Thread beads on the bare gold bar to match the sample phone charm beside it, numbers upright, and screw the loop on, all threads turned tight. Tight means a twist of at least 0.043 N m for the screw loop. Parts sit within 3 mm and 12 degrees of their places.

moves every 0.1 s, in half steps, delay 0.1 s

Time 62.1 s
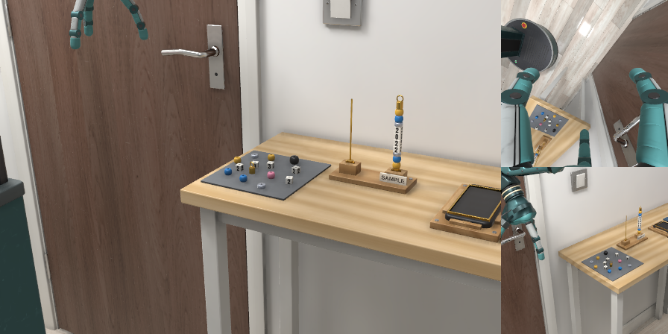C522 R422561595500600500545500589148t500416653i573542653m427542653e429483548

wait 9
R502502501
R513508509504494501500t500506500i495497500m505497500
R527516517511488502500t500512500i490494500m510494500
R546526525518480502500t500511500i490494500m510494500
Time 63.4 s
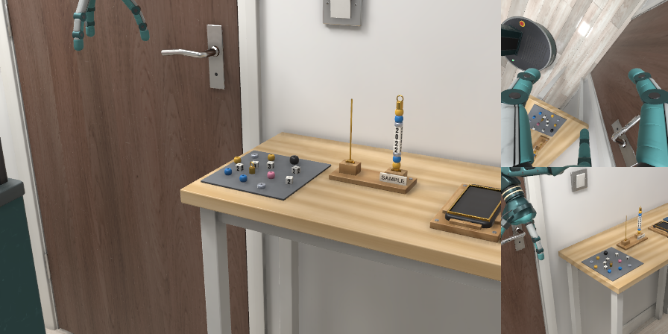C522 R423562596500600503543498590144t500420653i570540653m430540653e429485548

R559534531523472501500t500509500i491495500m509495500
R569536530523468501500t500506500i491495500m509495500e532562481
R568536525523466501500t500505500i491495500m509495500e532578478
R571536517521466498500t500505500i491495500m509495500e534570472
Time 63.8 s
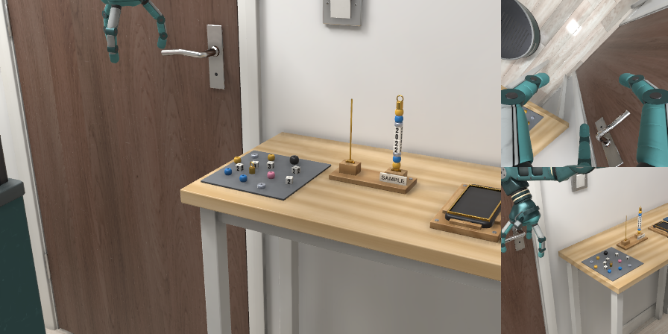C522 R435569602496598517524484596117t500432653i557533653m443533653e435492546

R571530510519466496500t500507500i491495500m509495500e530556474
R570530500518466495500t500508500i491495500m509495500e528562473
R572528494516464494500t500508500i490494500m510494500
R573528485513462492500t500508500i490494499m510494499
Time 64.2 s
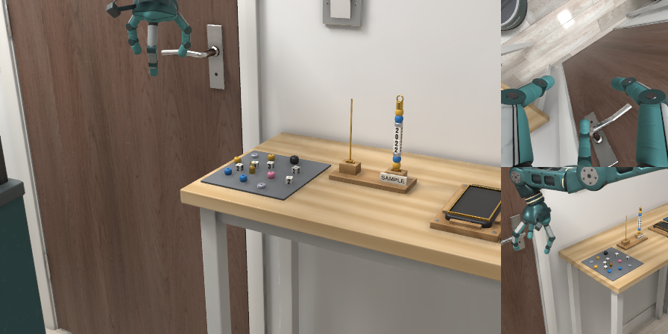C522 R450575604492595529500471596095t500440653i546527653m454527653e441505541

R573526475510462490500t500508500i490494494m510494494
R571524464507464490500t500508500i490494489m511494489
R571524457505464489500t500509499i489494485m511494485
R571522447502462487500t500512493i490494489m510494489
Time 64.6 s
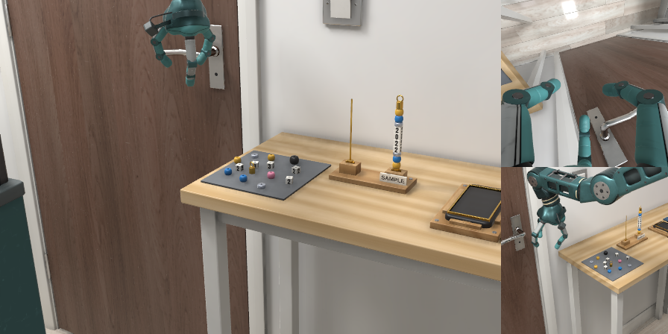C522 R465581598490594533472466590067t500450653i533519645m468519645e447517533

R570520437497462486500t500512489i491495494m509495494
R568518426493464485500t500511487i491495499m509495499
R566516419490464486500t500512490m505497500
R561514411487466486500t500509494m504497500
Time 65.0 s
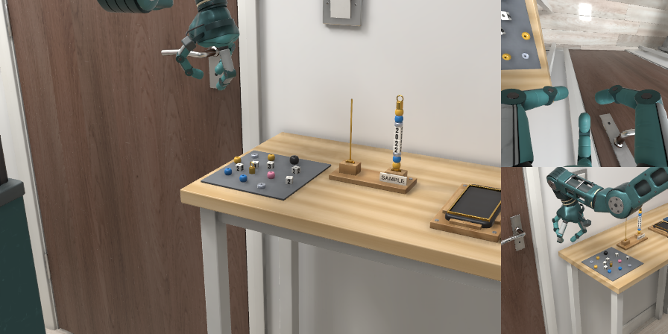C522 R480585584491596528447472580039t500466640i521512637m479512637e451529523

R559510404486468485500t500507498i496498500m504498500
R552506400483472486500t500505500
R546502398481474489500t500504500
R542500397478476490500t500506500
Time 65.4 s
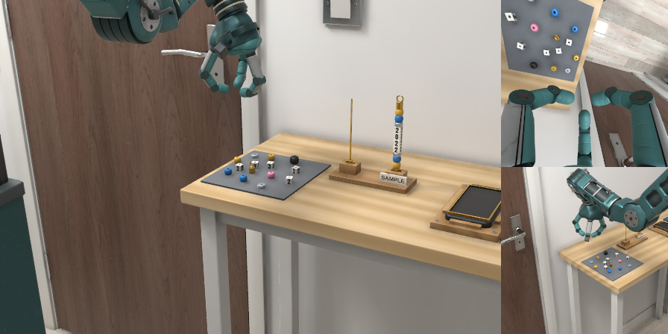C522 R492586564495599516428485568026t500475637i517510637m483510637e452539511

R536498398478478490500t500503499i497498498m503498498
R524496419481484492500t500505497i493496495m507496495
R514496444486490495500t500500499i499499499m501499499
R508498474t500503499i497498499m503498499
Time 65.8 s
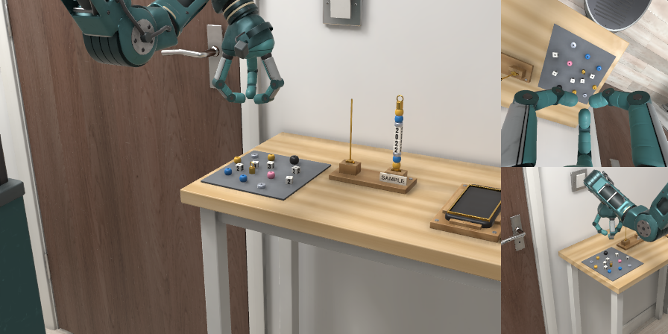C522 R498586545500600502419498558016t500481635i513507634m487507634e451545501

R503500492t500500502i504502503m496502503
hold
Rt500500501
R499500502500498500500
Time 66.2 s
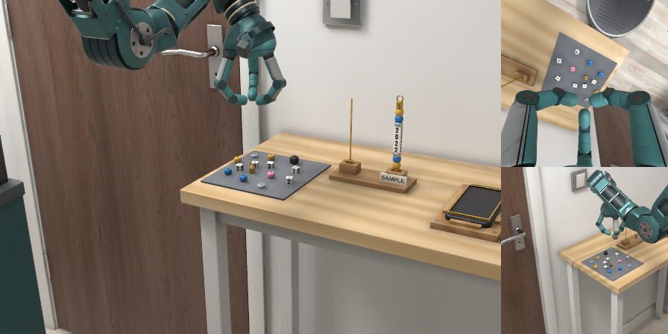C522 R499586543500600500418500558020t500481637i515509636m485509636e450546499

hold
B504500496
B517500485
B531499471
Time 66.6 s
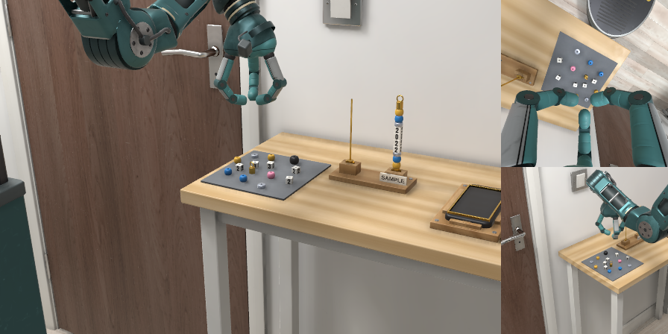C522 R499585543500600500418500557021t500481636i516509637m484509637e451546500

R505504506 B539499464
B534499468
B519500483
hold
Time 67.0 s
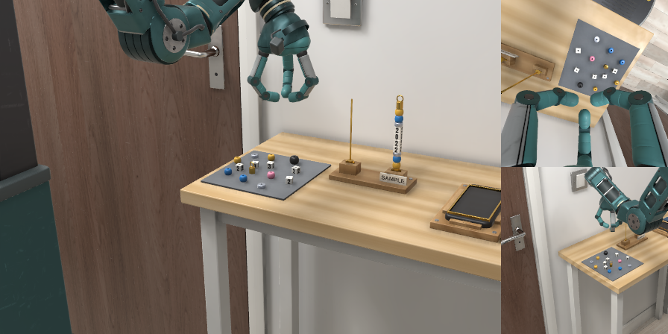C522 R516587549500600500424500565021t500481636i516509637m484509637e462546508

hold
hold
hold
hold
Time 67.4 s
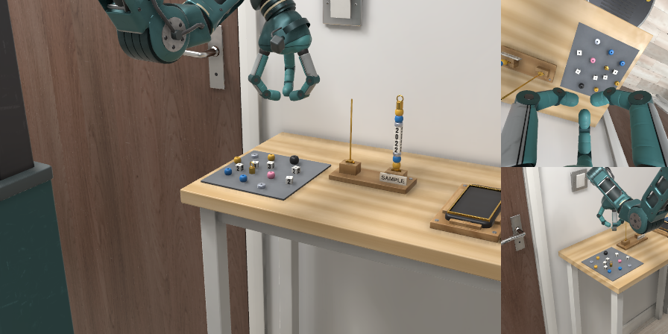C522 R514585546500600501424500565021t500481636i516509637m484509637e463546509

hold
hold
hold
hold
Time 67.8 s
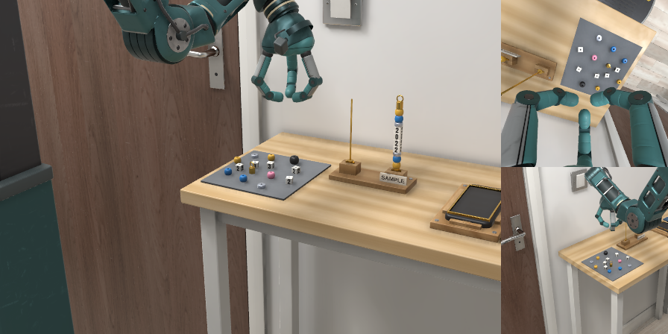C522 R516586549500600500424500565021t500481636i516509637m484509637e463546509

hold
R491512506500494500500
R481524514500486500500
R465534515500476500500
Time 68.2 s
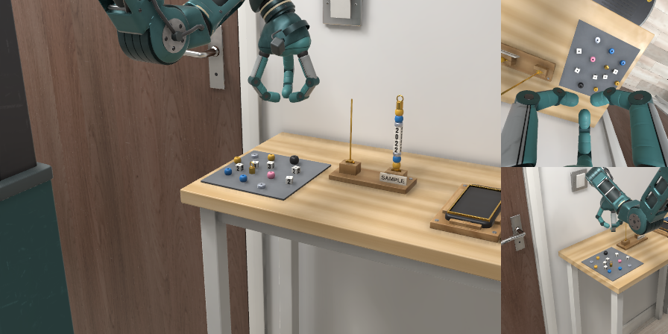C522 R514587548500600500422500562021t500481636i516509637m484509637e462547509

R455540515500470500500
R450544516500466500500
R448546520500466500500
R449548521500466500500
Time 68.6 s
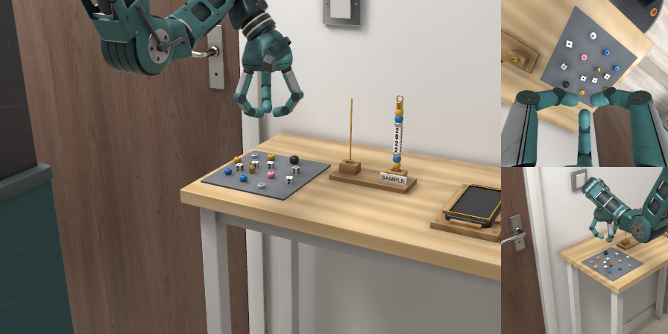C522 R505595552500600500410500544021t500481636i516509637m484509637e456550506

R452548520500466500500
R453546519500468500500
R454542517502470501500
R462534513502476501500
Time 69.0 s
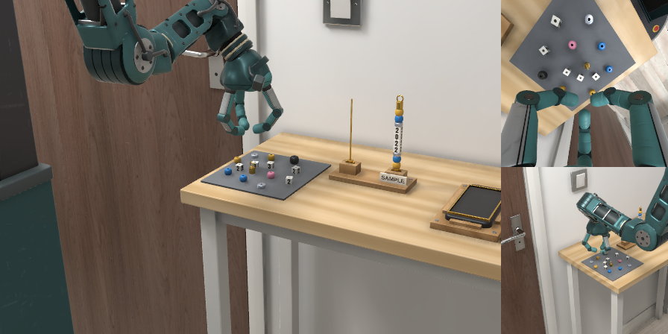C522 R495605556500600499402500522021t500481636i516509637m484509637e449553501

R474522509501484498500
R488512504500492500500
R496504502
hold
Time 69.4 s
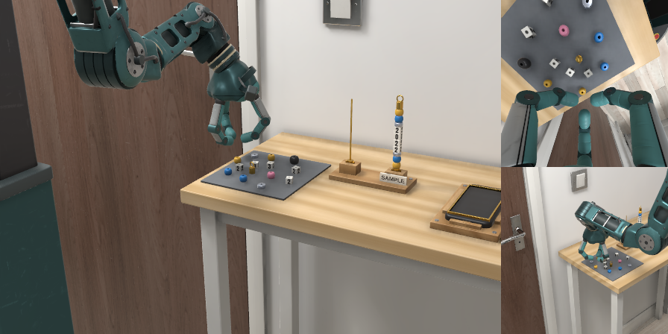C522 R490609558500600500401500512021t500481636i516509637m484509637e447554499

hold
R501510506
R505524511503500499500
R505540511
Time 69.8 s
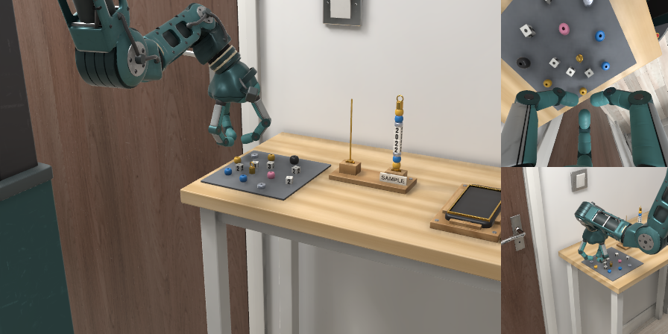C522 R490611559500600500401500512021t500481636i516509637m484509637e447554500

R502548504
R500542500
R500530500t500503500i497498500m503499500
R500516500t500506500i495497500m504497500
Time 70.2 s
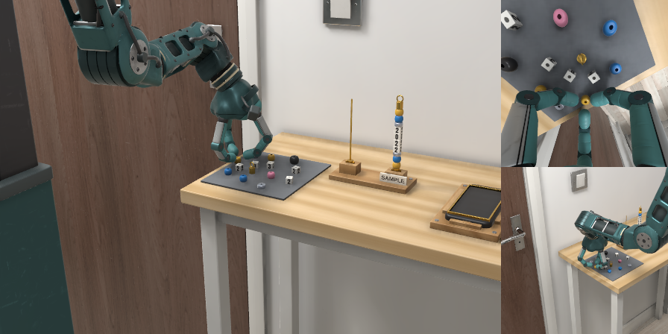C522 R491619560500600501401500512021t500481636i516509637m484509637e447553501

R500508500
Rt500504500i495497500m505497500
Rt500499500i499500500m501500500
Rt500501498i497498497m503498497
Rt500504497i494497495m505497495
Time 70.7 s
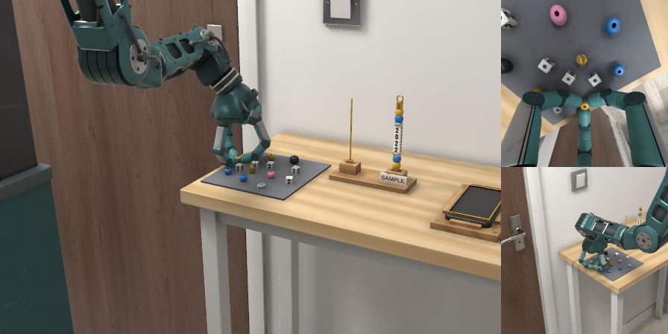C522 R491621560500600501401500512012t500486637i512507638m488507637e448553501

Rt500505497i493496495m507496495
Rm506497496
R500496500
R500480500
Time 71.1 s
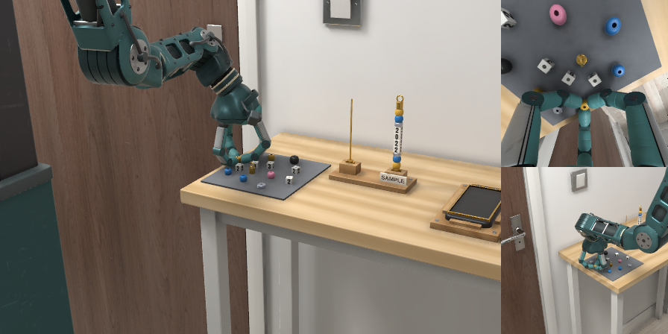C522 R491621560500600501401500512010t500487636i511507636m489506636e447553501

R504460498
R525440493
R546428483
R566424475
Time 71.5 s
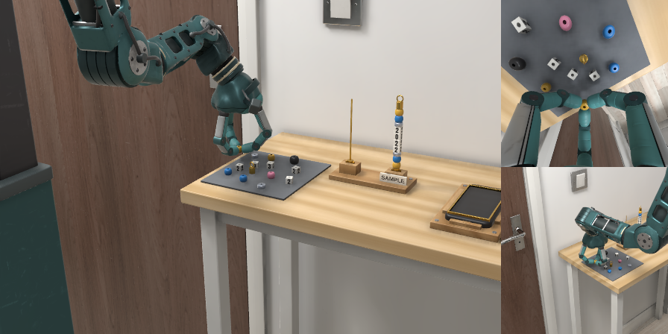C522 R493614559500600501401500512010t500487636i511507636m489506636e448553500

R576424470
R581424471
R581426471
R579428470
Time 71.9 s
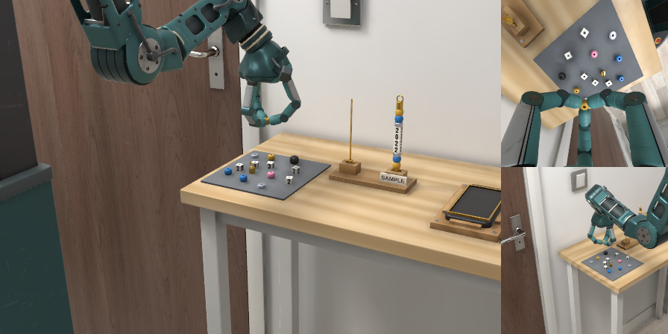C522 R507598553500600501401500512010t500487636i511507636m489506636e454552501

R581428471
R588436468
R593450464
R593470464
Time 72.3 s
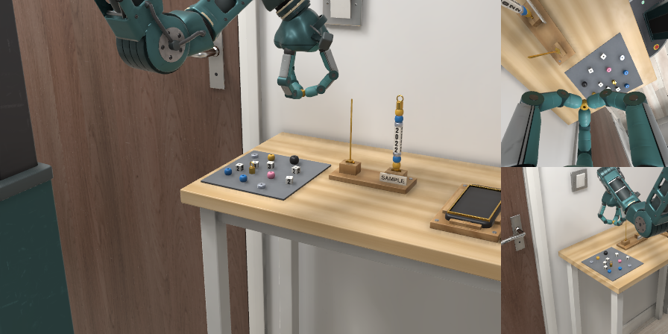C522 R524583547500600501401500512010t500487636i511507636m489506636e464548504

R588484468
R569496474
R546502483
R523504491
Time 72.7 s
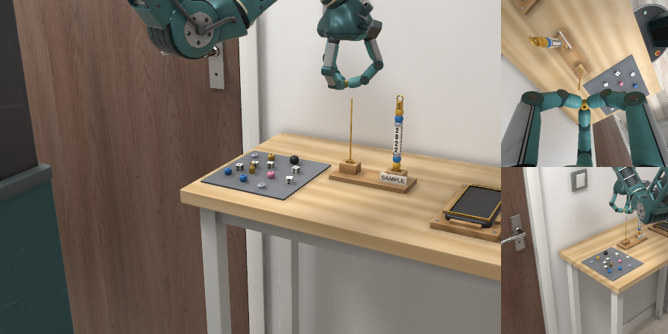C522 R542579540500600501401499512010t500487636i511507636m489506636e475543504

hold
Rt500504497i494495495m505497497
Ri494495495
Ri494495495
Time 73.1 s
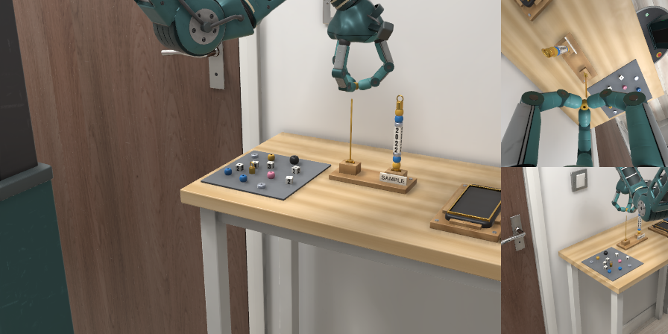C522 R545579539500600501401500512010t500487636i511507636m489506636e476542504

Ri494495496m505496497
R499504502i494495496m505496497
R496514502i494495496m505496497
R493526503497500501500i494495496m505496497
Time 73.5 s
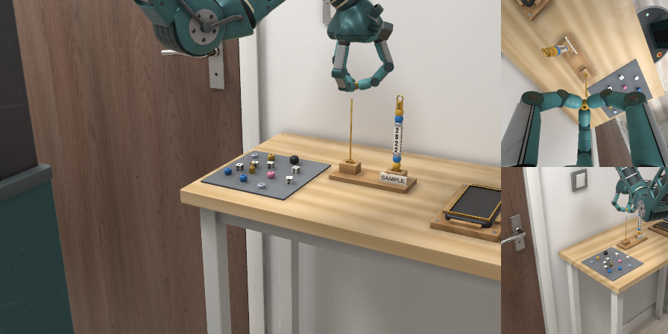C522 R545580539500600501401500512010t500487635i511507636m489507636e476542504

R493528503i494495496
R498520503i494495495m505496496
R500510500i494495495m505496496
Ri494495495m505496496
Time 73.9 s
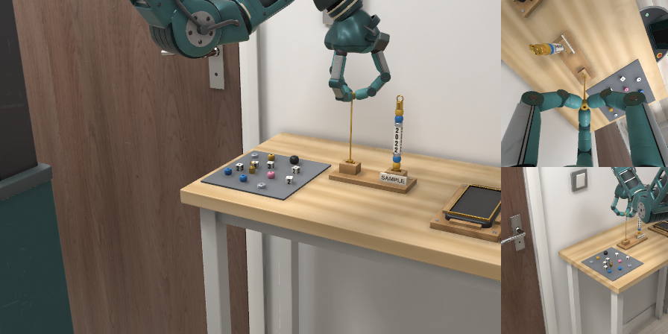C522 R544585540500600500401500512010t500487635i511507636m489507636e475543504

Ri494495496
Ri495495496m505496497
R500504500i495495496m505496497
R500522500i494495496m505496497
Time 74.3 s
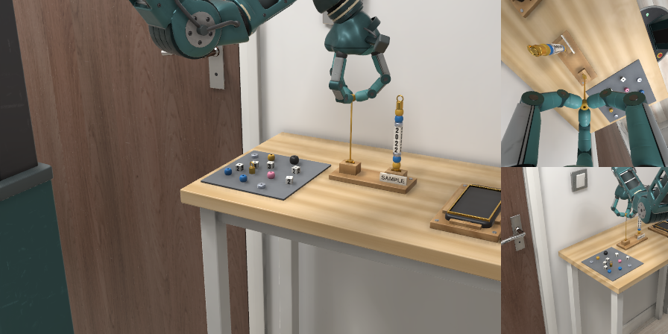C522 R544585539500600500401500512010t500487635i511507636m489506636e475543504

R500544500i494495496m505496496
R500566500i495495496m505496496
R500578500t500503498i496496496m504497497
R498570499t500501499i498499499m501499499
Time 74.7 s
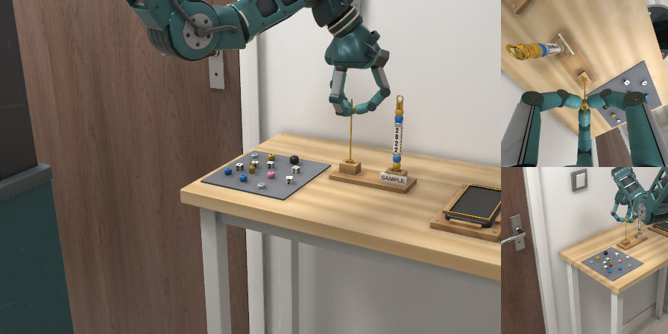C522 R544593540500600500401500512010t500487635i511507636m489506636e474544503

R498550499t500499500i501500500m499500500
R500526500t500499500m499501500
Rt500498500i502501500m498501500
R499500502t500497500m498501500
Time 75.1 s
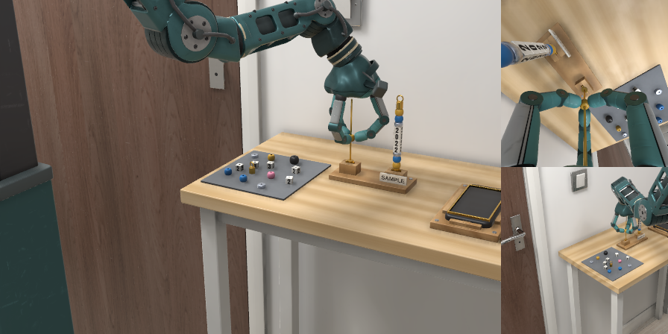C522 R544604539500600500401500512013t500485636i513507637m488507636e473545503

Rt500497500i503502500m497502500
R500500500
R500492500
R500474500
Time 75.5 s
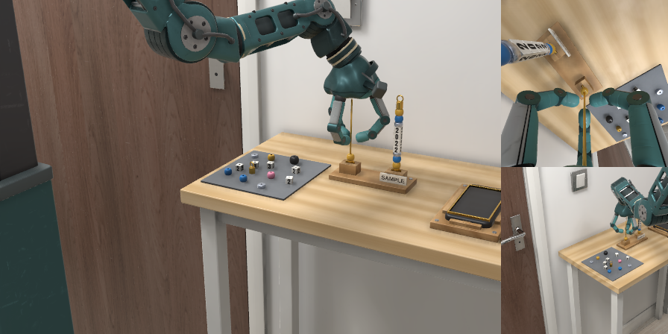C522 R544604540500600500401500512019t500482636i515509637m485509636e473545503

R500448500
R500418500t500499501
R496402499
R480402501
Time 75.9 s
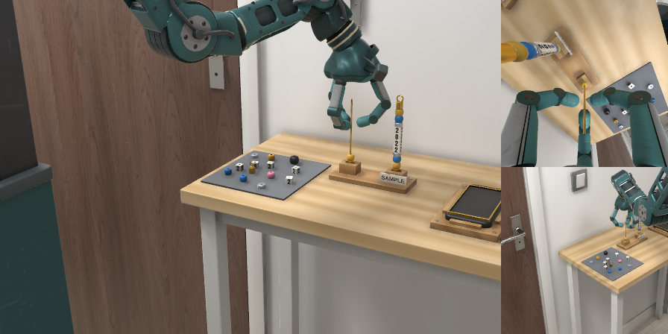C522 R544594540500600500401500512020t500482636i516509637m484509636e473544503

R453422504499502502500
R421464506499506502500
R395504508499508502500
R389534506500510500500
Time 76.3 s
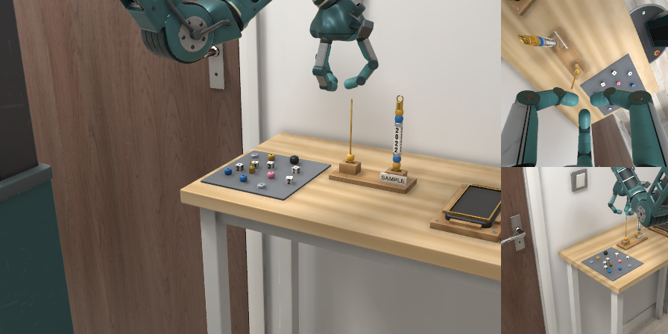C522 R535579540500600500401500513021t500481637i516509637m484509636e470546503

R395550508500514500500
R403564506501516503500
R408570507501516503500
R411572506499516502500
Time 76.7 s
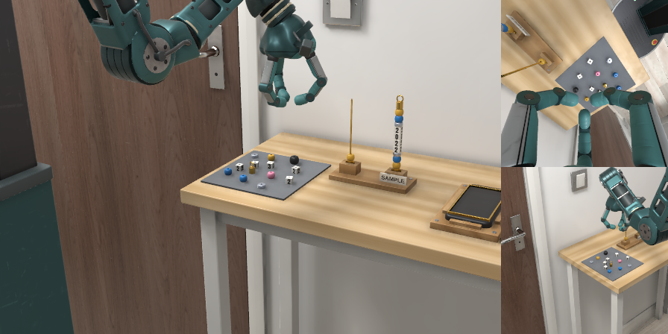C522 R513588542500600500403500522021t500481637i516509637m484509636e456553498

R411572506500516500500
R416568505500516500500
R426558505500514500500
R444542503499510502500
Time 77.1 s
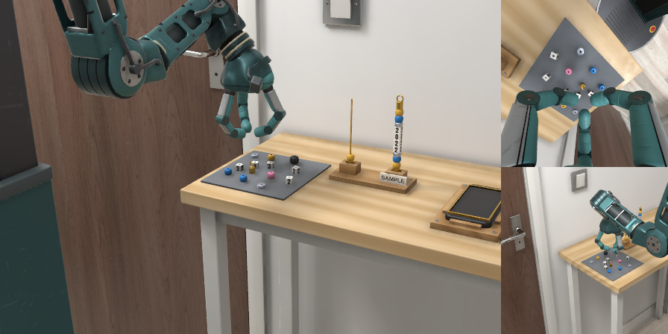C522 R495603543501600500406501534021t500481637i516509637m484509636e446556492

R467526502501506503500
R486512503
hold
R500500500500500500500
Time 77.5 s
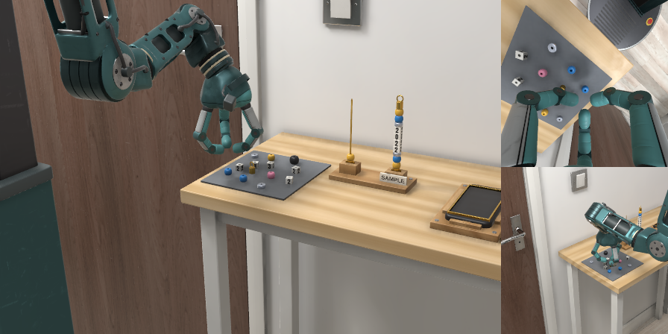C522 R487609544500600500408500538021t500481637i516509637m484509636e443556490

hold
R500504500
R501516498
R501530498
R500542500
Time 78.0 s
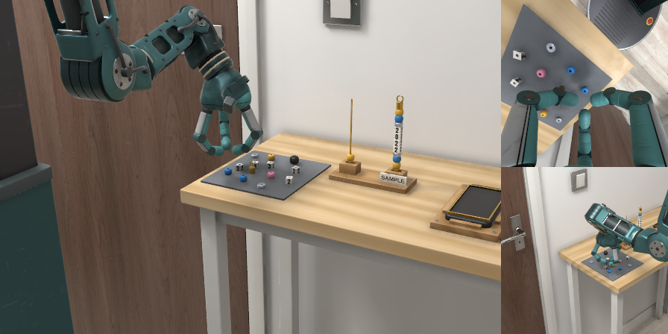C522 R487610544500600500408500538021t500481637i516509637m484509636e443556490

R500544500
R500536500
R500524500t500505500i496498500m504498500
R500512500i495497500
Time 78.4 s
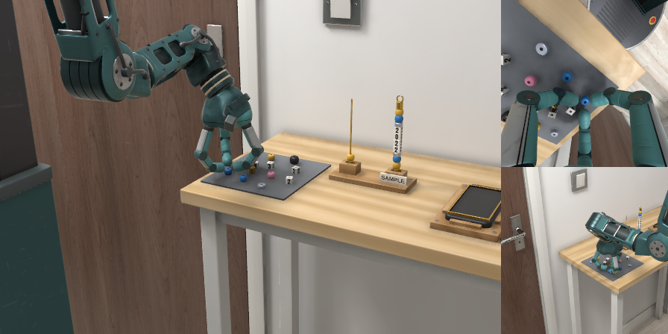C522 R487619544500600500408500538021t500481637i516509637m484509636e443556490

R500504500t500505500m504497500
Rt500505500i495497500m504497500
Rt500500499i499499499m501500499
Rt500501498i496498497m503498497
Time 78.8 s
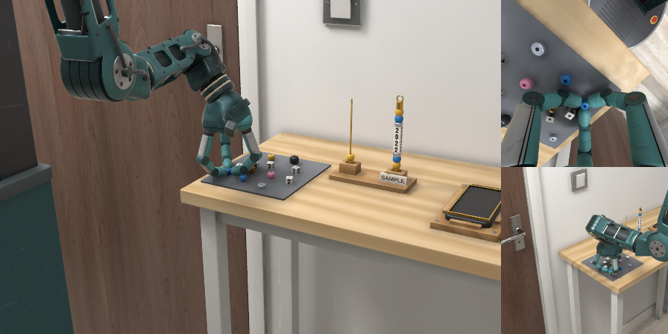C522 R487620544500600500408500538011t500487637i512507637m488507637e443556491

R500502500t500503496i494497494m506497495
Rt500505496i493496494m507496495
Rt500504498i494496496
R500492500
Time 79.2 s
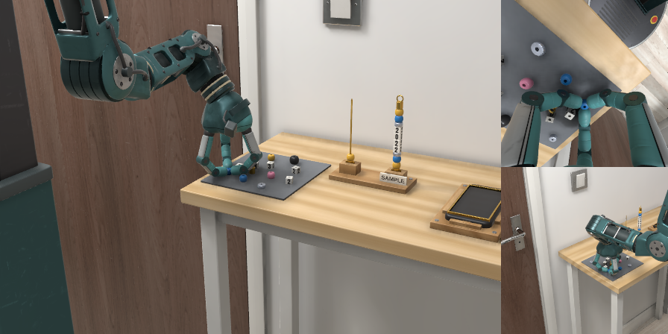C522 R487621544500600500408500538010t500487635i511506636m488507636e443556491

R500474500
R508454498
R531438497
R556426497
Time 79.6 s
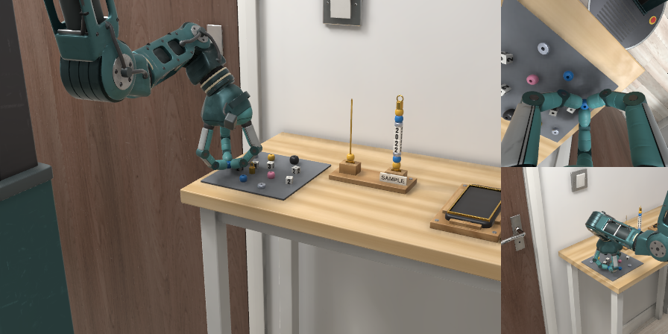C522 R487616544500600500408500538010t500487636i511506636m488507636e443556490

R574424495
R584426495
R584428495
R585428496
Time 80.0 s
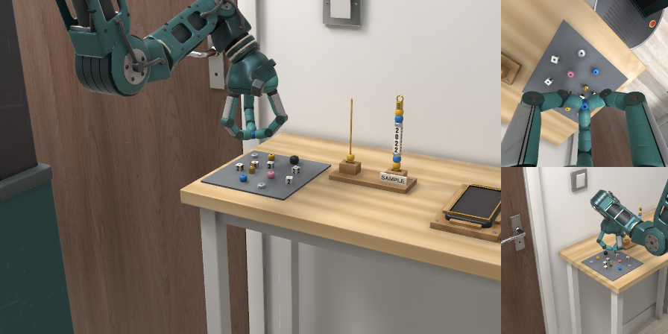C522 R501600542500600500408500538010t500487636i511506636m488507636e449555495

R587428494
R589432494
R592442493
R597458494
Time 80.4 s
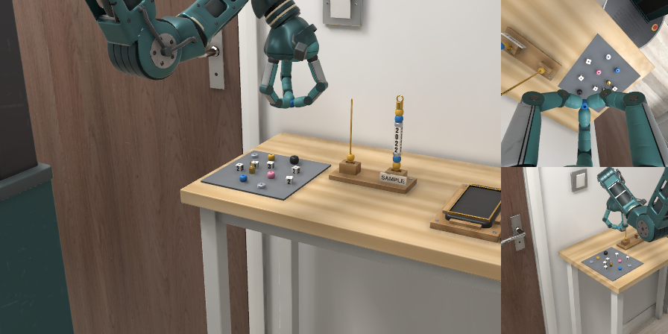C522 R519586541500600500408500538010t500487636i511506636m488507636e461550502

R599474493
R587488494
R564498495
R538502497
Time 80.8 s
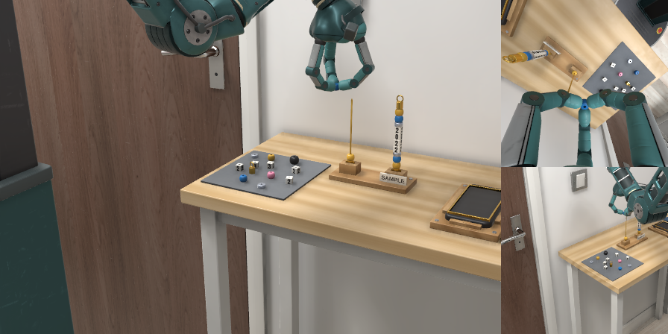C522 R539579540499600500408499538009t500487636i511506636m488507636e475542507

R517504500
R504502501
hold
hold
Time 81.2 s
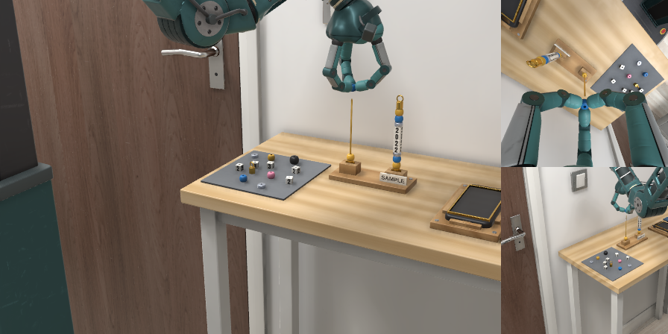C522 R544580539500600500408500538009t500487636i511506636m488507636e478540507

R500512500
R500524500
R498526499
R498524499
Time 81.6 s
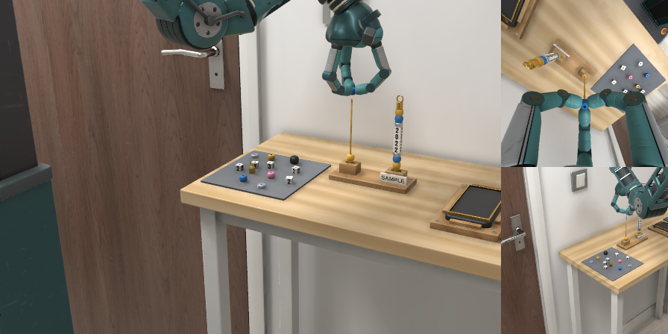C522 R544582539500600500408500538009t500487636i511506636m488507636e477541507

R500536500
R500552500
R500570500
R500578500t500502499i495497497m505497497
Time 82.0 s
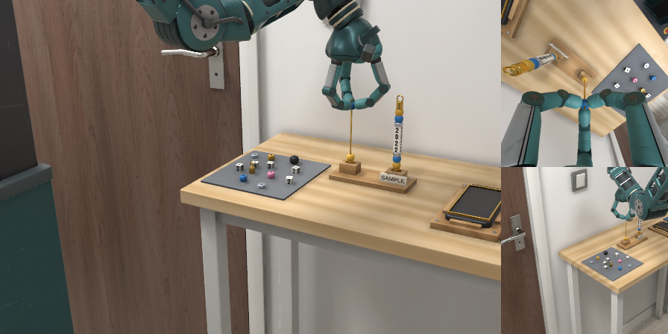C522 R544590539500600500408500538009t500487636i511506636m488507636e476542506

R500566500t500501500i498499499m502499499
R500544500t500499500i501500500m499500500
R500522500t500499500i501501500m499501500
R500508500t500498500i502501500m498501500
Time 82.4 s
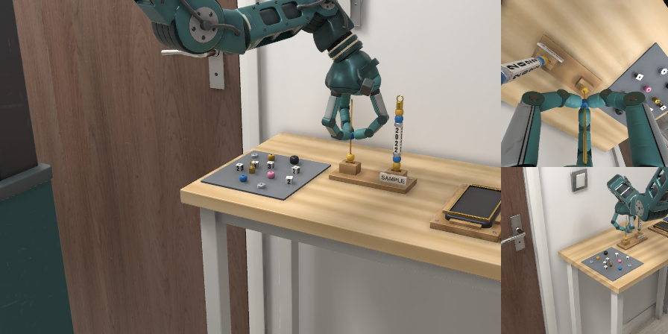C522 R544603539500600500408500538011t500487636i512507637m488507636e476542506

Rt500497500i502501500m498501500
Rt500496500i503502500m497502500
hold
R500492500i502501500
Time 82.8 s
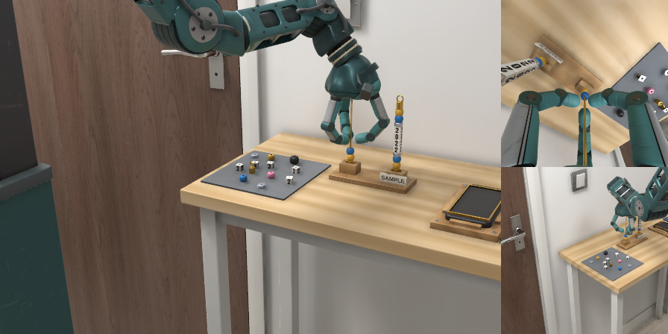C522 R544604539500600500408500538017t500483636i514508637m486508636e476542506

R500472500
R500446500
R500418500
R494404498
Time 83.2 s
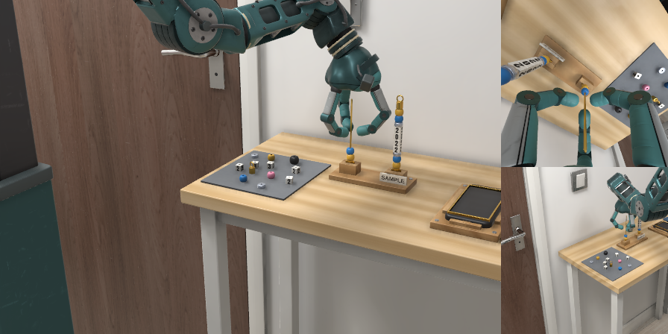C522 R544599539500600500408500538020t500482636i516509637m484509636e476542506

R479402495
R455426488
R424472477
R405520469
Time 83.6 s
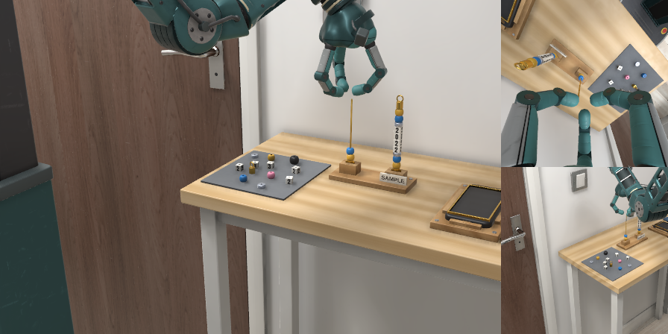C522 R540580538501600501408500538020t500482636i516509637m484509636e474543506

R405556469
R414574473
R421584474
R424584477
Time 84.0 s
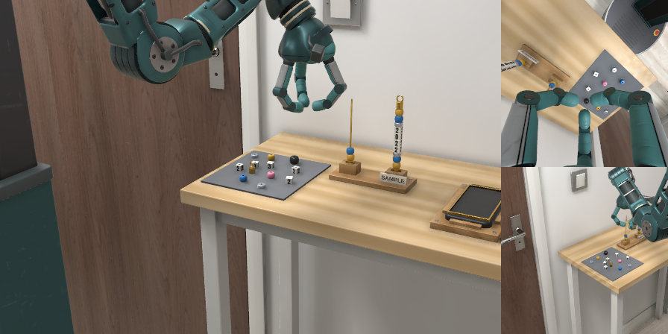C522 R521589532500600500408500538020t500482636i516509637m484509636e459552496

R430580478
R438568481
R453552484
R471532490
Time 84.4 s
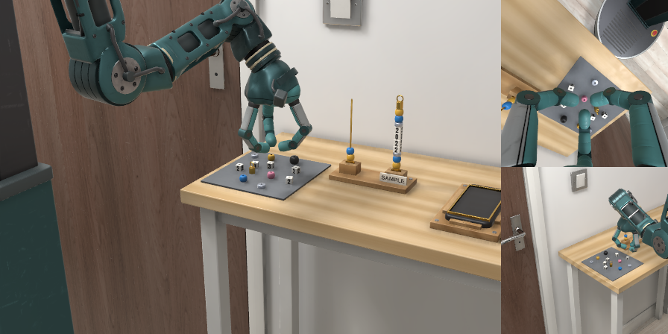C522 R506605528500600500408500538020t500482636i516509637m484509636e446557486

R488514496
hold
hold
R500500500
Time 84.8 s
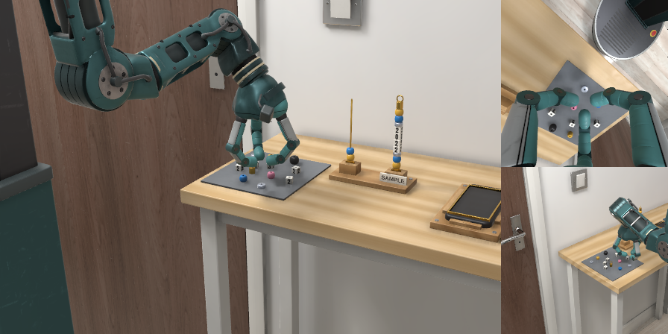C522 R503609527500600500408500538020t500482636i516509637m484509636e443557483

R500504500
R500516500
R502530501
R500542500
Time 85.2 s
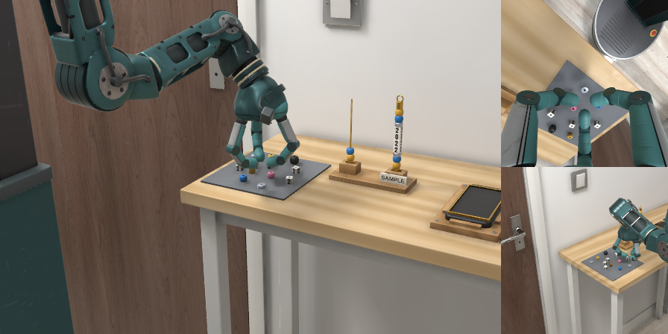C522 R503610527500600500408500538020t500482636i516509637m484509636e443557483

R502544501
R500538500
R500526500t500505500i496498500m504498500
R498514499i495497500
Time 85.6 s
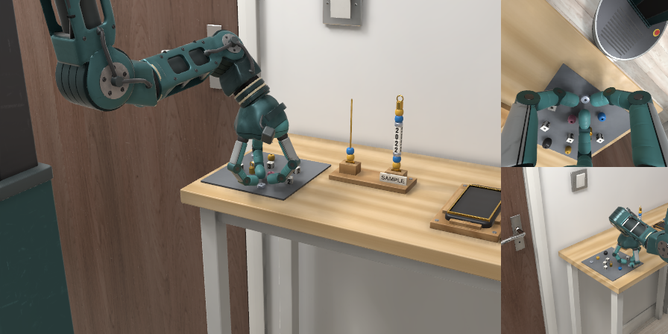C522 R503619527500600500408500538020t500482636i516509637m484509636e444557484

R500504500t500505500m504498500
Rt500504500i495497499m504497500
Rt500504500i498499500m504497500
Rt500500499i498499498m502499498
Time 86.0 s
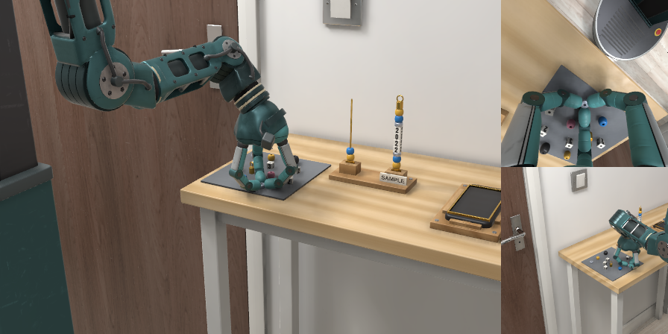C522 R503621527500600500408500538010t500487636i511507637m488507637e444557484

R500502500t500501498i495497496m504498496
Rt500502497i494496495m506497495
Ri495497496m505497496
R500494500
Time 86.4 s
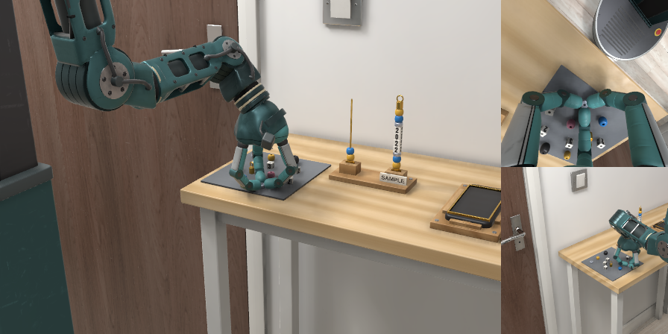C522 R503621527500600500408500538010t500487636i511506637m488507636e444557484

R500474500
R508452503
R526432508
R546420515i494497496
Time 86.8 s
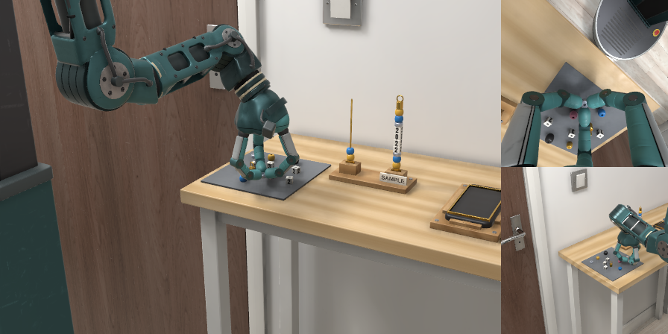C522 R504614527500600500408500538010t500487636i511506636m488507636e444557484

R561416520t500503498m506497496
R570414522
R572416523
R572418523
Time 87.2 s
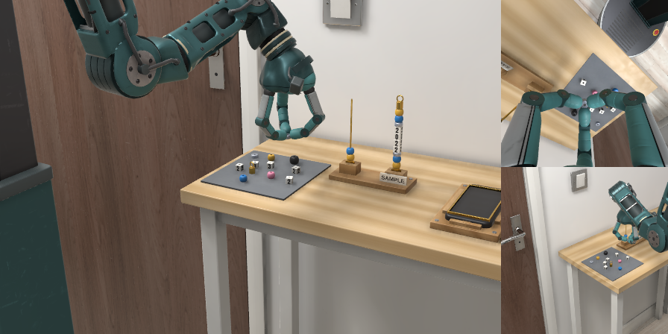C522 R517596531500600500408500538010t500487636i511506636m488507636e453555491

R575422522
R581432524
R586454527i494496495m506496495
R579476526t500504498
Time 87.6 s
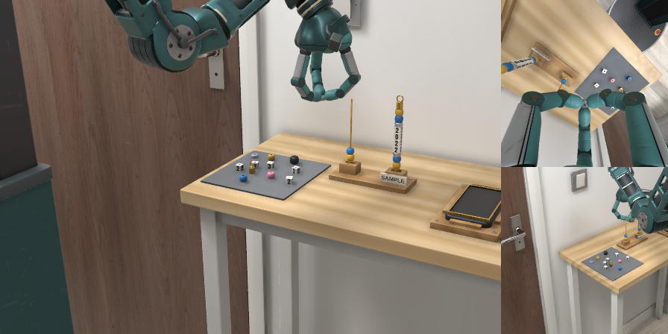C522 R533581536500600500408500538010t500487636i511506636m488507636e467548502

R562490519i493496495m507496495
R538498512
R518502505
hold
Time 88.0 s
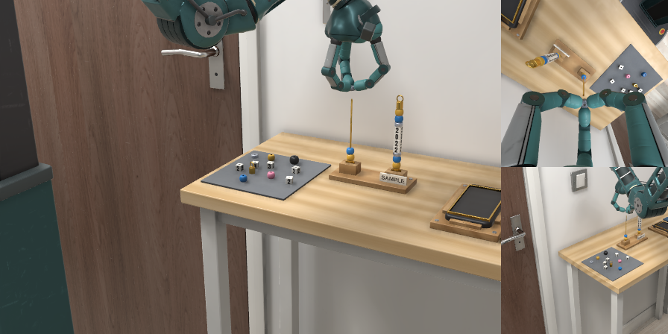C522 R544580539499600500408500538010t500487636i511506636m488507636e477540507

hold
R498512499
R499522497
R499524497
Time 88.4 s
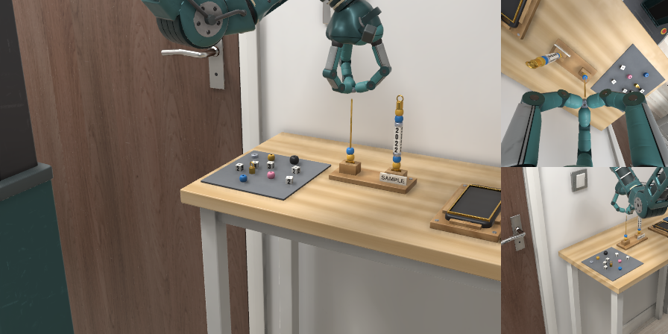C522 R544581539500600500408500538010t500487636i511506636m488507636e478540507

R500518500
hold
hold
R500500500
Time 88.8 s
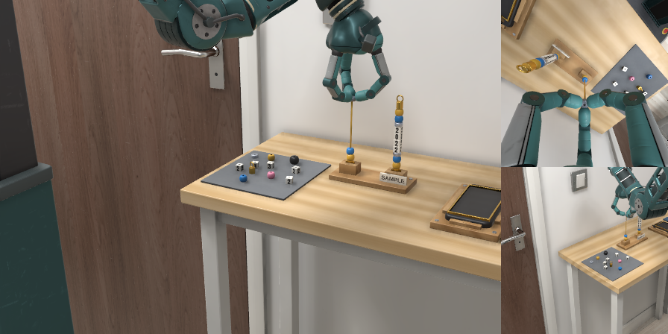C522 R544584539500600500408500538010t500487636i511506636m488507636e477541507

hold
R500502500
R500514500
R500530500
R498548499
R500558500
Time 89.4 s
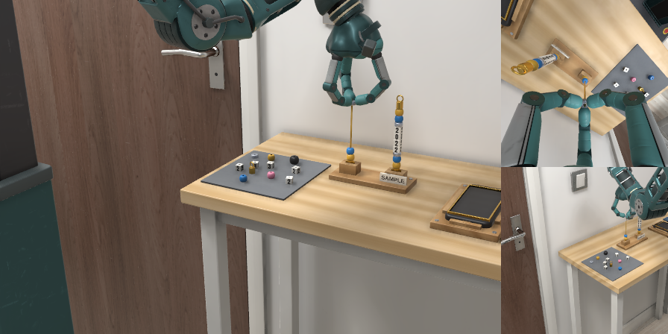C522 R544587539500600500408500538010t500487636i511506636m488507636e477541506

R499564502
R499560502t500503498i495497497m505497496
R500548500t500501499i498499499m502499499
R500532500t500499500i501500500m499500500
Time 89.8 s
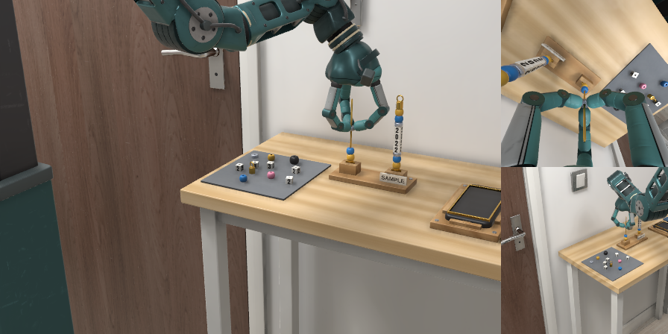C522 R544600539500600500408500538010t500487636i511506637m488507636e476542506

R500516500t500498500i501501500m499501500
Rt500497500i502501500m498501500
Rt500495500i505503500m496502500
hold
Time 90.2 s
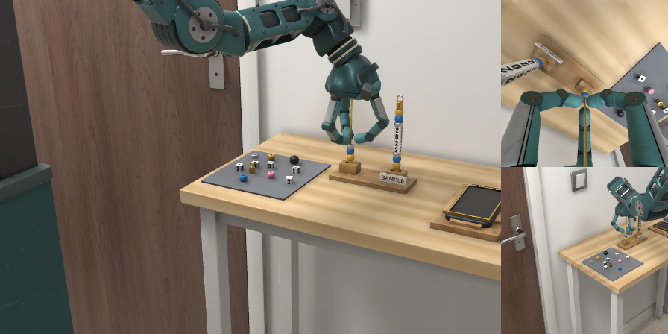C522 R544604539500600500408500538012t500485636i512507637m487507636e476542506

hold
R500482500
R500460500
R500434500
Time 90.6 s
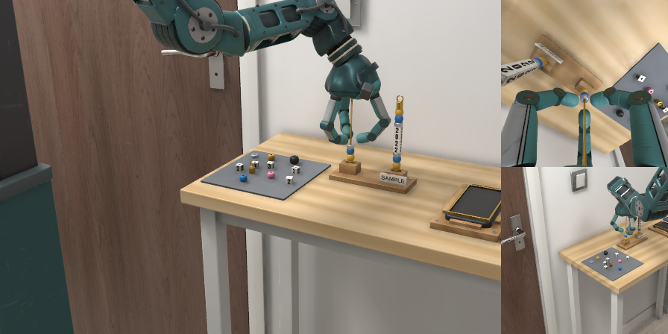C522 R544603539500600500408500538020t500482636i516509637m484509636e476542506

R500418500
R496406499
R488408496500498500500
R457444488500496500500
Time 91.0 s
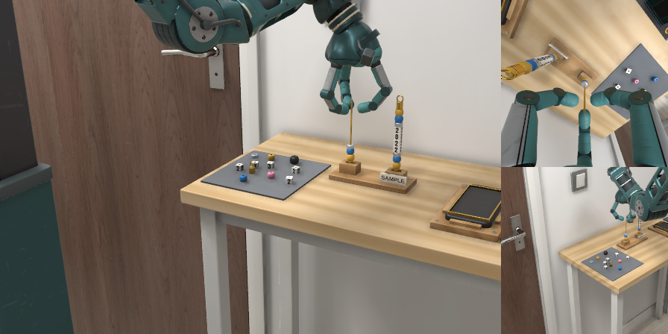C522 R544587539500600500408500538021t500482636i516509637m484509636e476542506

R429490480499492502500
R421540477499490502500
R433570481499488502500
R441588484499488502500
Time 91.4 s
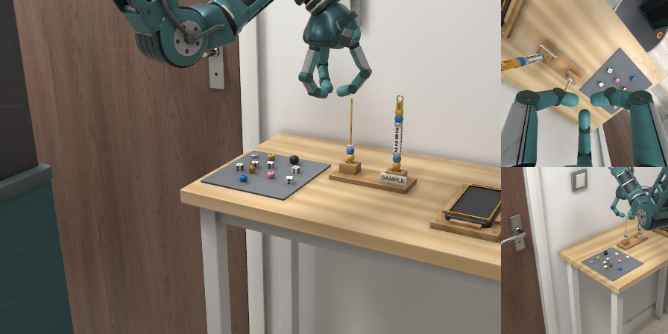C522 R532583536501600500406500534021t500481636i516509637m484509636e468547502

R445588484500488500500
R450582485500488500500
R456572487500490500500
R465554491500492500500
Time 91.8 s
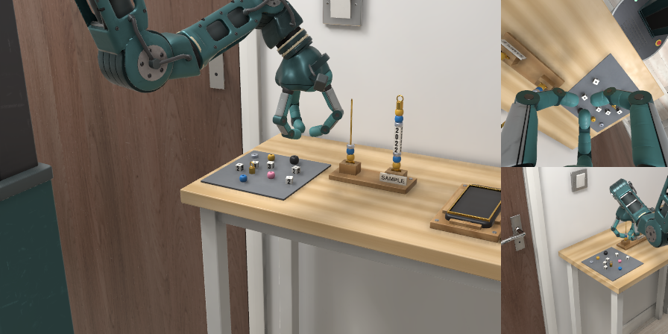C522 R521601533500600500403500525021t500481636i516509637m484509636e456554493

R476536493
R488518496
hold
hold
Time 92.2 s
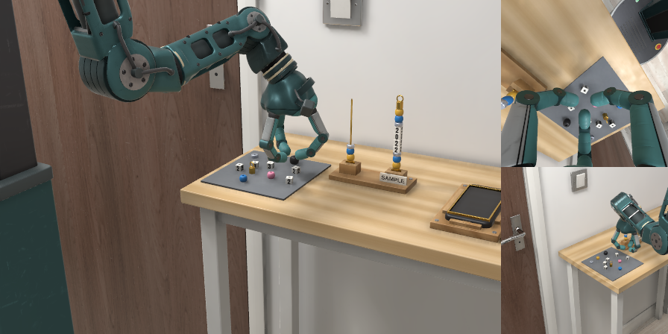C522 R515609531500600500402500522021t500481636i516509637m484509636e451556489

hold
R500504500500510500500
R500506500500522500500
R502508501500530500500
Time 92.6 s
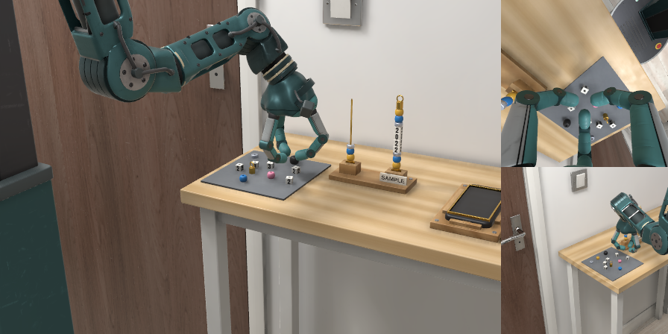C522 R515609531500600500403500524021t500481636i516509637m484509636e451555489

R502508501500534500500
R500510500500534500500
R500512500500532500500
R500524500500524500500
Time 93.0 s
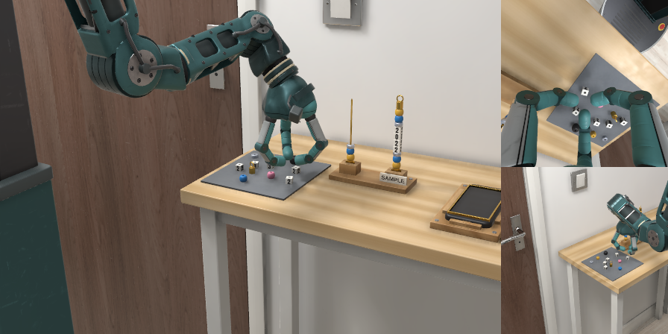C522 R515611531500600500411500546021t500481636i516509637m484509636e453555492

R500538500500516500500
R500540500
R500534500t500503501i497499500m502499500
R500520500t500505501i496497500m504498500
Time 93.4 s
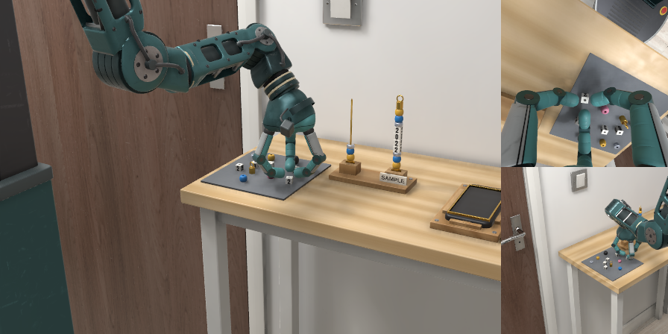C522 R515618531500600500418500557021t500481636i516509637m484509636e455554494

R500508500t500505500
R500502500t500505500i495497500m504498500
Rt500502500i499500500m502499500
Rt500501499i497498498m502499498
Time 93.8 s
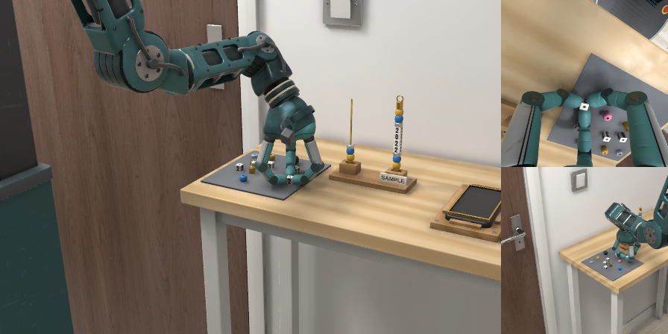C522 R516620531500600500418500557012t500487637i513507637m487507637e455554494

Rt500502497i495497495m505497496
Rt500504496i493496494m507496494
Rm506496496
R500496500i494497496
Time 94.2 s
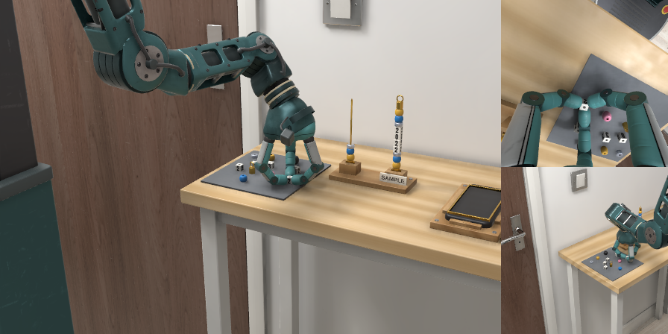C522 R515621531500600500418500557011t500487636i512507636m488507636e455554494

R500478500t500503498
R503456502500502500500
R518430505500506500500
R535412509500510500500
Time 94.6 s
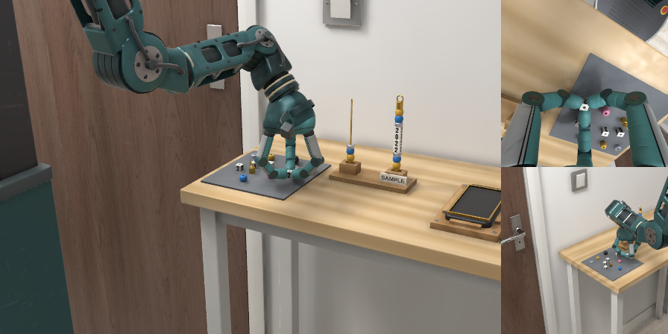C522 R516616531500600500418500557011t500487635i512507636m488507636e455554494

R549404514500514500500
R554400517499516502500
R556398517499516502500
R558402518500516500500
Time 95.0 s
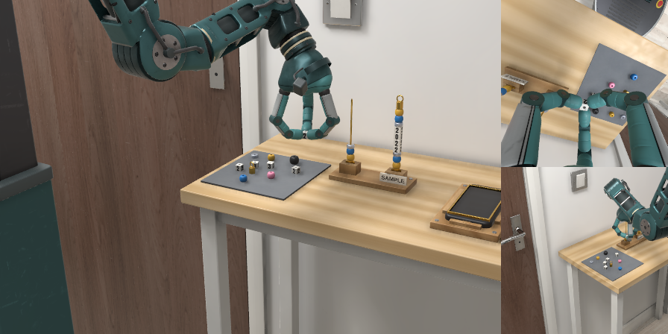C522 R524597534500600500423500564011t500487635i512507636m488507636e463550500

R565420518500516500500
R571440520500514500500
R562468519500510500500
R546492515500506500500
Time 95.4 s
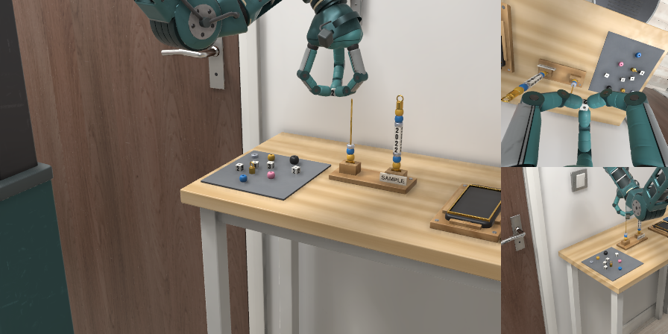C522 R538580537500600500431500572011t500487635i512507636m488507636e477540509

R524502507
R508502503
R500502500
hold
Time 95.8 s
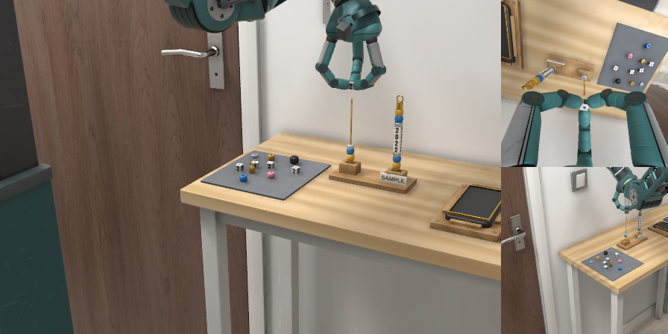C522 R544579539500600500433500574011t500487635i512507636m488507636e482535512

hold
R500514500
R500526500
R498528499
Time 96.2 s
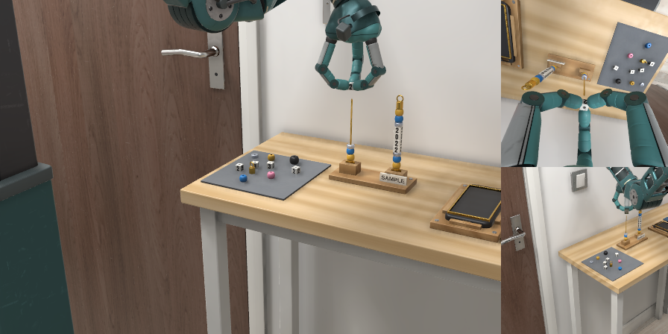C522 R544580539500600500433500574011t500487635i512507636m488507636e482535512

R498524499m507496495
R498534499
R498550499
R500568500
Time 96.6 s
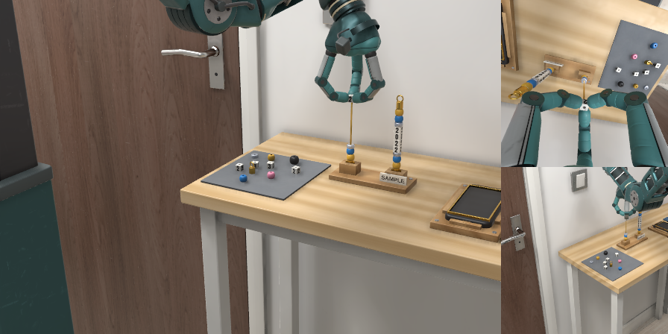C522 R544586539500600500433500574011t500487635i512507636m488507636e481536511

R502578501
R500568500
R500548500t500502499i495498497m505497496
R500524500t500501500i498499499m502499499
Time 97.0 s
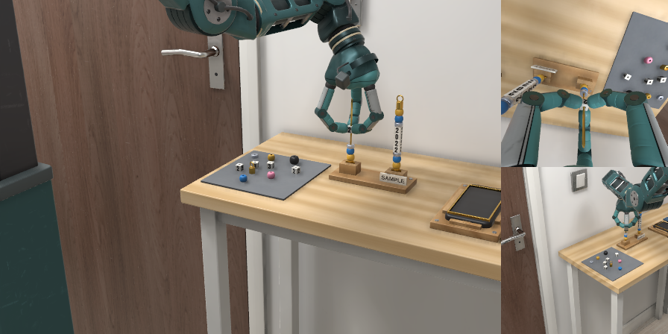C522 R544601539500600500433500574011t500487635i512507636m488507636e481536511

R500510500t500499500i501500500m499500500
Rt500499500i501501500m499501500
Rt500498500i502501500m498501500
Rt500497500i502501500m498501500
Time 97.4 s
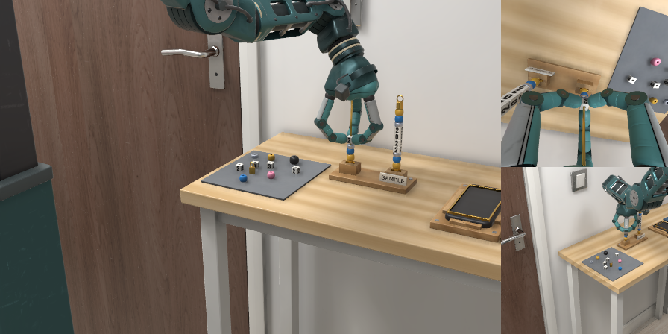C522 R544604539500600500433500574013t500486636i513508636m487508636e481536511

Ri502501500m498501500
Rt500497500
R500496500t500497500i502501500m498501500
R500480500i502501500m498501500
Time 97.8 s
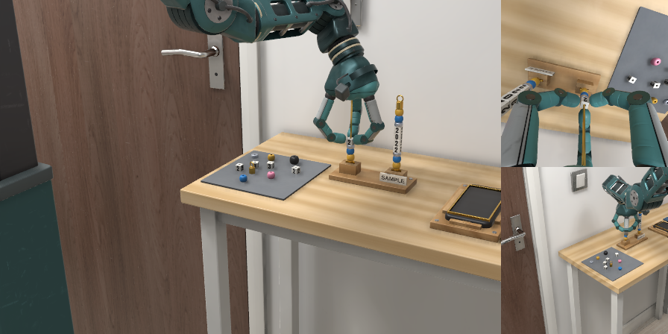C522 R544604539500600500433500574018t500483636i515509636m485509636e481536511

R500458500t500498500
R500430500
R498410499
R489400502500496500500
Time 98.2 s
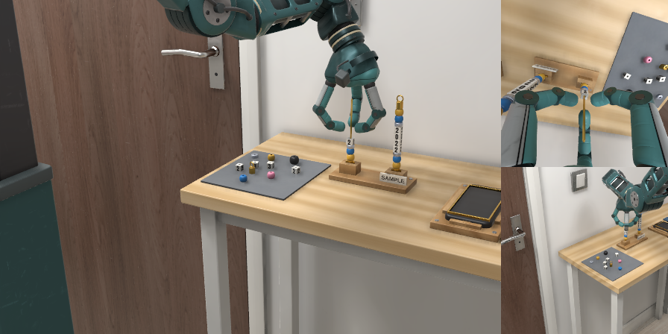C522 R544596539500600500433500574023t500480636i517510636m483510636e480537511

R472410505499492502500
R438446513499480502500
R407490519499470502500
R395528518499464502500
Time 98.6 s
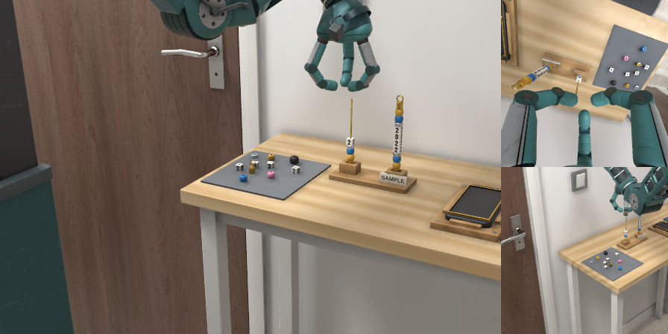C522 R538579540500600501428500569023t500480636i517510636m483510636e477539511

R400546518500462500500
R408560517500462500500
R414570516500462500500
R417574515500462500500
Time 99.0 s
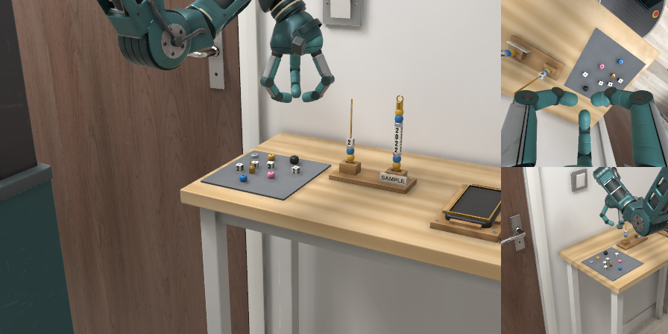C522 R517587544500600500412500548023t500480636i517510636m483510636e461549504

R417574515500464500500
R422568514502466501500
R430560513502470501500
R447546510502476501500
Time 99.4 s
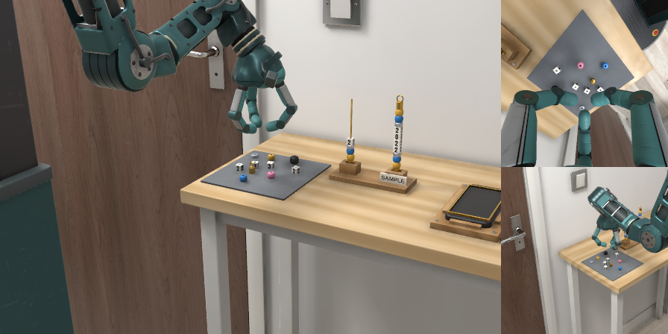C522 R500602547501600500403501524023t500480636i517510636m483510636e449554496

R467530506500484500500
R483516503
hold
hold
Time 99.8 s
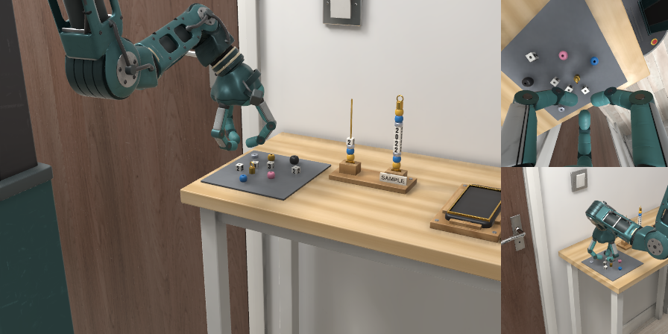C522 R492609549501600500401501511023t500480636i517510636m483510636e445556492

hold
R500500500500486500500
R500504500500472500500
R500506500500464500500
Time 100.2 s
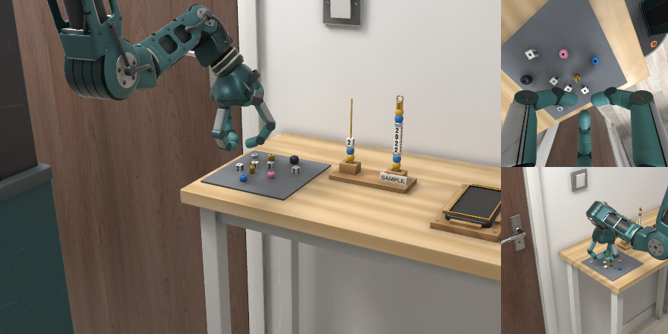C522 R492609549500600500400500505023t500480636i517510636m483510636e445556492

R499504502500462500500
R497504501500460500500
R498504499500462500500
R500504500502462501500
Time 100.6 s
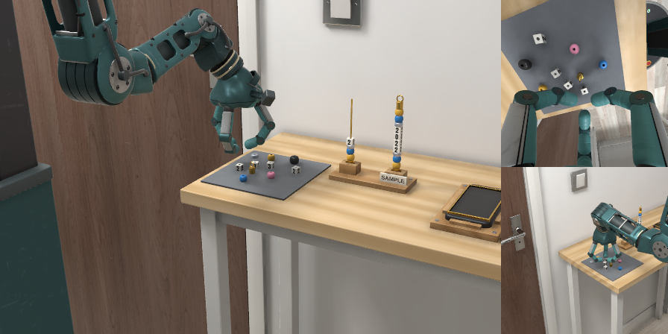C522 R492610549500600500403500477023t500480636i517510636m483510636e443557488

R500504500502462501500
R499506502500462500500
R497506501500462500500
R497506501500462500500
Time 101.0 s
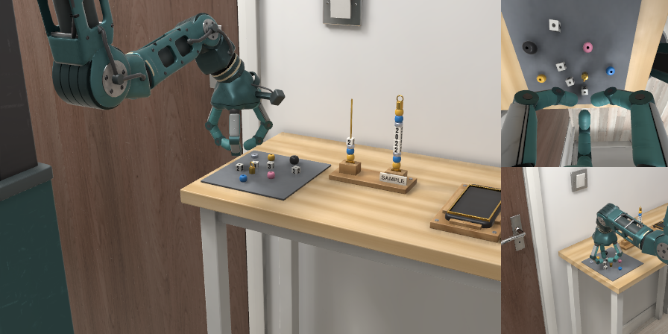C522 R491611549500600500412500452023t500480636i517510636m483510636e442557485

R500506500500462500500
R500516500500466500500
R498530499500474500500
R498538499500486500500
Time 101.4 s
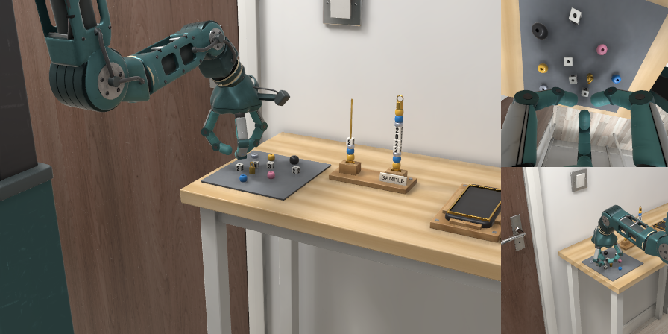C522 R491614549500600500427500431023t500480636i517510636m483510636e442557483

R500538500t500503500i498499500m502499500
R500526500t500505500i496498500m504498500
Rt500505500
R500502500t500504500i496498500m504498500
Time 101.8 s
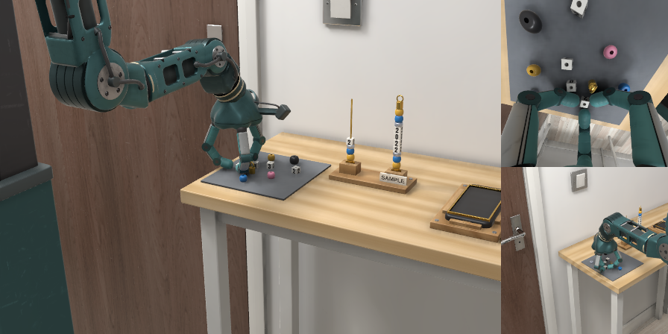C522 R491620549500600500430500429017t500483636i515508636m485509636e442557483

Rt500504500i496498500m504498500
Rt500498500i501500500m504498500
Rm504498500
Rm504498500
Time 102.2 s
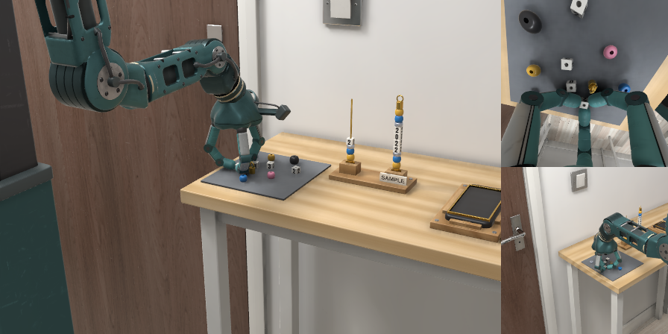C522 R491620549500600500430500429012t500484636i514508637m489506636e442557483

Rm504498500
Rm504498500
Rt500501500i499500500m501500500
Rt500503499i496498498m502499498
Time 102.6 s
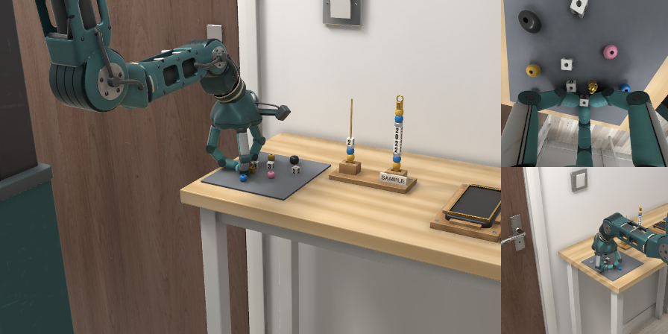C522 R491621549500600500430500429011t500483636i514508637m494504637e442557483

Rt500502500i498499500m502499500
Rt500500501
Rt500502499i498499498m502499499
Rt500504497i495497496m504498496
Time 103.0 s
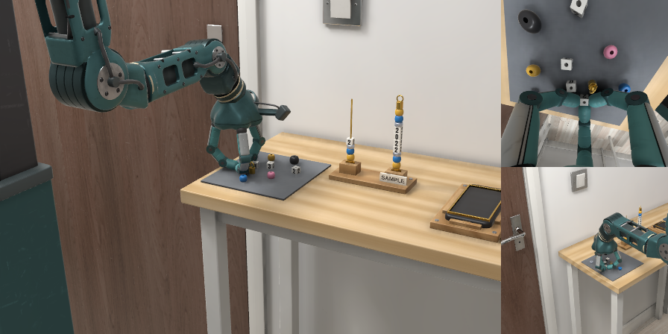C522 R491620549500600500430500429008t500484637i513508637m495503637e442557483

hold
hold
Rm501499500
Rt500503498i496497497m501499499
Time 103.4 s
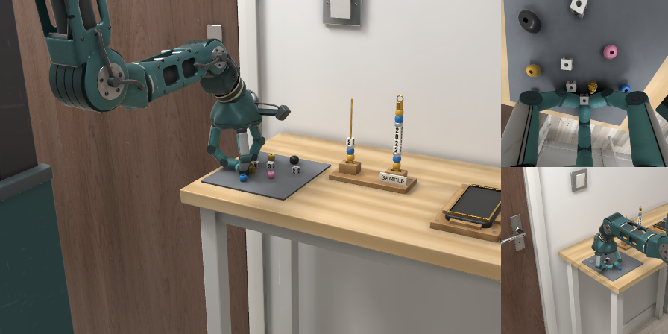C522 R491621549500600500430500429006t500485636i513508636m497502634e442557483

R494500501
R491500503i497498498
R485500504m500500499
R485500504t500502499m500500501
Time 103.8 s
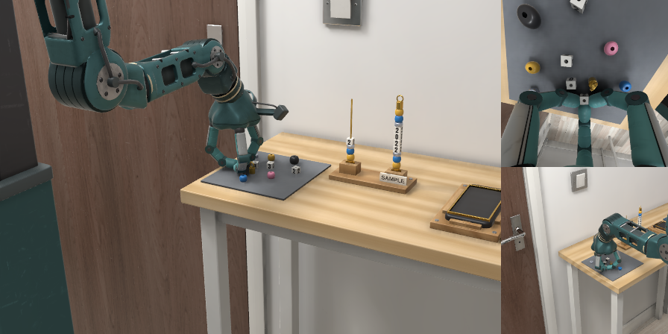C522 R490620550500600500430500429006t500485636i513508636m497502634e441557482

Rt500501499i499499499m500500501
Rt500499500i501500500m500500501
Rm499501499
Rt500498500i502501500m498501499
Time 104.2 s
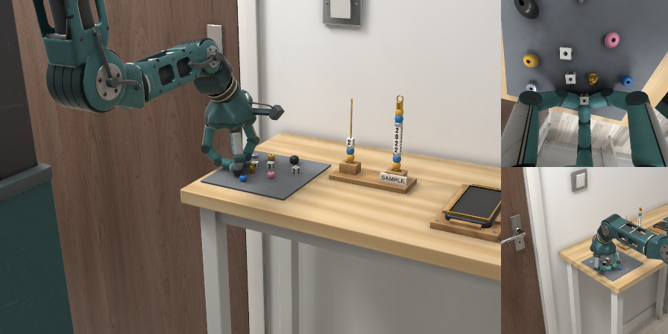C522 R488621550500600500430500429007t500484636i513508636m497502635e441557482

Rt500497500i503501500m497502500
Rt500496500i504502500m495503501
Rt500498500i502501500m490506502
Rt500501500m491505502
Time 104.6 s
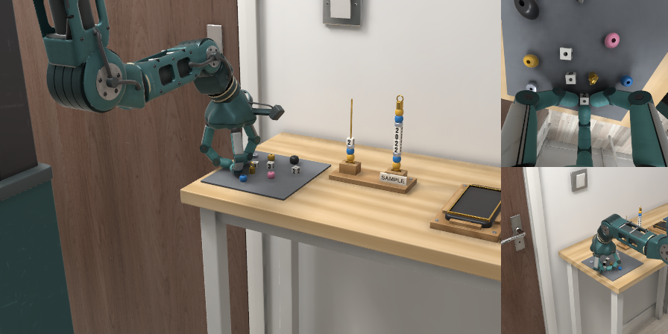C522 R488621550500600500430500429015t500480636i516510636m493504634e441557482

Rt500501500m493504501
Rm496502501
hold
hold
R504500498
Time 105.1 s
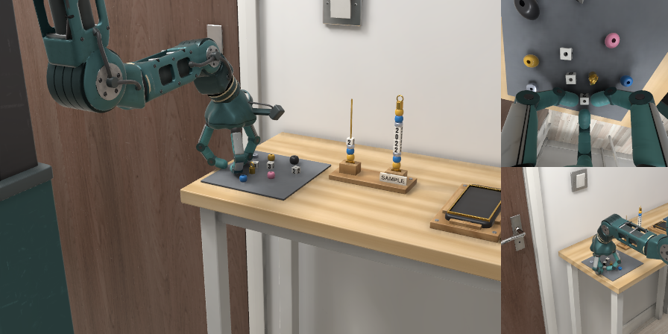C522 R488621550500600500430500429021t500481636i517510636m484509636e441557482

R509500497
R514500497
R514500497
hold
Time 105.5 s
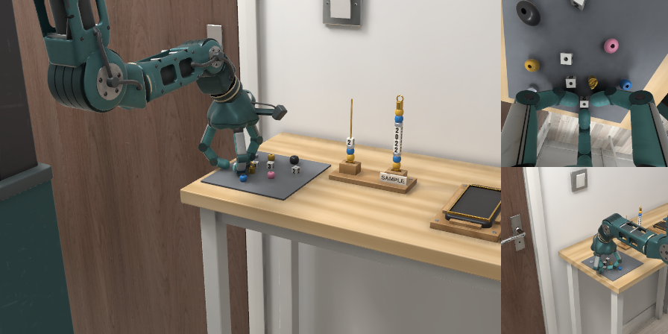C522 R490620550500600500430500429021t500481636i517510636m484509636e441557482

hold
hold
Rt500505500i496498500m504498500
hold
Rt500505500i496498500m504498500
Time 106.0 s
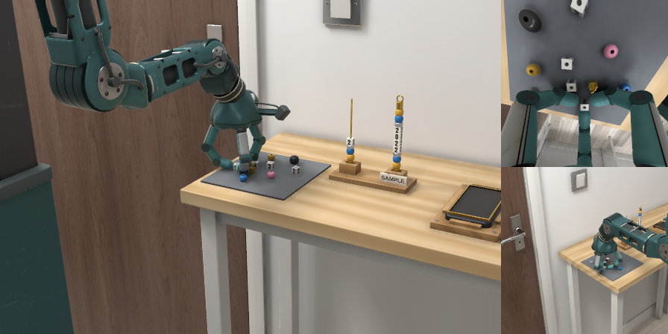C522 R491621550500600500430500429020t500482636i516509636m485509636e442557483

Rt500504500i496498500m504498500
Rt500499500i499500500m501500500
Rt500501499i497498498m503498498
Rt500503497i495497496m505497496
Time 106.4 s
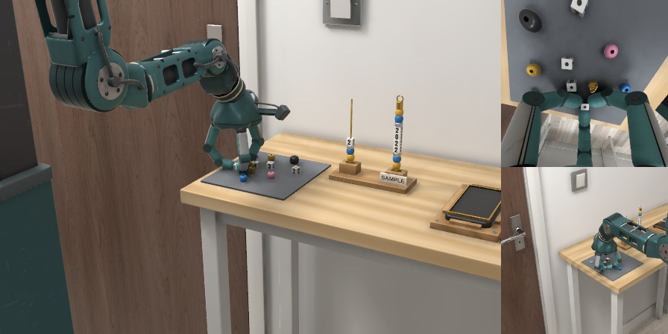C522 R491620550500600500430500429012t500486637i513508637m488507637e442557483

Rt500505497i493496495m507496495
Rt500504497
Ri494497496m505497496
hold
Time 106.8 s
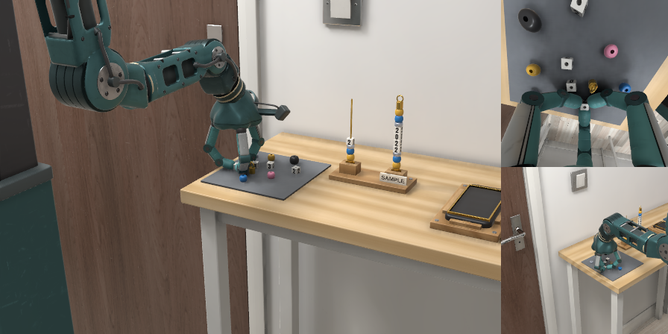C522 R491621550500600500430500429010t500487636i512507636m489506636e442557483

hold
R500480500
R503460499500502500500
R513448499502512501500
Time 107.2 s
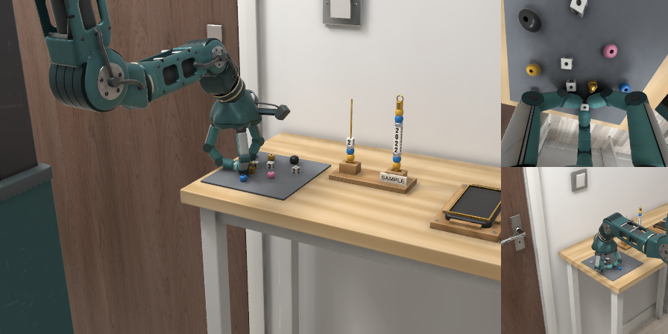C522 R491619549500600500430500429010t500487635i512507636m489506636e441557483

R522450496500526500500
R531456494500534500500
R533464494500538500500
R535468495500538500500
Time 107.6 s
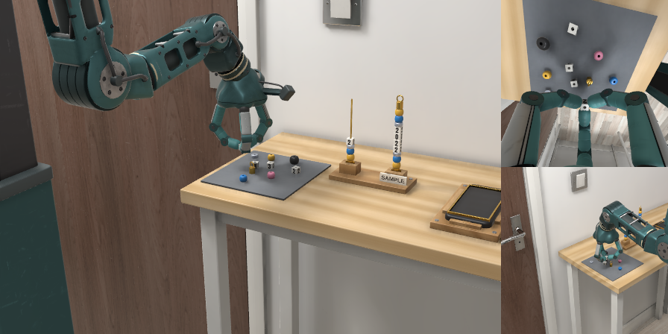C522 R495609549500600500420500440010t500487635i512507636m489506636e443557484

R533468494500538500500
R533466494498538499500
R533468494498538499500
R533468494500538500500
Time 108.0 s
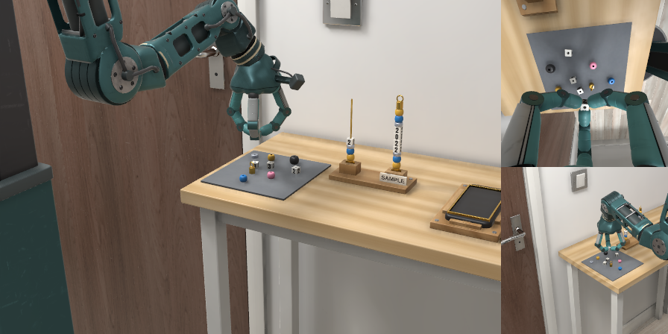C522 R502603547500600501407500464010t500487635i512507636m489506636e446556489

R533468494499538502500
R533468494499538502500
R533468494498538499500
R533468494498538499500
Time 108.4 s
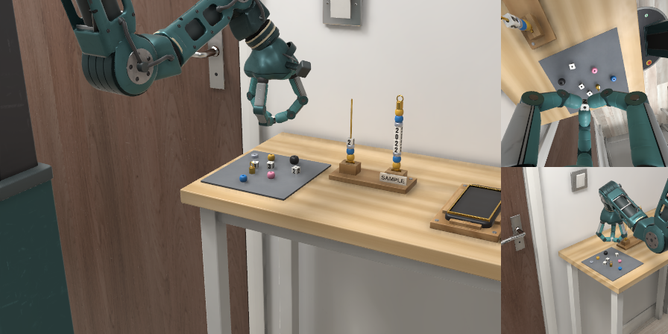C522 R509596546500600500400500491010t500487635i512507636m489506636e452554494

R533468494500538500500
R533468494500536500500
R533468494498536499500
R533468494498538499500
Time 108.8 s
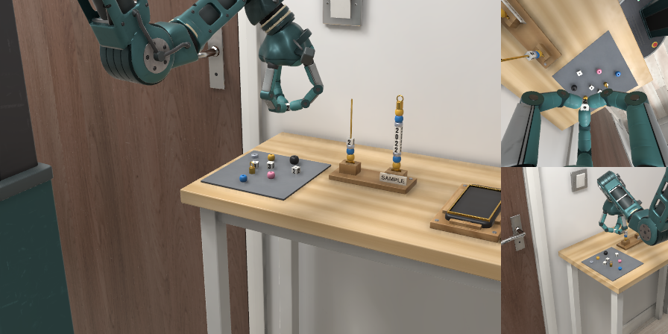C522 R516589545500600501402500518010t500487635i512507636m489506636e457552500

R533470494500538500500
R536470493500538500500
R539474493499538502500
R540478491499538502500
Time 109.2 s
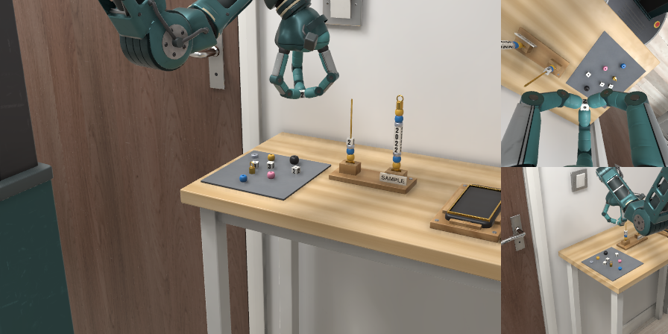C522 R523583543500600500410500544010t500487635i512507636m489506636e464547505

R542482492500536500500
R545486492498536499500
R547490491498538499500
R550496491500538500500
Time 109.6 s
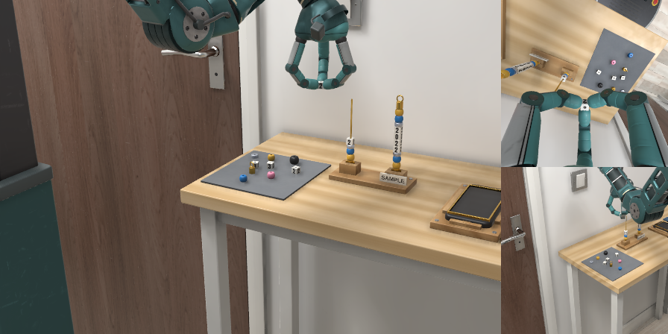C522 R532579542500600500425500566010t500487635i512507636m489506636e473542510

R550500491500536500500
R545502492500532500500
R535502492500524500500
R519502496501514498500
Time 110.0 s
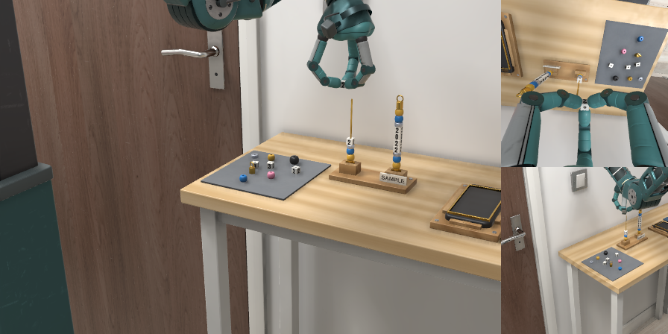C522 R542579540500600500445500583010t500487635i512507636m489506636e482534513

R507502500
hold
hold
R498514499
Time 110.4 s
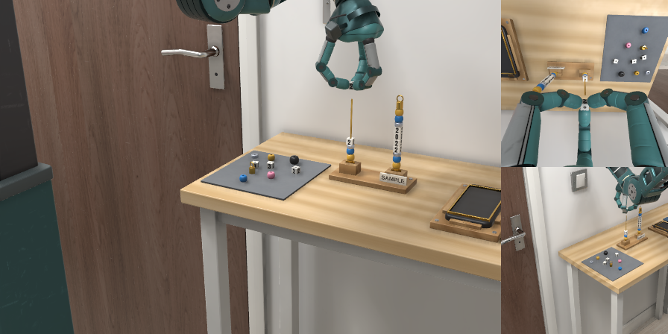C522 R544579539500600500450500587010t500487635i512507636m489506636e484532514

R498526499t500503498i495496495m505496496
R498528499i495496495m505496496
R500524500i495496496m505496496
R500530500i495495496m505496496
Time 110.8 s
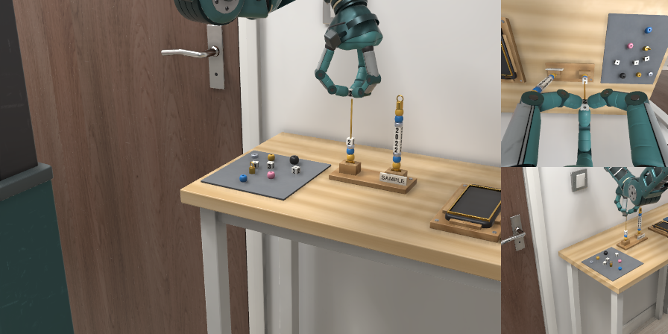C522 R544583539500600500450500587010t500487635i512507635m489506635e484533513

R498544499i495495496m505496496
R500562500i495495496m505496496
R500572500500502500500i495495496m505496496
R500562500i495495496m505496496
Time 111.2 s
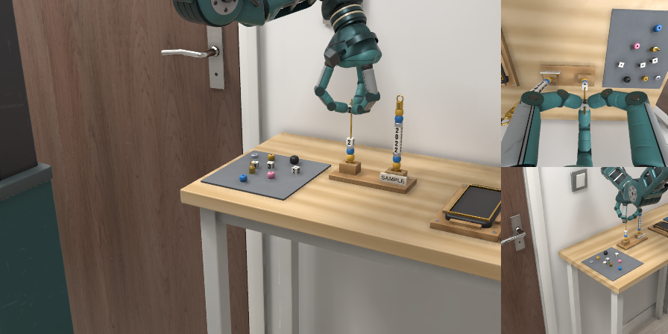C522 R544592539500600500450500587010t500487635i512507635m489506635e484533513

R500544500t500502499i496496497m504497497
R500526500t500501500i499499499m501499499
Rt500499500i501500500m499500500
Rt500499500i501501500m499501500
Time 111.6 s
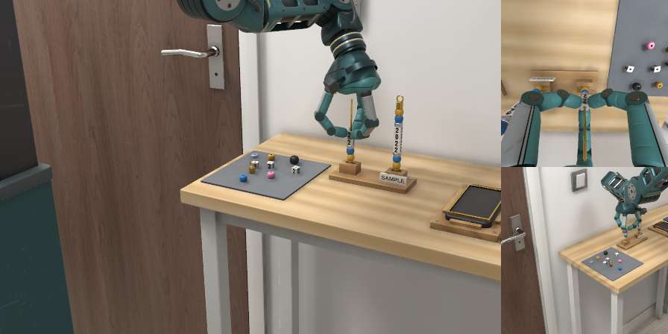C522 R544602539500600500451500587011t500486636i513507635m489506636e485532514

R500500500t500498500i501501500m498501500
Rt500497500i502501500m498501500
hold
Rt500498500m498501500
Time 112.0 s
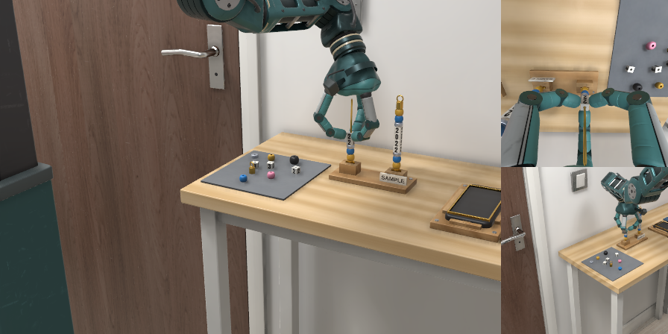C522 R544603539500600500451500587015t500484636i514508636m487508636e485532514

R500496500m498501500
R500480500t500499500
R500458500i501500501
R500430500t500499501m499501501
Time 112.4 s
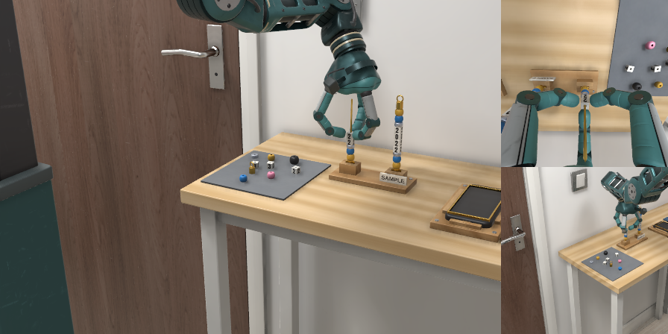C522 R544601539500600500451500587019t500482636i515509636m485509636e484532514

R497412501
R491410503500494500500
R478420507499486502500
R460452512499474502500
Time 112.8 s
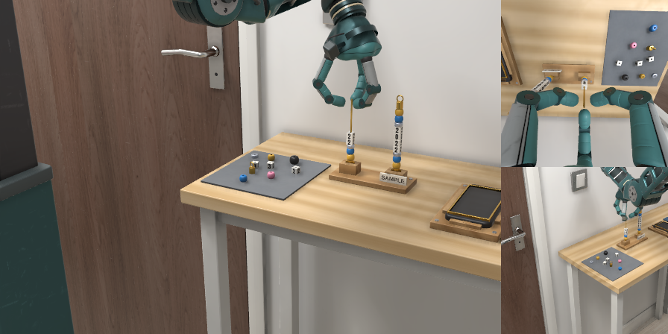C522 R544585539501600501450500586021t500481637i516509637m484509637e483533513

R443486516499468502500
R423520520500468500500
R413538525500472500500
R413556525500482500500
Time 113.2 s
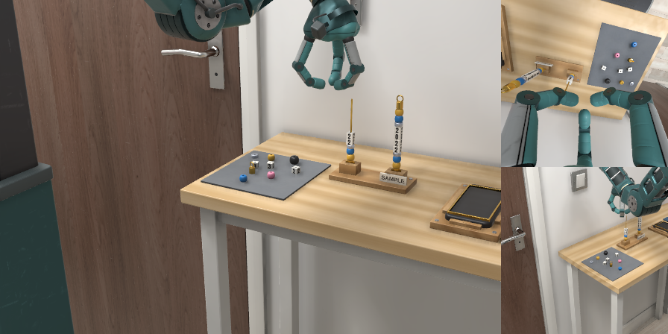C522 R533580542500600500433500575021t500481637i516509637m484509637e474540512

R418568524500494500500
R422578522500502500500
R425578521499506502500
R430574520
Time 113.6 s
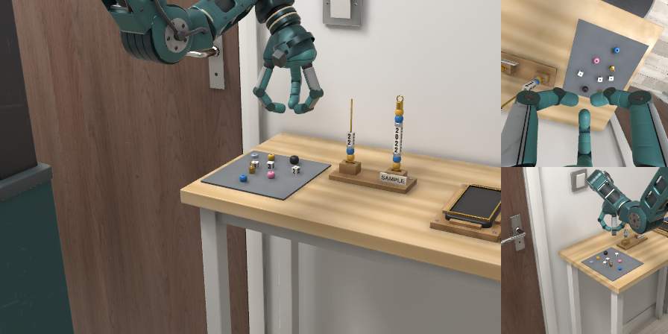C522 R515593547501600500428500570021t500481637i516509637m484509637e462547508

R436566519502504501500
R448550515502504501500
R464532509
R483518503500502500500
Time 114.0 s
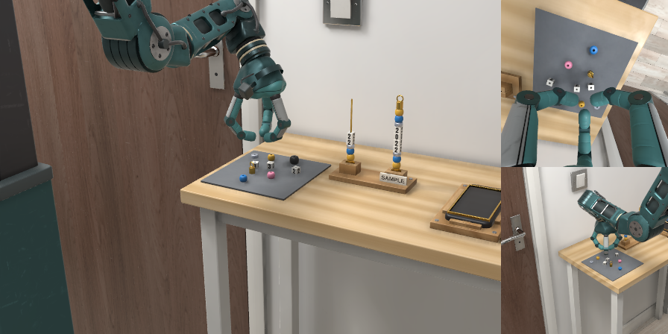C522 R502607551500600500431500572021t500481637i516509637m484509637e456549507

hold
hold
hold
hold
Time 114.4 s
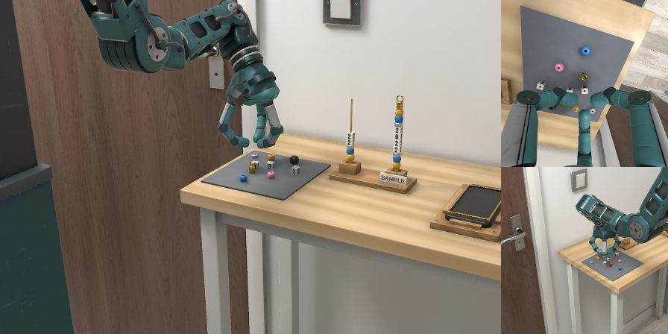C522 R500609552500600500431500573021t500481637i516509637m484509637e455550507

R500510500500496500500
R500524500500492500500
R500540500
R500546500500496500500
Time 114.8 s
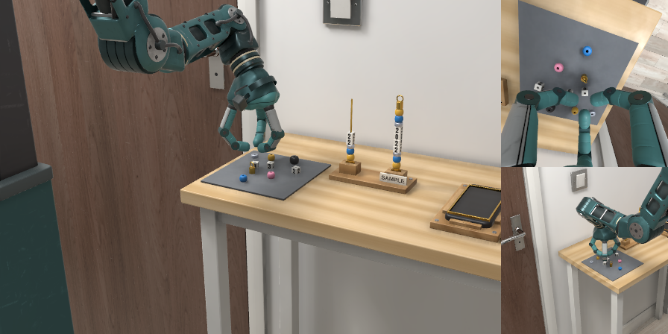C522 R500612552500600500429500570021t500481637i516509637m484509637e455550507

R500540500
R500530500t500503500i497499500m503498500
R502516501t500505500i496497500m505497500
R500506500t500505500
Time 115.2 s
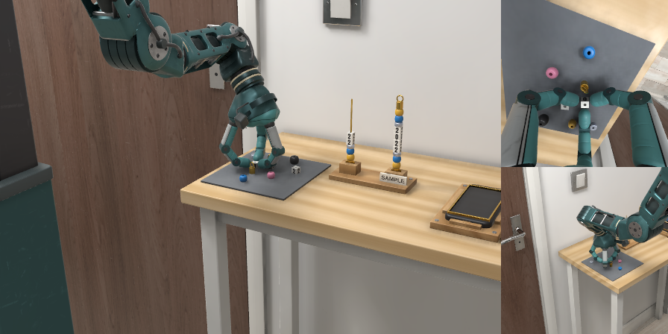C522 R500620552500600500428500569018t500483637i515509637m485509637e455549508

Rt500505500i495497500m505497500
R500500500t500499500i500500499m505497500
Rt500501498i497499498m502499498
Rt500503497i495497496m504498496
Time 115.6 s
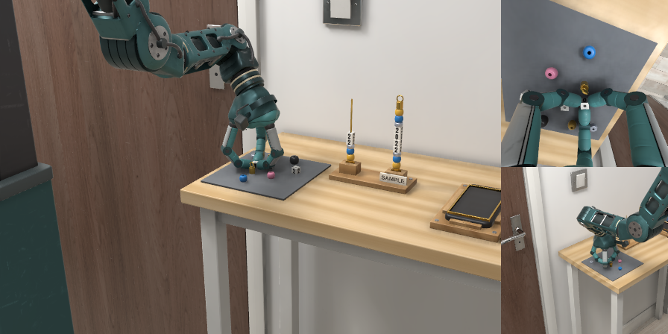C522 R500620552500600500428500570012t500485637i513508637m489506638e455549508

hold
Rt500504498
R500496500
R500480500i495497497
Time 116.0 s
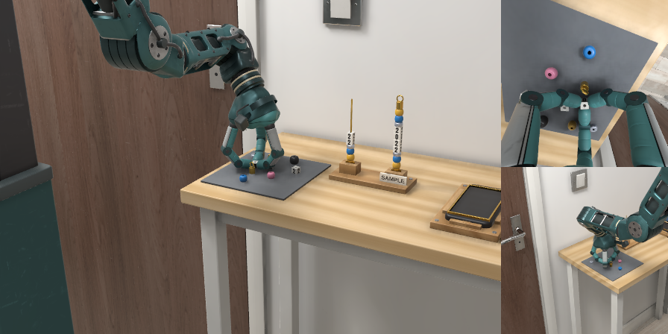C522 R500620552500600500428500570010t500486636i512507636m490506636e455549508

R504460498
R521440495
R541426490
R559418485
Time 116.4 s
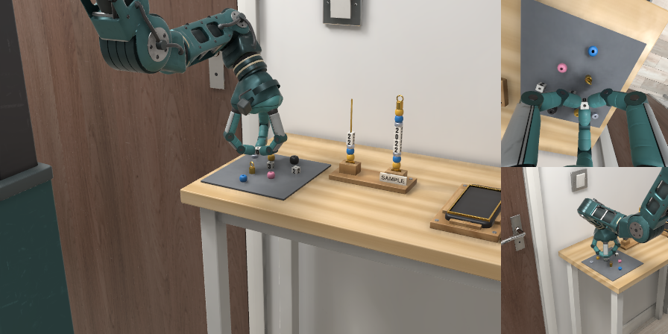C522 R502611551500600500428500570010t500486636i512507637m490506636e455550507

R569418482500498500500
R573418482i495496497m502499499
R574418481500498500500i495496496
R574420481500502500500i495496496
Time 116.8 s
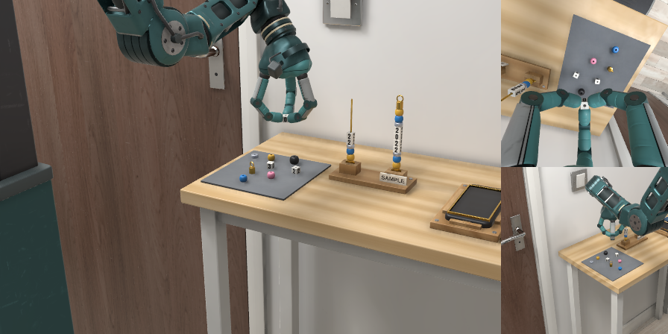C522 R517594547500600500427500569010t500486636i512507637m490506636e462547508

R577426480500508500500i495496496
R577444480498520499500i495496496
R577462480498530499500i496496496
R567480483500536500500i495495496
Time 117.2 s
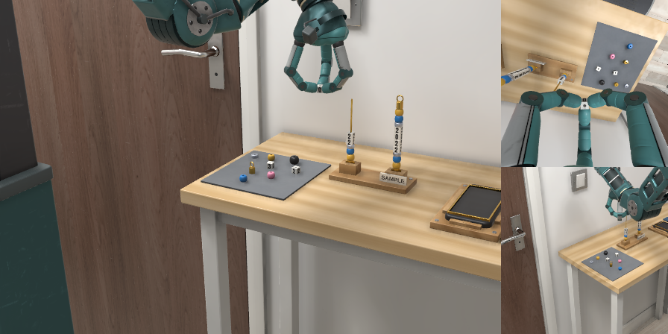C522 R532580543500600500434500575010t500486636i512507636m490506636e473541512

R556492485500536500500i495495496
R541500490500532500500i495495496m501499499
R530502492500526500500i495495496
R516502494500516500500t500504497i495495496
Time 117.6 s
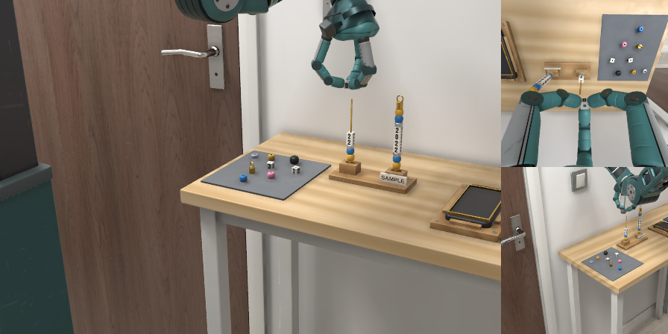C522 R543579540500600500454500589010t500486636i512507636m490506636e484532514

R506502499i495495496m502499499
Ri495495496
Ri495495496
Ri495494495
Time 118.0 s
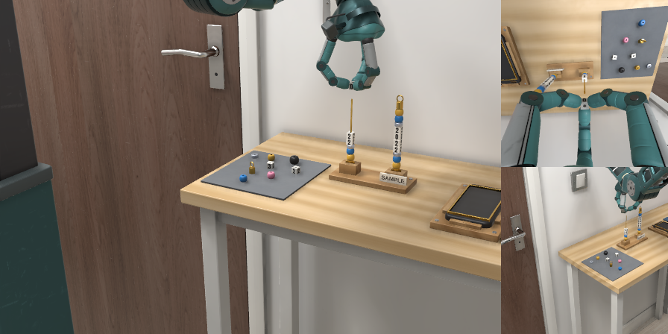C522 R545579540500600500458500591010t500486636i512507636m490506636e486530515

Ri495494495
R498502499i494494495
R498514499t500505497i494494495m502498498
R497524498i494494495
R498526499i494494495
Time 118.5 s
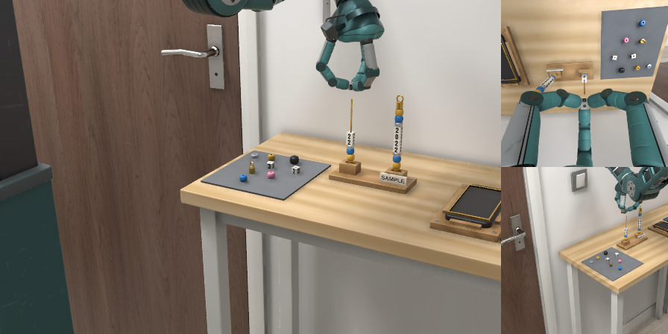C522 R545580540500600500458500591010t500486636i512507636m490506636e486530515

R498520499i494494495
R501512498i494493495m503498499
Ri494493494
Ri494493494
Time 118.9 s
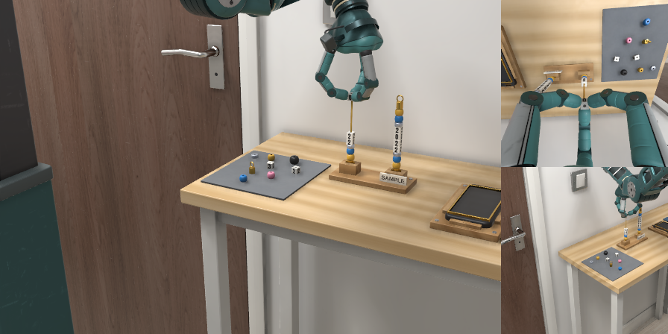C522 R544584540500600500458500591010t500486636i512507636m490506636e485531514

Ri494493494m503498498
R500502500i494493494
R499516502i494493494
R499532502500502500500i494493494
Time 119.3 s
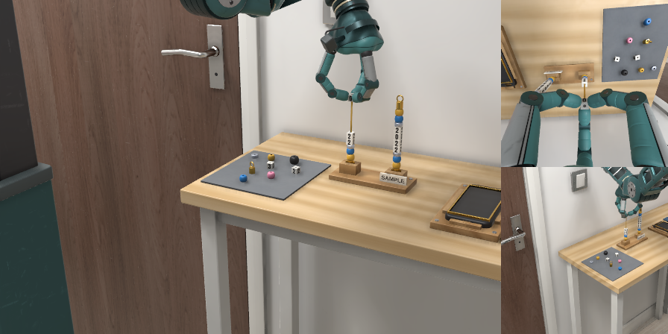C522 R544585539500600500458500591010t500486636i512507636m490506636e486531514

R500550500i494493494m502498498
R500560500500504500500i494493494m502498498
R500554500i494493494m502498498
R500538500t500504498i495495496m502498499
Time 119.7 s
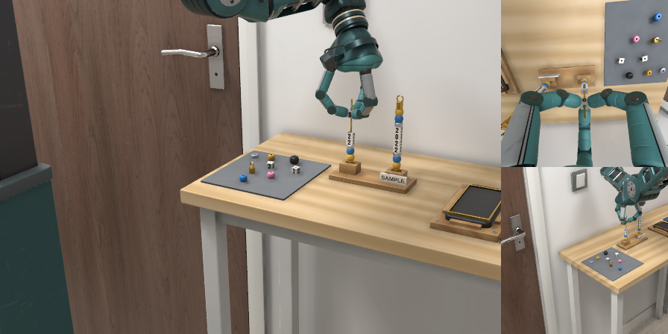C522 R544594540499600500460500592010t500486636i512507636m490506636e486530515

R502520501t500501499i498498499m501499500
R500508500t500499500i501500500m499500500
R500502500t500498500i501501500m499501500
Rt500498500i502501500m498501500
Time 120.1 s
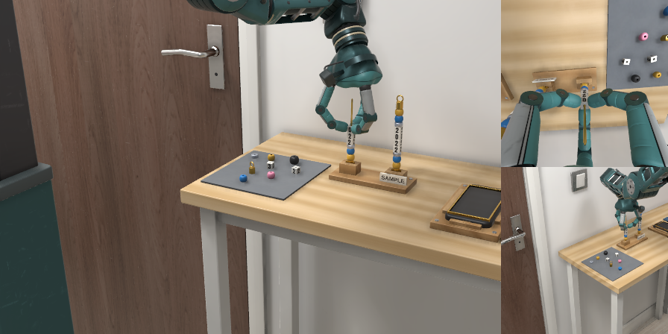C522 R544599540500600500460500592011t500485636i513507637m490506636e487529516

Rt500498500i502501500m497502500
Rt500497500i503502500m497502500
Rt500498500i502501500m496502500
hold
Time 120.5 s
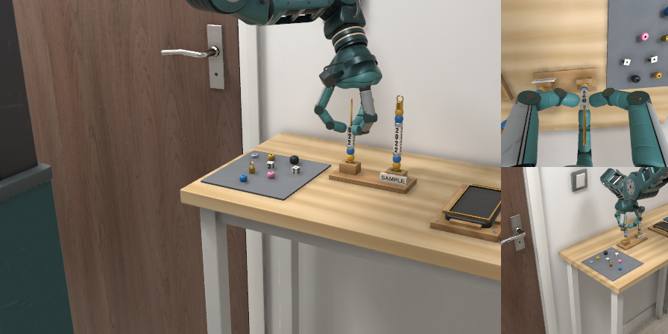C522 R544600540500600500460500592017t500482636i515509636m487507636e487529515

R500492500
R500474500
R500450500
R500422500
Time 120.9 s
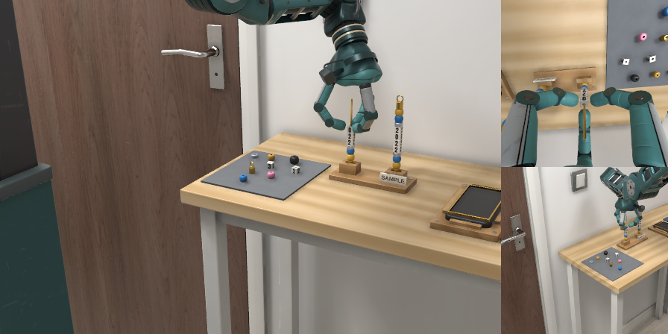C522 R544597540500600500460500592020t500481636i516509637m485509636e486529515

R497412501500496500500m499500500
R489424502500488500500
R478450504500478500500
R468478504499468502500
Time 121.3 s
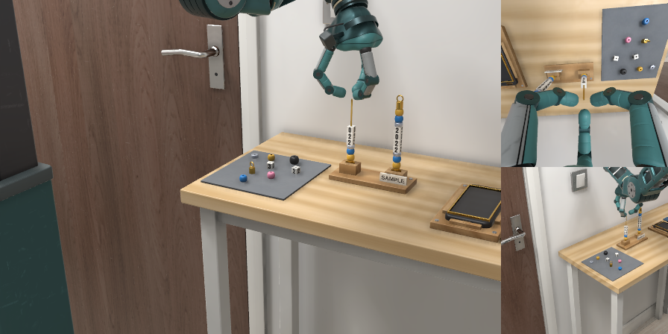C522 R544582540500600501457500590021t500481636i516509637m484509636e485531514

R458508505499468502500
R448542508500482500500
R442570511500498500500
R440588510500514500500
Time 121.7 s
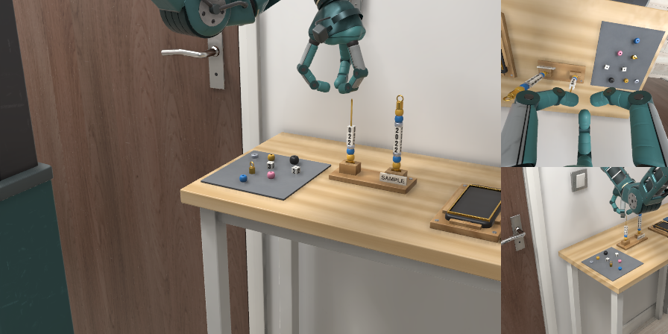C522 R535582541500600500441500581021t500481636i516509637m484509636e477538512

R444594507500524500500
R448590508500526500500
R458576508500522500500
R468558504500518500500
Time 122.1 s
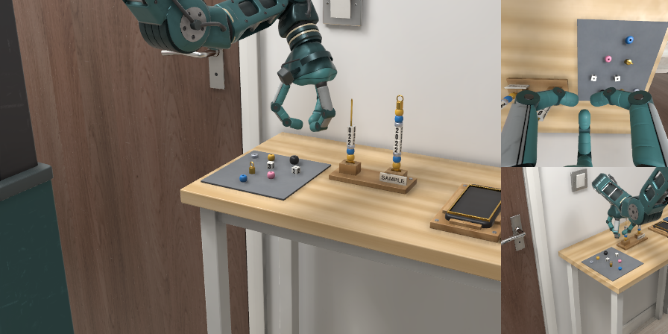C522 R524600543500600500452500588021t500481636i516509637m484509636e470543510

R481536504500512500500
R492516502
hold
hold
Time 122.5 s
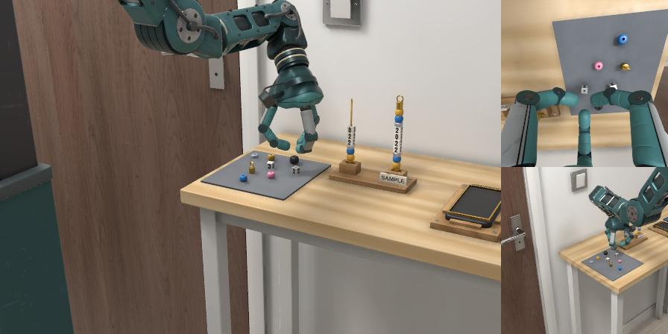C522 R519609544500600500460500592021t500481636i516509637m484509636e468543511

R500510500500504500500
R498524499500506500500
R498538499500506500500
R499546497
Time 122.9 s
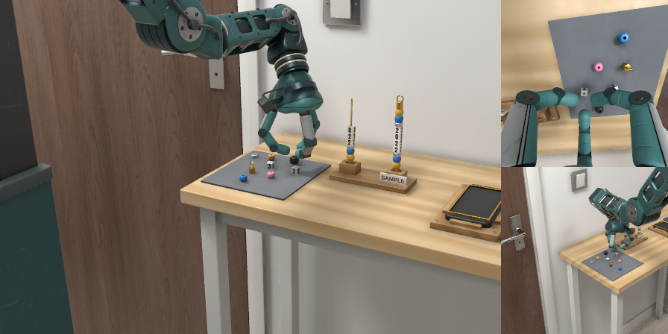C522 R519612544500600500463500593021t500481636i516509637m484509636e469543512

R500540500
R500528500t500503500i498499500m502499500
R500516500t500505500i496497500m504498500
Rt500505500
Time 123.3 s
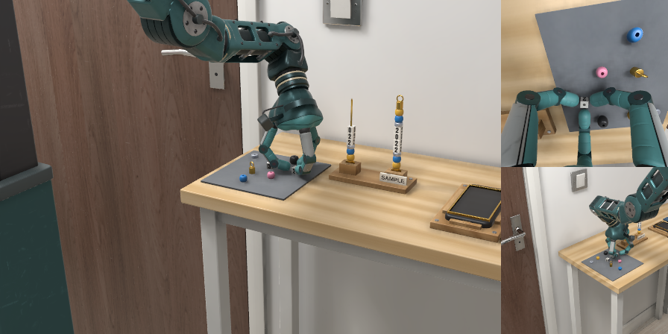C522 R519620543500600500464500593019t500483636i515509637m485509636e471541513

R500502500t500504500i496497500m504498500
Rt500499500i499500500m504498500
Rt500500499i498499498m502499499
Rt500503497i495497496m504498496
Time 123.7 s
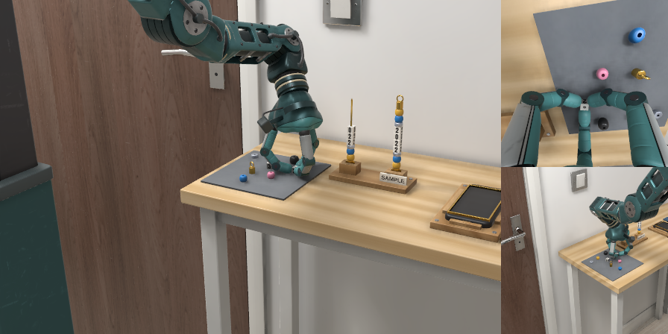C522 R519620543500600500464500593013t500485637i513507637m488507637e471541514

Rt500505497i494496495m505497496
Rt500503498i496497497m503498497
R500496500
R500478500m503498498
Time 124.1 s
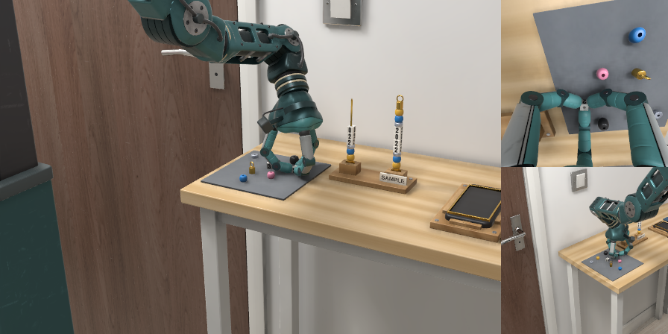C522 R519621543500600500464500593011t500486635i512507636m488507635e471541514

R503456499500498500500
R514432497500490500500
R529414496500482500500
R542402492500474500500t500503499i495497497
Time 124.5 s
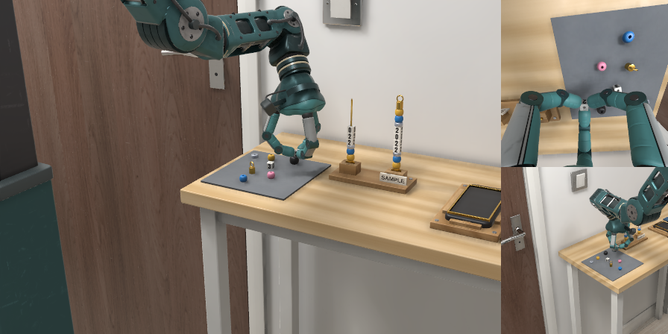C522 R521610543500600500459500591011t500486635i512507636m488507635e469543511

R549398492500470500500t500504498i495496496m504497497
R552398492500468500500i494496496m505497497
R555402491499472502500i494496496
R560420490499490502500i494496496
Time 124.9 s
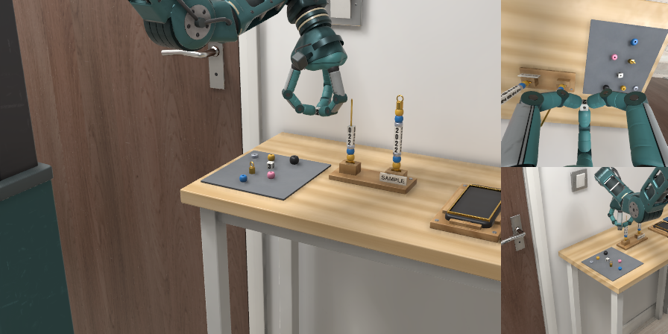C522 R531589541500600501441500581011t500486636i512507636m488507635e472542510

R566442489500510500500
R556470490500522500500
R539492493498524499500
R518502498498516499500
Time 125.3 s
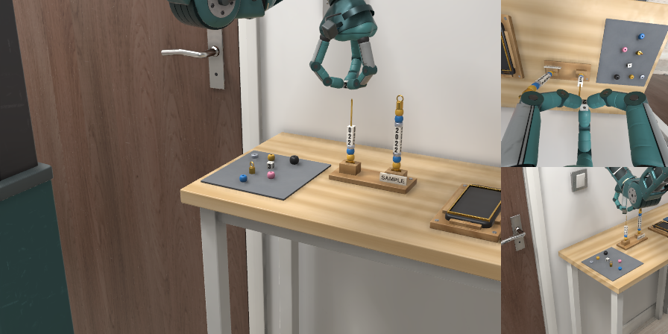C522 R543579539499600500447499585011t500486636i512507636m488507635e482534513

R506502502
hold
hold
hold
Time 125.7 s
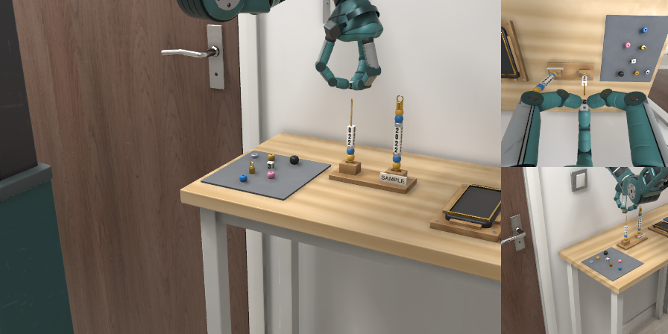C522 R544579539500600500451500587011t500486636i512507636m488507635e485532514

hold
R499514497
R498524499
R497526498
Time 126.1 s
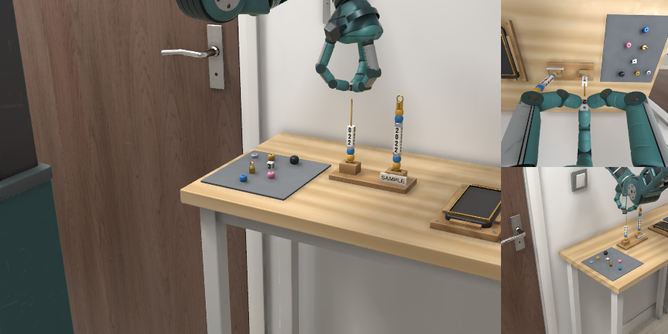C522 R544581539500600500451500587011t500486636i512507636m488507635e484532514

R498520499i495495496
R500522500i495495497
R500526500i495495497
R500540500500502500500i495495496
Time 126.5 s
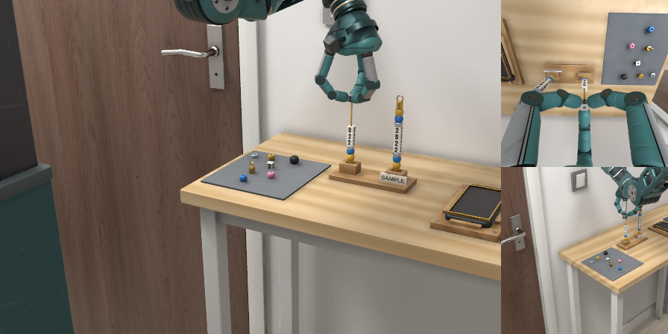C522 R544586539500600500451500587011t500486636i512507636m488507635e484533513

R500550500i495495496m504496497
R500546500i495495496m504496497
R500534500t500503498i496496497m503497497
R500520500t500501499i499499499m501499499
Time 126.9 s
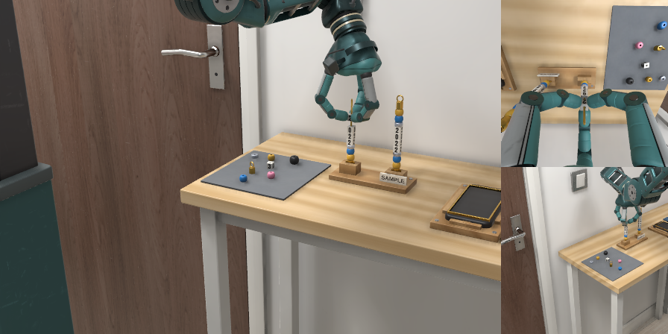C522 R544595539500600500452500588011t500486636i512507636m488507635e484532514

R500508500t500499500i501500500m499500500
Rt500499500i501501500m499501500
Rt500498500i501501500m498501500
Rt500497500i502501500m498501500
Ri502501500m498501500
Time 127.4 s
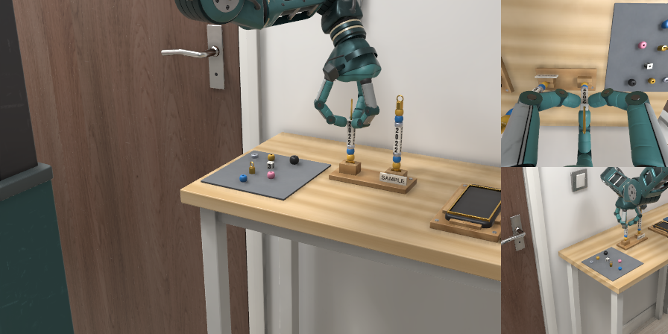C522 R544597539500600500452500588015t500484636i513508636m487508636e484532514

Ri503501500
R500498500t500499500m498501500
R500482500m499501501
R500460500
R500432500
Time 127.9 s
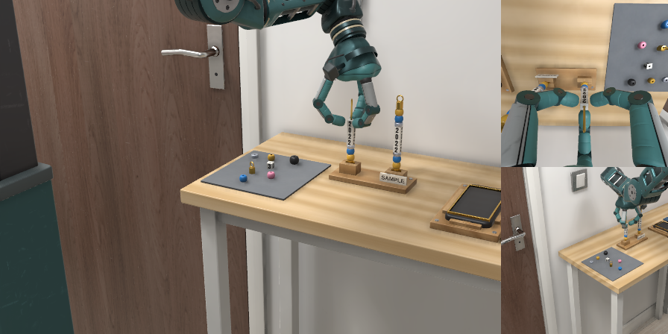C522 R544595539500600500452500588020t500482636i516509636m484509636e484532514

R496418502
R480430511500488500500
R464456521502474501500
R451484529499466502500
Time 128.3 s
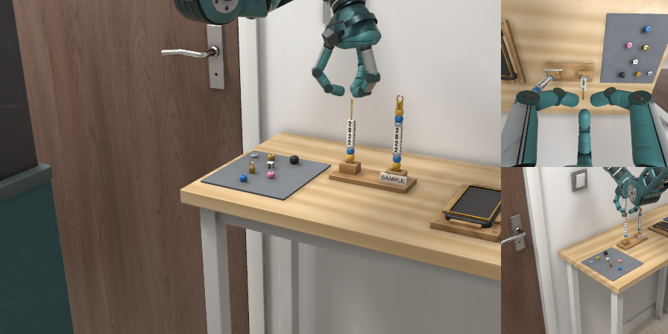C522 R543581540500600500449500586020t500482636i516509636m484509637e483533514

R448500532500464500500
R447512531500464500500
R447520531500462500500
R447528531500462500500
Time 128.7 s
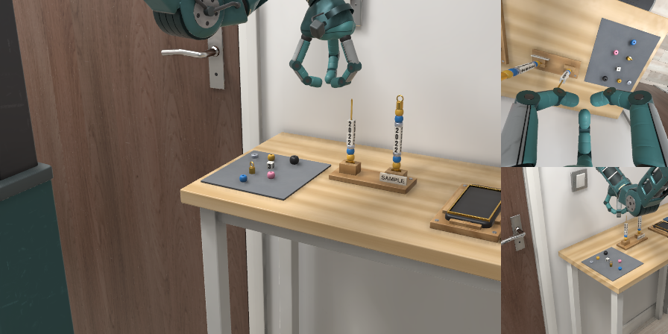C522 R532580546500600500430500571020t500482636i516509636m484509637e475539513

R450536531500464500500
R450544531500464500500
R448550532502464501500
R447552531502464501500
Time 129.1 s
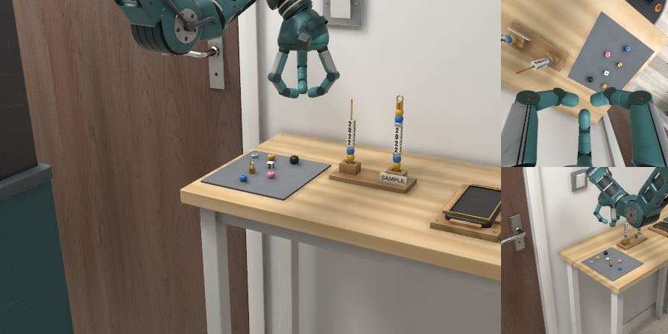C522 R522587553500600500413501550020t500482636i516509636m484509637e466544512

R447552531500462500500
R448552530500462500500
R448554530500464500500
R450552531502466501500
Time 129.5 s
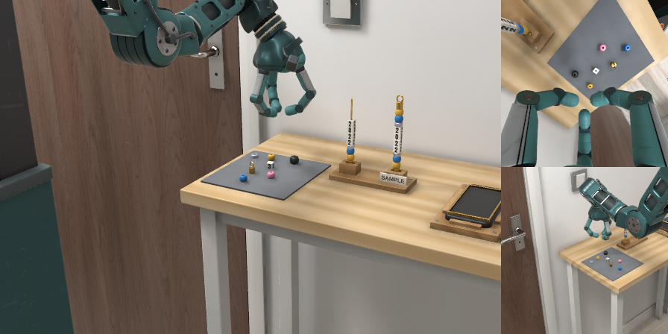C522 R511598559500600500403500525020t500482636i516509636m484509637e458548509

R451548529502466501500
R462538523500472500500
R473526515500482500500
R487512508502490501500
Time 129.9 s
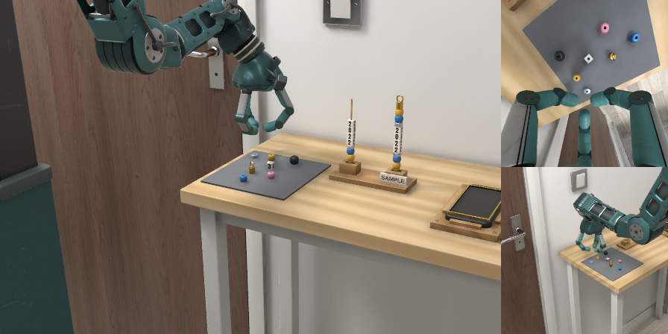C522 R501607565500600499400500501020t500482636i516509636m484509637e453550507

hold
hold
hold
R500514500
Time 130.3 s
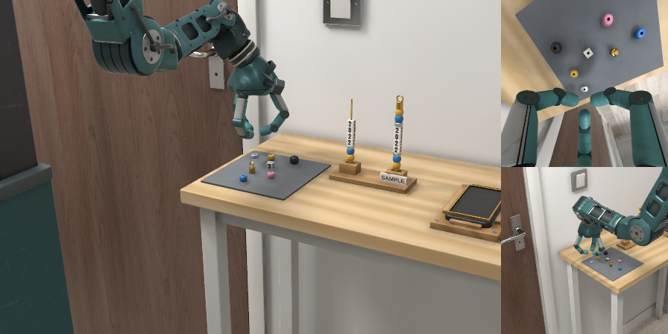C522 R499609566499600500400499497020t500482636i516509636m484509637e452550507

R500528500
R500540500
R502544501
R500540500
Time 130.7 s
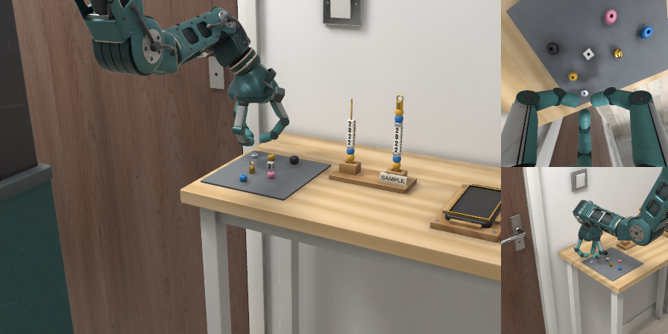C522 R499614566499600500400499497020t500482636i516509636m484509637e452550507

R500530500t500503501i498499500m503499500
R500516500t500505501i496498500m504497500
R502506501i496498500
R500502500t500505500i496497500m505497500
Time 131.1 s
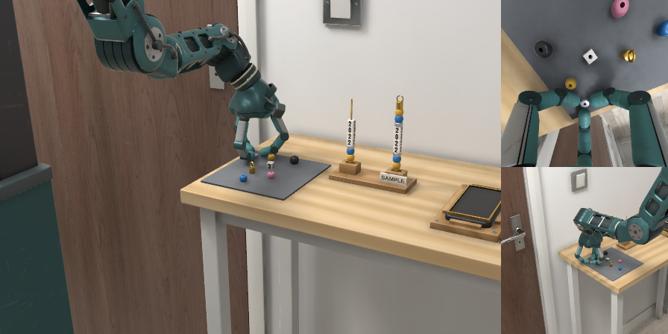C522 R499620566499600500400499497016t500484637i515508637m486508637e453550508

Rt500505500i496497500m505497500
Rt500500499i499500499m501500499
Rt500501498i497498497m503498497
Rt500502497i495497496m504497496
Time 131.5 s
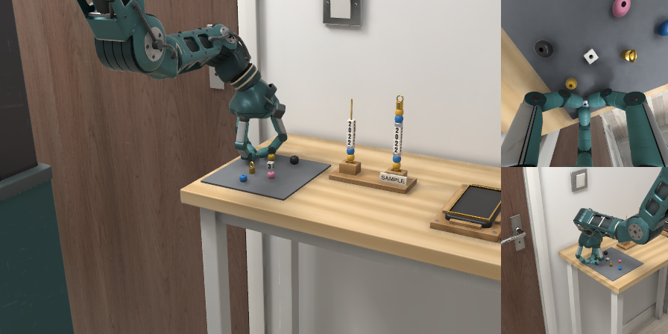C522 R499620566500600500400500497010t500488637i512507637m489506638e453550508

Ri496498497
R500496500t500503498i495497497
R500482500i494497496m506497496
R503464499t500504498
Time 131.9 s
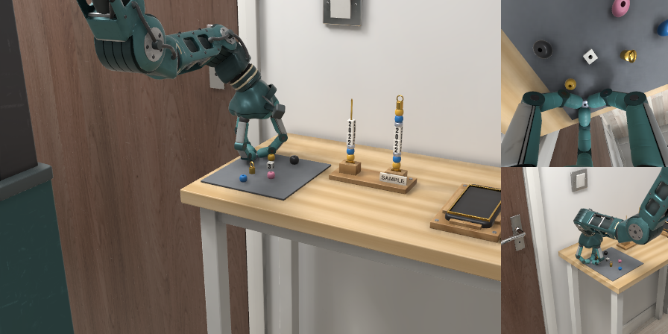C522 R499621566499600500400499497010t500488636i512507636m489507637e453550508

R518444491t500504497i493496495m507496495
R536430479
R553424469
R562426463
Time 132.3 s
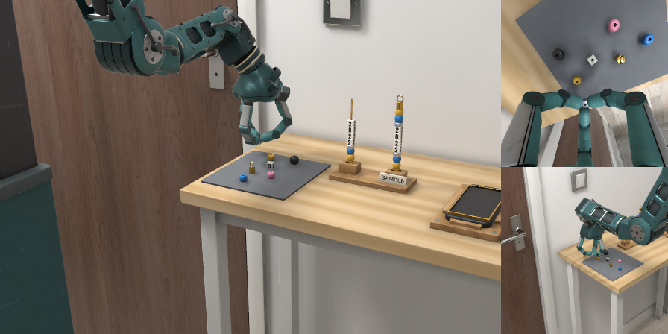C522 R503610564500600500400500497010t500488636i512507636m489506636e453550506

R566426461
R566426461
R566426461
R569430460
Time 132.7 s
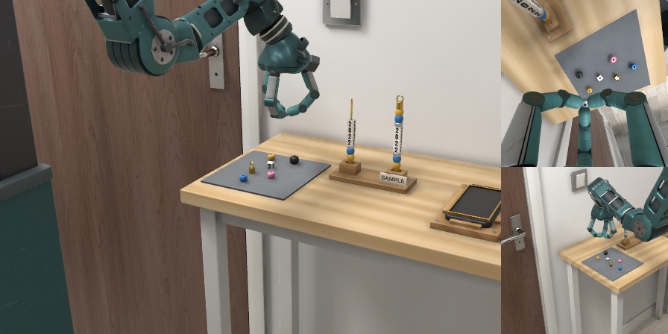C522 R516594556499600500400499497010t500488636i512507636m489506636e459550504

R574440456
R581450454
R579468452
R574482456
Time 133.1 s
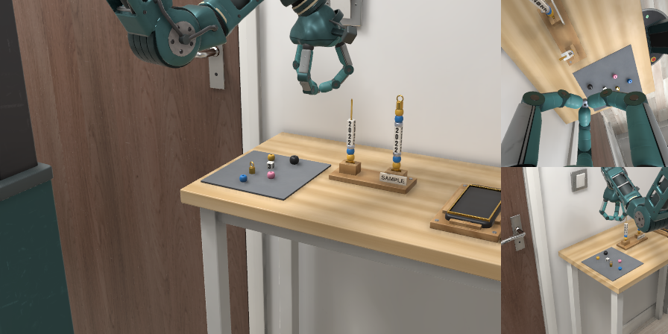C522 R531582547499600500400499497010t500488636i512507636m489506636e468546504

R557494466
R539500478
R517504490
R505502496
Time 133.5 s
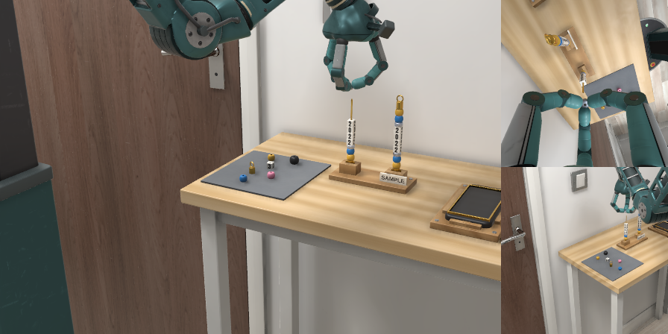C522 R544580540499600500400499497010t500488636i512507636m489506636e475543503

R500502500
hold
hold
hold
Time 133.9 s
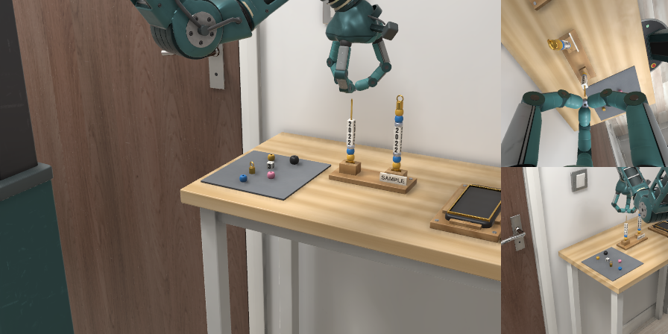C522 R544580539499600500400500497010t500488636i512507636m489506636e476543503

R500510500
R500520500
R498524499
R500518500t500503498m507496494
R500510500
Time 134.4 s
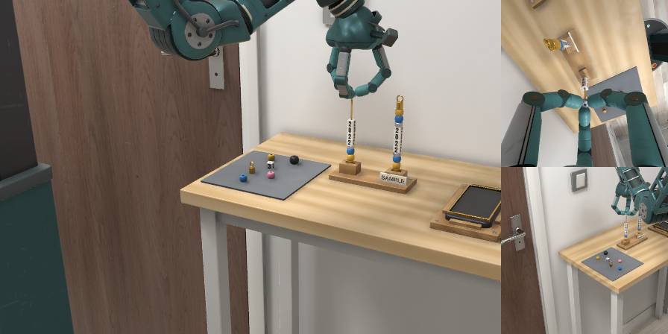C522 R544583539499600500400499497010t500488636i512507636m489506636e475544502

hold
hold
hold
R500518500
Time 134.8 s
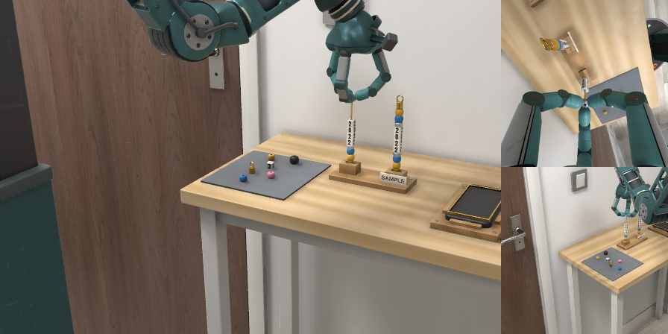C522 R544585539500600500400500497010t500488636i512507636m489506636e475544502

R500538500t500502499i494497496m506497496
R498546499t500501500i498499499m502499499
R500540500t500499500i501500500m499500500
R500524500t500498500i501501500m499501500
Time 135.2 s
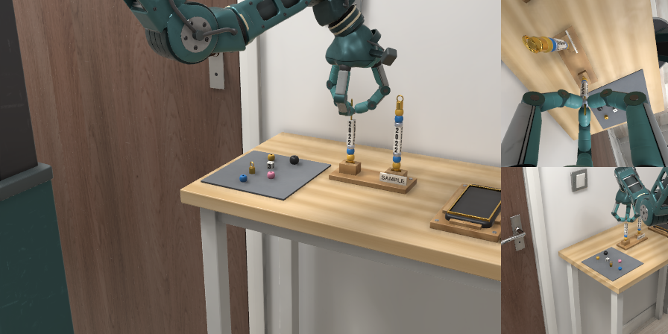C522 R544592539499600500400499497010t500487636i512507636m489507636e474545502

Rt500498500i502501500m498501500
Rt500497500i503502500m497502500
R500500500t500496500i504502500m496502500
hold
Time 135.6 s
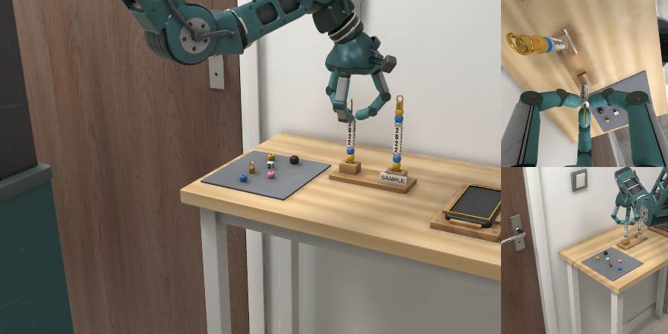C522 R544594539499600500400499497015t500485636i514508636m486508636e473545501

R500494500
R500476500t500499500
R497454501
R493430500
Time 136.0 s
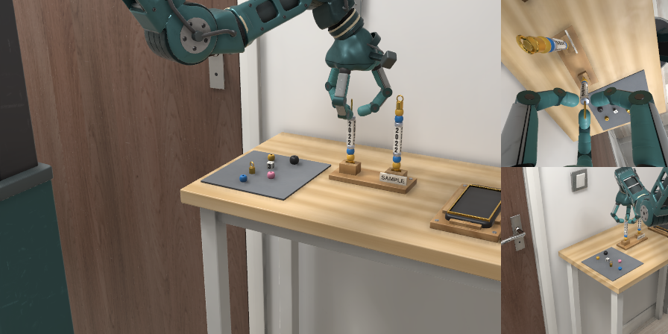C522 R544591539500600500400500497021t500482636i517510636m484509636e473545501

R475426497500502500500
R439452494500504500500
R406494491500506500500
R396526489499508502500
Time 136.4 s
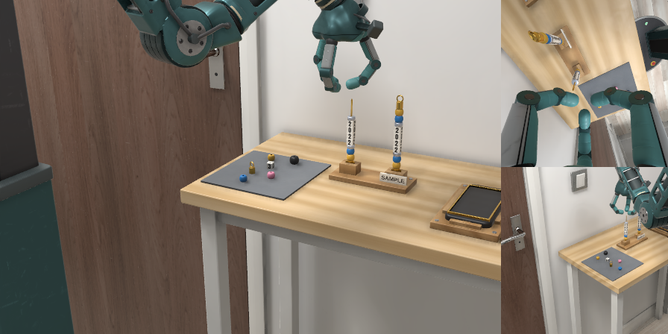C522 R536579539500600501400500499021t500482636i517510636m484509636e471546501

R400548490499510502500
R411564492499512502500
R418572492499512502500
R418574492500512500500
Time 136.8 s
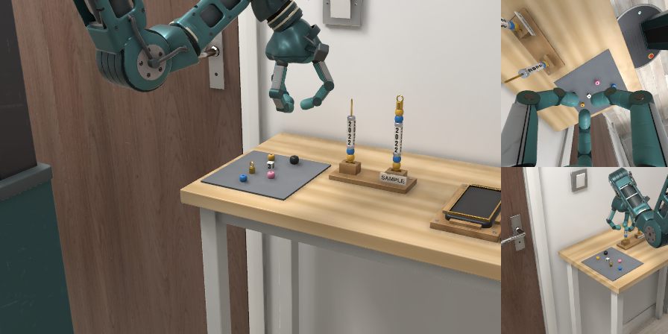C522 R516589537500600500400500507021t500482636i517510636m484509636e456553495

R420572493500512500500
R422568493500512500500
R434560493500510500500
R450546495500508500500
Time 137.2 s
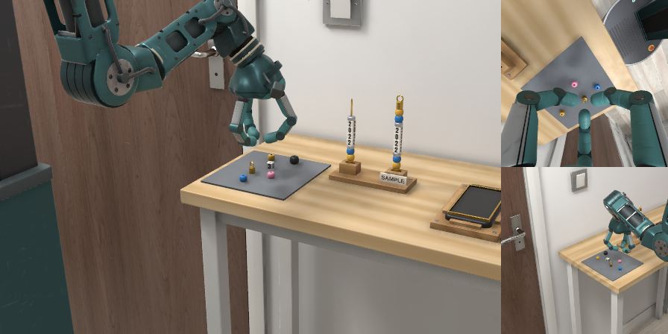C522 R500604535501600500401501515021t500482636i517510636m484509636e445557486

R471530497499506502500
R487514498
hold
hold
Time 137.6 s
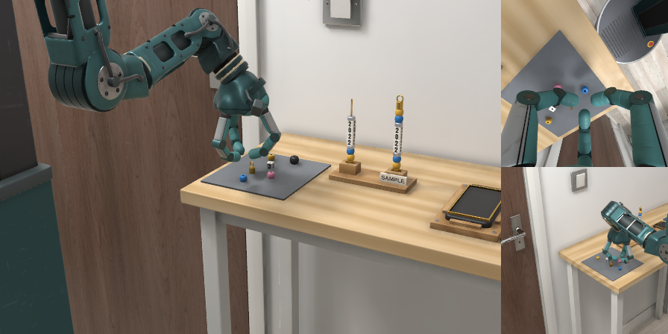C522 R494609535500600500402500519021t500482636i517510636m484509636e441557483

R500512500
R499526502
R498540499
R500544500
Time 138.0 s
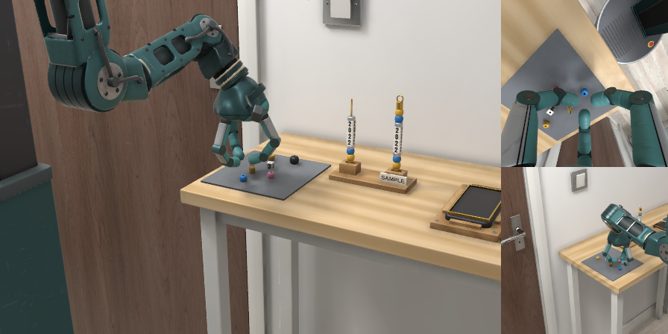C522 R494613535500600500402500518021t500482636i517510636m484509636e441557483

R500540500
R500528500t500503500i498499500m502499500
R500516500t500505500i496498500m504498500
Ri496498500
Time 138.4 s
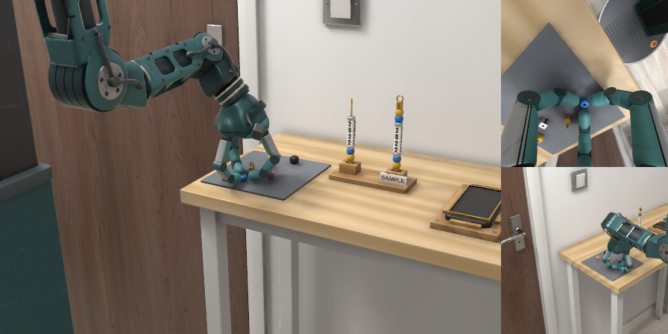C522 R494620535500600500402500518019t500483636i516509636m485509636e441557483

R500502500t500504500i496498500m504498500
Rt500504500i496498500m504498500
Rt500499500i499500500m501500500
Rt500500499i497498498m503499498
Rt500502497i495497495m505497495
Rt500505497i493496495m507496495
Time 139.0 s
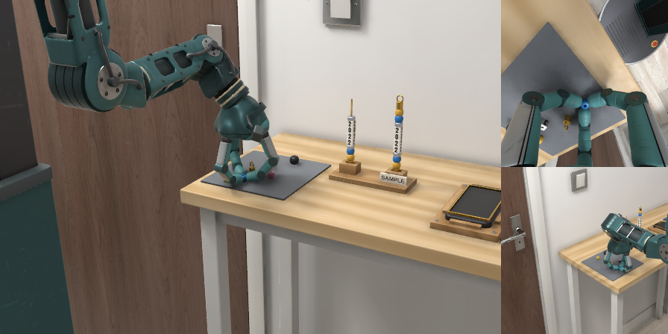C522 R494620535500600500402500518011t500486636i512507637m488507637e441557483

R500498500m506497496
R500482500
R503462499
R519444504
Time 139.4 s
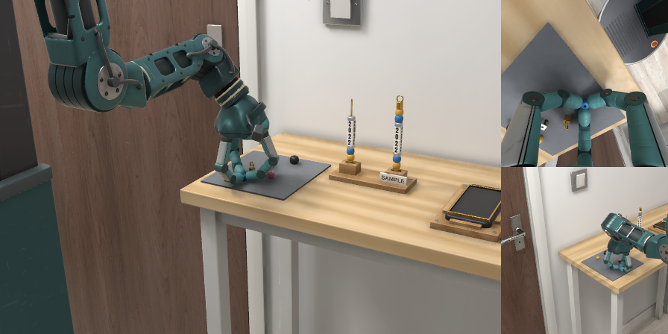C522 R494619535500600500402500518010t500487636i512507636m489506636e441557482

R538432504
R559426506
R570424507
R575426508
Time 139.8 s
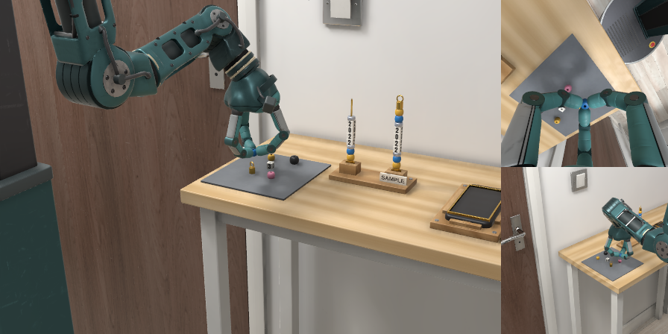C522 R501606535500600500402500518010t500487636i512507636m489506636e444557486

R575426508
R575428508
R576430509
R581438510
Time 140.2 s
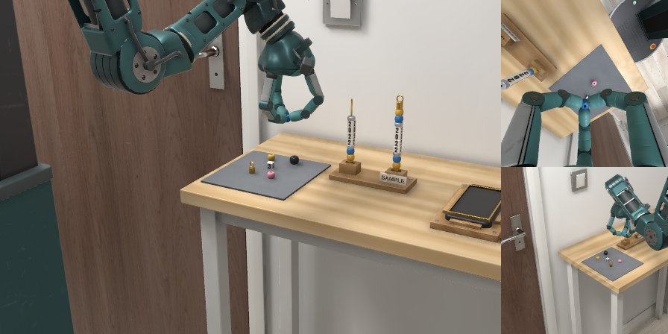C522 R517591537500600500402500518010t500487636i512507636m489506636e455553495

R588450510
R589468508
R584482509
R563494507501500498500
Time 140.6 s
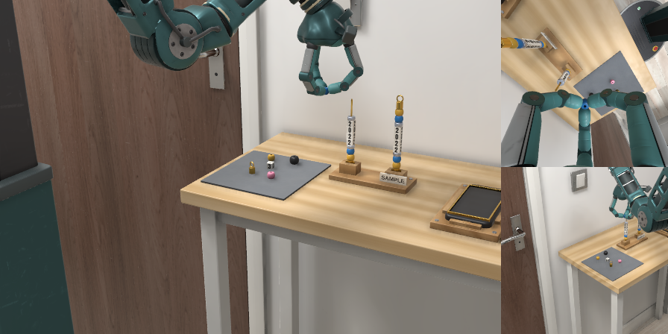C522 R534580539500600500402500518010t500487636i512507636m489506636e470546503

R541498504
R520502502
hold
R500502500
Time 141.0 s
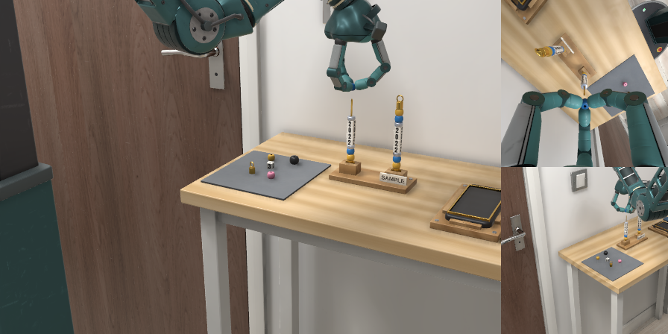C522 R544580540500600500402500518010t500487636i512507636m489506636e476542505

R500502500500500500500
hold
R500500500
hold
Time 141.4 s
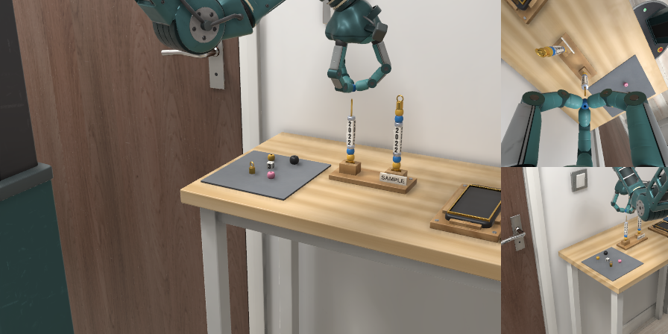C522 R544580540500600500402500518010t500487636i512507636m489506636e476542505

R498510499
R498520499
R498524499
R500520500
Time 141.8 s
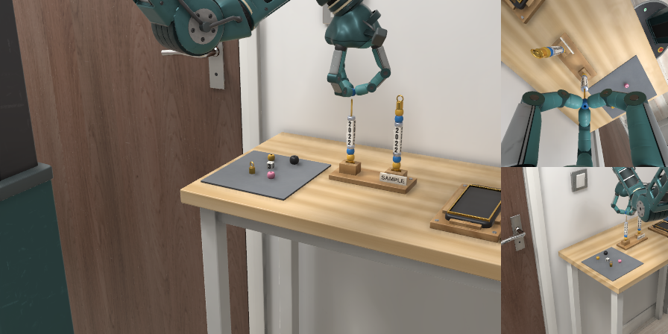C522 R544583539500600500402500518010t500487636i512507636m489506636e476542505

R500526500
R500532500t500503498i496497497m504497497
R500536500t500501499i498499499m501499499
R500532500t500499500i501500500m499500500
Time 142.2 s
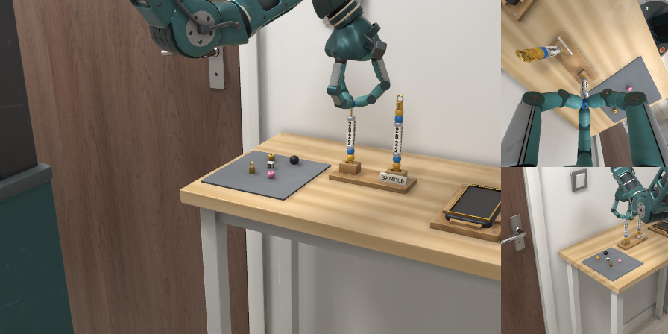C522 R544588539500600500402500518010t500487636i512507636m489506636e475543504

R500520500t500498500i501501500m499501500
Rt500498500i502501500m498501500
Rt500497500i502501500m498501500
Rt500497500i503502500m497502500
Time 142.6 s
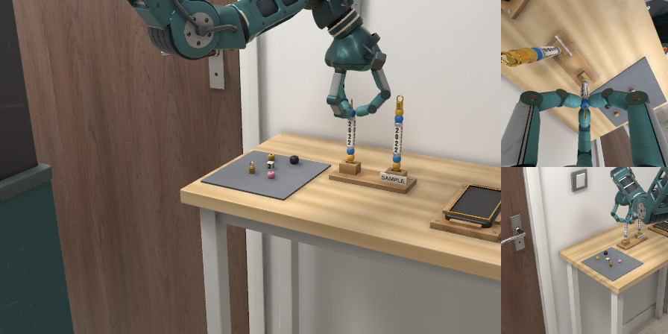C522 R544592539500600500402500518014t500485636i514508636m487507636e474544504

Rt500497500i502501500
R500492500
R500472500
R495450504
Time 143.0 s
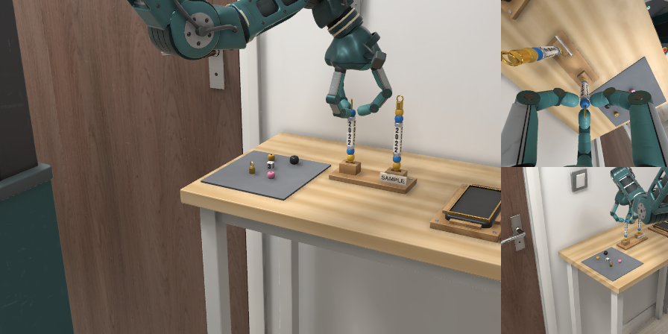C522 R544591539500600500402500518020t500482636i516509636m485509636e474544504

R480432511
R459440525500498500500
R433478541500494500500
R417522550499492502500
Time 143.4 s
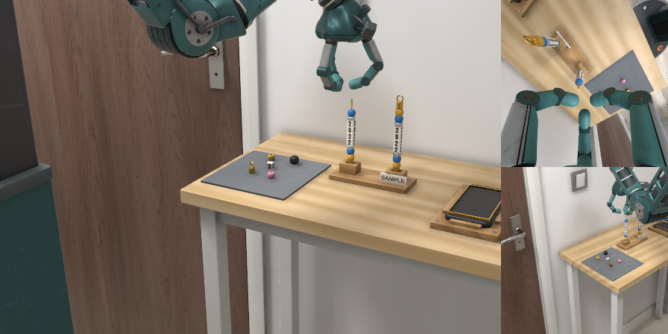C522 R539579543501600500401500517020t500482636i516509636m484509636e474543505

R418556548499490502500
R425576545500488500500
R430584542500488500500
R434582539500488500500
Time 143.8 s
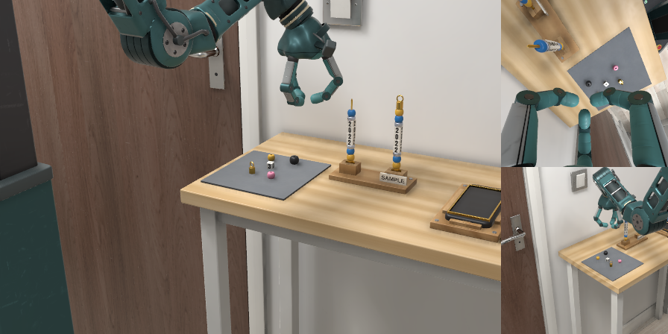C522 R522591553500600500400501510020t500482636i516509636m484509636e464547506

R438578537502490501500
R446568533502490501500
R460550523
R474530516500496500500
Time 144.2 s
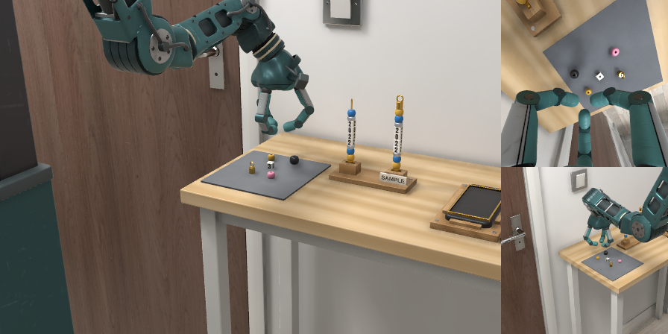C522 R510606560500600500400500502020t500482636i516509636m484509636e457550505

R490514508
hold
hold
R500498500
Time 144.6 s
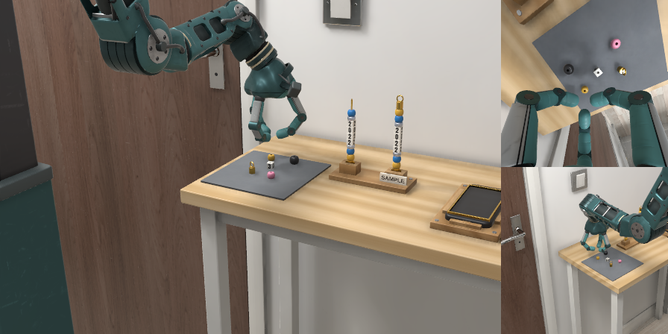C522 R508609562500600500400500501020t500482636i516509636m484509636e455550506

hold
hold
R500510500
R501522498
R501536498
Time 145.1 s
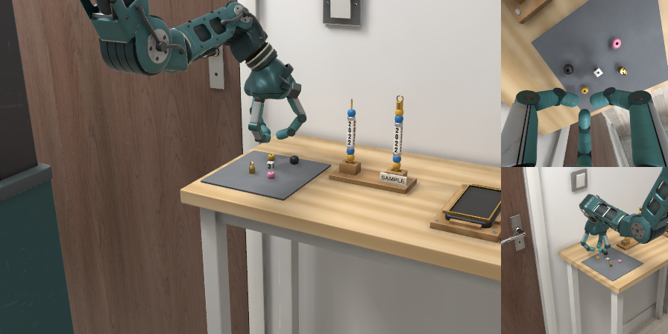C522 R508610562500600500400500501020t500482636i516509636m484509636e455550506

R500544500
R500542500
R499532502t500502500i499499500m501499500
R500518500t500505500i496498500m504498500
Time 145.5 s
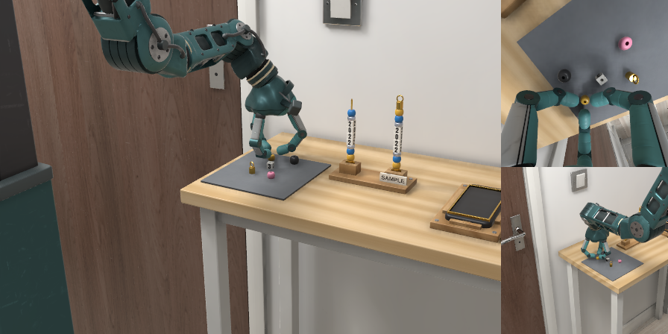C522 R508619562500600500400500501020t500482636i516509636m484509636e456550507

R500508500
Rt500504500i496498500m504498500
Rt500504500i496498500m504498500
Rt500499501i499500500m501500500
Rt500500499i497498497m503498498
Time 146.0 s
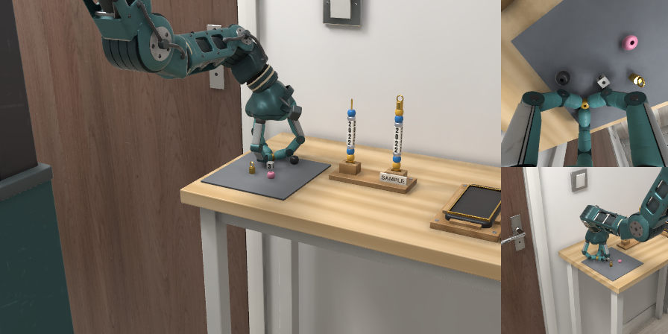C522 R508620562500600500400500501010t500487636i512507637m488507637e456549507

Rt500502497i494497495m505497495
R500502500t500504497i493496495m506497495
R500500500
R500484500i494496496
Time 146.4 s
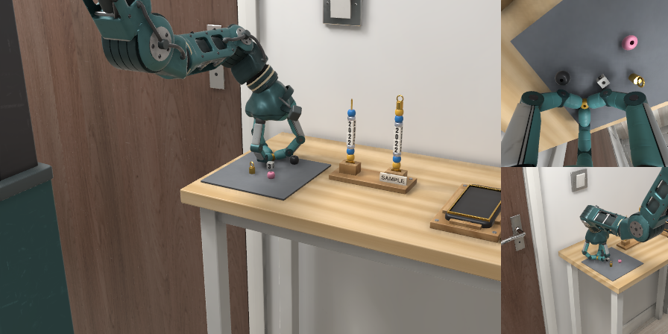C522 R508620562500600500400500501010t500487635i512507636m489506636e456549507

R501464498
R516442491
R531426480
R548416472
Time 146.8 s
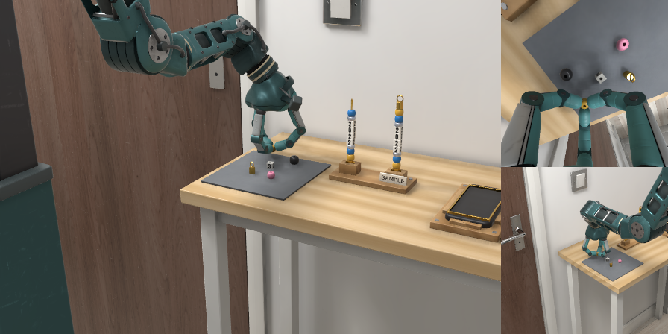C522 R509614561500600500400500501010t500487635i511507636m489506636e456550506

R557416466
R562416463
R562414463
R565420462
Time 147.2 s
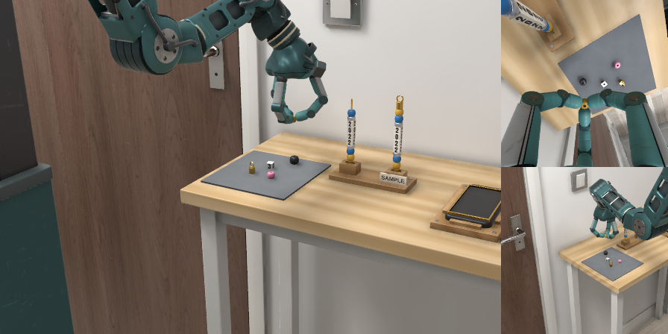C522 R520596554500600500400500501010t500487635i511507636m489506636e460549504

R570426458
R572444455
R575464455
R563484461500500500500
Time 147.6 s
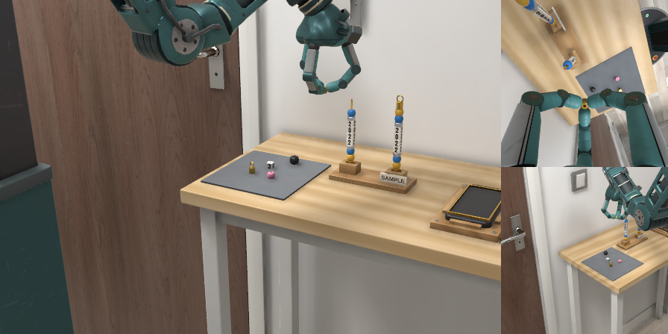C522 R534581546500600500400500501010t500487635i511507636m489506636e469546505

R545496473
R524502487
R508504496
hold
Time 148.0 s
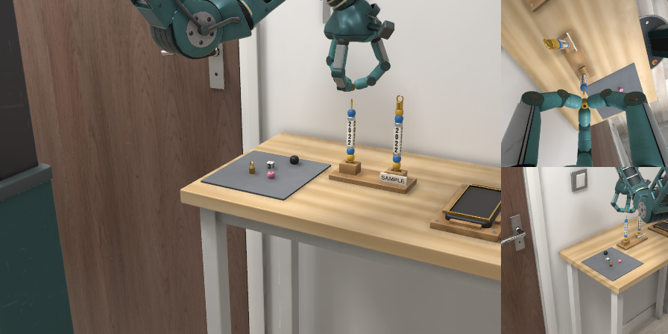C522 R544580539500600500400500501010t500487635i511507636m489506636e476543503

hold
hold
hold
R500512500
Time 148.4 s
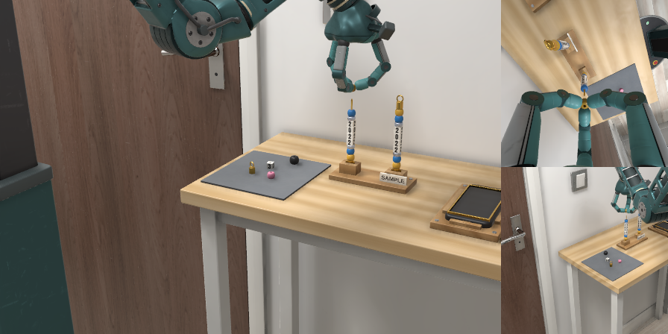C522 R544580540500600500400500501010t500487635i511507636m489506636e475543503

R500524500
R498528499
R500524500t500503498i496497497m504497497
R500526500t500501499i499499499m501499499
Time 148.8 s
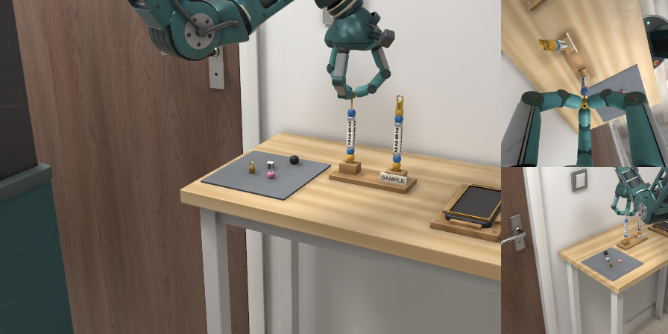C522 R544584539500600500400500501010t500487635i511507636m489506636e475544503

R500528500t500499500i501500500m499500500
R500520500t500498500i501501500m499501500
Rt500498500i502501500m498501500
Rt500497500i502501500m498501500
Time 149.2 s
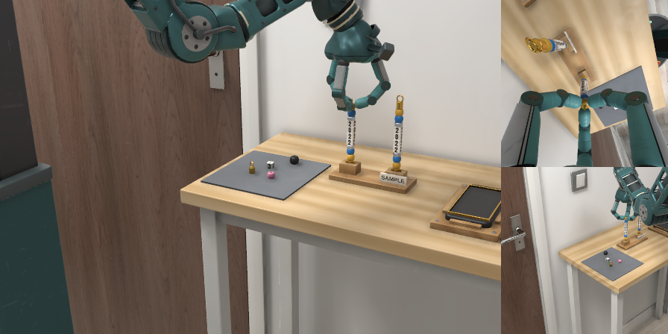C522 R544589539500600500400500501012t500486635i512507636m488507636e474545502

Rt500497500i503502500m497502500
R500496500
R500478500
R494460501t500499501m499501501
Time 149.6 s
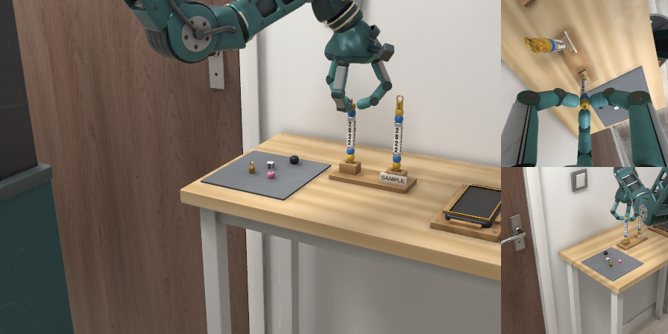C522 R544589540500600500400500501018t500482635i515509636m485509636e474545502

R471450504
R442456506
R414486509500502500500
R400522511
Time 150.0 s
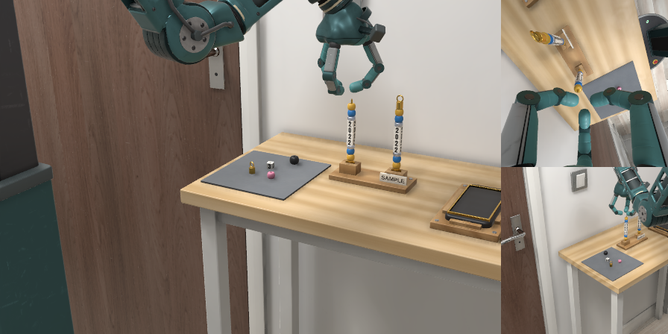C522 R538580540500600500400500501020t500481636i516509636m484509636e471546502

R403554511499504502500
R413570510499504502500
R418580509499504502500
R418580509500504500500
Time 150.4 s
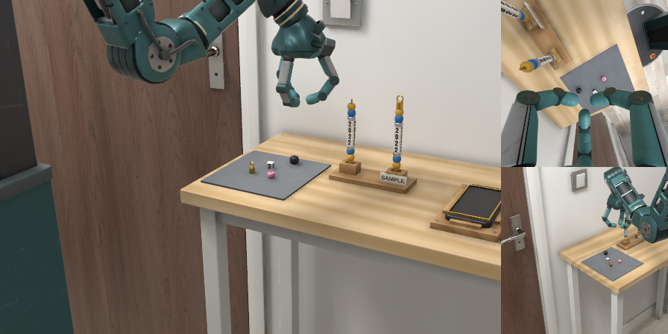C522 R519588543500600500400500504020t500481636i516509636m484509637e458552498

R423576510500506500500
R429570507
R447552507502502501500
R463536504502502501500
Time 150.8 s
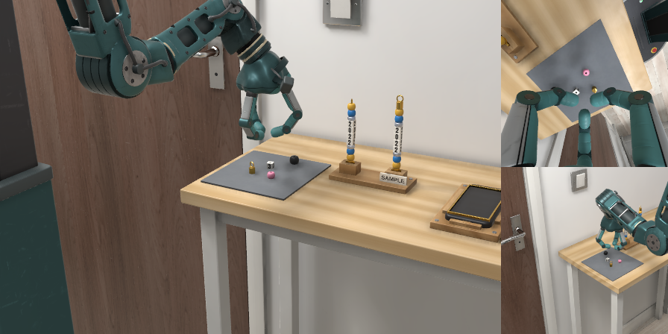C522 R503604544501600500400501507020t500481636i516509636m484509637e448555492

R483518503
hold
R500500500
hold
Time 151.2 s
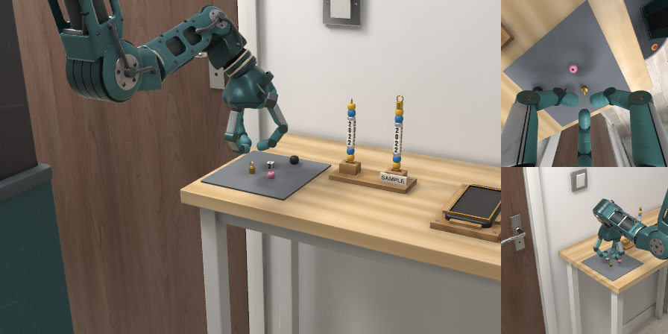C522 R498609545500600500400500508020t500481636i516509636m484509637e446556490

R500502500
R500512500
R503524499
R503538499
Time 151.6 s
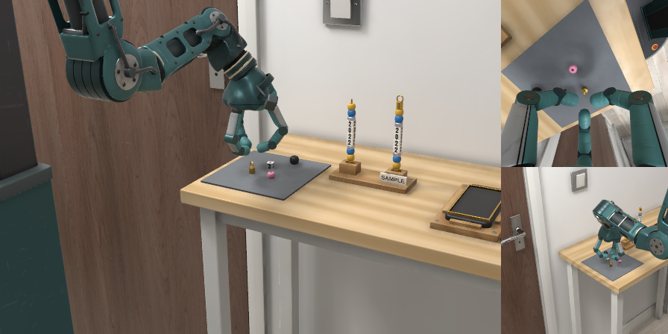C522 R498611545500600500400500508020t500481636i516509636m484509637e446556490

R500544500
R500540500
R500530500t500503500i498499500m503499500
R500516500t500505500i496498500m504497500
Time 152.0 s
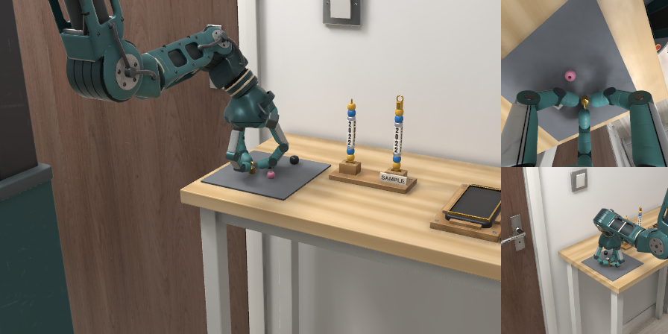C522 R498619545500600500400500508020t500482636i516509636m484509637e446556490

R500506500t500505500
Rt500504500i496498500m505497500
Rt500504500i496498500m505497500
Rt500504500i496498500m502499500
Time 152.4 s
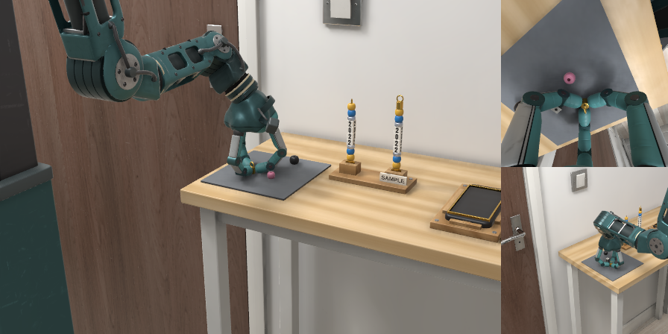C522 R498620545500600500400500508010t500487637i512507636m489506637e446556490

Rt500501499i498499499m502499498
Rt500502497i496497496m505497495
Rt500504496i493496494m508496494
R500498500m507496495
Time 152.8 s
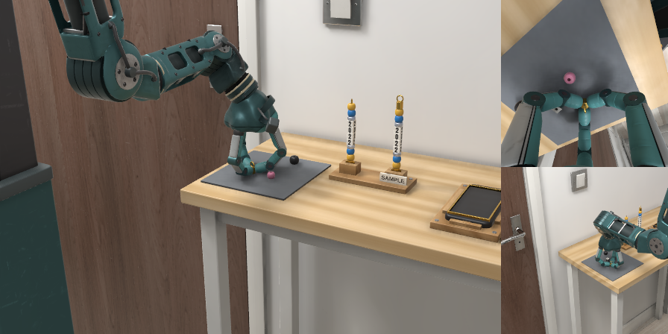C522 R498620545500600500400500508008t500488636i511506636m490506636e446556490

R500480500
R503458499500498500500i494497496
R523436499500492500500
R547422496500486500500
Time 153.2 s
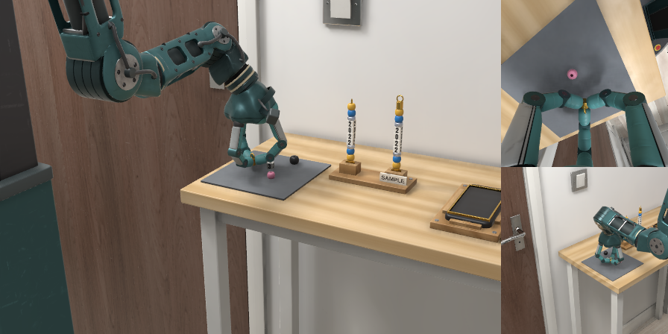C522 R499615545500600500400500507007t500488636i511506636m490506636e446556490

R566416492500480500500
R574414491499476502500
R579414491499474502500
R579416491498474499500
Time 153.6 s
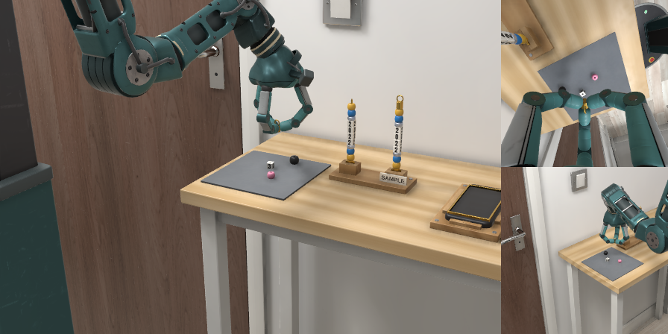C522 R512597543500600500400500492007t500488636i511506636m490506636e451555493

R583422489498474499500
R588430488500476500500
R593450489500480500500
R592470490501484498500
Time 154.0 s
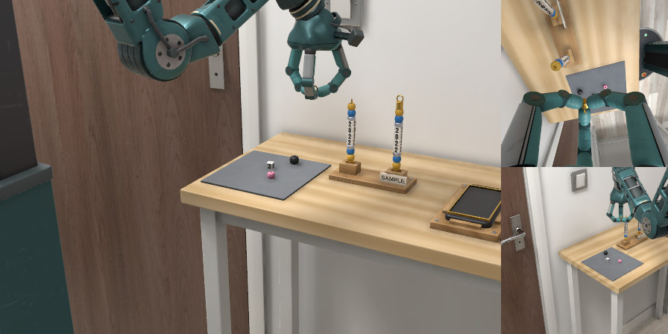C522 R530582541500600500403500475007t500488636i511506636m490506636e464550498

R573488492501488498500
R551498494
R524502497500498500500
R507502500
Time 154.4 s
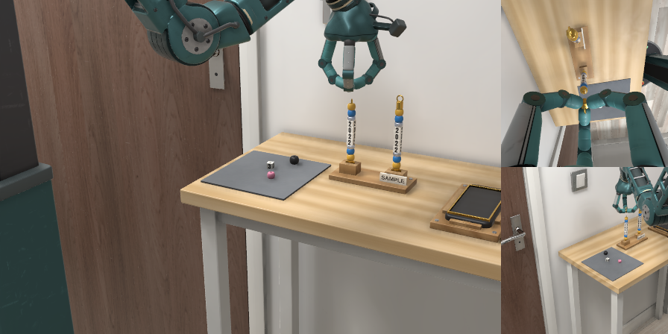C522 R544580540500600500405500468007t500488636i511506636m490506636e474545500

hold
hold
hold
hold
R498502499
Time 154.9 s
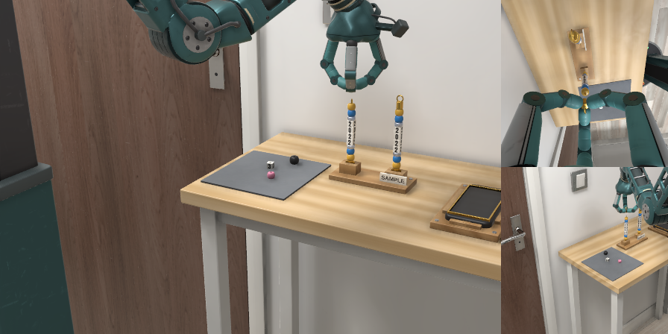C522 R544580540500600500405500468007t500488636i511506636m490506636e475545500

R498506499
R500510500
R500510500
R500510500
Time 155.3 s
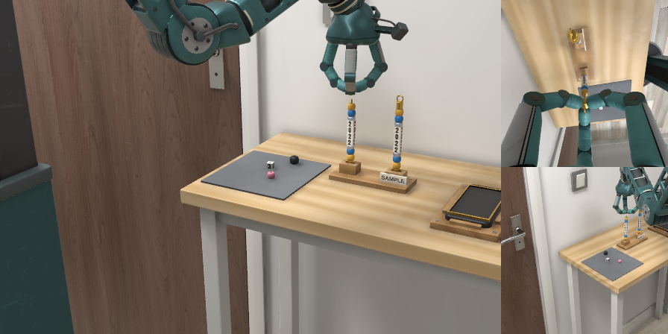C522 R544581540500600500405500468007t500488636i511506636m490506636e475545500

R500510500
R500510500
R500508500
R500508500
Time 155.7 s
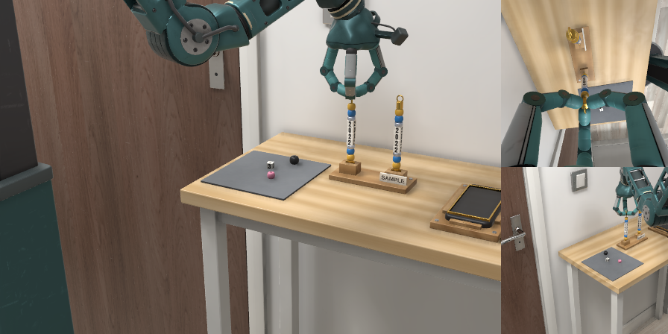C522 R544583540500600500405500468007t500488636i511506636m490506636e474545500

R500510500
R500508500
hold
R498502499
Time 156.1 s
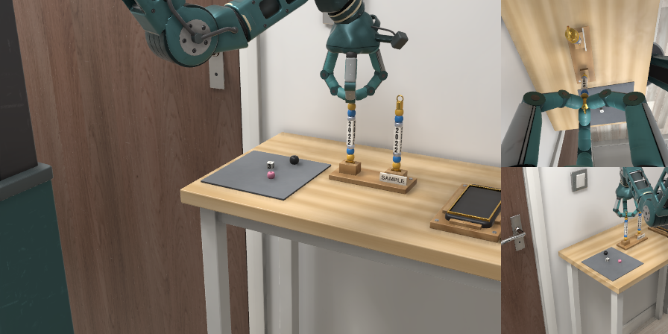C522 R544585540500600500405500468007t500488636i511506636m490506636e474545499

hold
R500502500
R500502500500502500500t500503498i495496496m505496496
R500502500500536500500i496497497m504497497
R500502500499580502500t500502499i497497498m503497498
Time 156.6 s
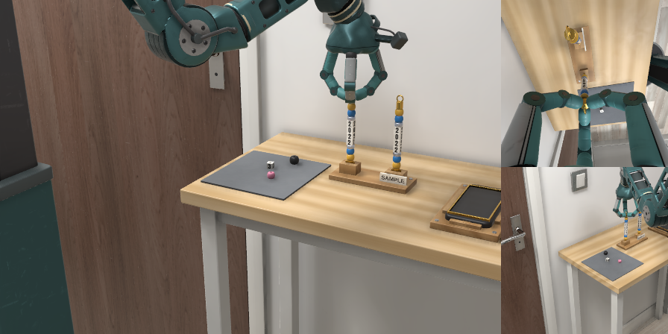C522 R544585539500600500405500468007t500488636i511506636m490506636e474545499

R501502503499608502500i497497498
R501502503498616499500t500501499i497497498m503498498
R501502503498618499500i497497498m502498498
R502502501498618499500i498497498m502498498
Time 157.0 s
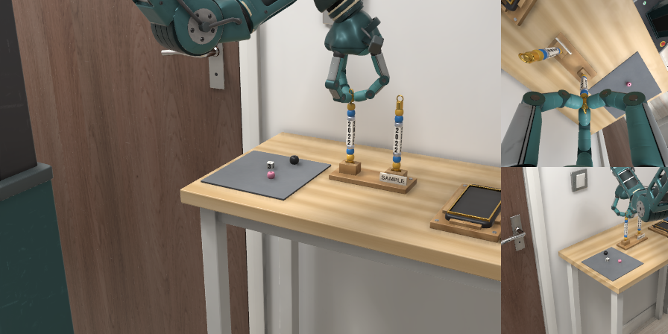C522 R544585539499600501406499534007t500488636i511506636m490506636e476542506

R502502501499618502500i498498498
R500500500499614502500t500501500i498498499m502498499
R501498498497578501500i499499500m501499500
R503498499498534499500t500499500i500500501m500500501
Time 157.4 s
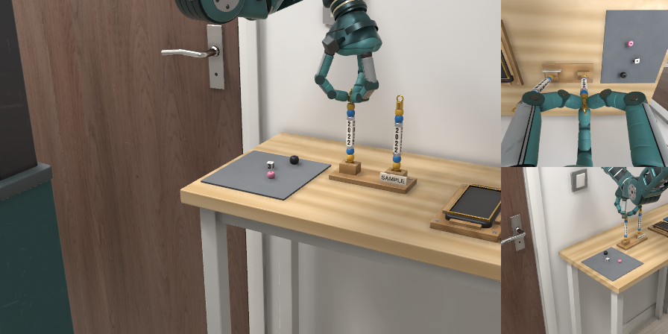C522 R544585540500600501462499592008t500488635i511506635m490506636e486530514

R503498499i501500500m499501500
R501496498500496500500t500498500i502501500
R501498498500462500500t500498500i502501499m498501499
R502500501502418501500
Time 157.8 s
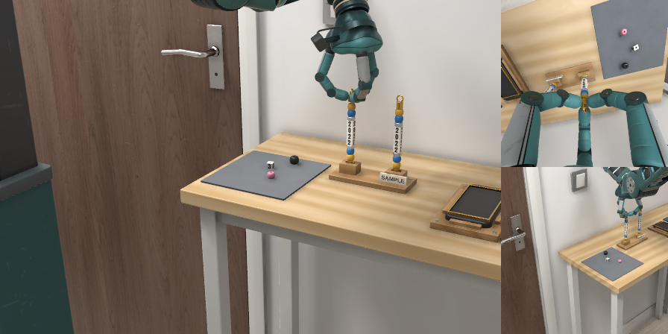C522 R544584539500600500475500597011t500486636i512507636m489507636e488528516

R500502500500390500500m497501500
R498498499501384498500t500499501i501501501
R497498498501384498500
R499500497500384500500
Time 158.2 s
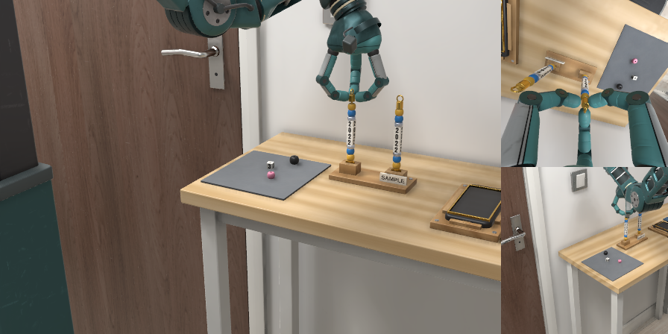C522 R544584539499600500420499560015t500485636i514508635m487508636e479538509

R501500498500384500500t500499500
R501500498500386500500t500502500i499499500m501499500
R501502498501422498500t500505500i496498500m504498500
R500504500501466498500
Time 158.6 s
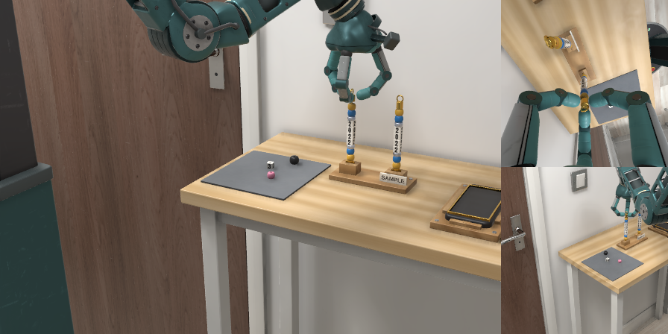C522 R544584539499600500402499482016t500484636i514508636m486508636e474545501

R500504500t500505500i496498500m504498500
R499506502500502500500t500500499i499500499m501500499
R498506499500538500500t500501498i497498497m503498497
R498506499499582502500
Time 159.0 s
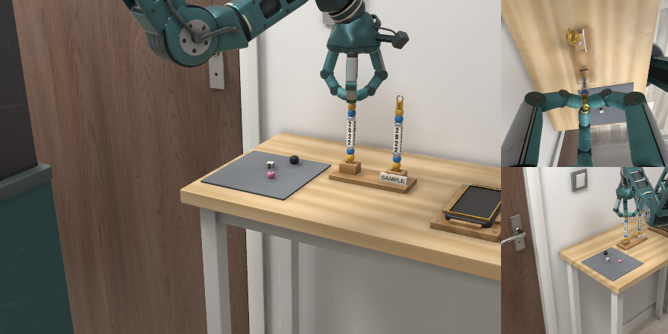C522 R544585539500600500405500468009t500488637i511507637m489507637e474545499

R500504500499610502500t500502499
R501502503500618500500i498499499m502499499
R501502503498618499500
R502502501497616501500
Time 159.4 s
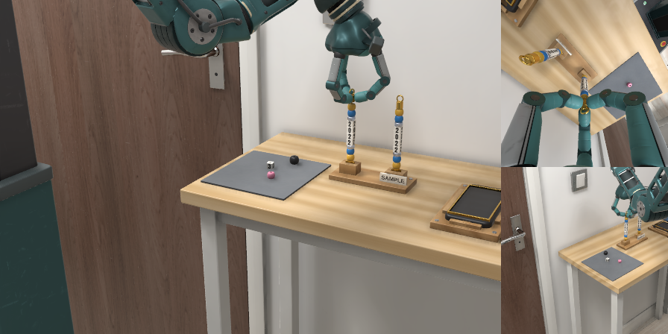C522 R544585539500600501406499534008t500488635i511506635m489506635e476542506

R502502501499616502500
R500500500500614500500
R501498498498580499500t500501500i499499500m501499500
R501494498497532501500t500499500i501500500m499500500
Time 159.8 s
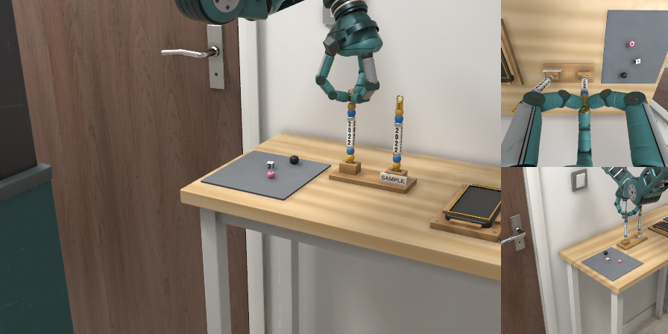C522 R544585539500600501461499592008t500488636i511506635m489506635e486531514

R502494501499470502500
R499496502502418501500t500498499i502501499m498501499
R497500501500390500500t500498500
R498498499501384498500t500498500
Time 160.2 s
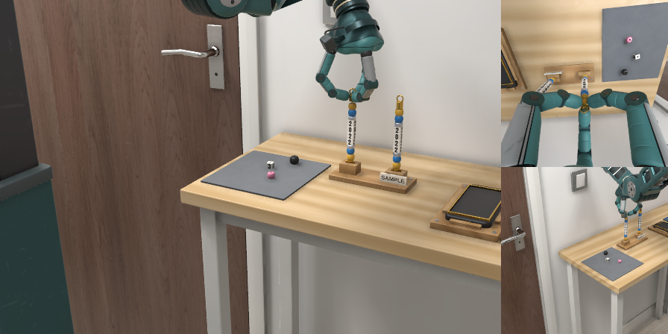C522 R544585539499600500451499587011t500487636i512507636m488507635e484532514

R501500498501384498500t500498501i501501501m499501501
R501500498500384500500
R501500498500384500500t500498500
R501500498501386498500t500502500i499500501m500500501
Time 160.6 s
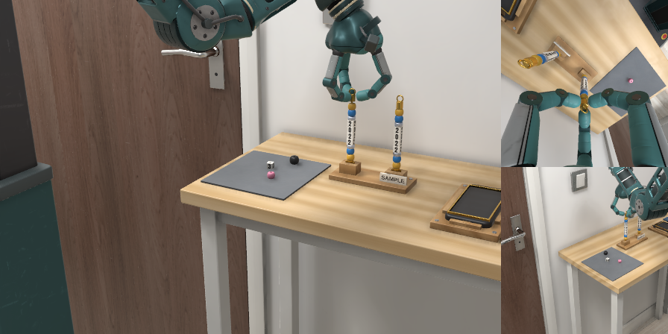C522 R544584539499600500403499523015t500485636i514508636m486508635e476542505

R501502498501420498500t500505501i496498501m503498501
R499504497t500505500
R498504499500494500500t500505500i495497500m504498500
R499506502500502500500t500500499i499499499m501499499
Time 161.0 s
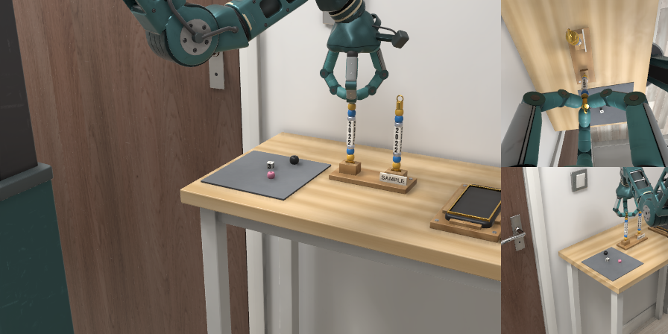C522 R544584539500600500405500467010t500488637i511507637m488507637e474545499

R499506502499538502500t500501498i497498497m503498497
R498506499499582502500t500502498i496498497m504498497
R500504500500610500500
R501502503500618500500
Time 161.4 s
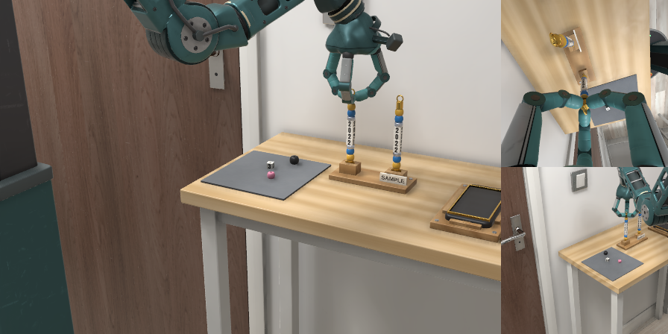C522 R544585539499600500400499493008t500488635i510506636m489507636e474544502

R501502503500618500500
R500502500497618501500i497498498
R500502500497616501500
R501502498497614501500t500501500i498499499m503498499
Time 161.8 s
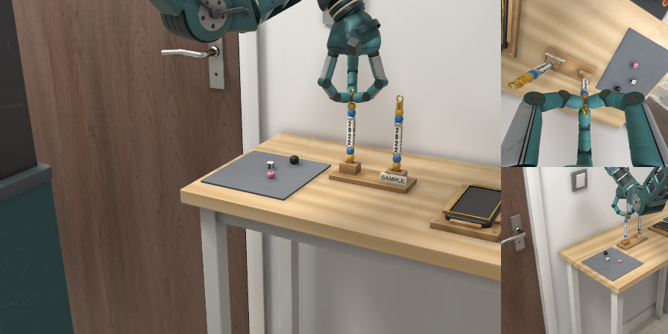C522 R544585539500600501428499569008t500489636i510506636m489507636e480537510

R501498498497580501500i499499500m501499500
R501494498t500499500i500500501m499500500
R500496500500470500500i501500500
R500498500502418501500t500498499i502501499m498501499
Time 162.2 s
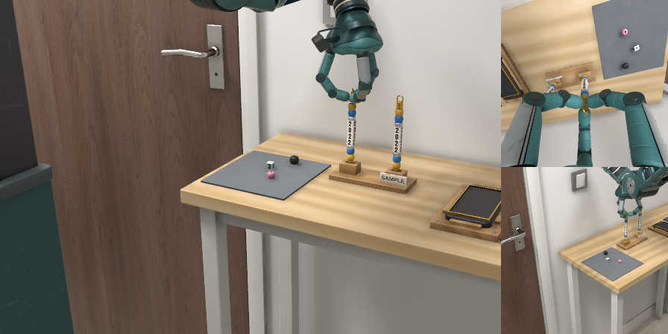C522 R544585539500600500476500597009t500488636i511506637m488507636e488528516

R497500501500390500500t500497499i502501499m498501499
R500498500501384498500t500497500i502501500
R498498499501382498500i502501500
R501500498500384500500t500499501m500500501
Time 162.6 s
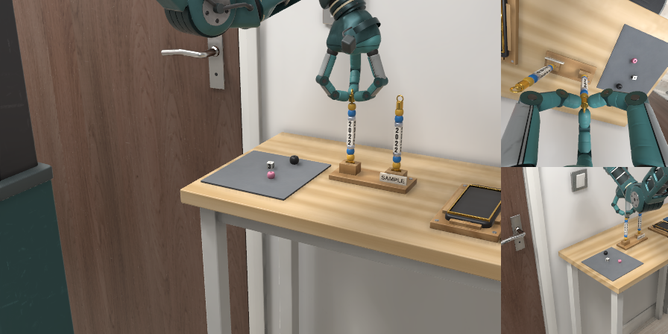C522 R544584540500600500420499560014t500485635i513507636m486508636e479538509

R501500498500384500500t500499501m500500501
R501500498500386500500t500501501i499499501
R501502498501420498500t500505500i496498500m504498500
R501504498501464498500
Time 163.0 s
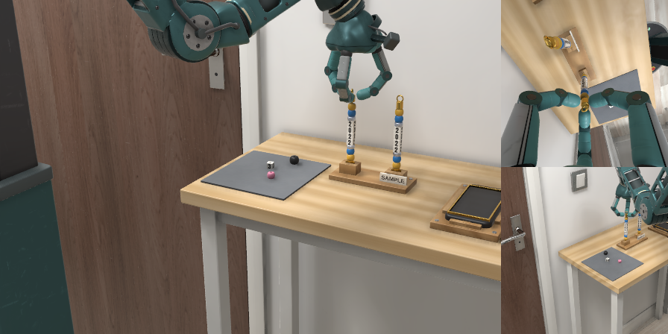C522 R544584539499600500402499482016t500484636i514508636m486508636e475545501

R498504499t500505500i495497500m504497500
R497506501500504500500t500499500i499500500m501500500
R497506501500538500500t500501498i497498497m503498497
R498506499499582502500
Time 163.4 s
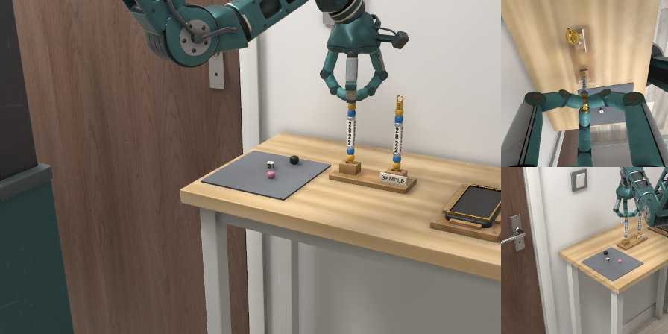C522 R544585539500600500405500468009t500488637i511506637m488507637e474545499

R500504500499610502500
R501502503498616499500i498499499
R501500503498616499500
R502500501500616500500
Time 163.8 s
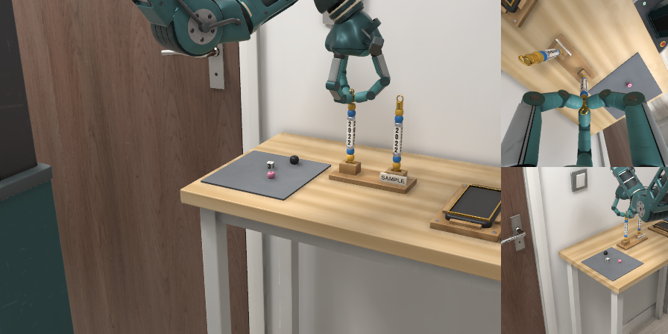C522 R544585539500600500406499534008t500488635i510506635m489507635e476542506

R502500501500616500500m502498499
R502500501500614500500
R503498499497580501500t500501500i499499500m501499500
R501494498497536501500t500499500i501500500m500500499
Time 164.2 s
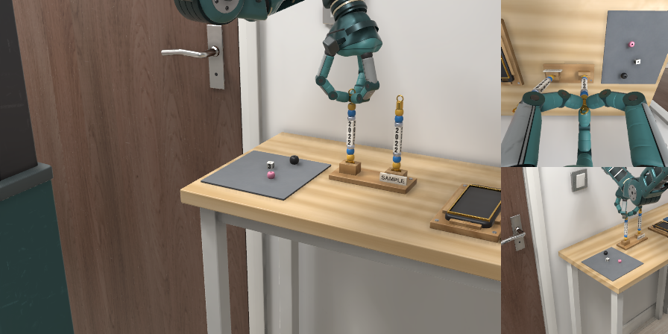C522 R544585539500600501461499592008t500488635i510506636m489507636e485531514

R500494500m499501500
Rt500498499i502501499m498501499
Rt500498500
Rt500498500
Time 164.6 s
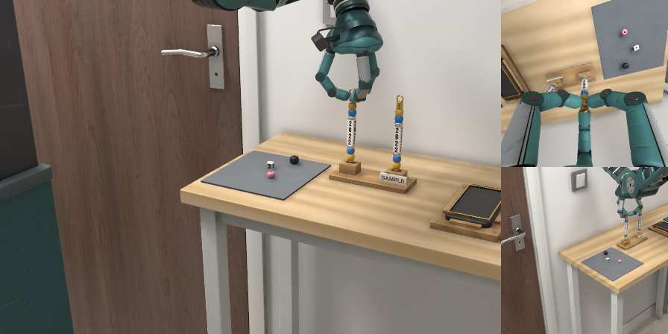C522 R544584539500600499476500597011t500487635i512507636m487507636e488528516

Ri502501501m499500501
Rt500498501
hold
R501500503
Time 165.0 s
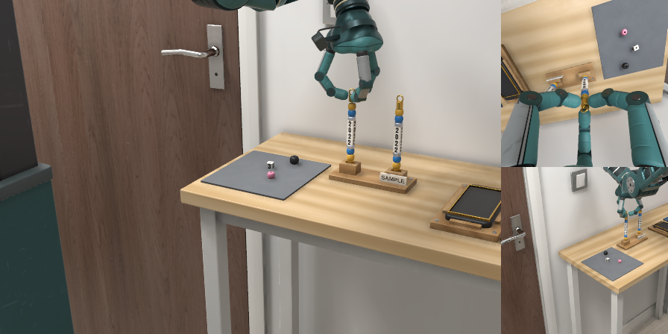C522 R544584539500600500476500597015t500484636i514508636m486508636e488527516

hold
Rm499500500
hold
hold
R500500500502454501500
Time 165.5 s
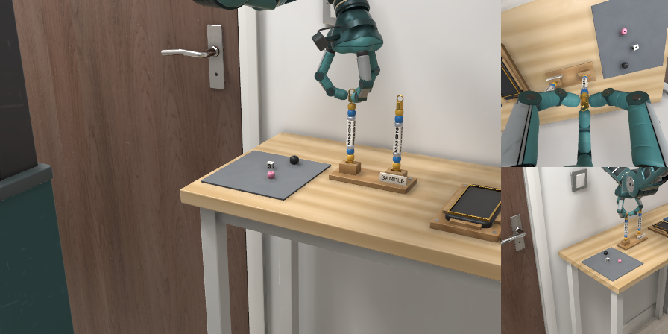C522 R544584539500600500476500597016t500483636i514508636m486508636e488527516

R500500500502408501500
R497500498500386500500
R497498498501386498500
R499500497501384498500
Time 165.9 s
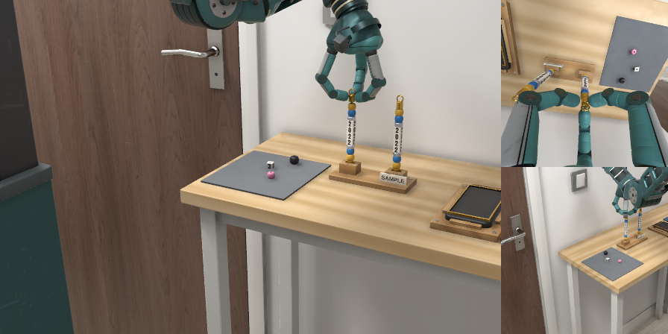C522 R544584540499600500431499572017t500483636i514508636m485508636e482536511

R501502498500384500500
R501502498500384500500
R501500498501392498500t500503500i498499500m502499500
R501502498501430498500t500505500i496498500m504498500
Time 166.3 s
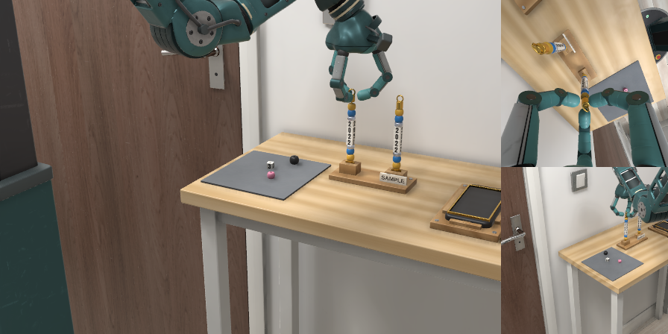C522 R544584540499600500400499498017t500483636i514508636m485508636e475544503

R498504499501472498500t500505500
R498506499500494500500t500505500i496498500m504498500
R500506500500508500500t500499500i499500500m501500500
R500506500499546502500t500501499i497498498m503498498
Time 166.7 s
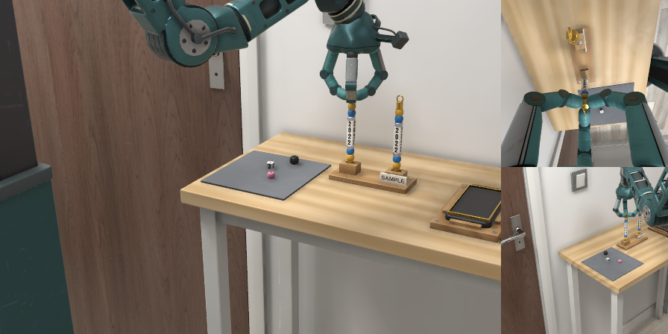C522 R544585539500600500406500467009t500488637i511506637m488507637e474545499

R497506501499588502500t500501498i497498497
R499504502499612502500
R502502501498620499500
R502502501498618499500i498499499
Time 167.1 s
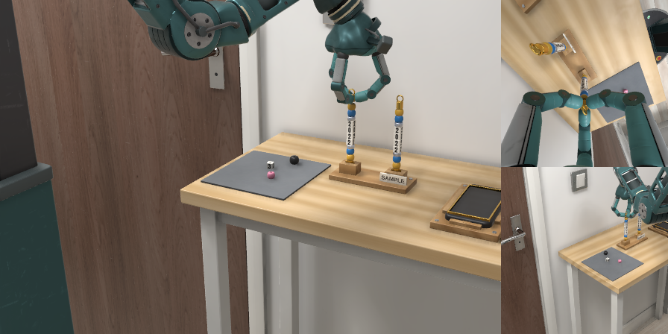C522 R544585539499600501402499518008t500488636i510506635m489507636e475543504

R502502501498618499500
R502500501500616500500
R502500501499608502500m502499499
R501496498497570501500t500501500i499500500m501500500
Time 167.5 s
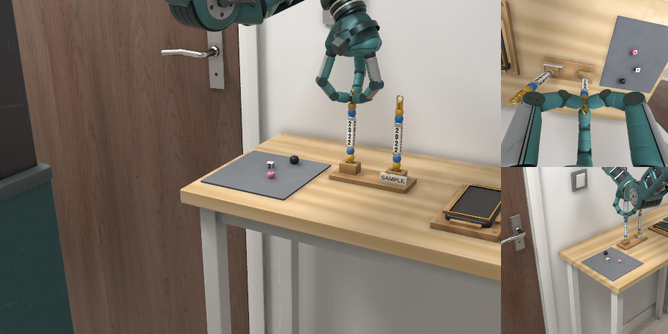C522 R544585540500600501447499585008t500488636i510506635m489507636e483533513

R501494498498520499500t500499500i501500500m499500500
R500496500500458500500t500498500m499501500
R499496502502412501500i502501499m498501499
R497498501500388500500t500498500
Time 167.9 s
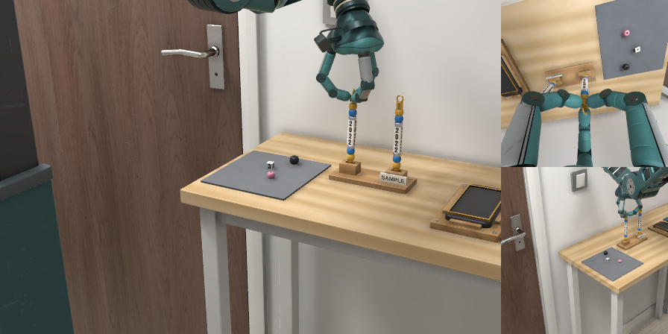C522 R545585539500600500464500593011t500487636i511507636m488507636e486530515

R498500499501382498500i502501500
R501500498500384500500t500498500m499500501
R501500498500384500500i501501501
R501500498500384500500i501501501
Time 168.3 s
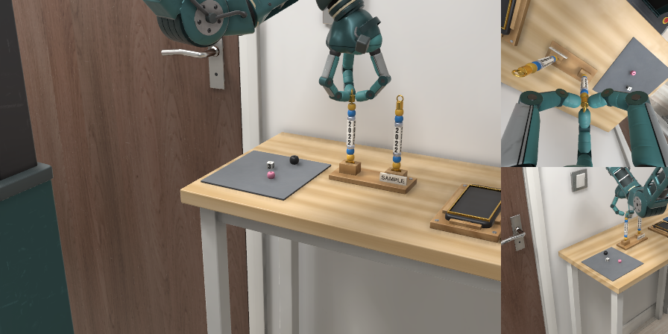C522 R544584540499600500408499539014t500485636i513508635m486508635e477541507

R499502497501392498500t500503501i499499501m502499501
R501502498501430498500t500505500i496498500m504498500
R500504500501472498500t500505500i496498500m504497500
R500504500t500505500i496498500m505497500
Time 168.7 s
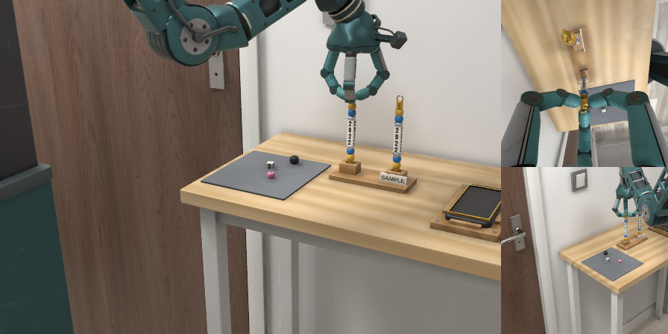C522 R544585539500600500405500470012t500487637i513507636m487507637e474545500

R500506500500508500500t500500499i499499499m502499499
R498506499499546502500t500501498i497498497m504498497
R497506501499588502500
R499504502499612502500
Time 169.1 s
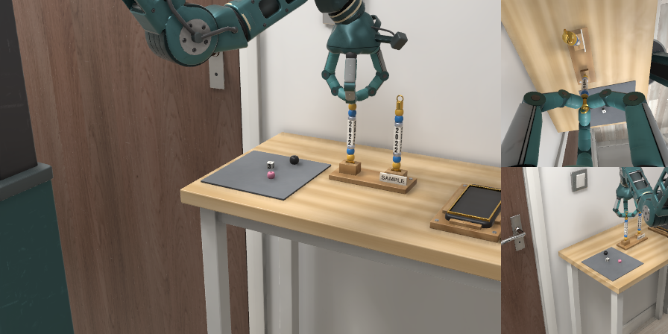C522 R544585539500600500402500479008t500488636i511506636m489506637e474545500

R502502501500618500500m502499498
R502502501498618499500
R500502500497618501500
R500502500499618502500
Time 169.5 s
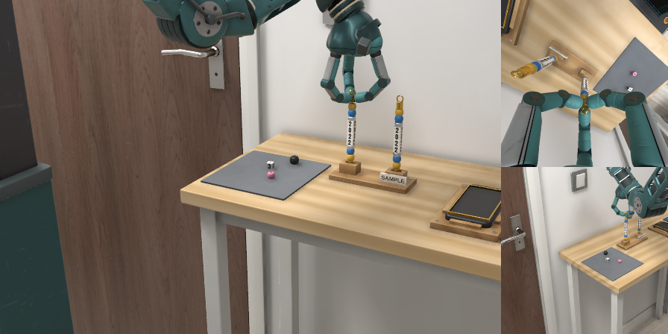C522 R544585539500600501417499556008t500488635i511506635m489506636e479539509

R501500498500610500500t500501500i498499499
R503496499498570499500i499500500m501500500
R502494501497520501500t500499500i501500500m499500500
R501496503500458500500t500499500i501501500m499501500
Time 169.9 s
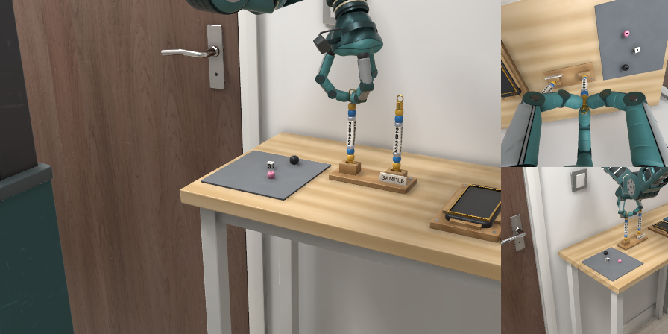C522 R544585539500600500474500597009t500488636i511506636m489506636e488528515

R499496502502412501500t500498499i502501499m498501499
R497498498500388500500t500498500
R499498497501384498500t500498500m499501500
R499500497501384498500t500498501i501501501m499501501
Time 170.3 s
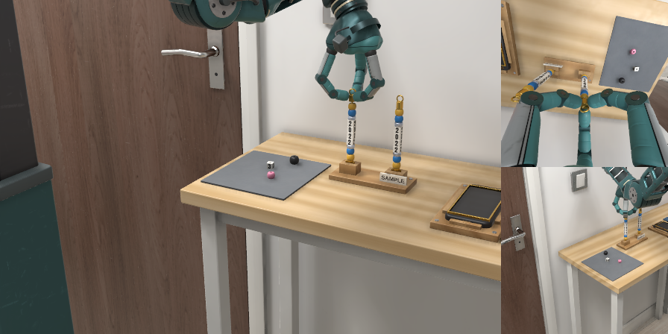C522 R544584540499600500431499573013t500486635i513507635m487507635e481536511

R501500498500384500500
R501502498500382500500
R501500498501392498500t500503500i498499500m502499500
R501502498501430498500t500505500i496498500m504498500
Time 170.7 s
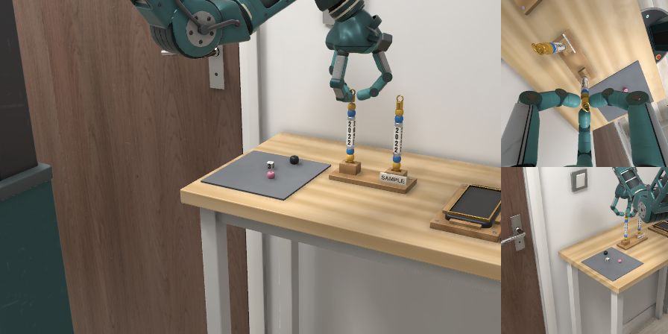C522 R544584540499600500400499498015t500484636i514508636m486508636e475544502

R500504500500472500500
Rt500504500i496498500m504498500
R499506502500508500500t500500499i499499499m501499499
R498506499500546500500t500501498i497498497m503498497
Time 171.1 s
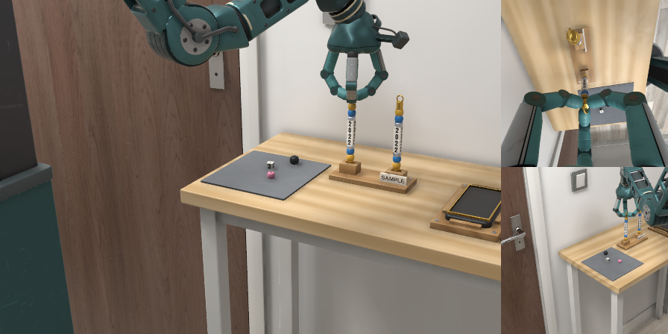C522 R544585539500600500406500467008t500489636i511506637m489507637e474545500

R498506499499588502500
R500504500499612502500
R501504503498618499500t500501500i498499499m502499499
R501502503498620499500
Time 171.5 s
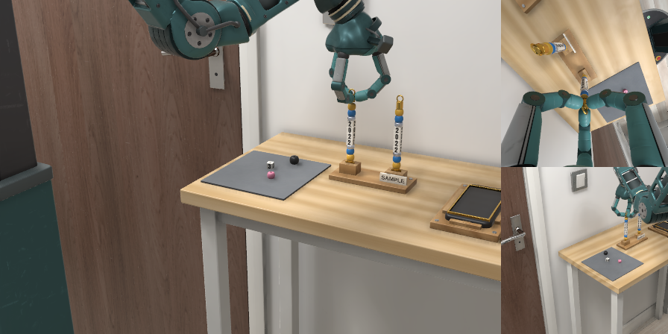C522 R544585539499600501401499517008t500488635i511506635m489506635e476543504

R500502500498618499500
R501502498497618501500
R501502498497610501500
R501498498497570501500i499500500m501500500
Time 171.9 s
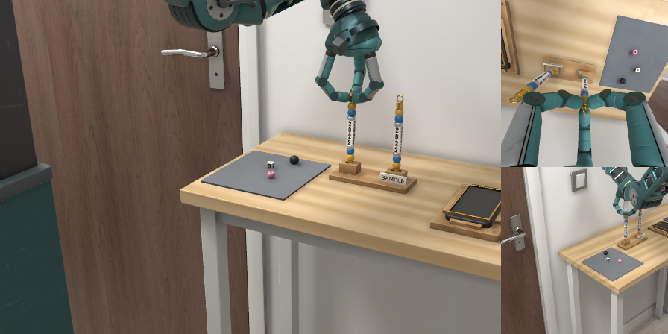C522 R544585540500600501447499585008t500488635i511506635m489506635e483533513

R500494500500528500500t500499500i501500500m499500500
Rt500498500i501501500m499501500
Rt500497500i502501500m498501500
hold
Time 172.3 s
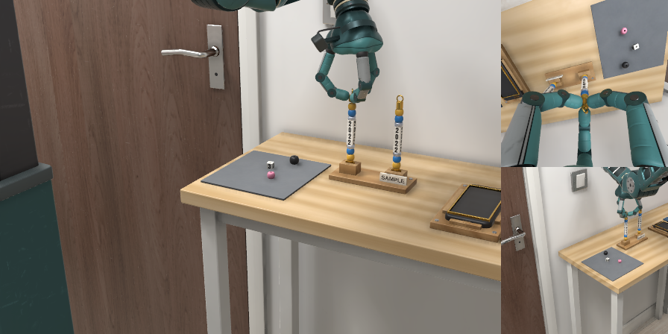C522 R544585539500600500477500597011t500487636i512507636m488507636e488528516

Rt500498500
Ri501501500
R502500501500498500500t500499500m499501500
R500500500500466500500t500499501i501501501
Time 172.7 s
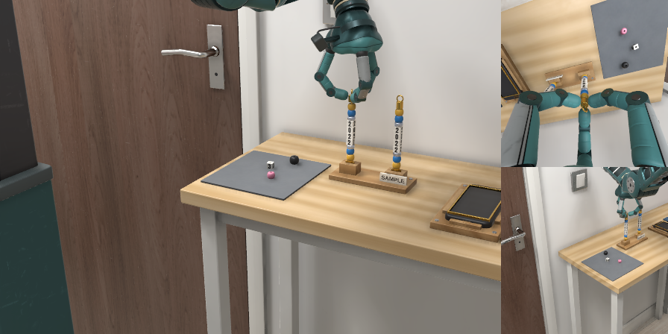C522 R544585539500600500476500597014t500484636i513508636m487508636e488528516

R500500500500422500500m499501501
R498500499500394500500
R498498499500386500500
R499500497500384500500
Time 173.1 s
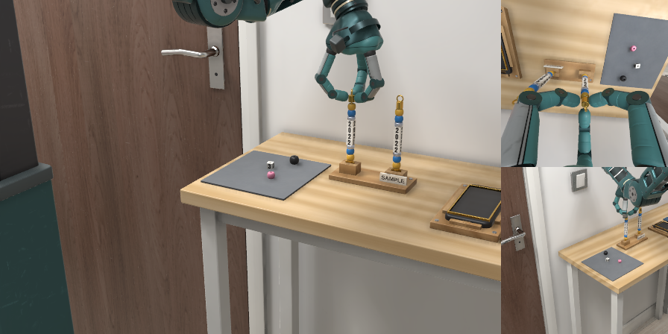C522 R545585540500600501436499577017t500484637i514508636m486508636e482535512

R499502497500384500500
R499502497500384500500
R499500497501384498500t500501500i499499500m501499500
R501500498501418498500t500505500i496498500m505497500
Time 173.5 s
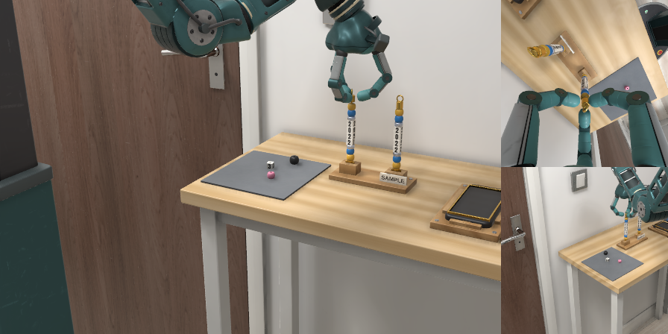C522 R544585540499600500400499504017t500483637i514508636m485508637e475543503

R501504498501462498500t500505500
R500506500t500505500i496497500m505497500
R499506502t500500499i499500499m501499499
R499506502499532502500t500501498i497498497m503498497
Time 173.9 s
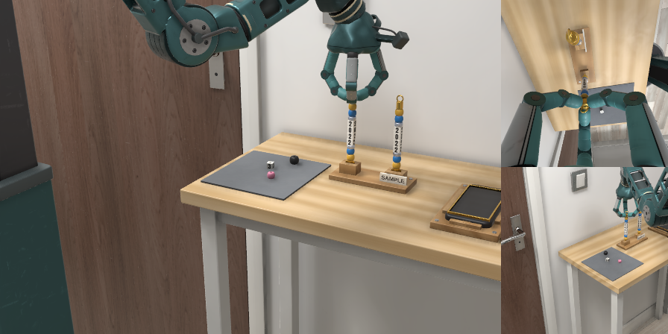C522 R545585539500600501405500467009t500488637i511507637m489506637e474545499

R498506499499578502500t500502498
R498504499499608502500
R499502502498618499500
R501502503498618499500
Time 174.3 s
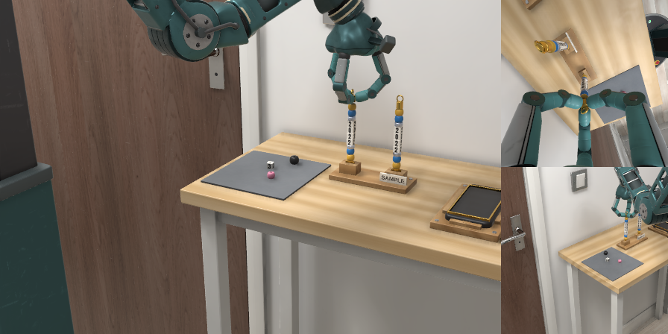C522 R544585539499600501401499512008t500488636i511506636m490506636e475543503

R502502501498618499500
R502502501499616502500
R503502499499614502500t500501500m502499499
R501498498497582501500i499499500m501499500
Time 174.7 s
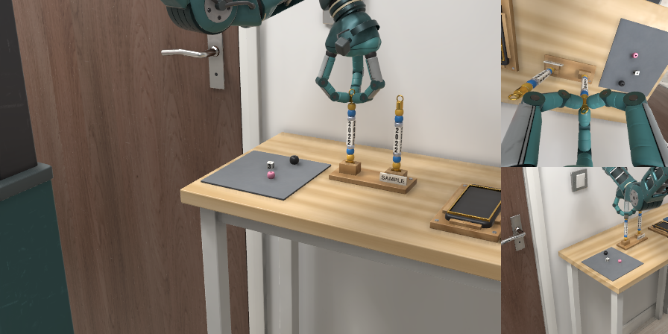C522 R544585540500600501442499582008t500488636i511506636m490506636e483534512

R501494498498538499500t500499500i501500500m500500501
R500496500500476500500m499500500
R499496502502424501500t500498499i501501499m498501499
R497498501500392500500t500498499i502501499m498501499
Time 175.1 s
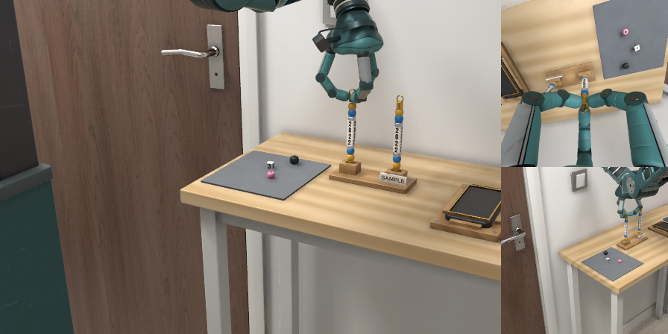C522 R545585539500600500469500595010t500487636i512507636m489506637e487529515

R500498500501384498500t500498500
R501500498500384500500i501501500m498501500
R501500498500384500500t500499501
R501502498500384500500t500499501i501500501m499501501
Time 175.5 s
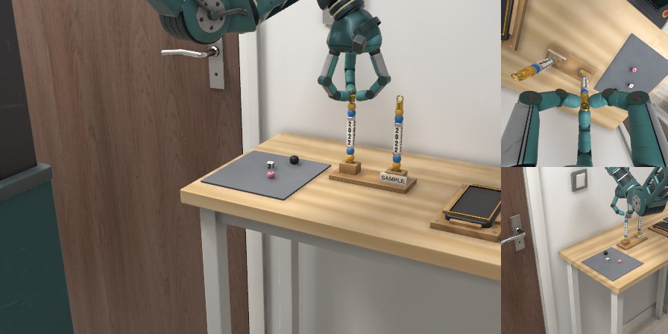C522 R544584540499600500410499544014t500485636i514508635m487508636e478540508

R499502497501386498500t500501501i500500501m500500501
R501500498501416498500t500505500i497498501m504498501
R501502498501460498500t500505500
R500504500t500505500i496498500m504497500
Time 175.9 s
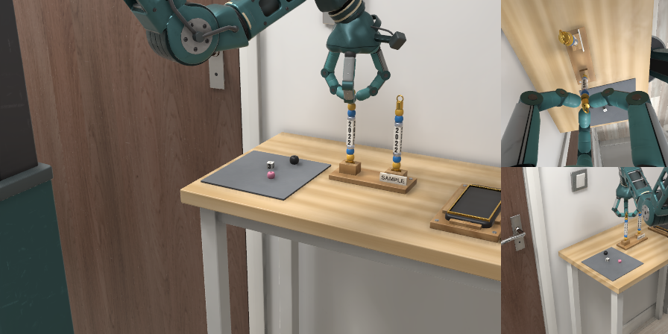C522 R544585539500600500404500471014t500486637i513508636m487508637e474545500

R497506501500502500500t500502500i499500500m500500499
R497506501499534502500t500501499i497498498m503498498
R498506499499578502500t500501498i496498497m504498497
R500504500499608502500
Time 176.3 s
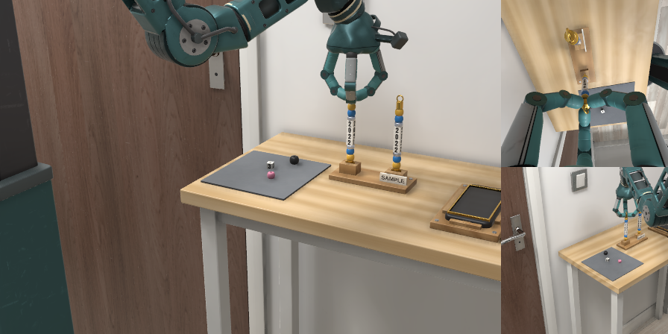C522 R544585539500600500403500475008t500489636i512507637m489507636e474545500

R501504503500618500500
R501504503498620499500
R500502500497618501500
R500502500497618501500
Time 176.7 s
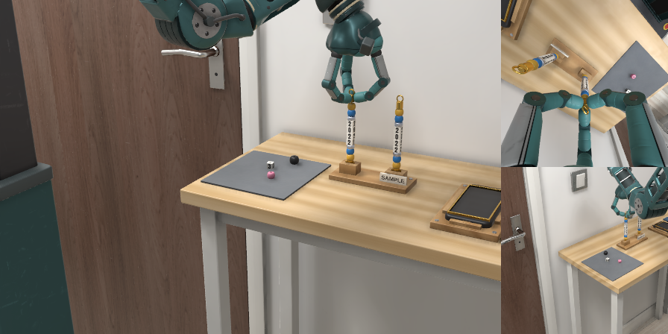C522 R544585540500600501414499551008t500489635i511506636m489506636e478540508

R501502498497616501500i497499499m503499499
R501498498497584501500t500501500i499499500m501499500
R501496498497538501500t500499500i501500500m499500500
R500496500500476500500
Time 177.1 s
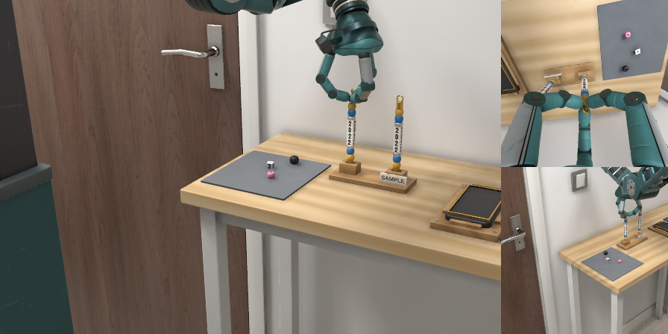C522 R544585539500600500472500596008t500489636i511507636m489506636e487528515

R498496499500424500500t500498499i501501499m499501499
R497498498500392500500t500497500i502501500m498501500
R498498499500384500500i502501500m498501500
R500500500500384500500t500498500
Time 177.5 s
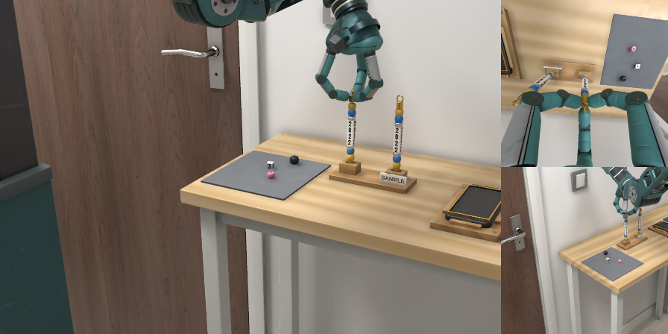C522 R544585540500600500436500577012t500486635i513507636m488507636e482535512

R501500498500384500500t500498500
R501500498501384498500
R501500498501386498500t500500501
R501502498501418498500t500504501i496498501m504498501
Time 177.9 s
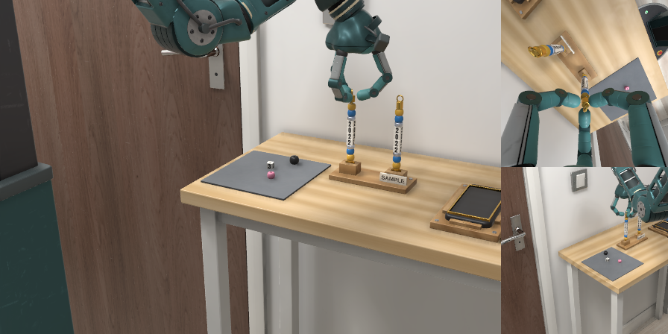C522 R544584540499600500400499504016t500484636i514508636m486508636e475543503

R499504497500462500500
R498506499500490500500t500505500i496498500m504498500
R499506502500500500500t500505500m501500500
R499506502500534500500t500501499i497498498m503498498
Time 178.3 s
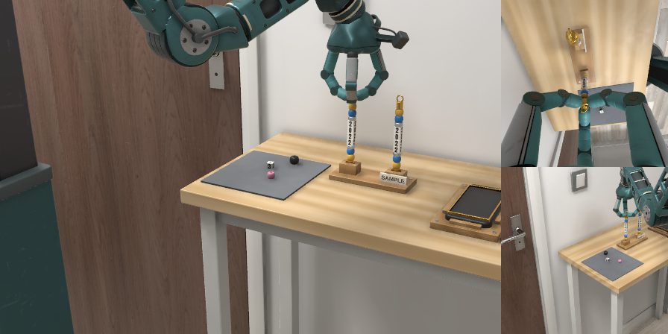C522 R544585539500600500406500467009t500488637i511507637m489506637e474545499

R498504499499578502500t500501498i496498497m504498497
R498504499499608502500
R501502503500616500500
R501502503498618499500
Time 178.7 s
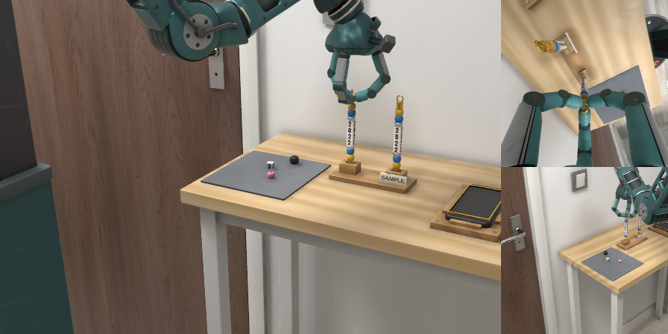C522 R544585539499600500401499511008t500488636i511506636m489506636e475543503

R502502501497618501500
R502502501499616502500
R503502499500614500500
R501498498498584499500t500500499i499499499m501499499
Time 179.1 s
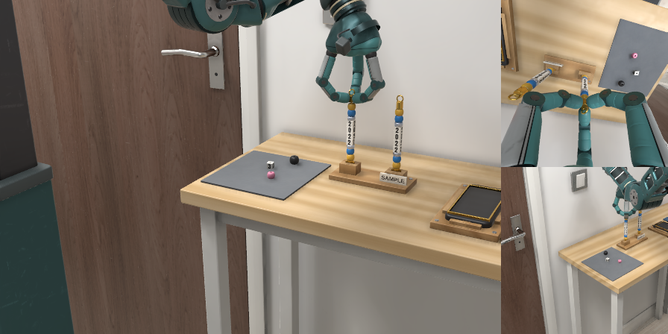C522 R544585540499600501442499581008t500488636i511506636m489506636e483534513

R501494498498540499500t500499500i501500500m499500500
Rt500499500
Rt500498500i501501500m499501500
R499496502t500498500i502501500m498501500
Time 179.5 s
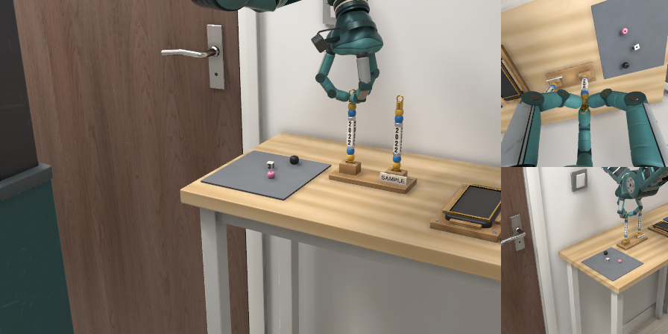C522 R544585539500600500477500597010t500487636i512507637m488507636e488528516

Rt500498500
Rm498501500
R502502501500494500500t500499501i501501500
R502502501500458500500
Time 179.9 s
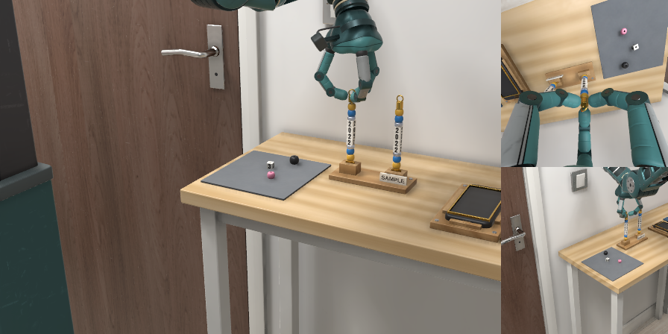C522 R544584539500600500476500597014t500485636i514508637m487508636e488528516

R500500500502414501500t500499500
R497500498500390500500t500499500
R498498496500386500500
R498500499500384500500
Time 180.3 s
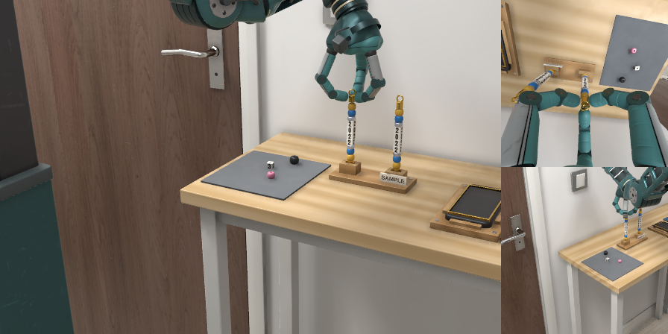C522 R544585540500600501432499574016t500484636i514508637m486508636e482536511

R501500498500384500500
R501502498501384498500
R501500498501388498500t500502500i498499500m502499500
R501502498501424498500t500505500i496497500m504498500
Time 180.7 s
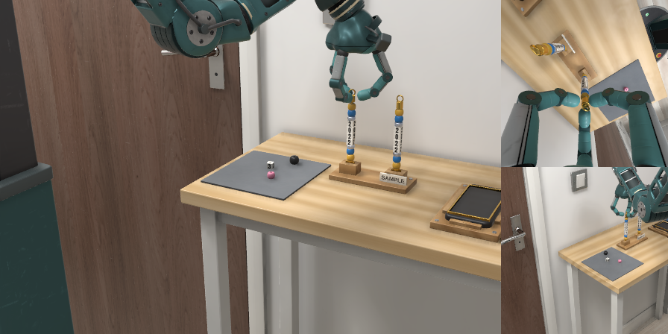C522 R544584540499600500400499500016t500483636i514508637m486508636e475544503

R500504500
R498506499500494500500t500505500i495497500m504498500
R497506501500504500500t500499500i499500500m501500500
R498506499499542502500t500501499i497498498m503498498
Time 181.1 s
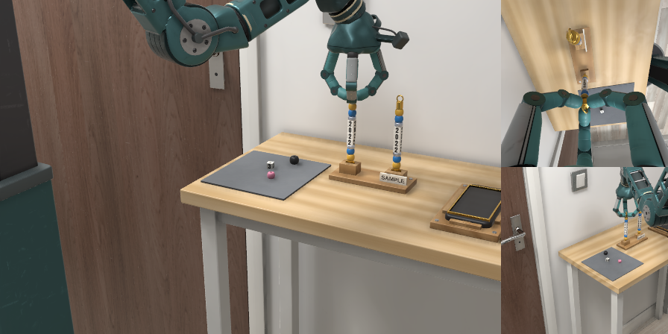C522 R544585539500600500406500467009t500488637i511506637m489506637e474545499

R498506499499586502500t500502498i496498497m504498497
R500504500499612502500i497498497m503498498
R501502503498618499500
R502502501498618499500
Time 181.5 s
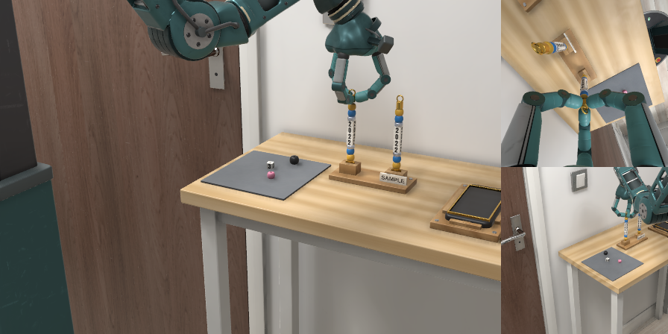C522 R544585539499600501401499515008t500488636i511506636m489506636e475543504

R502502501498618499500
R502502501499618502500
R500500500499612502500t500501499i498499499m502499499
R501498498497574501500i499499500m501499500
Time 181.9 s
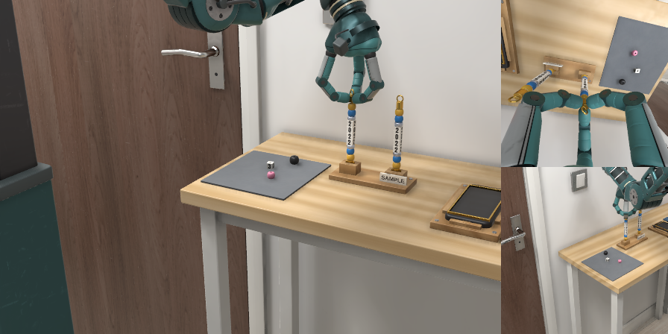C522 R544585540500600501446499584008t500488636i511506636m489506636e483533513

R503494499498526499500t500499500i501500500m499500500
R502494501500464500500t500499500
R500496500502414501500t500498500i502501500m498501500
R498500499500388500500t500497500m498501500
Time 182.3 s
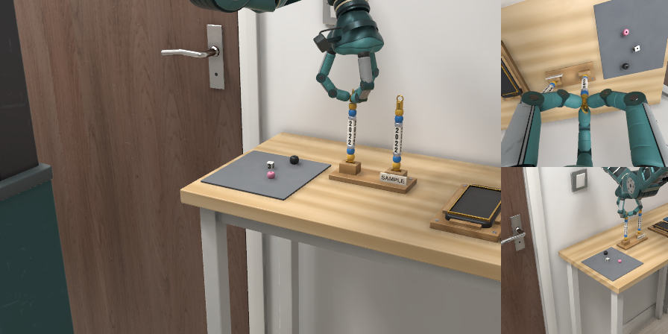C522 R545585540500600500466500594010t500487636i512507636m488507636e487529515

R498500499501384498500t500498500i502501500
R498500499501384498500m498501500
R501500498500384500500t500499500
R501500498500384500500
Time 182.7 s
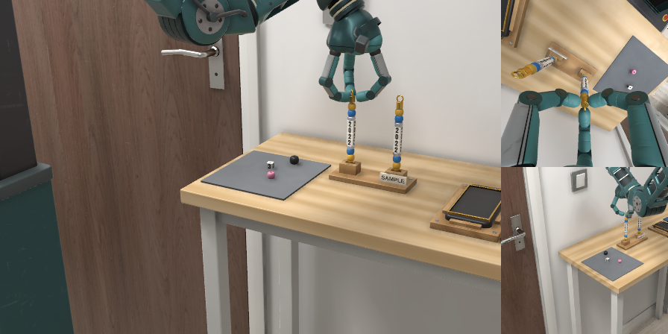C522 R544585540499600501409499541015t500484636i513508636m487508636e477541507

R501500498501390498500t500502500i498499500m502499500
R499502497501426498500t500505500i496498500m504498500
R498504499501468498500
R500504500500494500500t500504500i496498500m504498500
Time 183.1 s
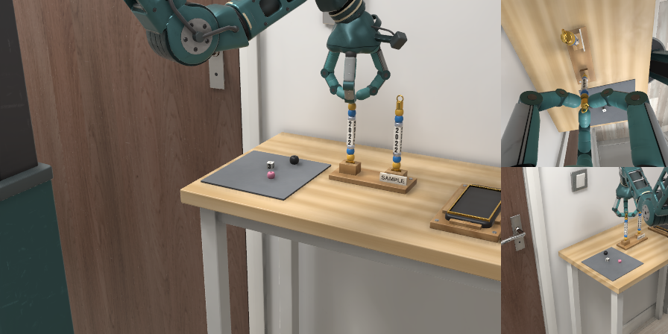C522 R544585539500600500405500470012t500486636i512507636m487507636e474545500

R500506500500506500500t500499500i499499499m501499499
R500506500499542502500t500501498i497498497m503498497
R497506501499584502500
R499502502499612502500t500502499m502499499
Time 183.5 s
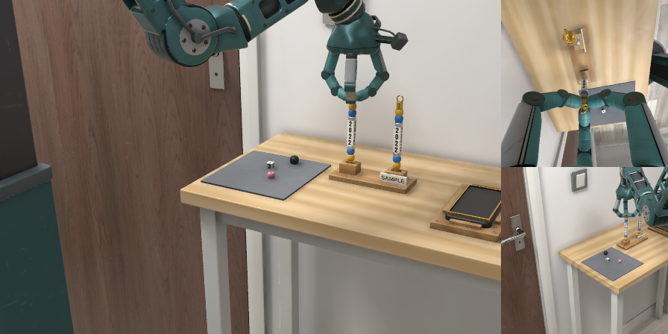C522 R544585539500600500403500477009t500487636i510506636m489506636e474545500

R502502501498616499500i498499499
R502502501498616499500
R502502501498616499500
R502502501500618500500
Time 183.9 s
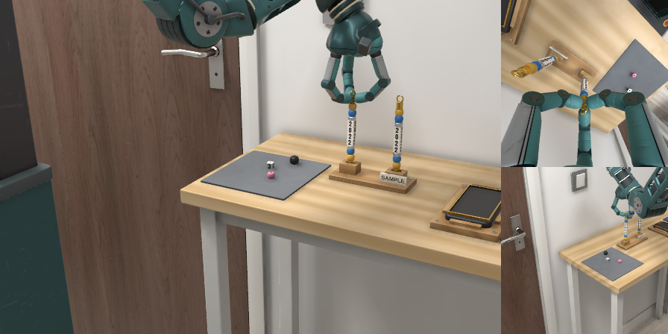C522 R544585539500600500416500554008t500488635i510506635m489506635e479539508

R502500501500612500500
R501496498499576502500t500501500i499500500m501499500
R500494500t500499500i501500500m499500500
R500496500500506500500t500499500
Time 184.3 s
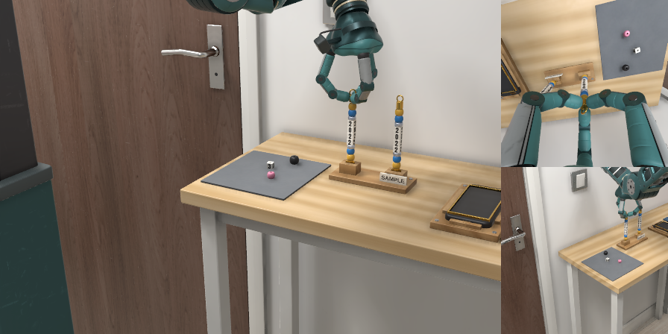C522 R544585539500600500474500596009t500487636i511506636m489506636e488528516

Rt500498499i502501499m498501499
Rt500498499
R499498502500498500500t500498500
Ri502501501m499501501
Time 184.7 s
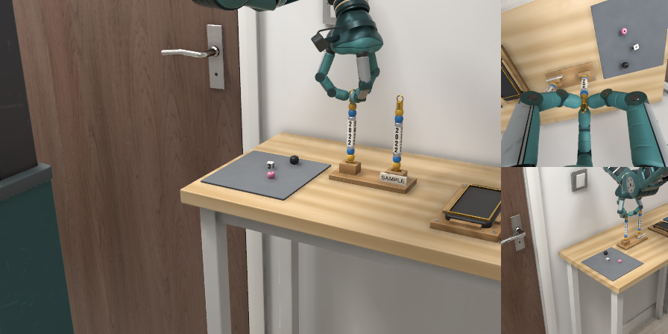C522 R544585539500600500477500597012t500485635i512507635m487507635e488527516

R502500501t500499501
Rt500499501m499501501
R500500500500476500500
R500500500500432500500
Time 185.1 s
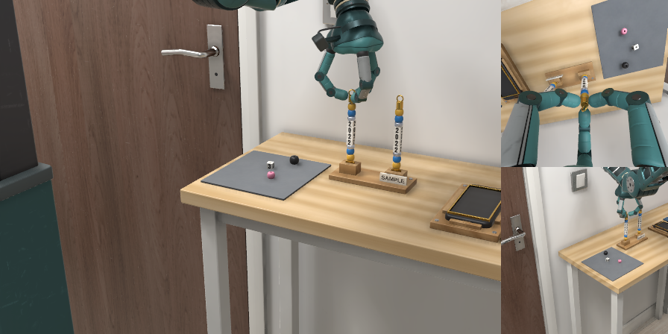C522 R544585539500600500476500597015t500484636i514508636m486508636e488527516

R498502499500398500500
R498500499500386500500
R498500499500384500500
R499500497500384500500
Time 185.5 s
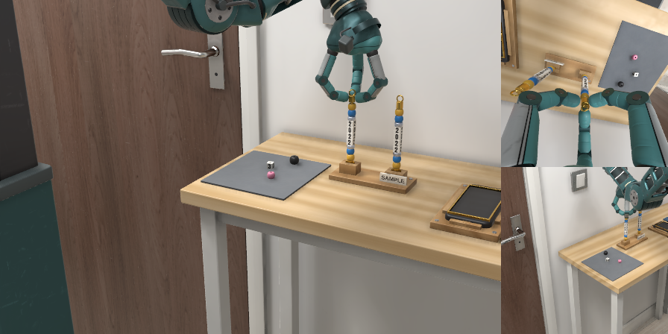C522 R544585540499600500424500565016t500484636i514508636m486508636e480537510

R499502497501410498500t500505500i496498500m504498500
R501504498501452498500
R500506500t500505500i496498500m504498500
R499506502t500502500i499500500m500500501
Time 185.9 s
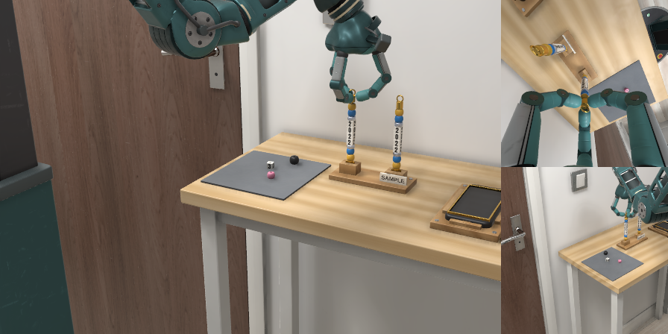C522 R544585539500600500400500509010t500487636i512507636m488507636e475543503

R499506502t500504497i494497496m506496496
R498506499t500508493i488493490m512493490
R498504499500520500500t500512491i483490486m517490485
R500504500499552502500
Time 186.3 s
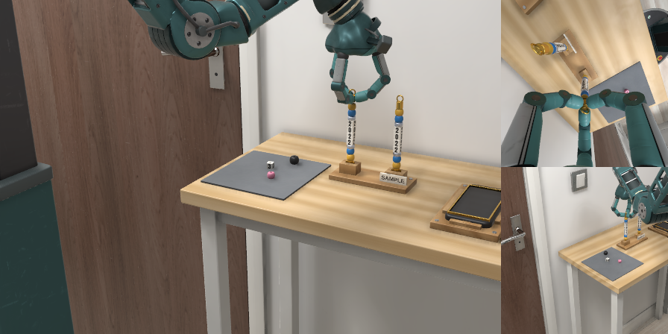C522 R544585539500600500400500508007t500489635i511506636m489506636e475544503

R500502500499576502500t500511492i484491487
R502502501500586500500
R502502501500582500500
R502502501498570499500
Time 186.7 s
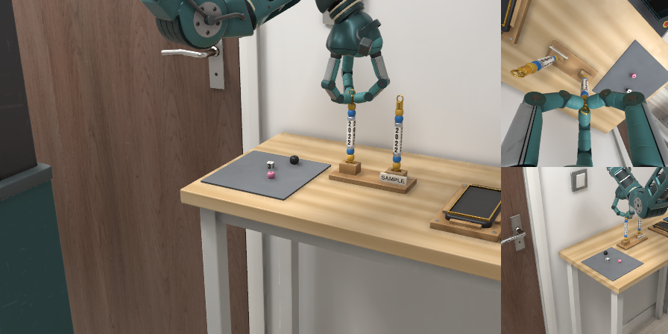C522 R544586539500600501414500551007t500489635i511506635m489506635e478540508

R500502500498562499500
R500502500500560500500
R500502500499560502500
R502502501499560502500
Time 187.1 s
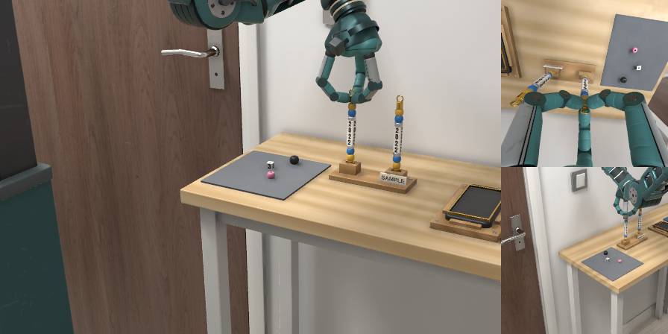C522 R544586539501600501447500585007t500489635i510506635m489506636e483533513

R500502500500544500500
R500502500500518500500
R500500500500500500500t500505496i491495494m509495494
R500498500t500499500i499500500m501500500
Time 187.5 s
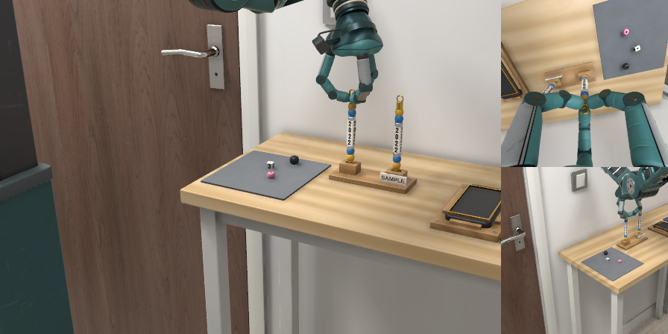C522 R544586539500600500474500596007t500489635i510506635m489506636e487528515

R502496501i501500500m499500500
R502496501t500498500i502501500m499501500
R500496500t500498499i502501499m498501499
Rt500497499i502501499m498501499
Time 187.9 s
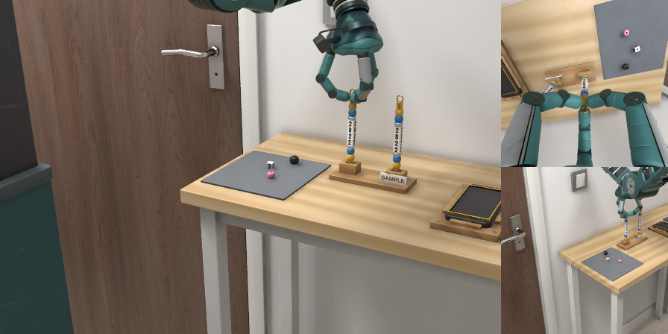C522 R544585539500600500472500596010t500487636i511507636m488507636e487528515

Rt500497500i503502500m497501500
Rt500497501
Ri502501501
hold
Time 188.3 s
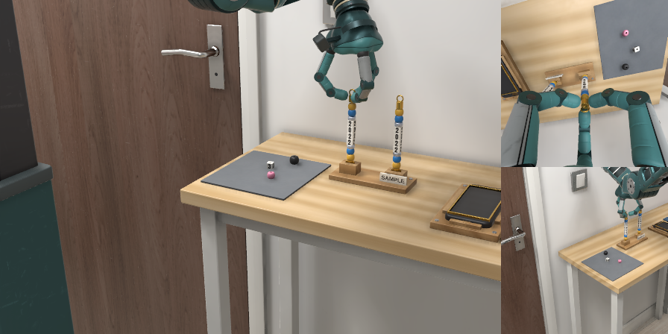C522 R544585539500600500472500596016t500484635i514508635m485508636e487528515

R502496501500498500500t500497501i503502501m498501501
R500482500500490500500t500493500i506504500m494504500
R500466500500480500500t500493500i506503500
R497454501500470500500i504502500
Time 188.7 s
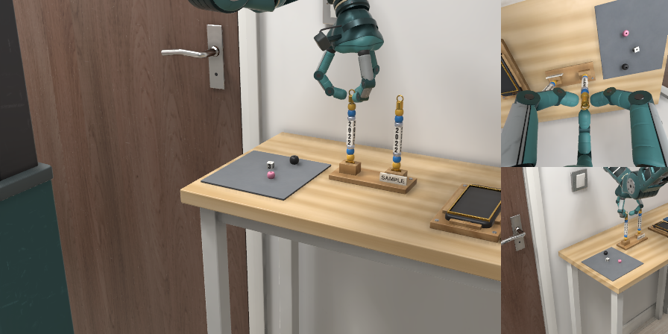C522 R545583539500600500470500595023t500480636i517510636m483510636e487529515

R494448501500464500500
R481456504500462500500
R466470503500462500500
R457480507500462500500
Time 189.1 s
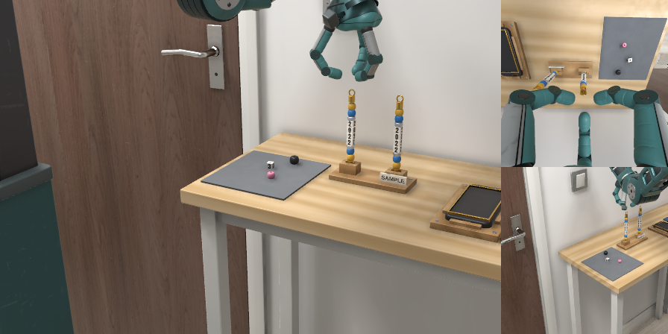C522 R543574540500600500448500585032t500475636i521512636m479512636e484532514

R455482505500462500500
R452482506499462502500
R455484505499464502500
R461486504500470500500
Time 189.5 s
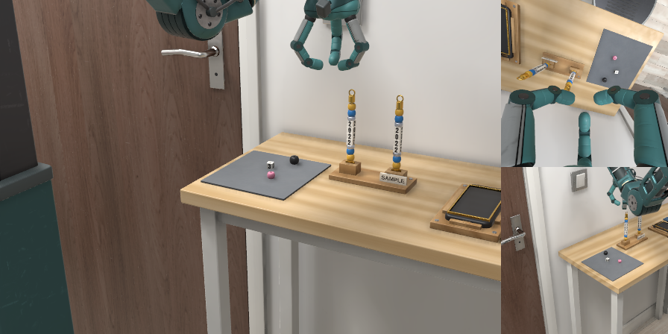C522 R533569541500600500427500568032t500475636i521512636m479512636e476539512

R469490506500476500500
R483494503500486500500
R494498501
hold
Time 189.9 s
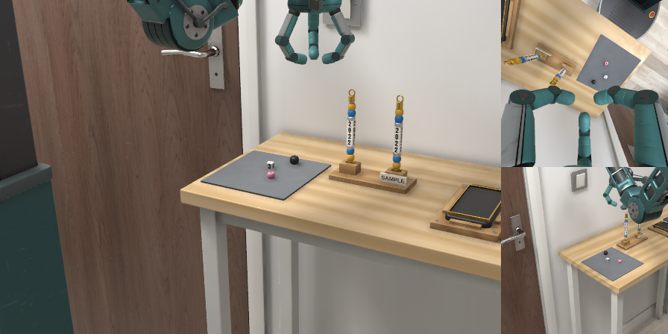C522 R527567542500600500416500554032t500475636i521512636m479512636e471542511

hold
hold
hold
hold
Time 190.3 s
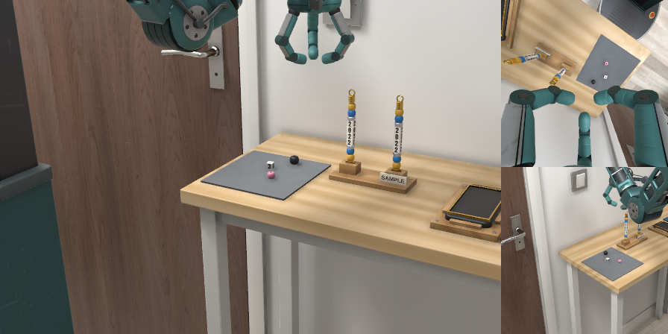C522 R527567542500600500416500554032t500475636i521512636m479512636e471542510

hold
hold
hold
hold
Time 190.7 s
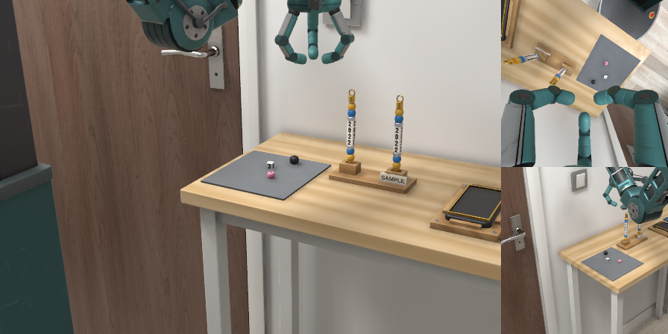C522 R527567542500600500416500554032t500475636i521512636m479512636e471542510

done
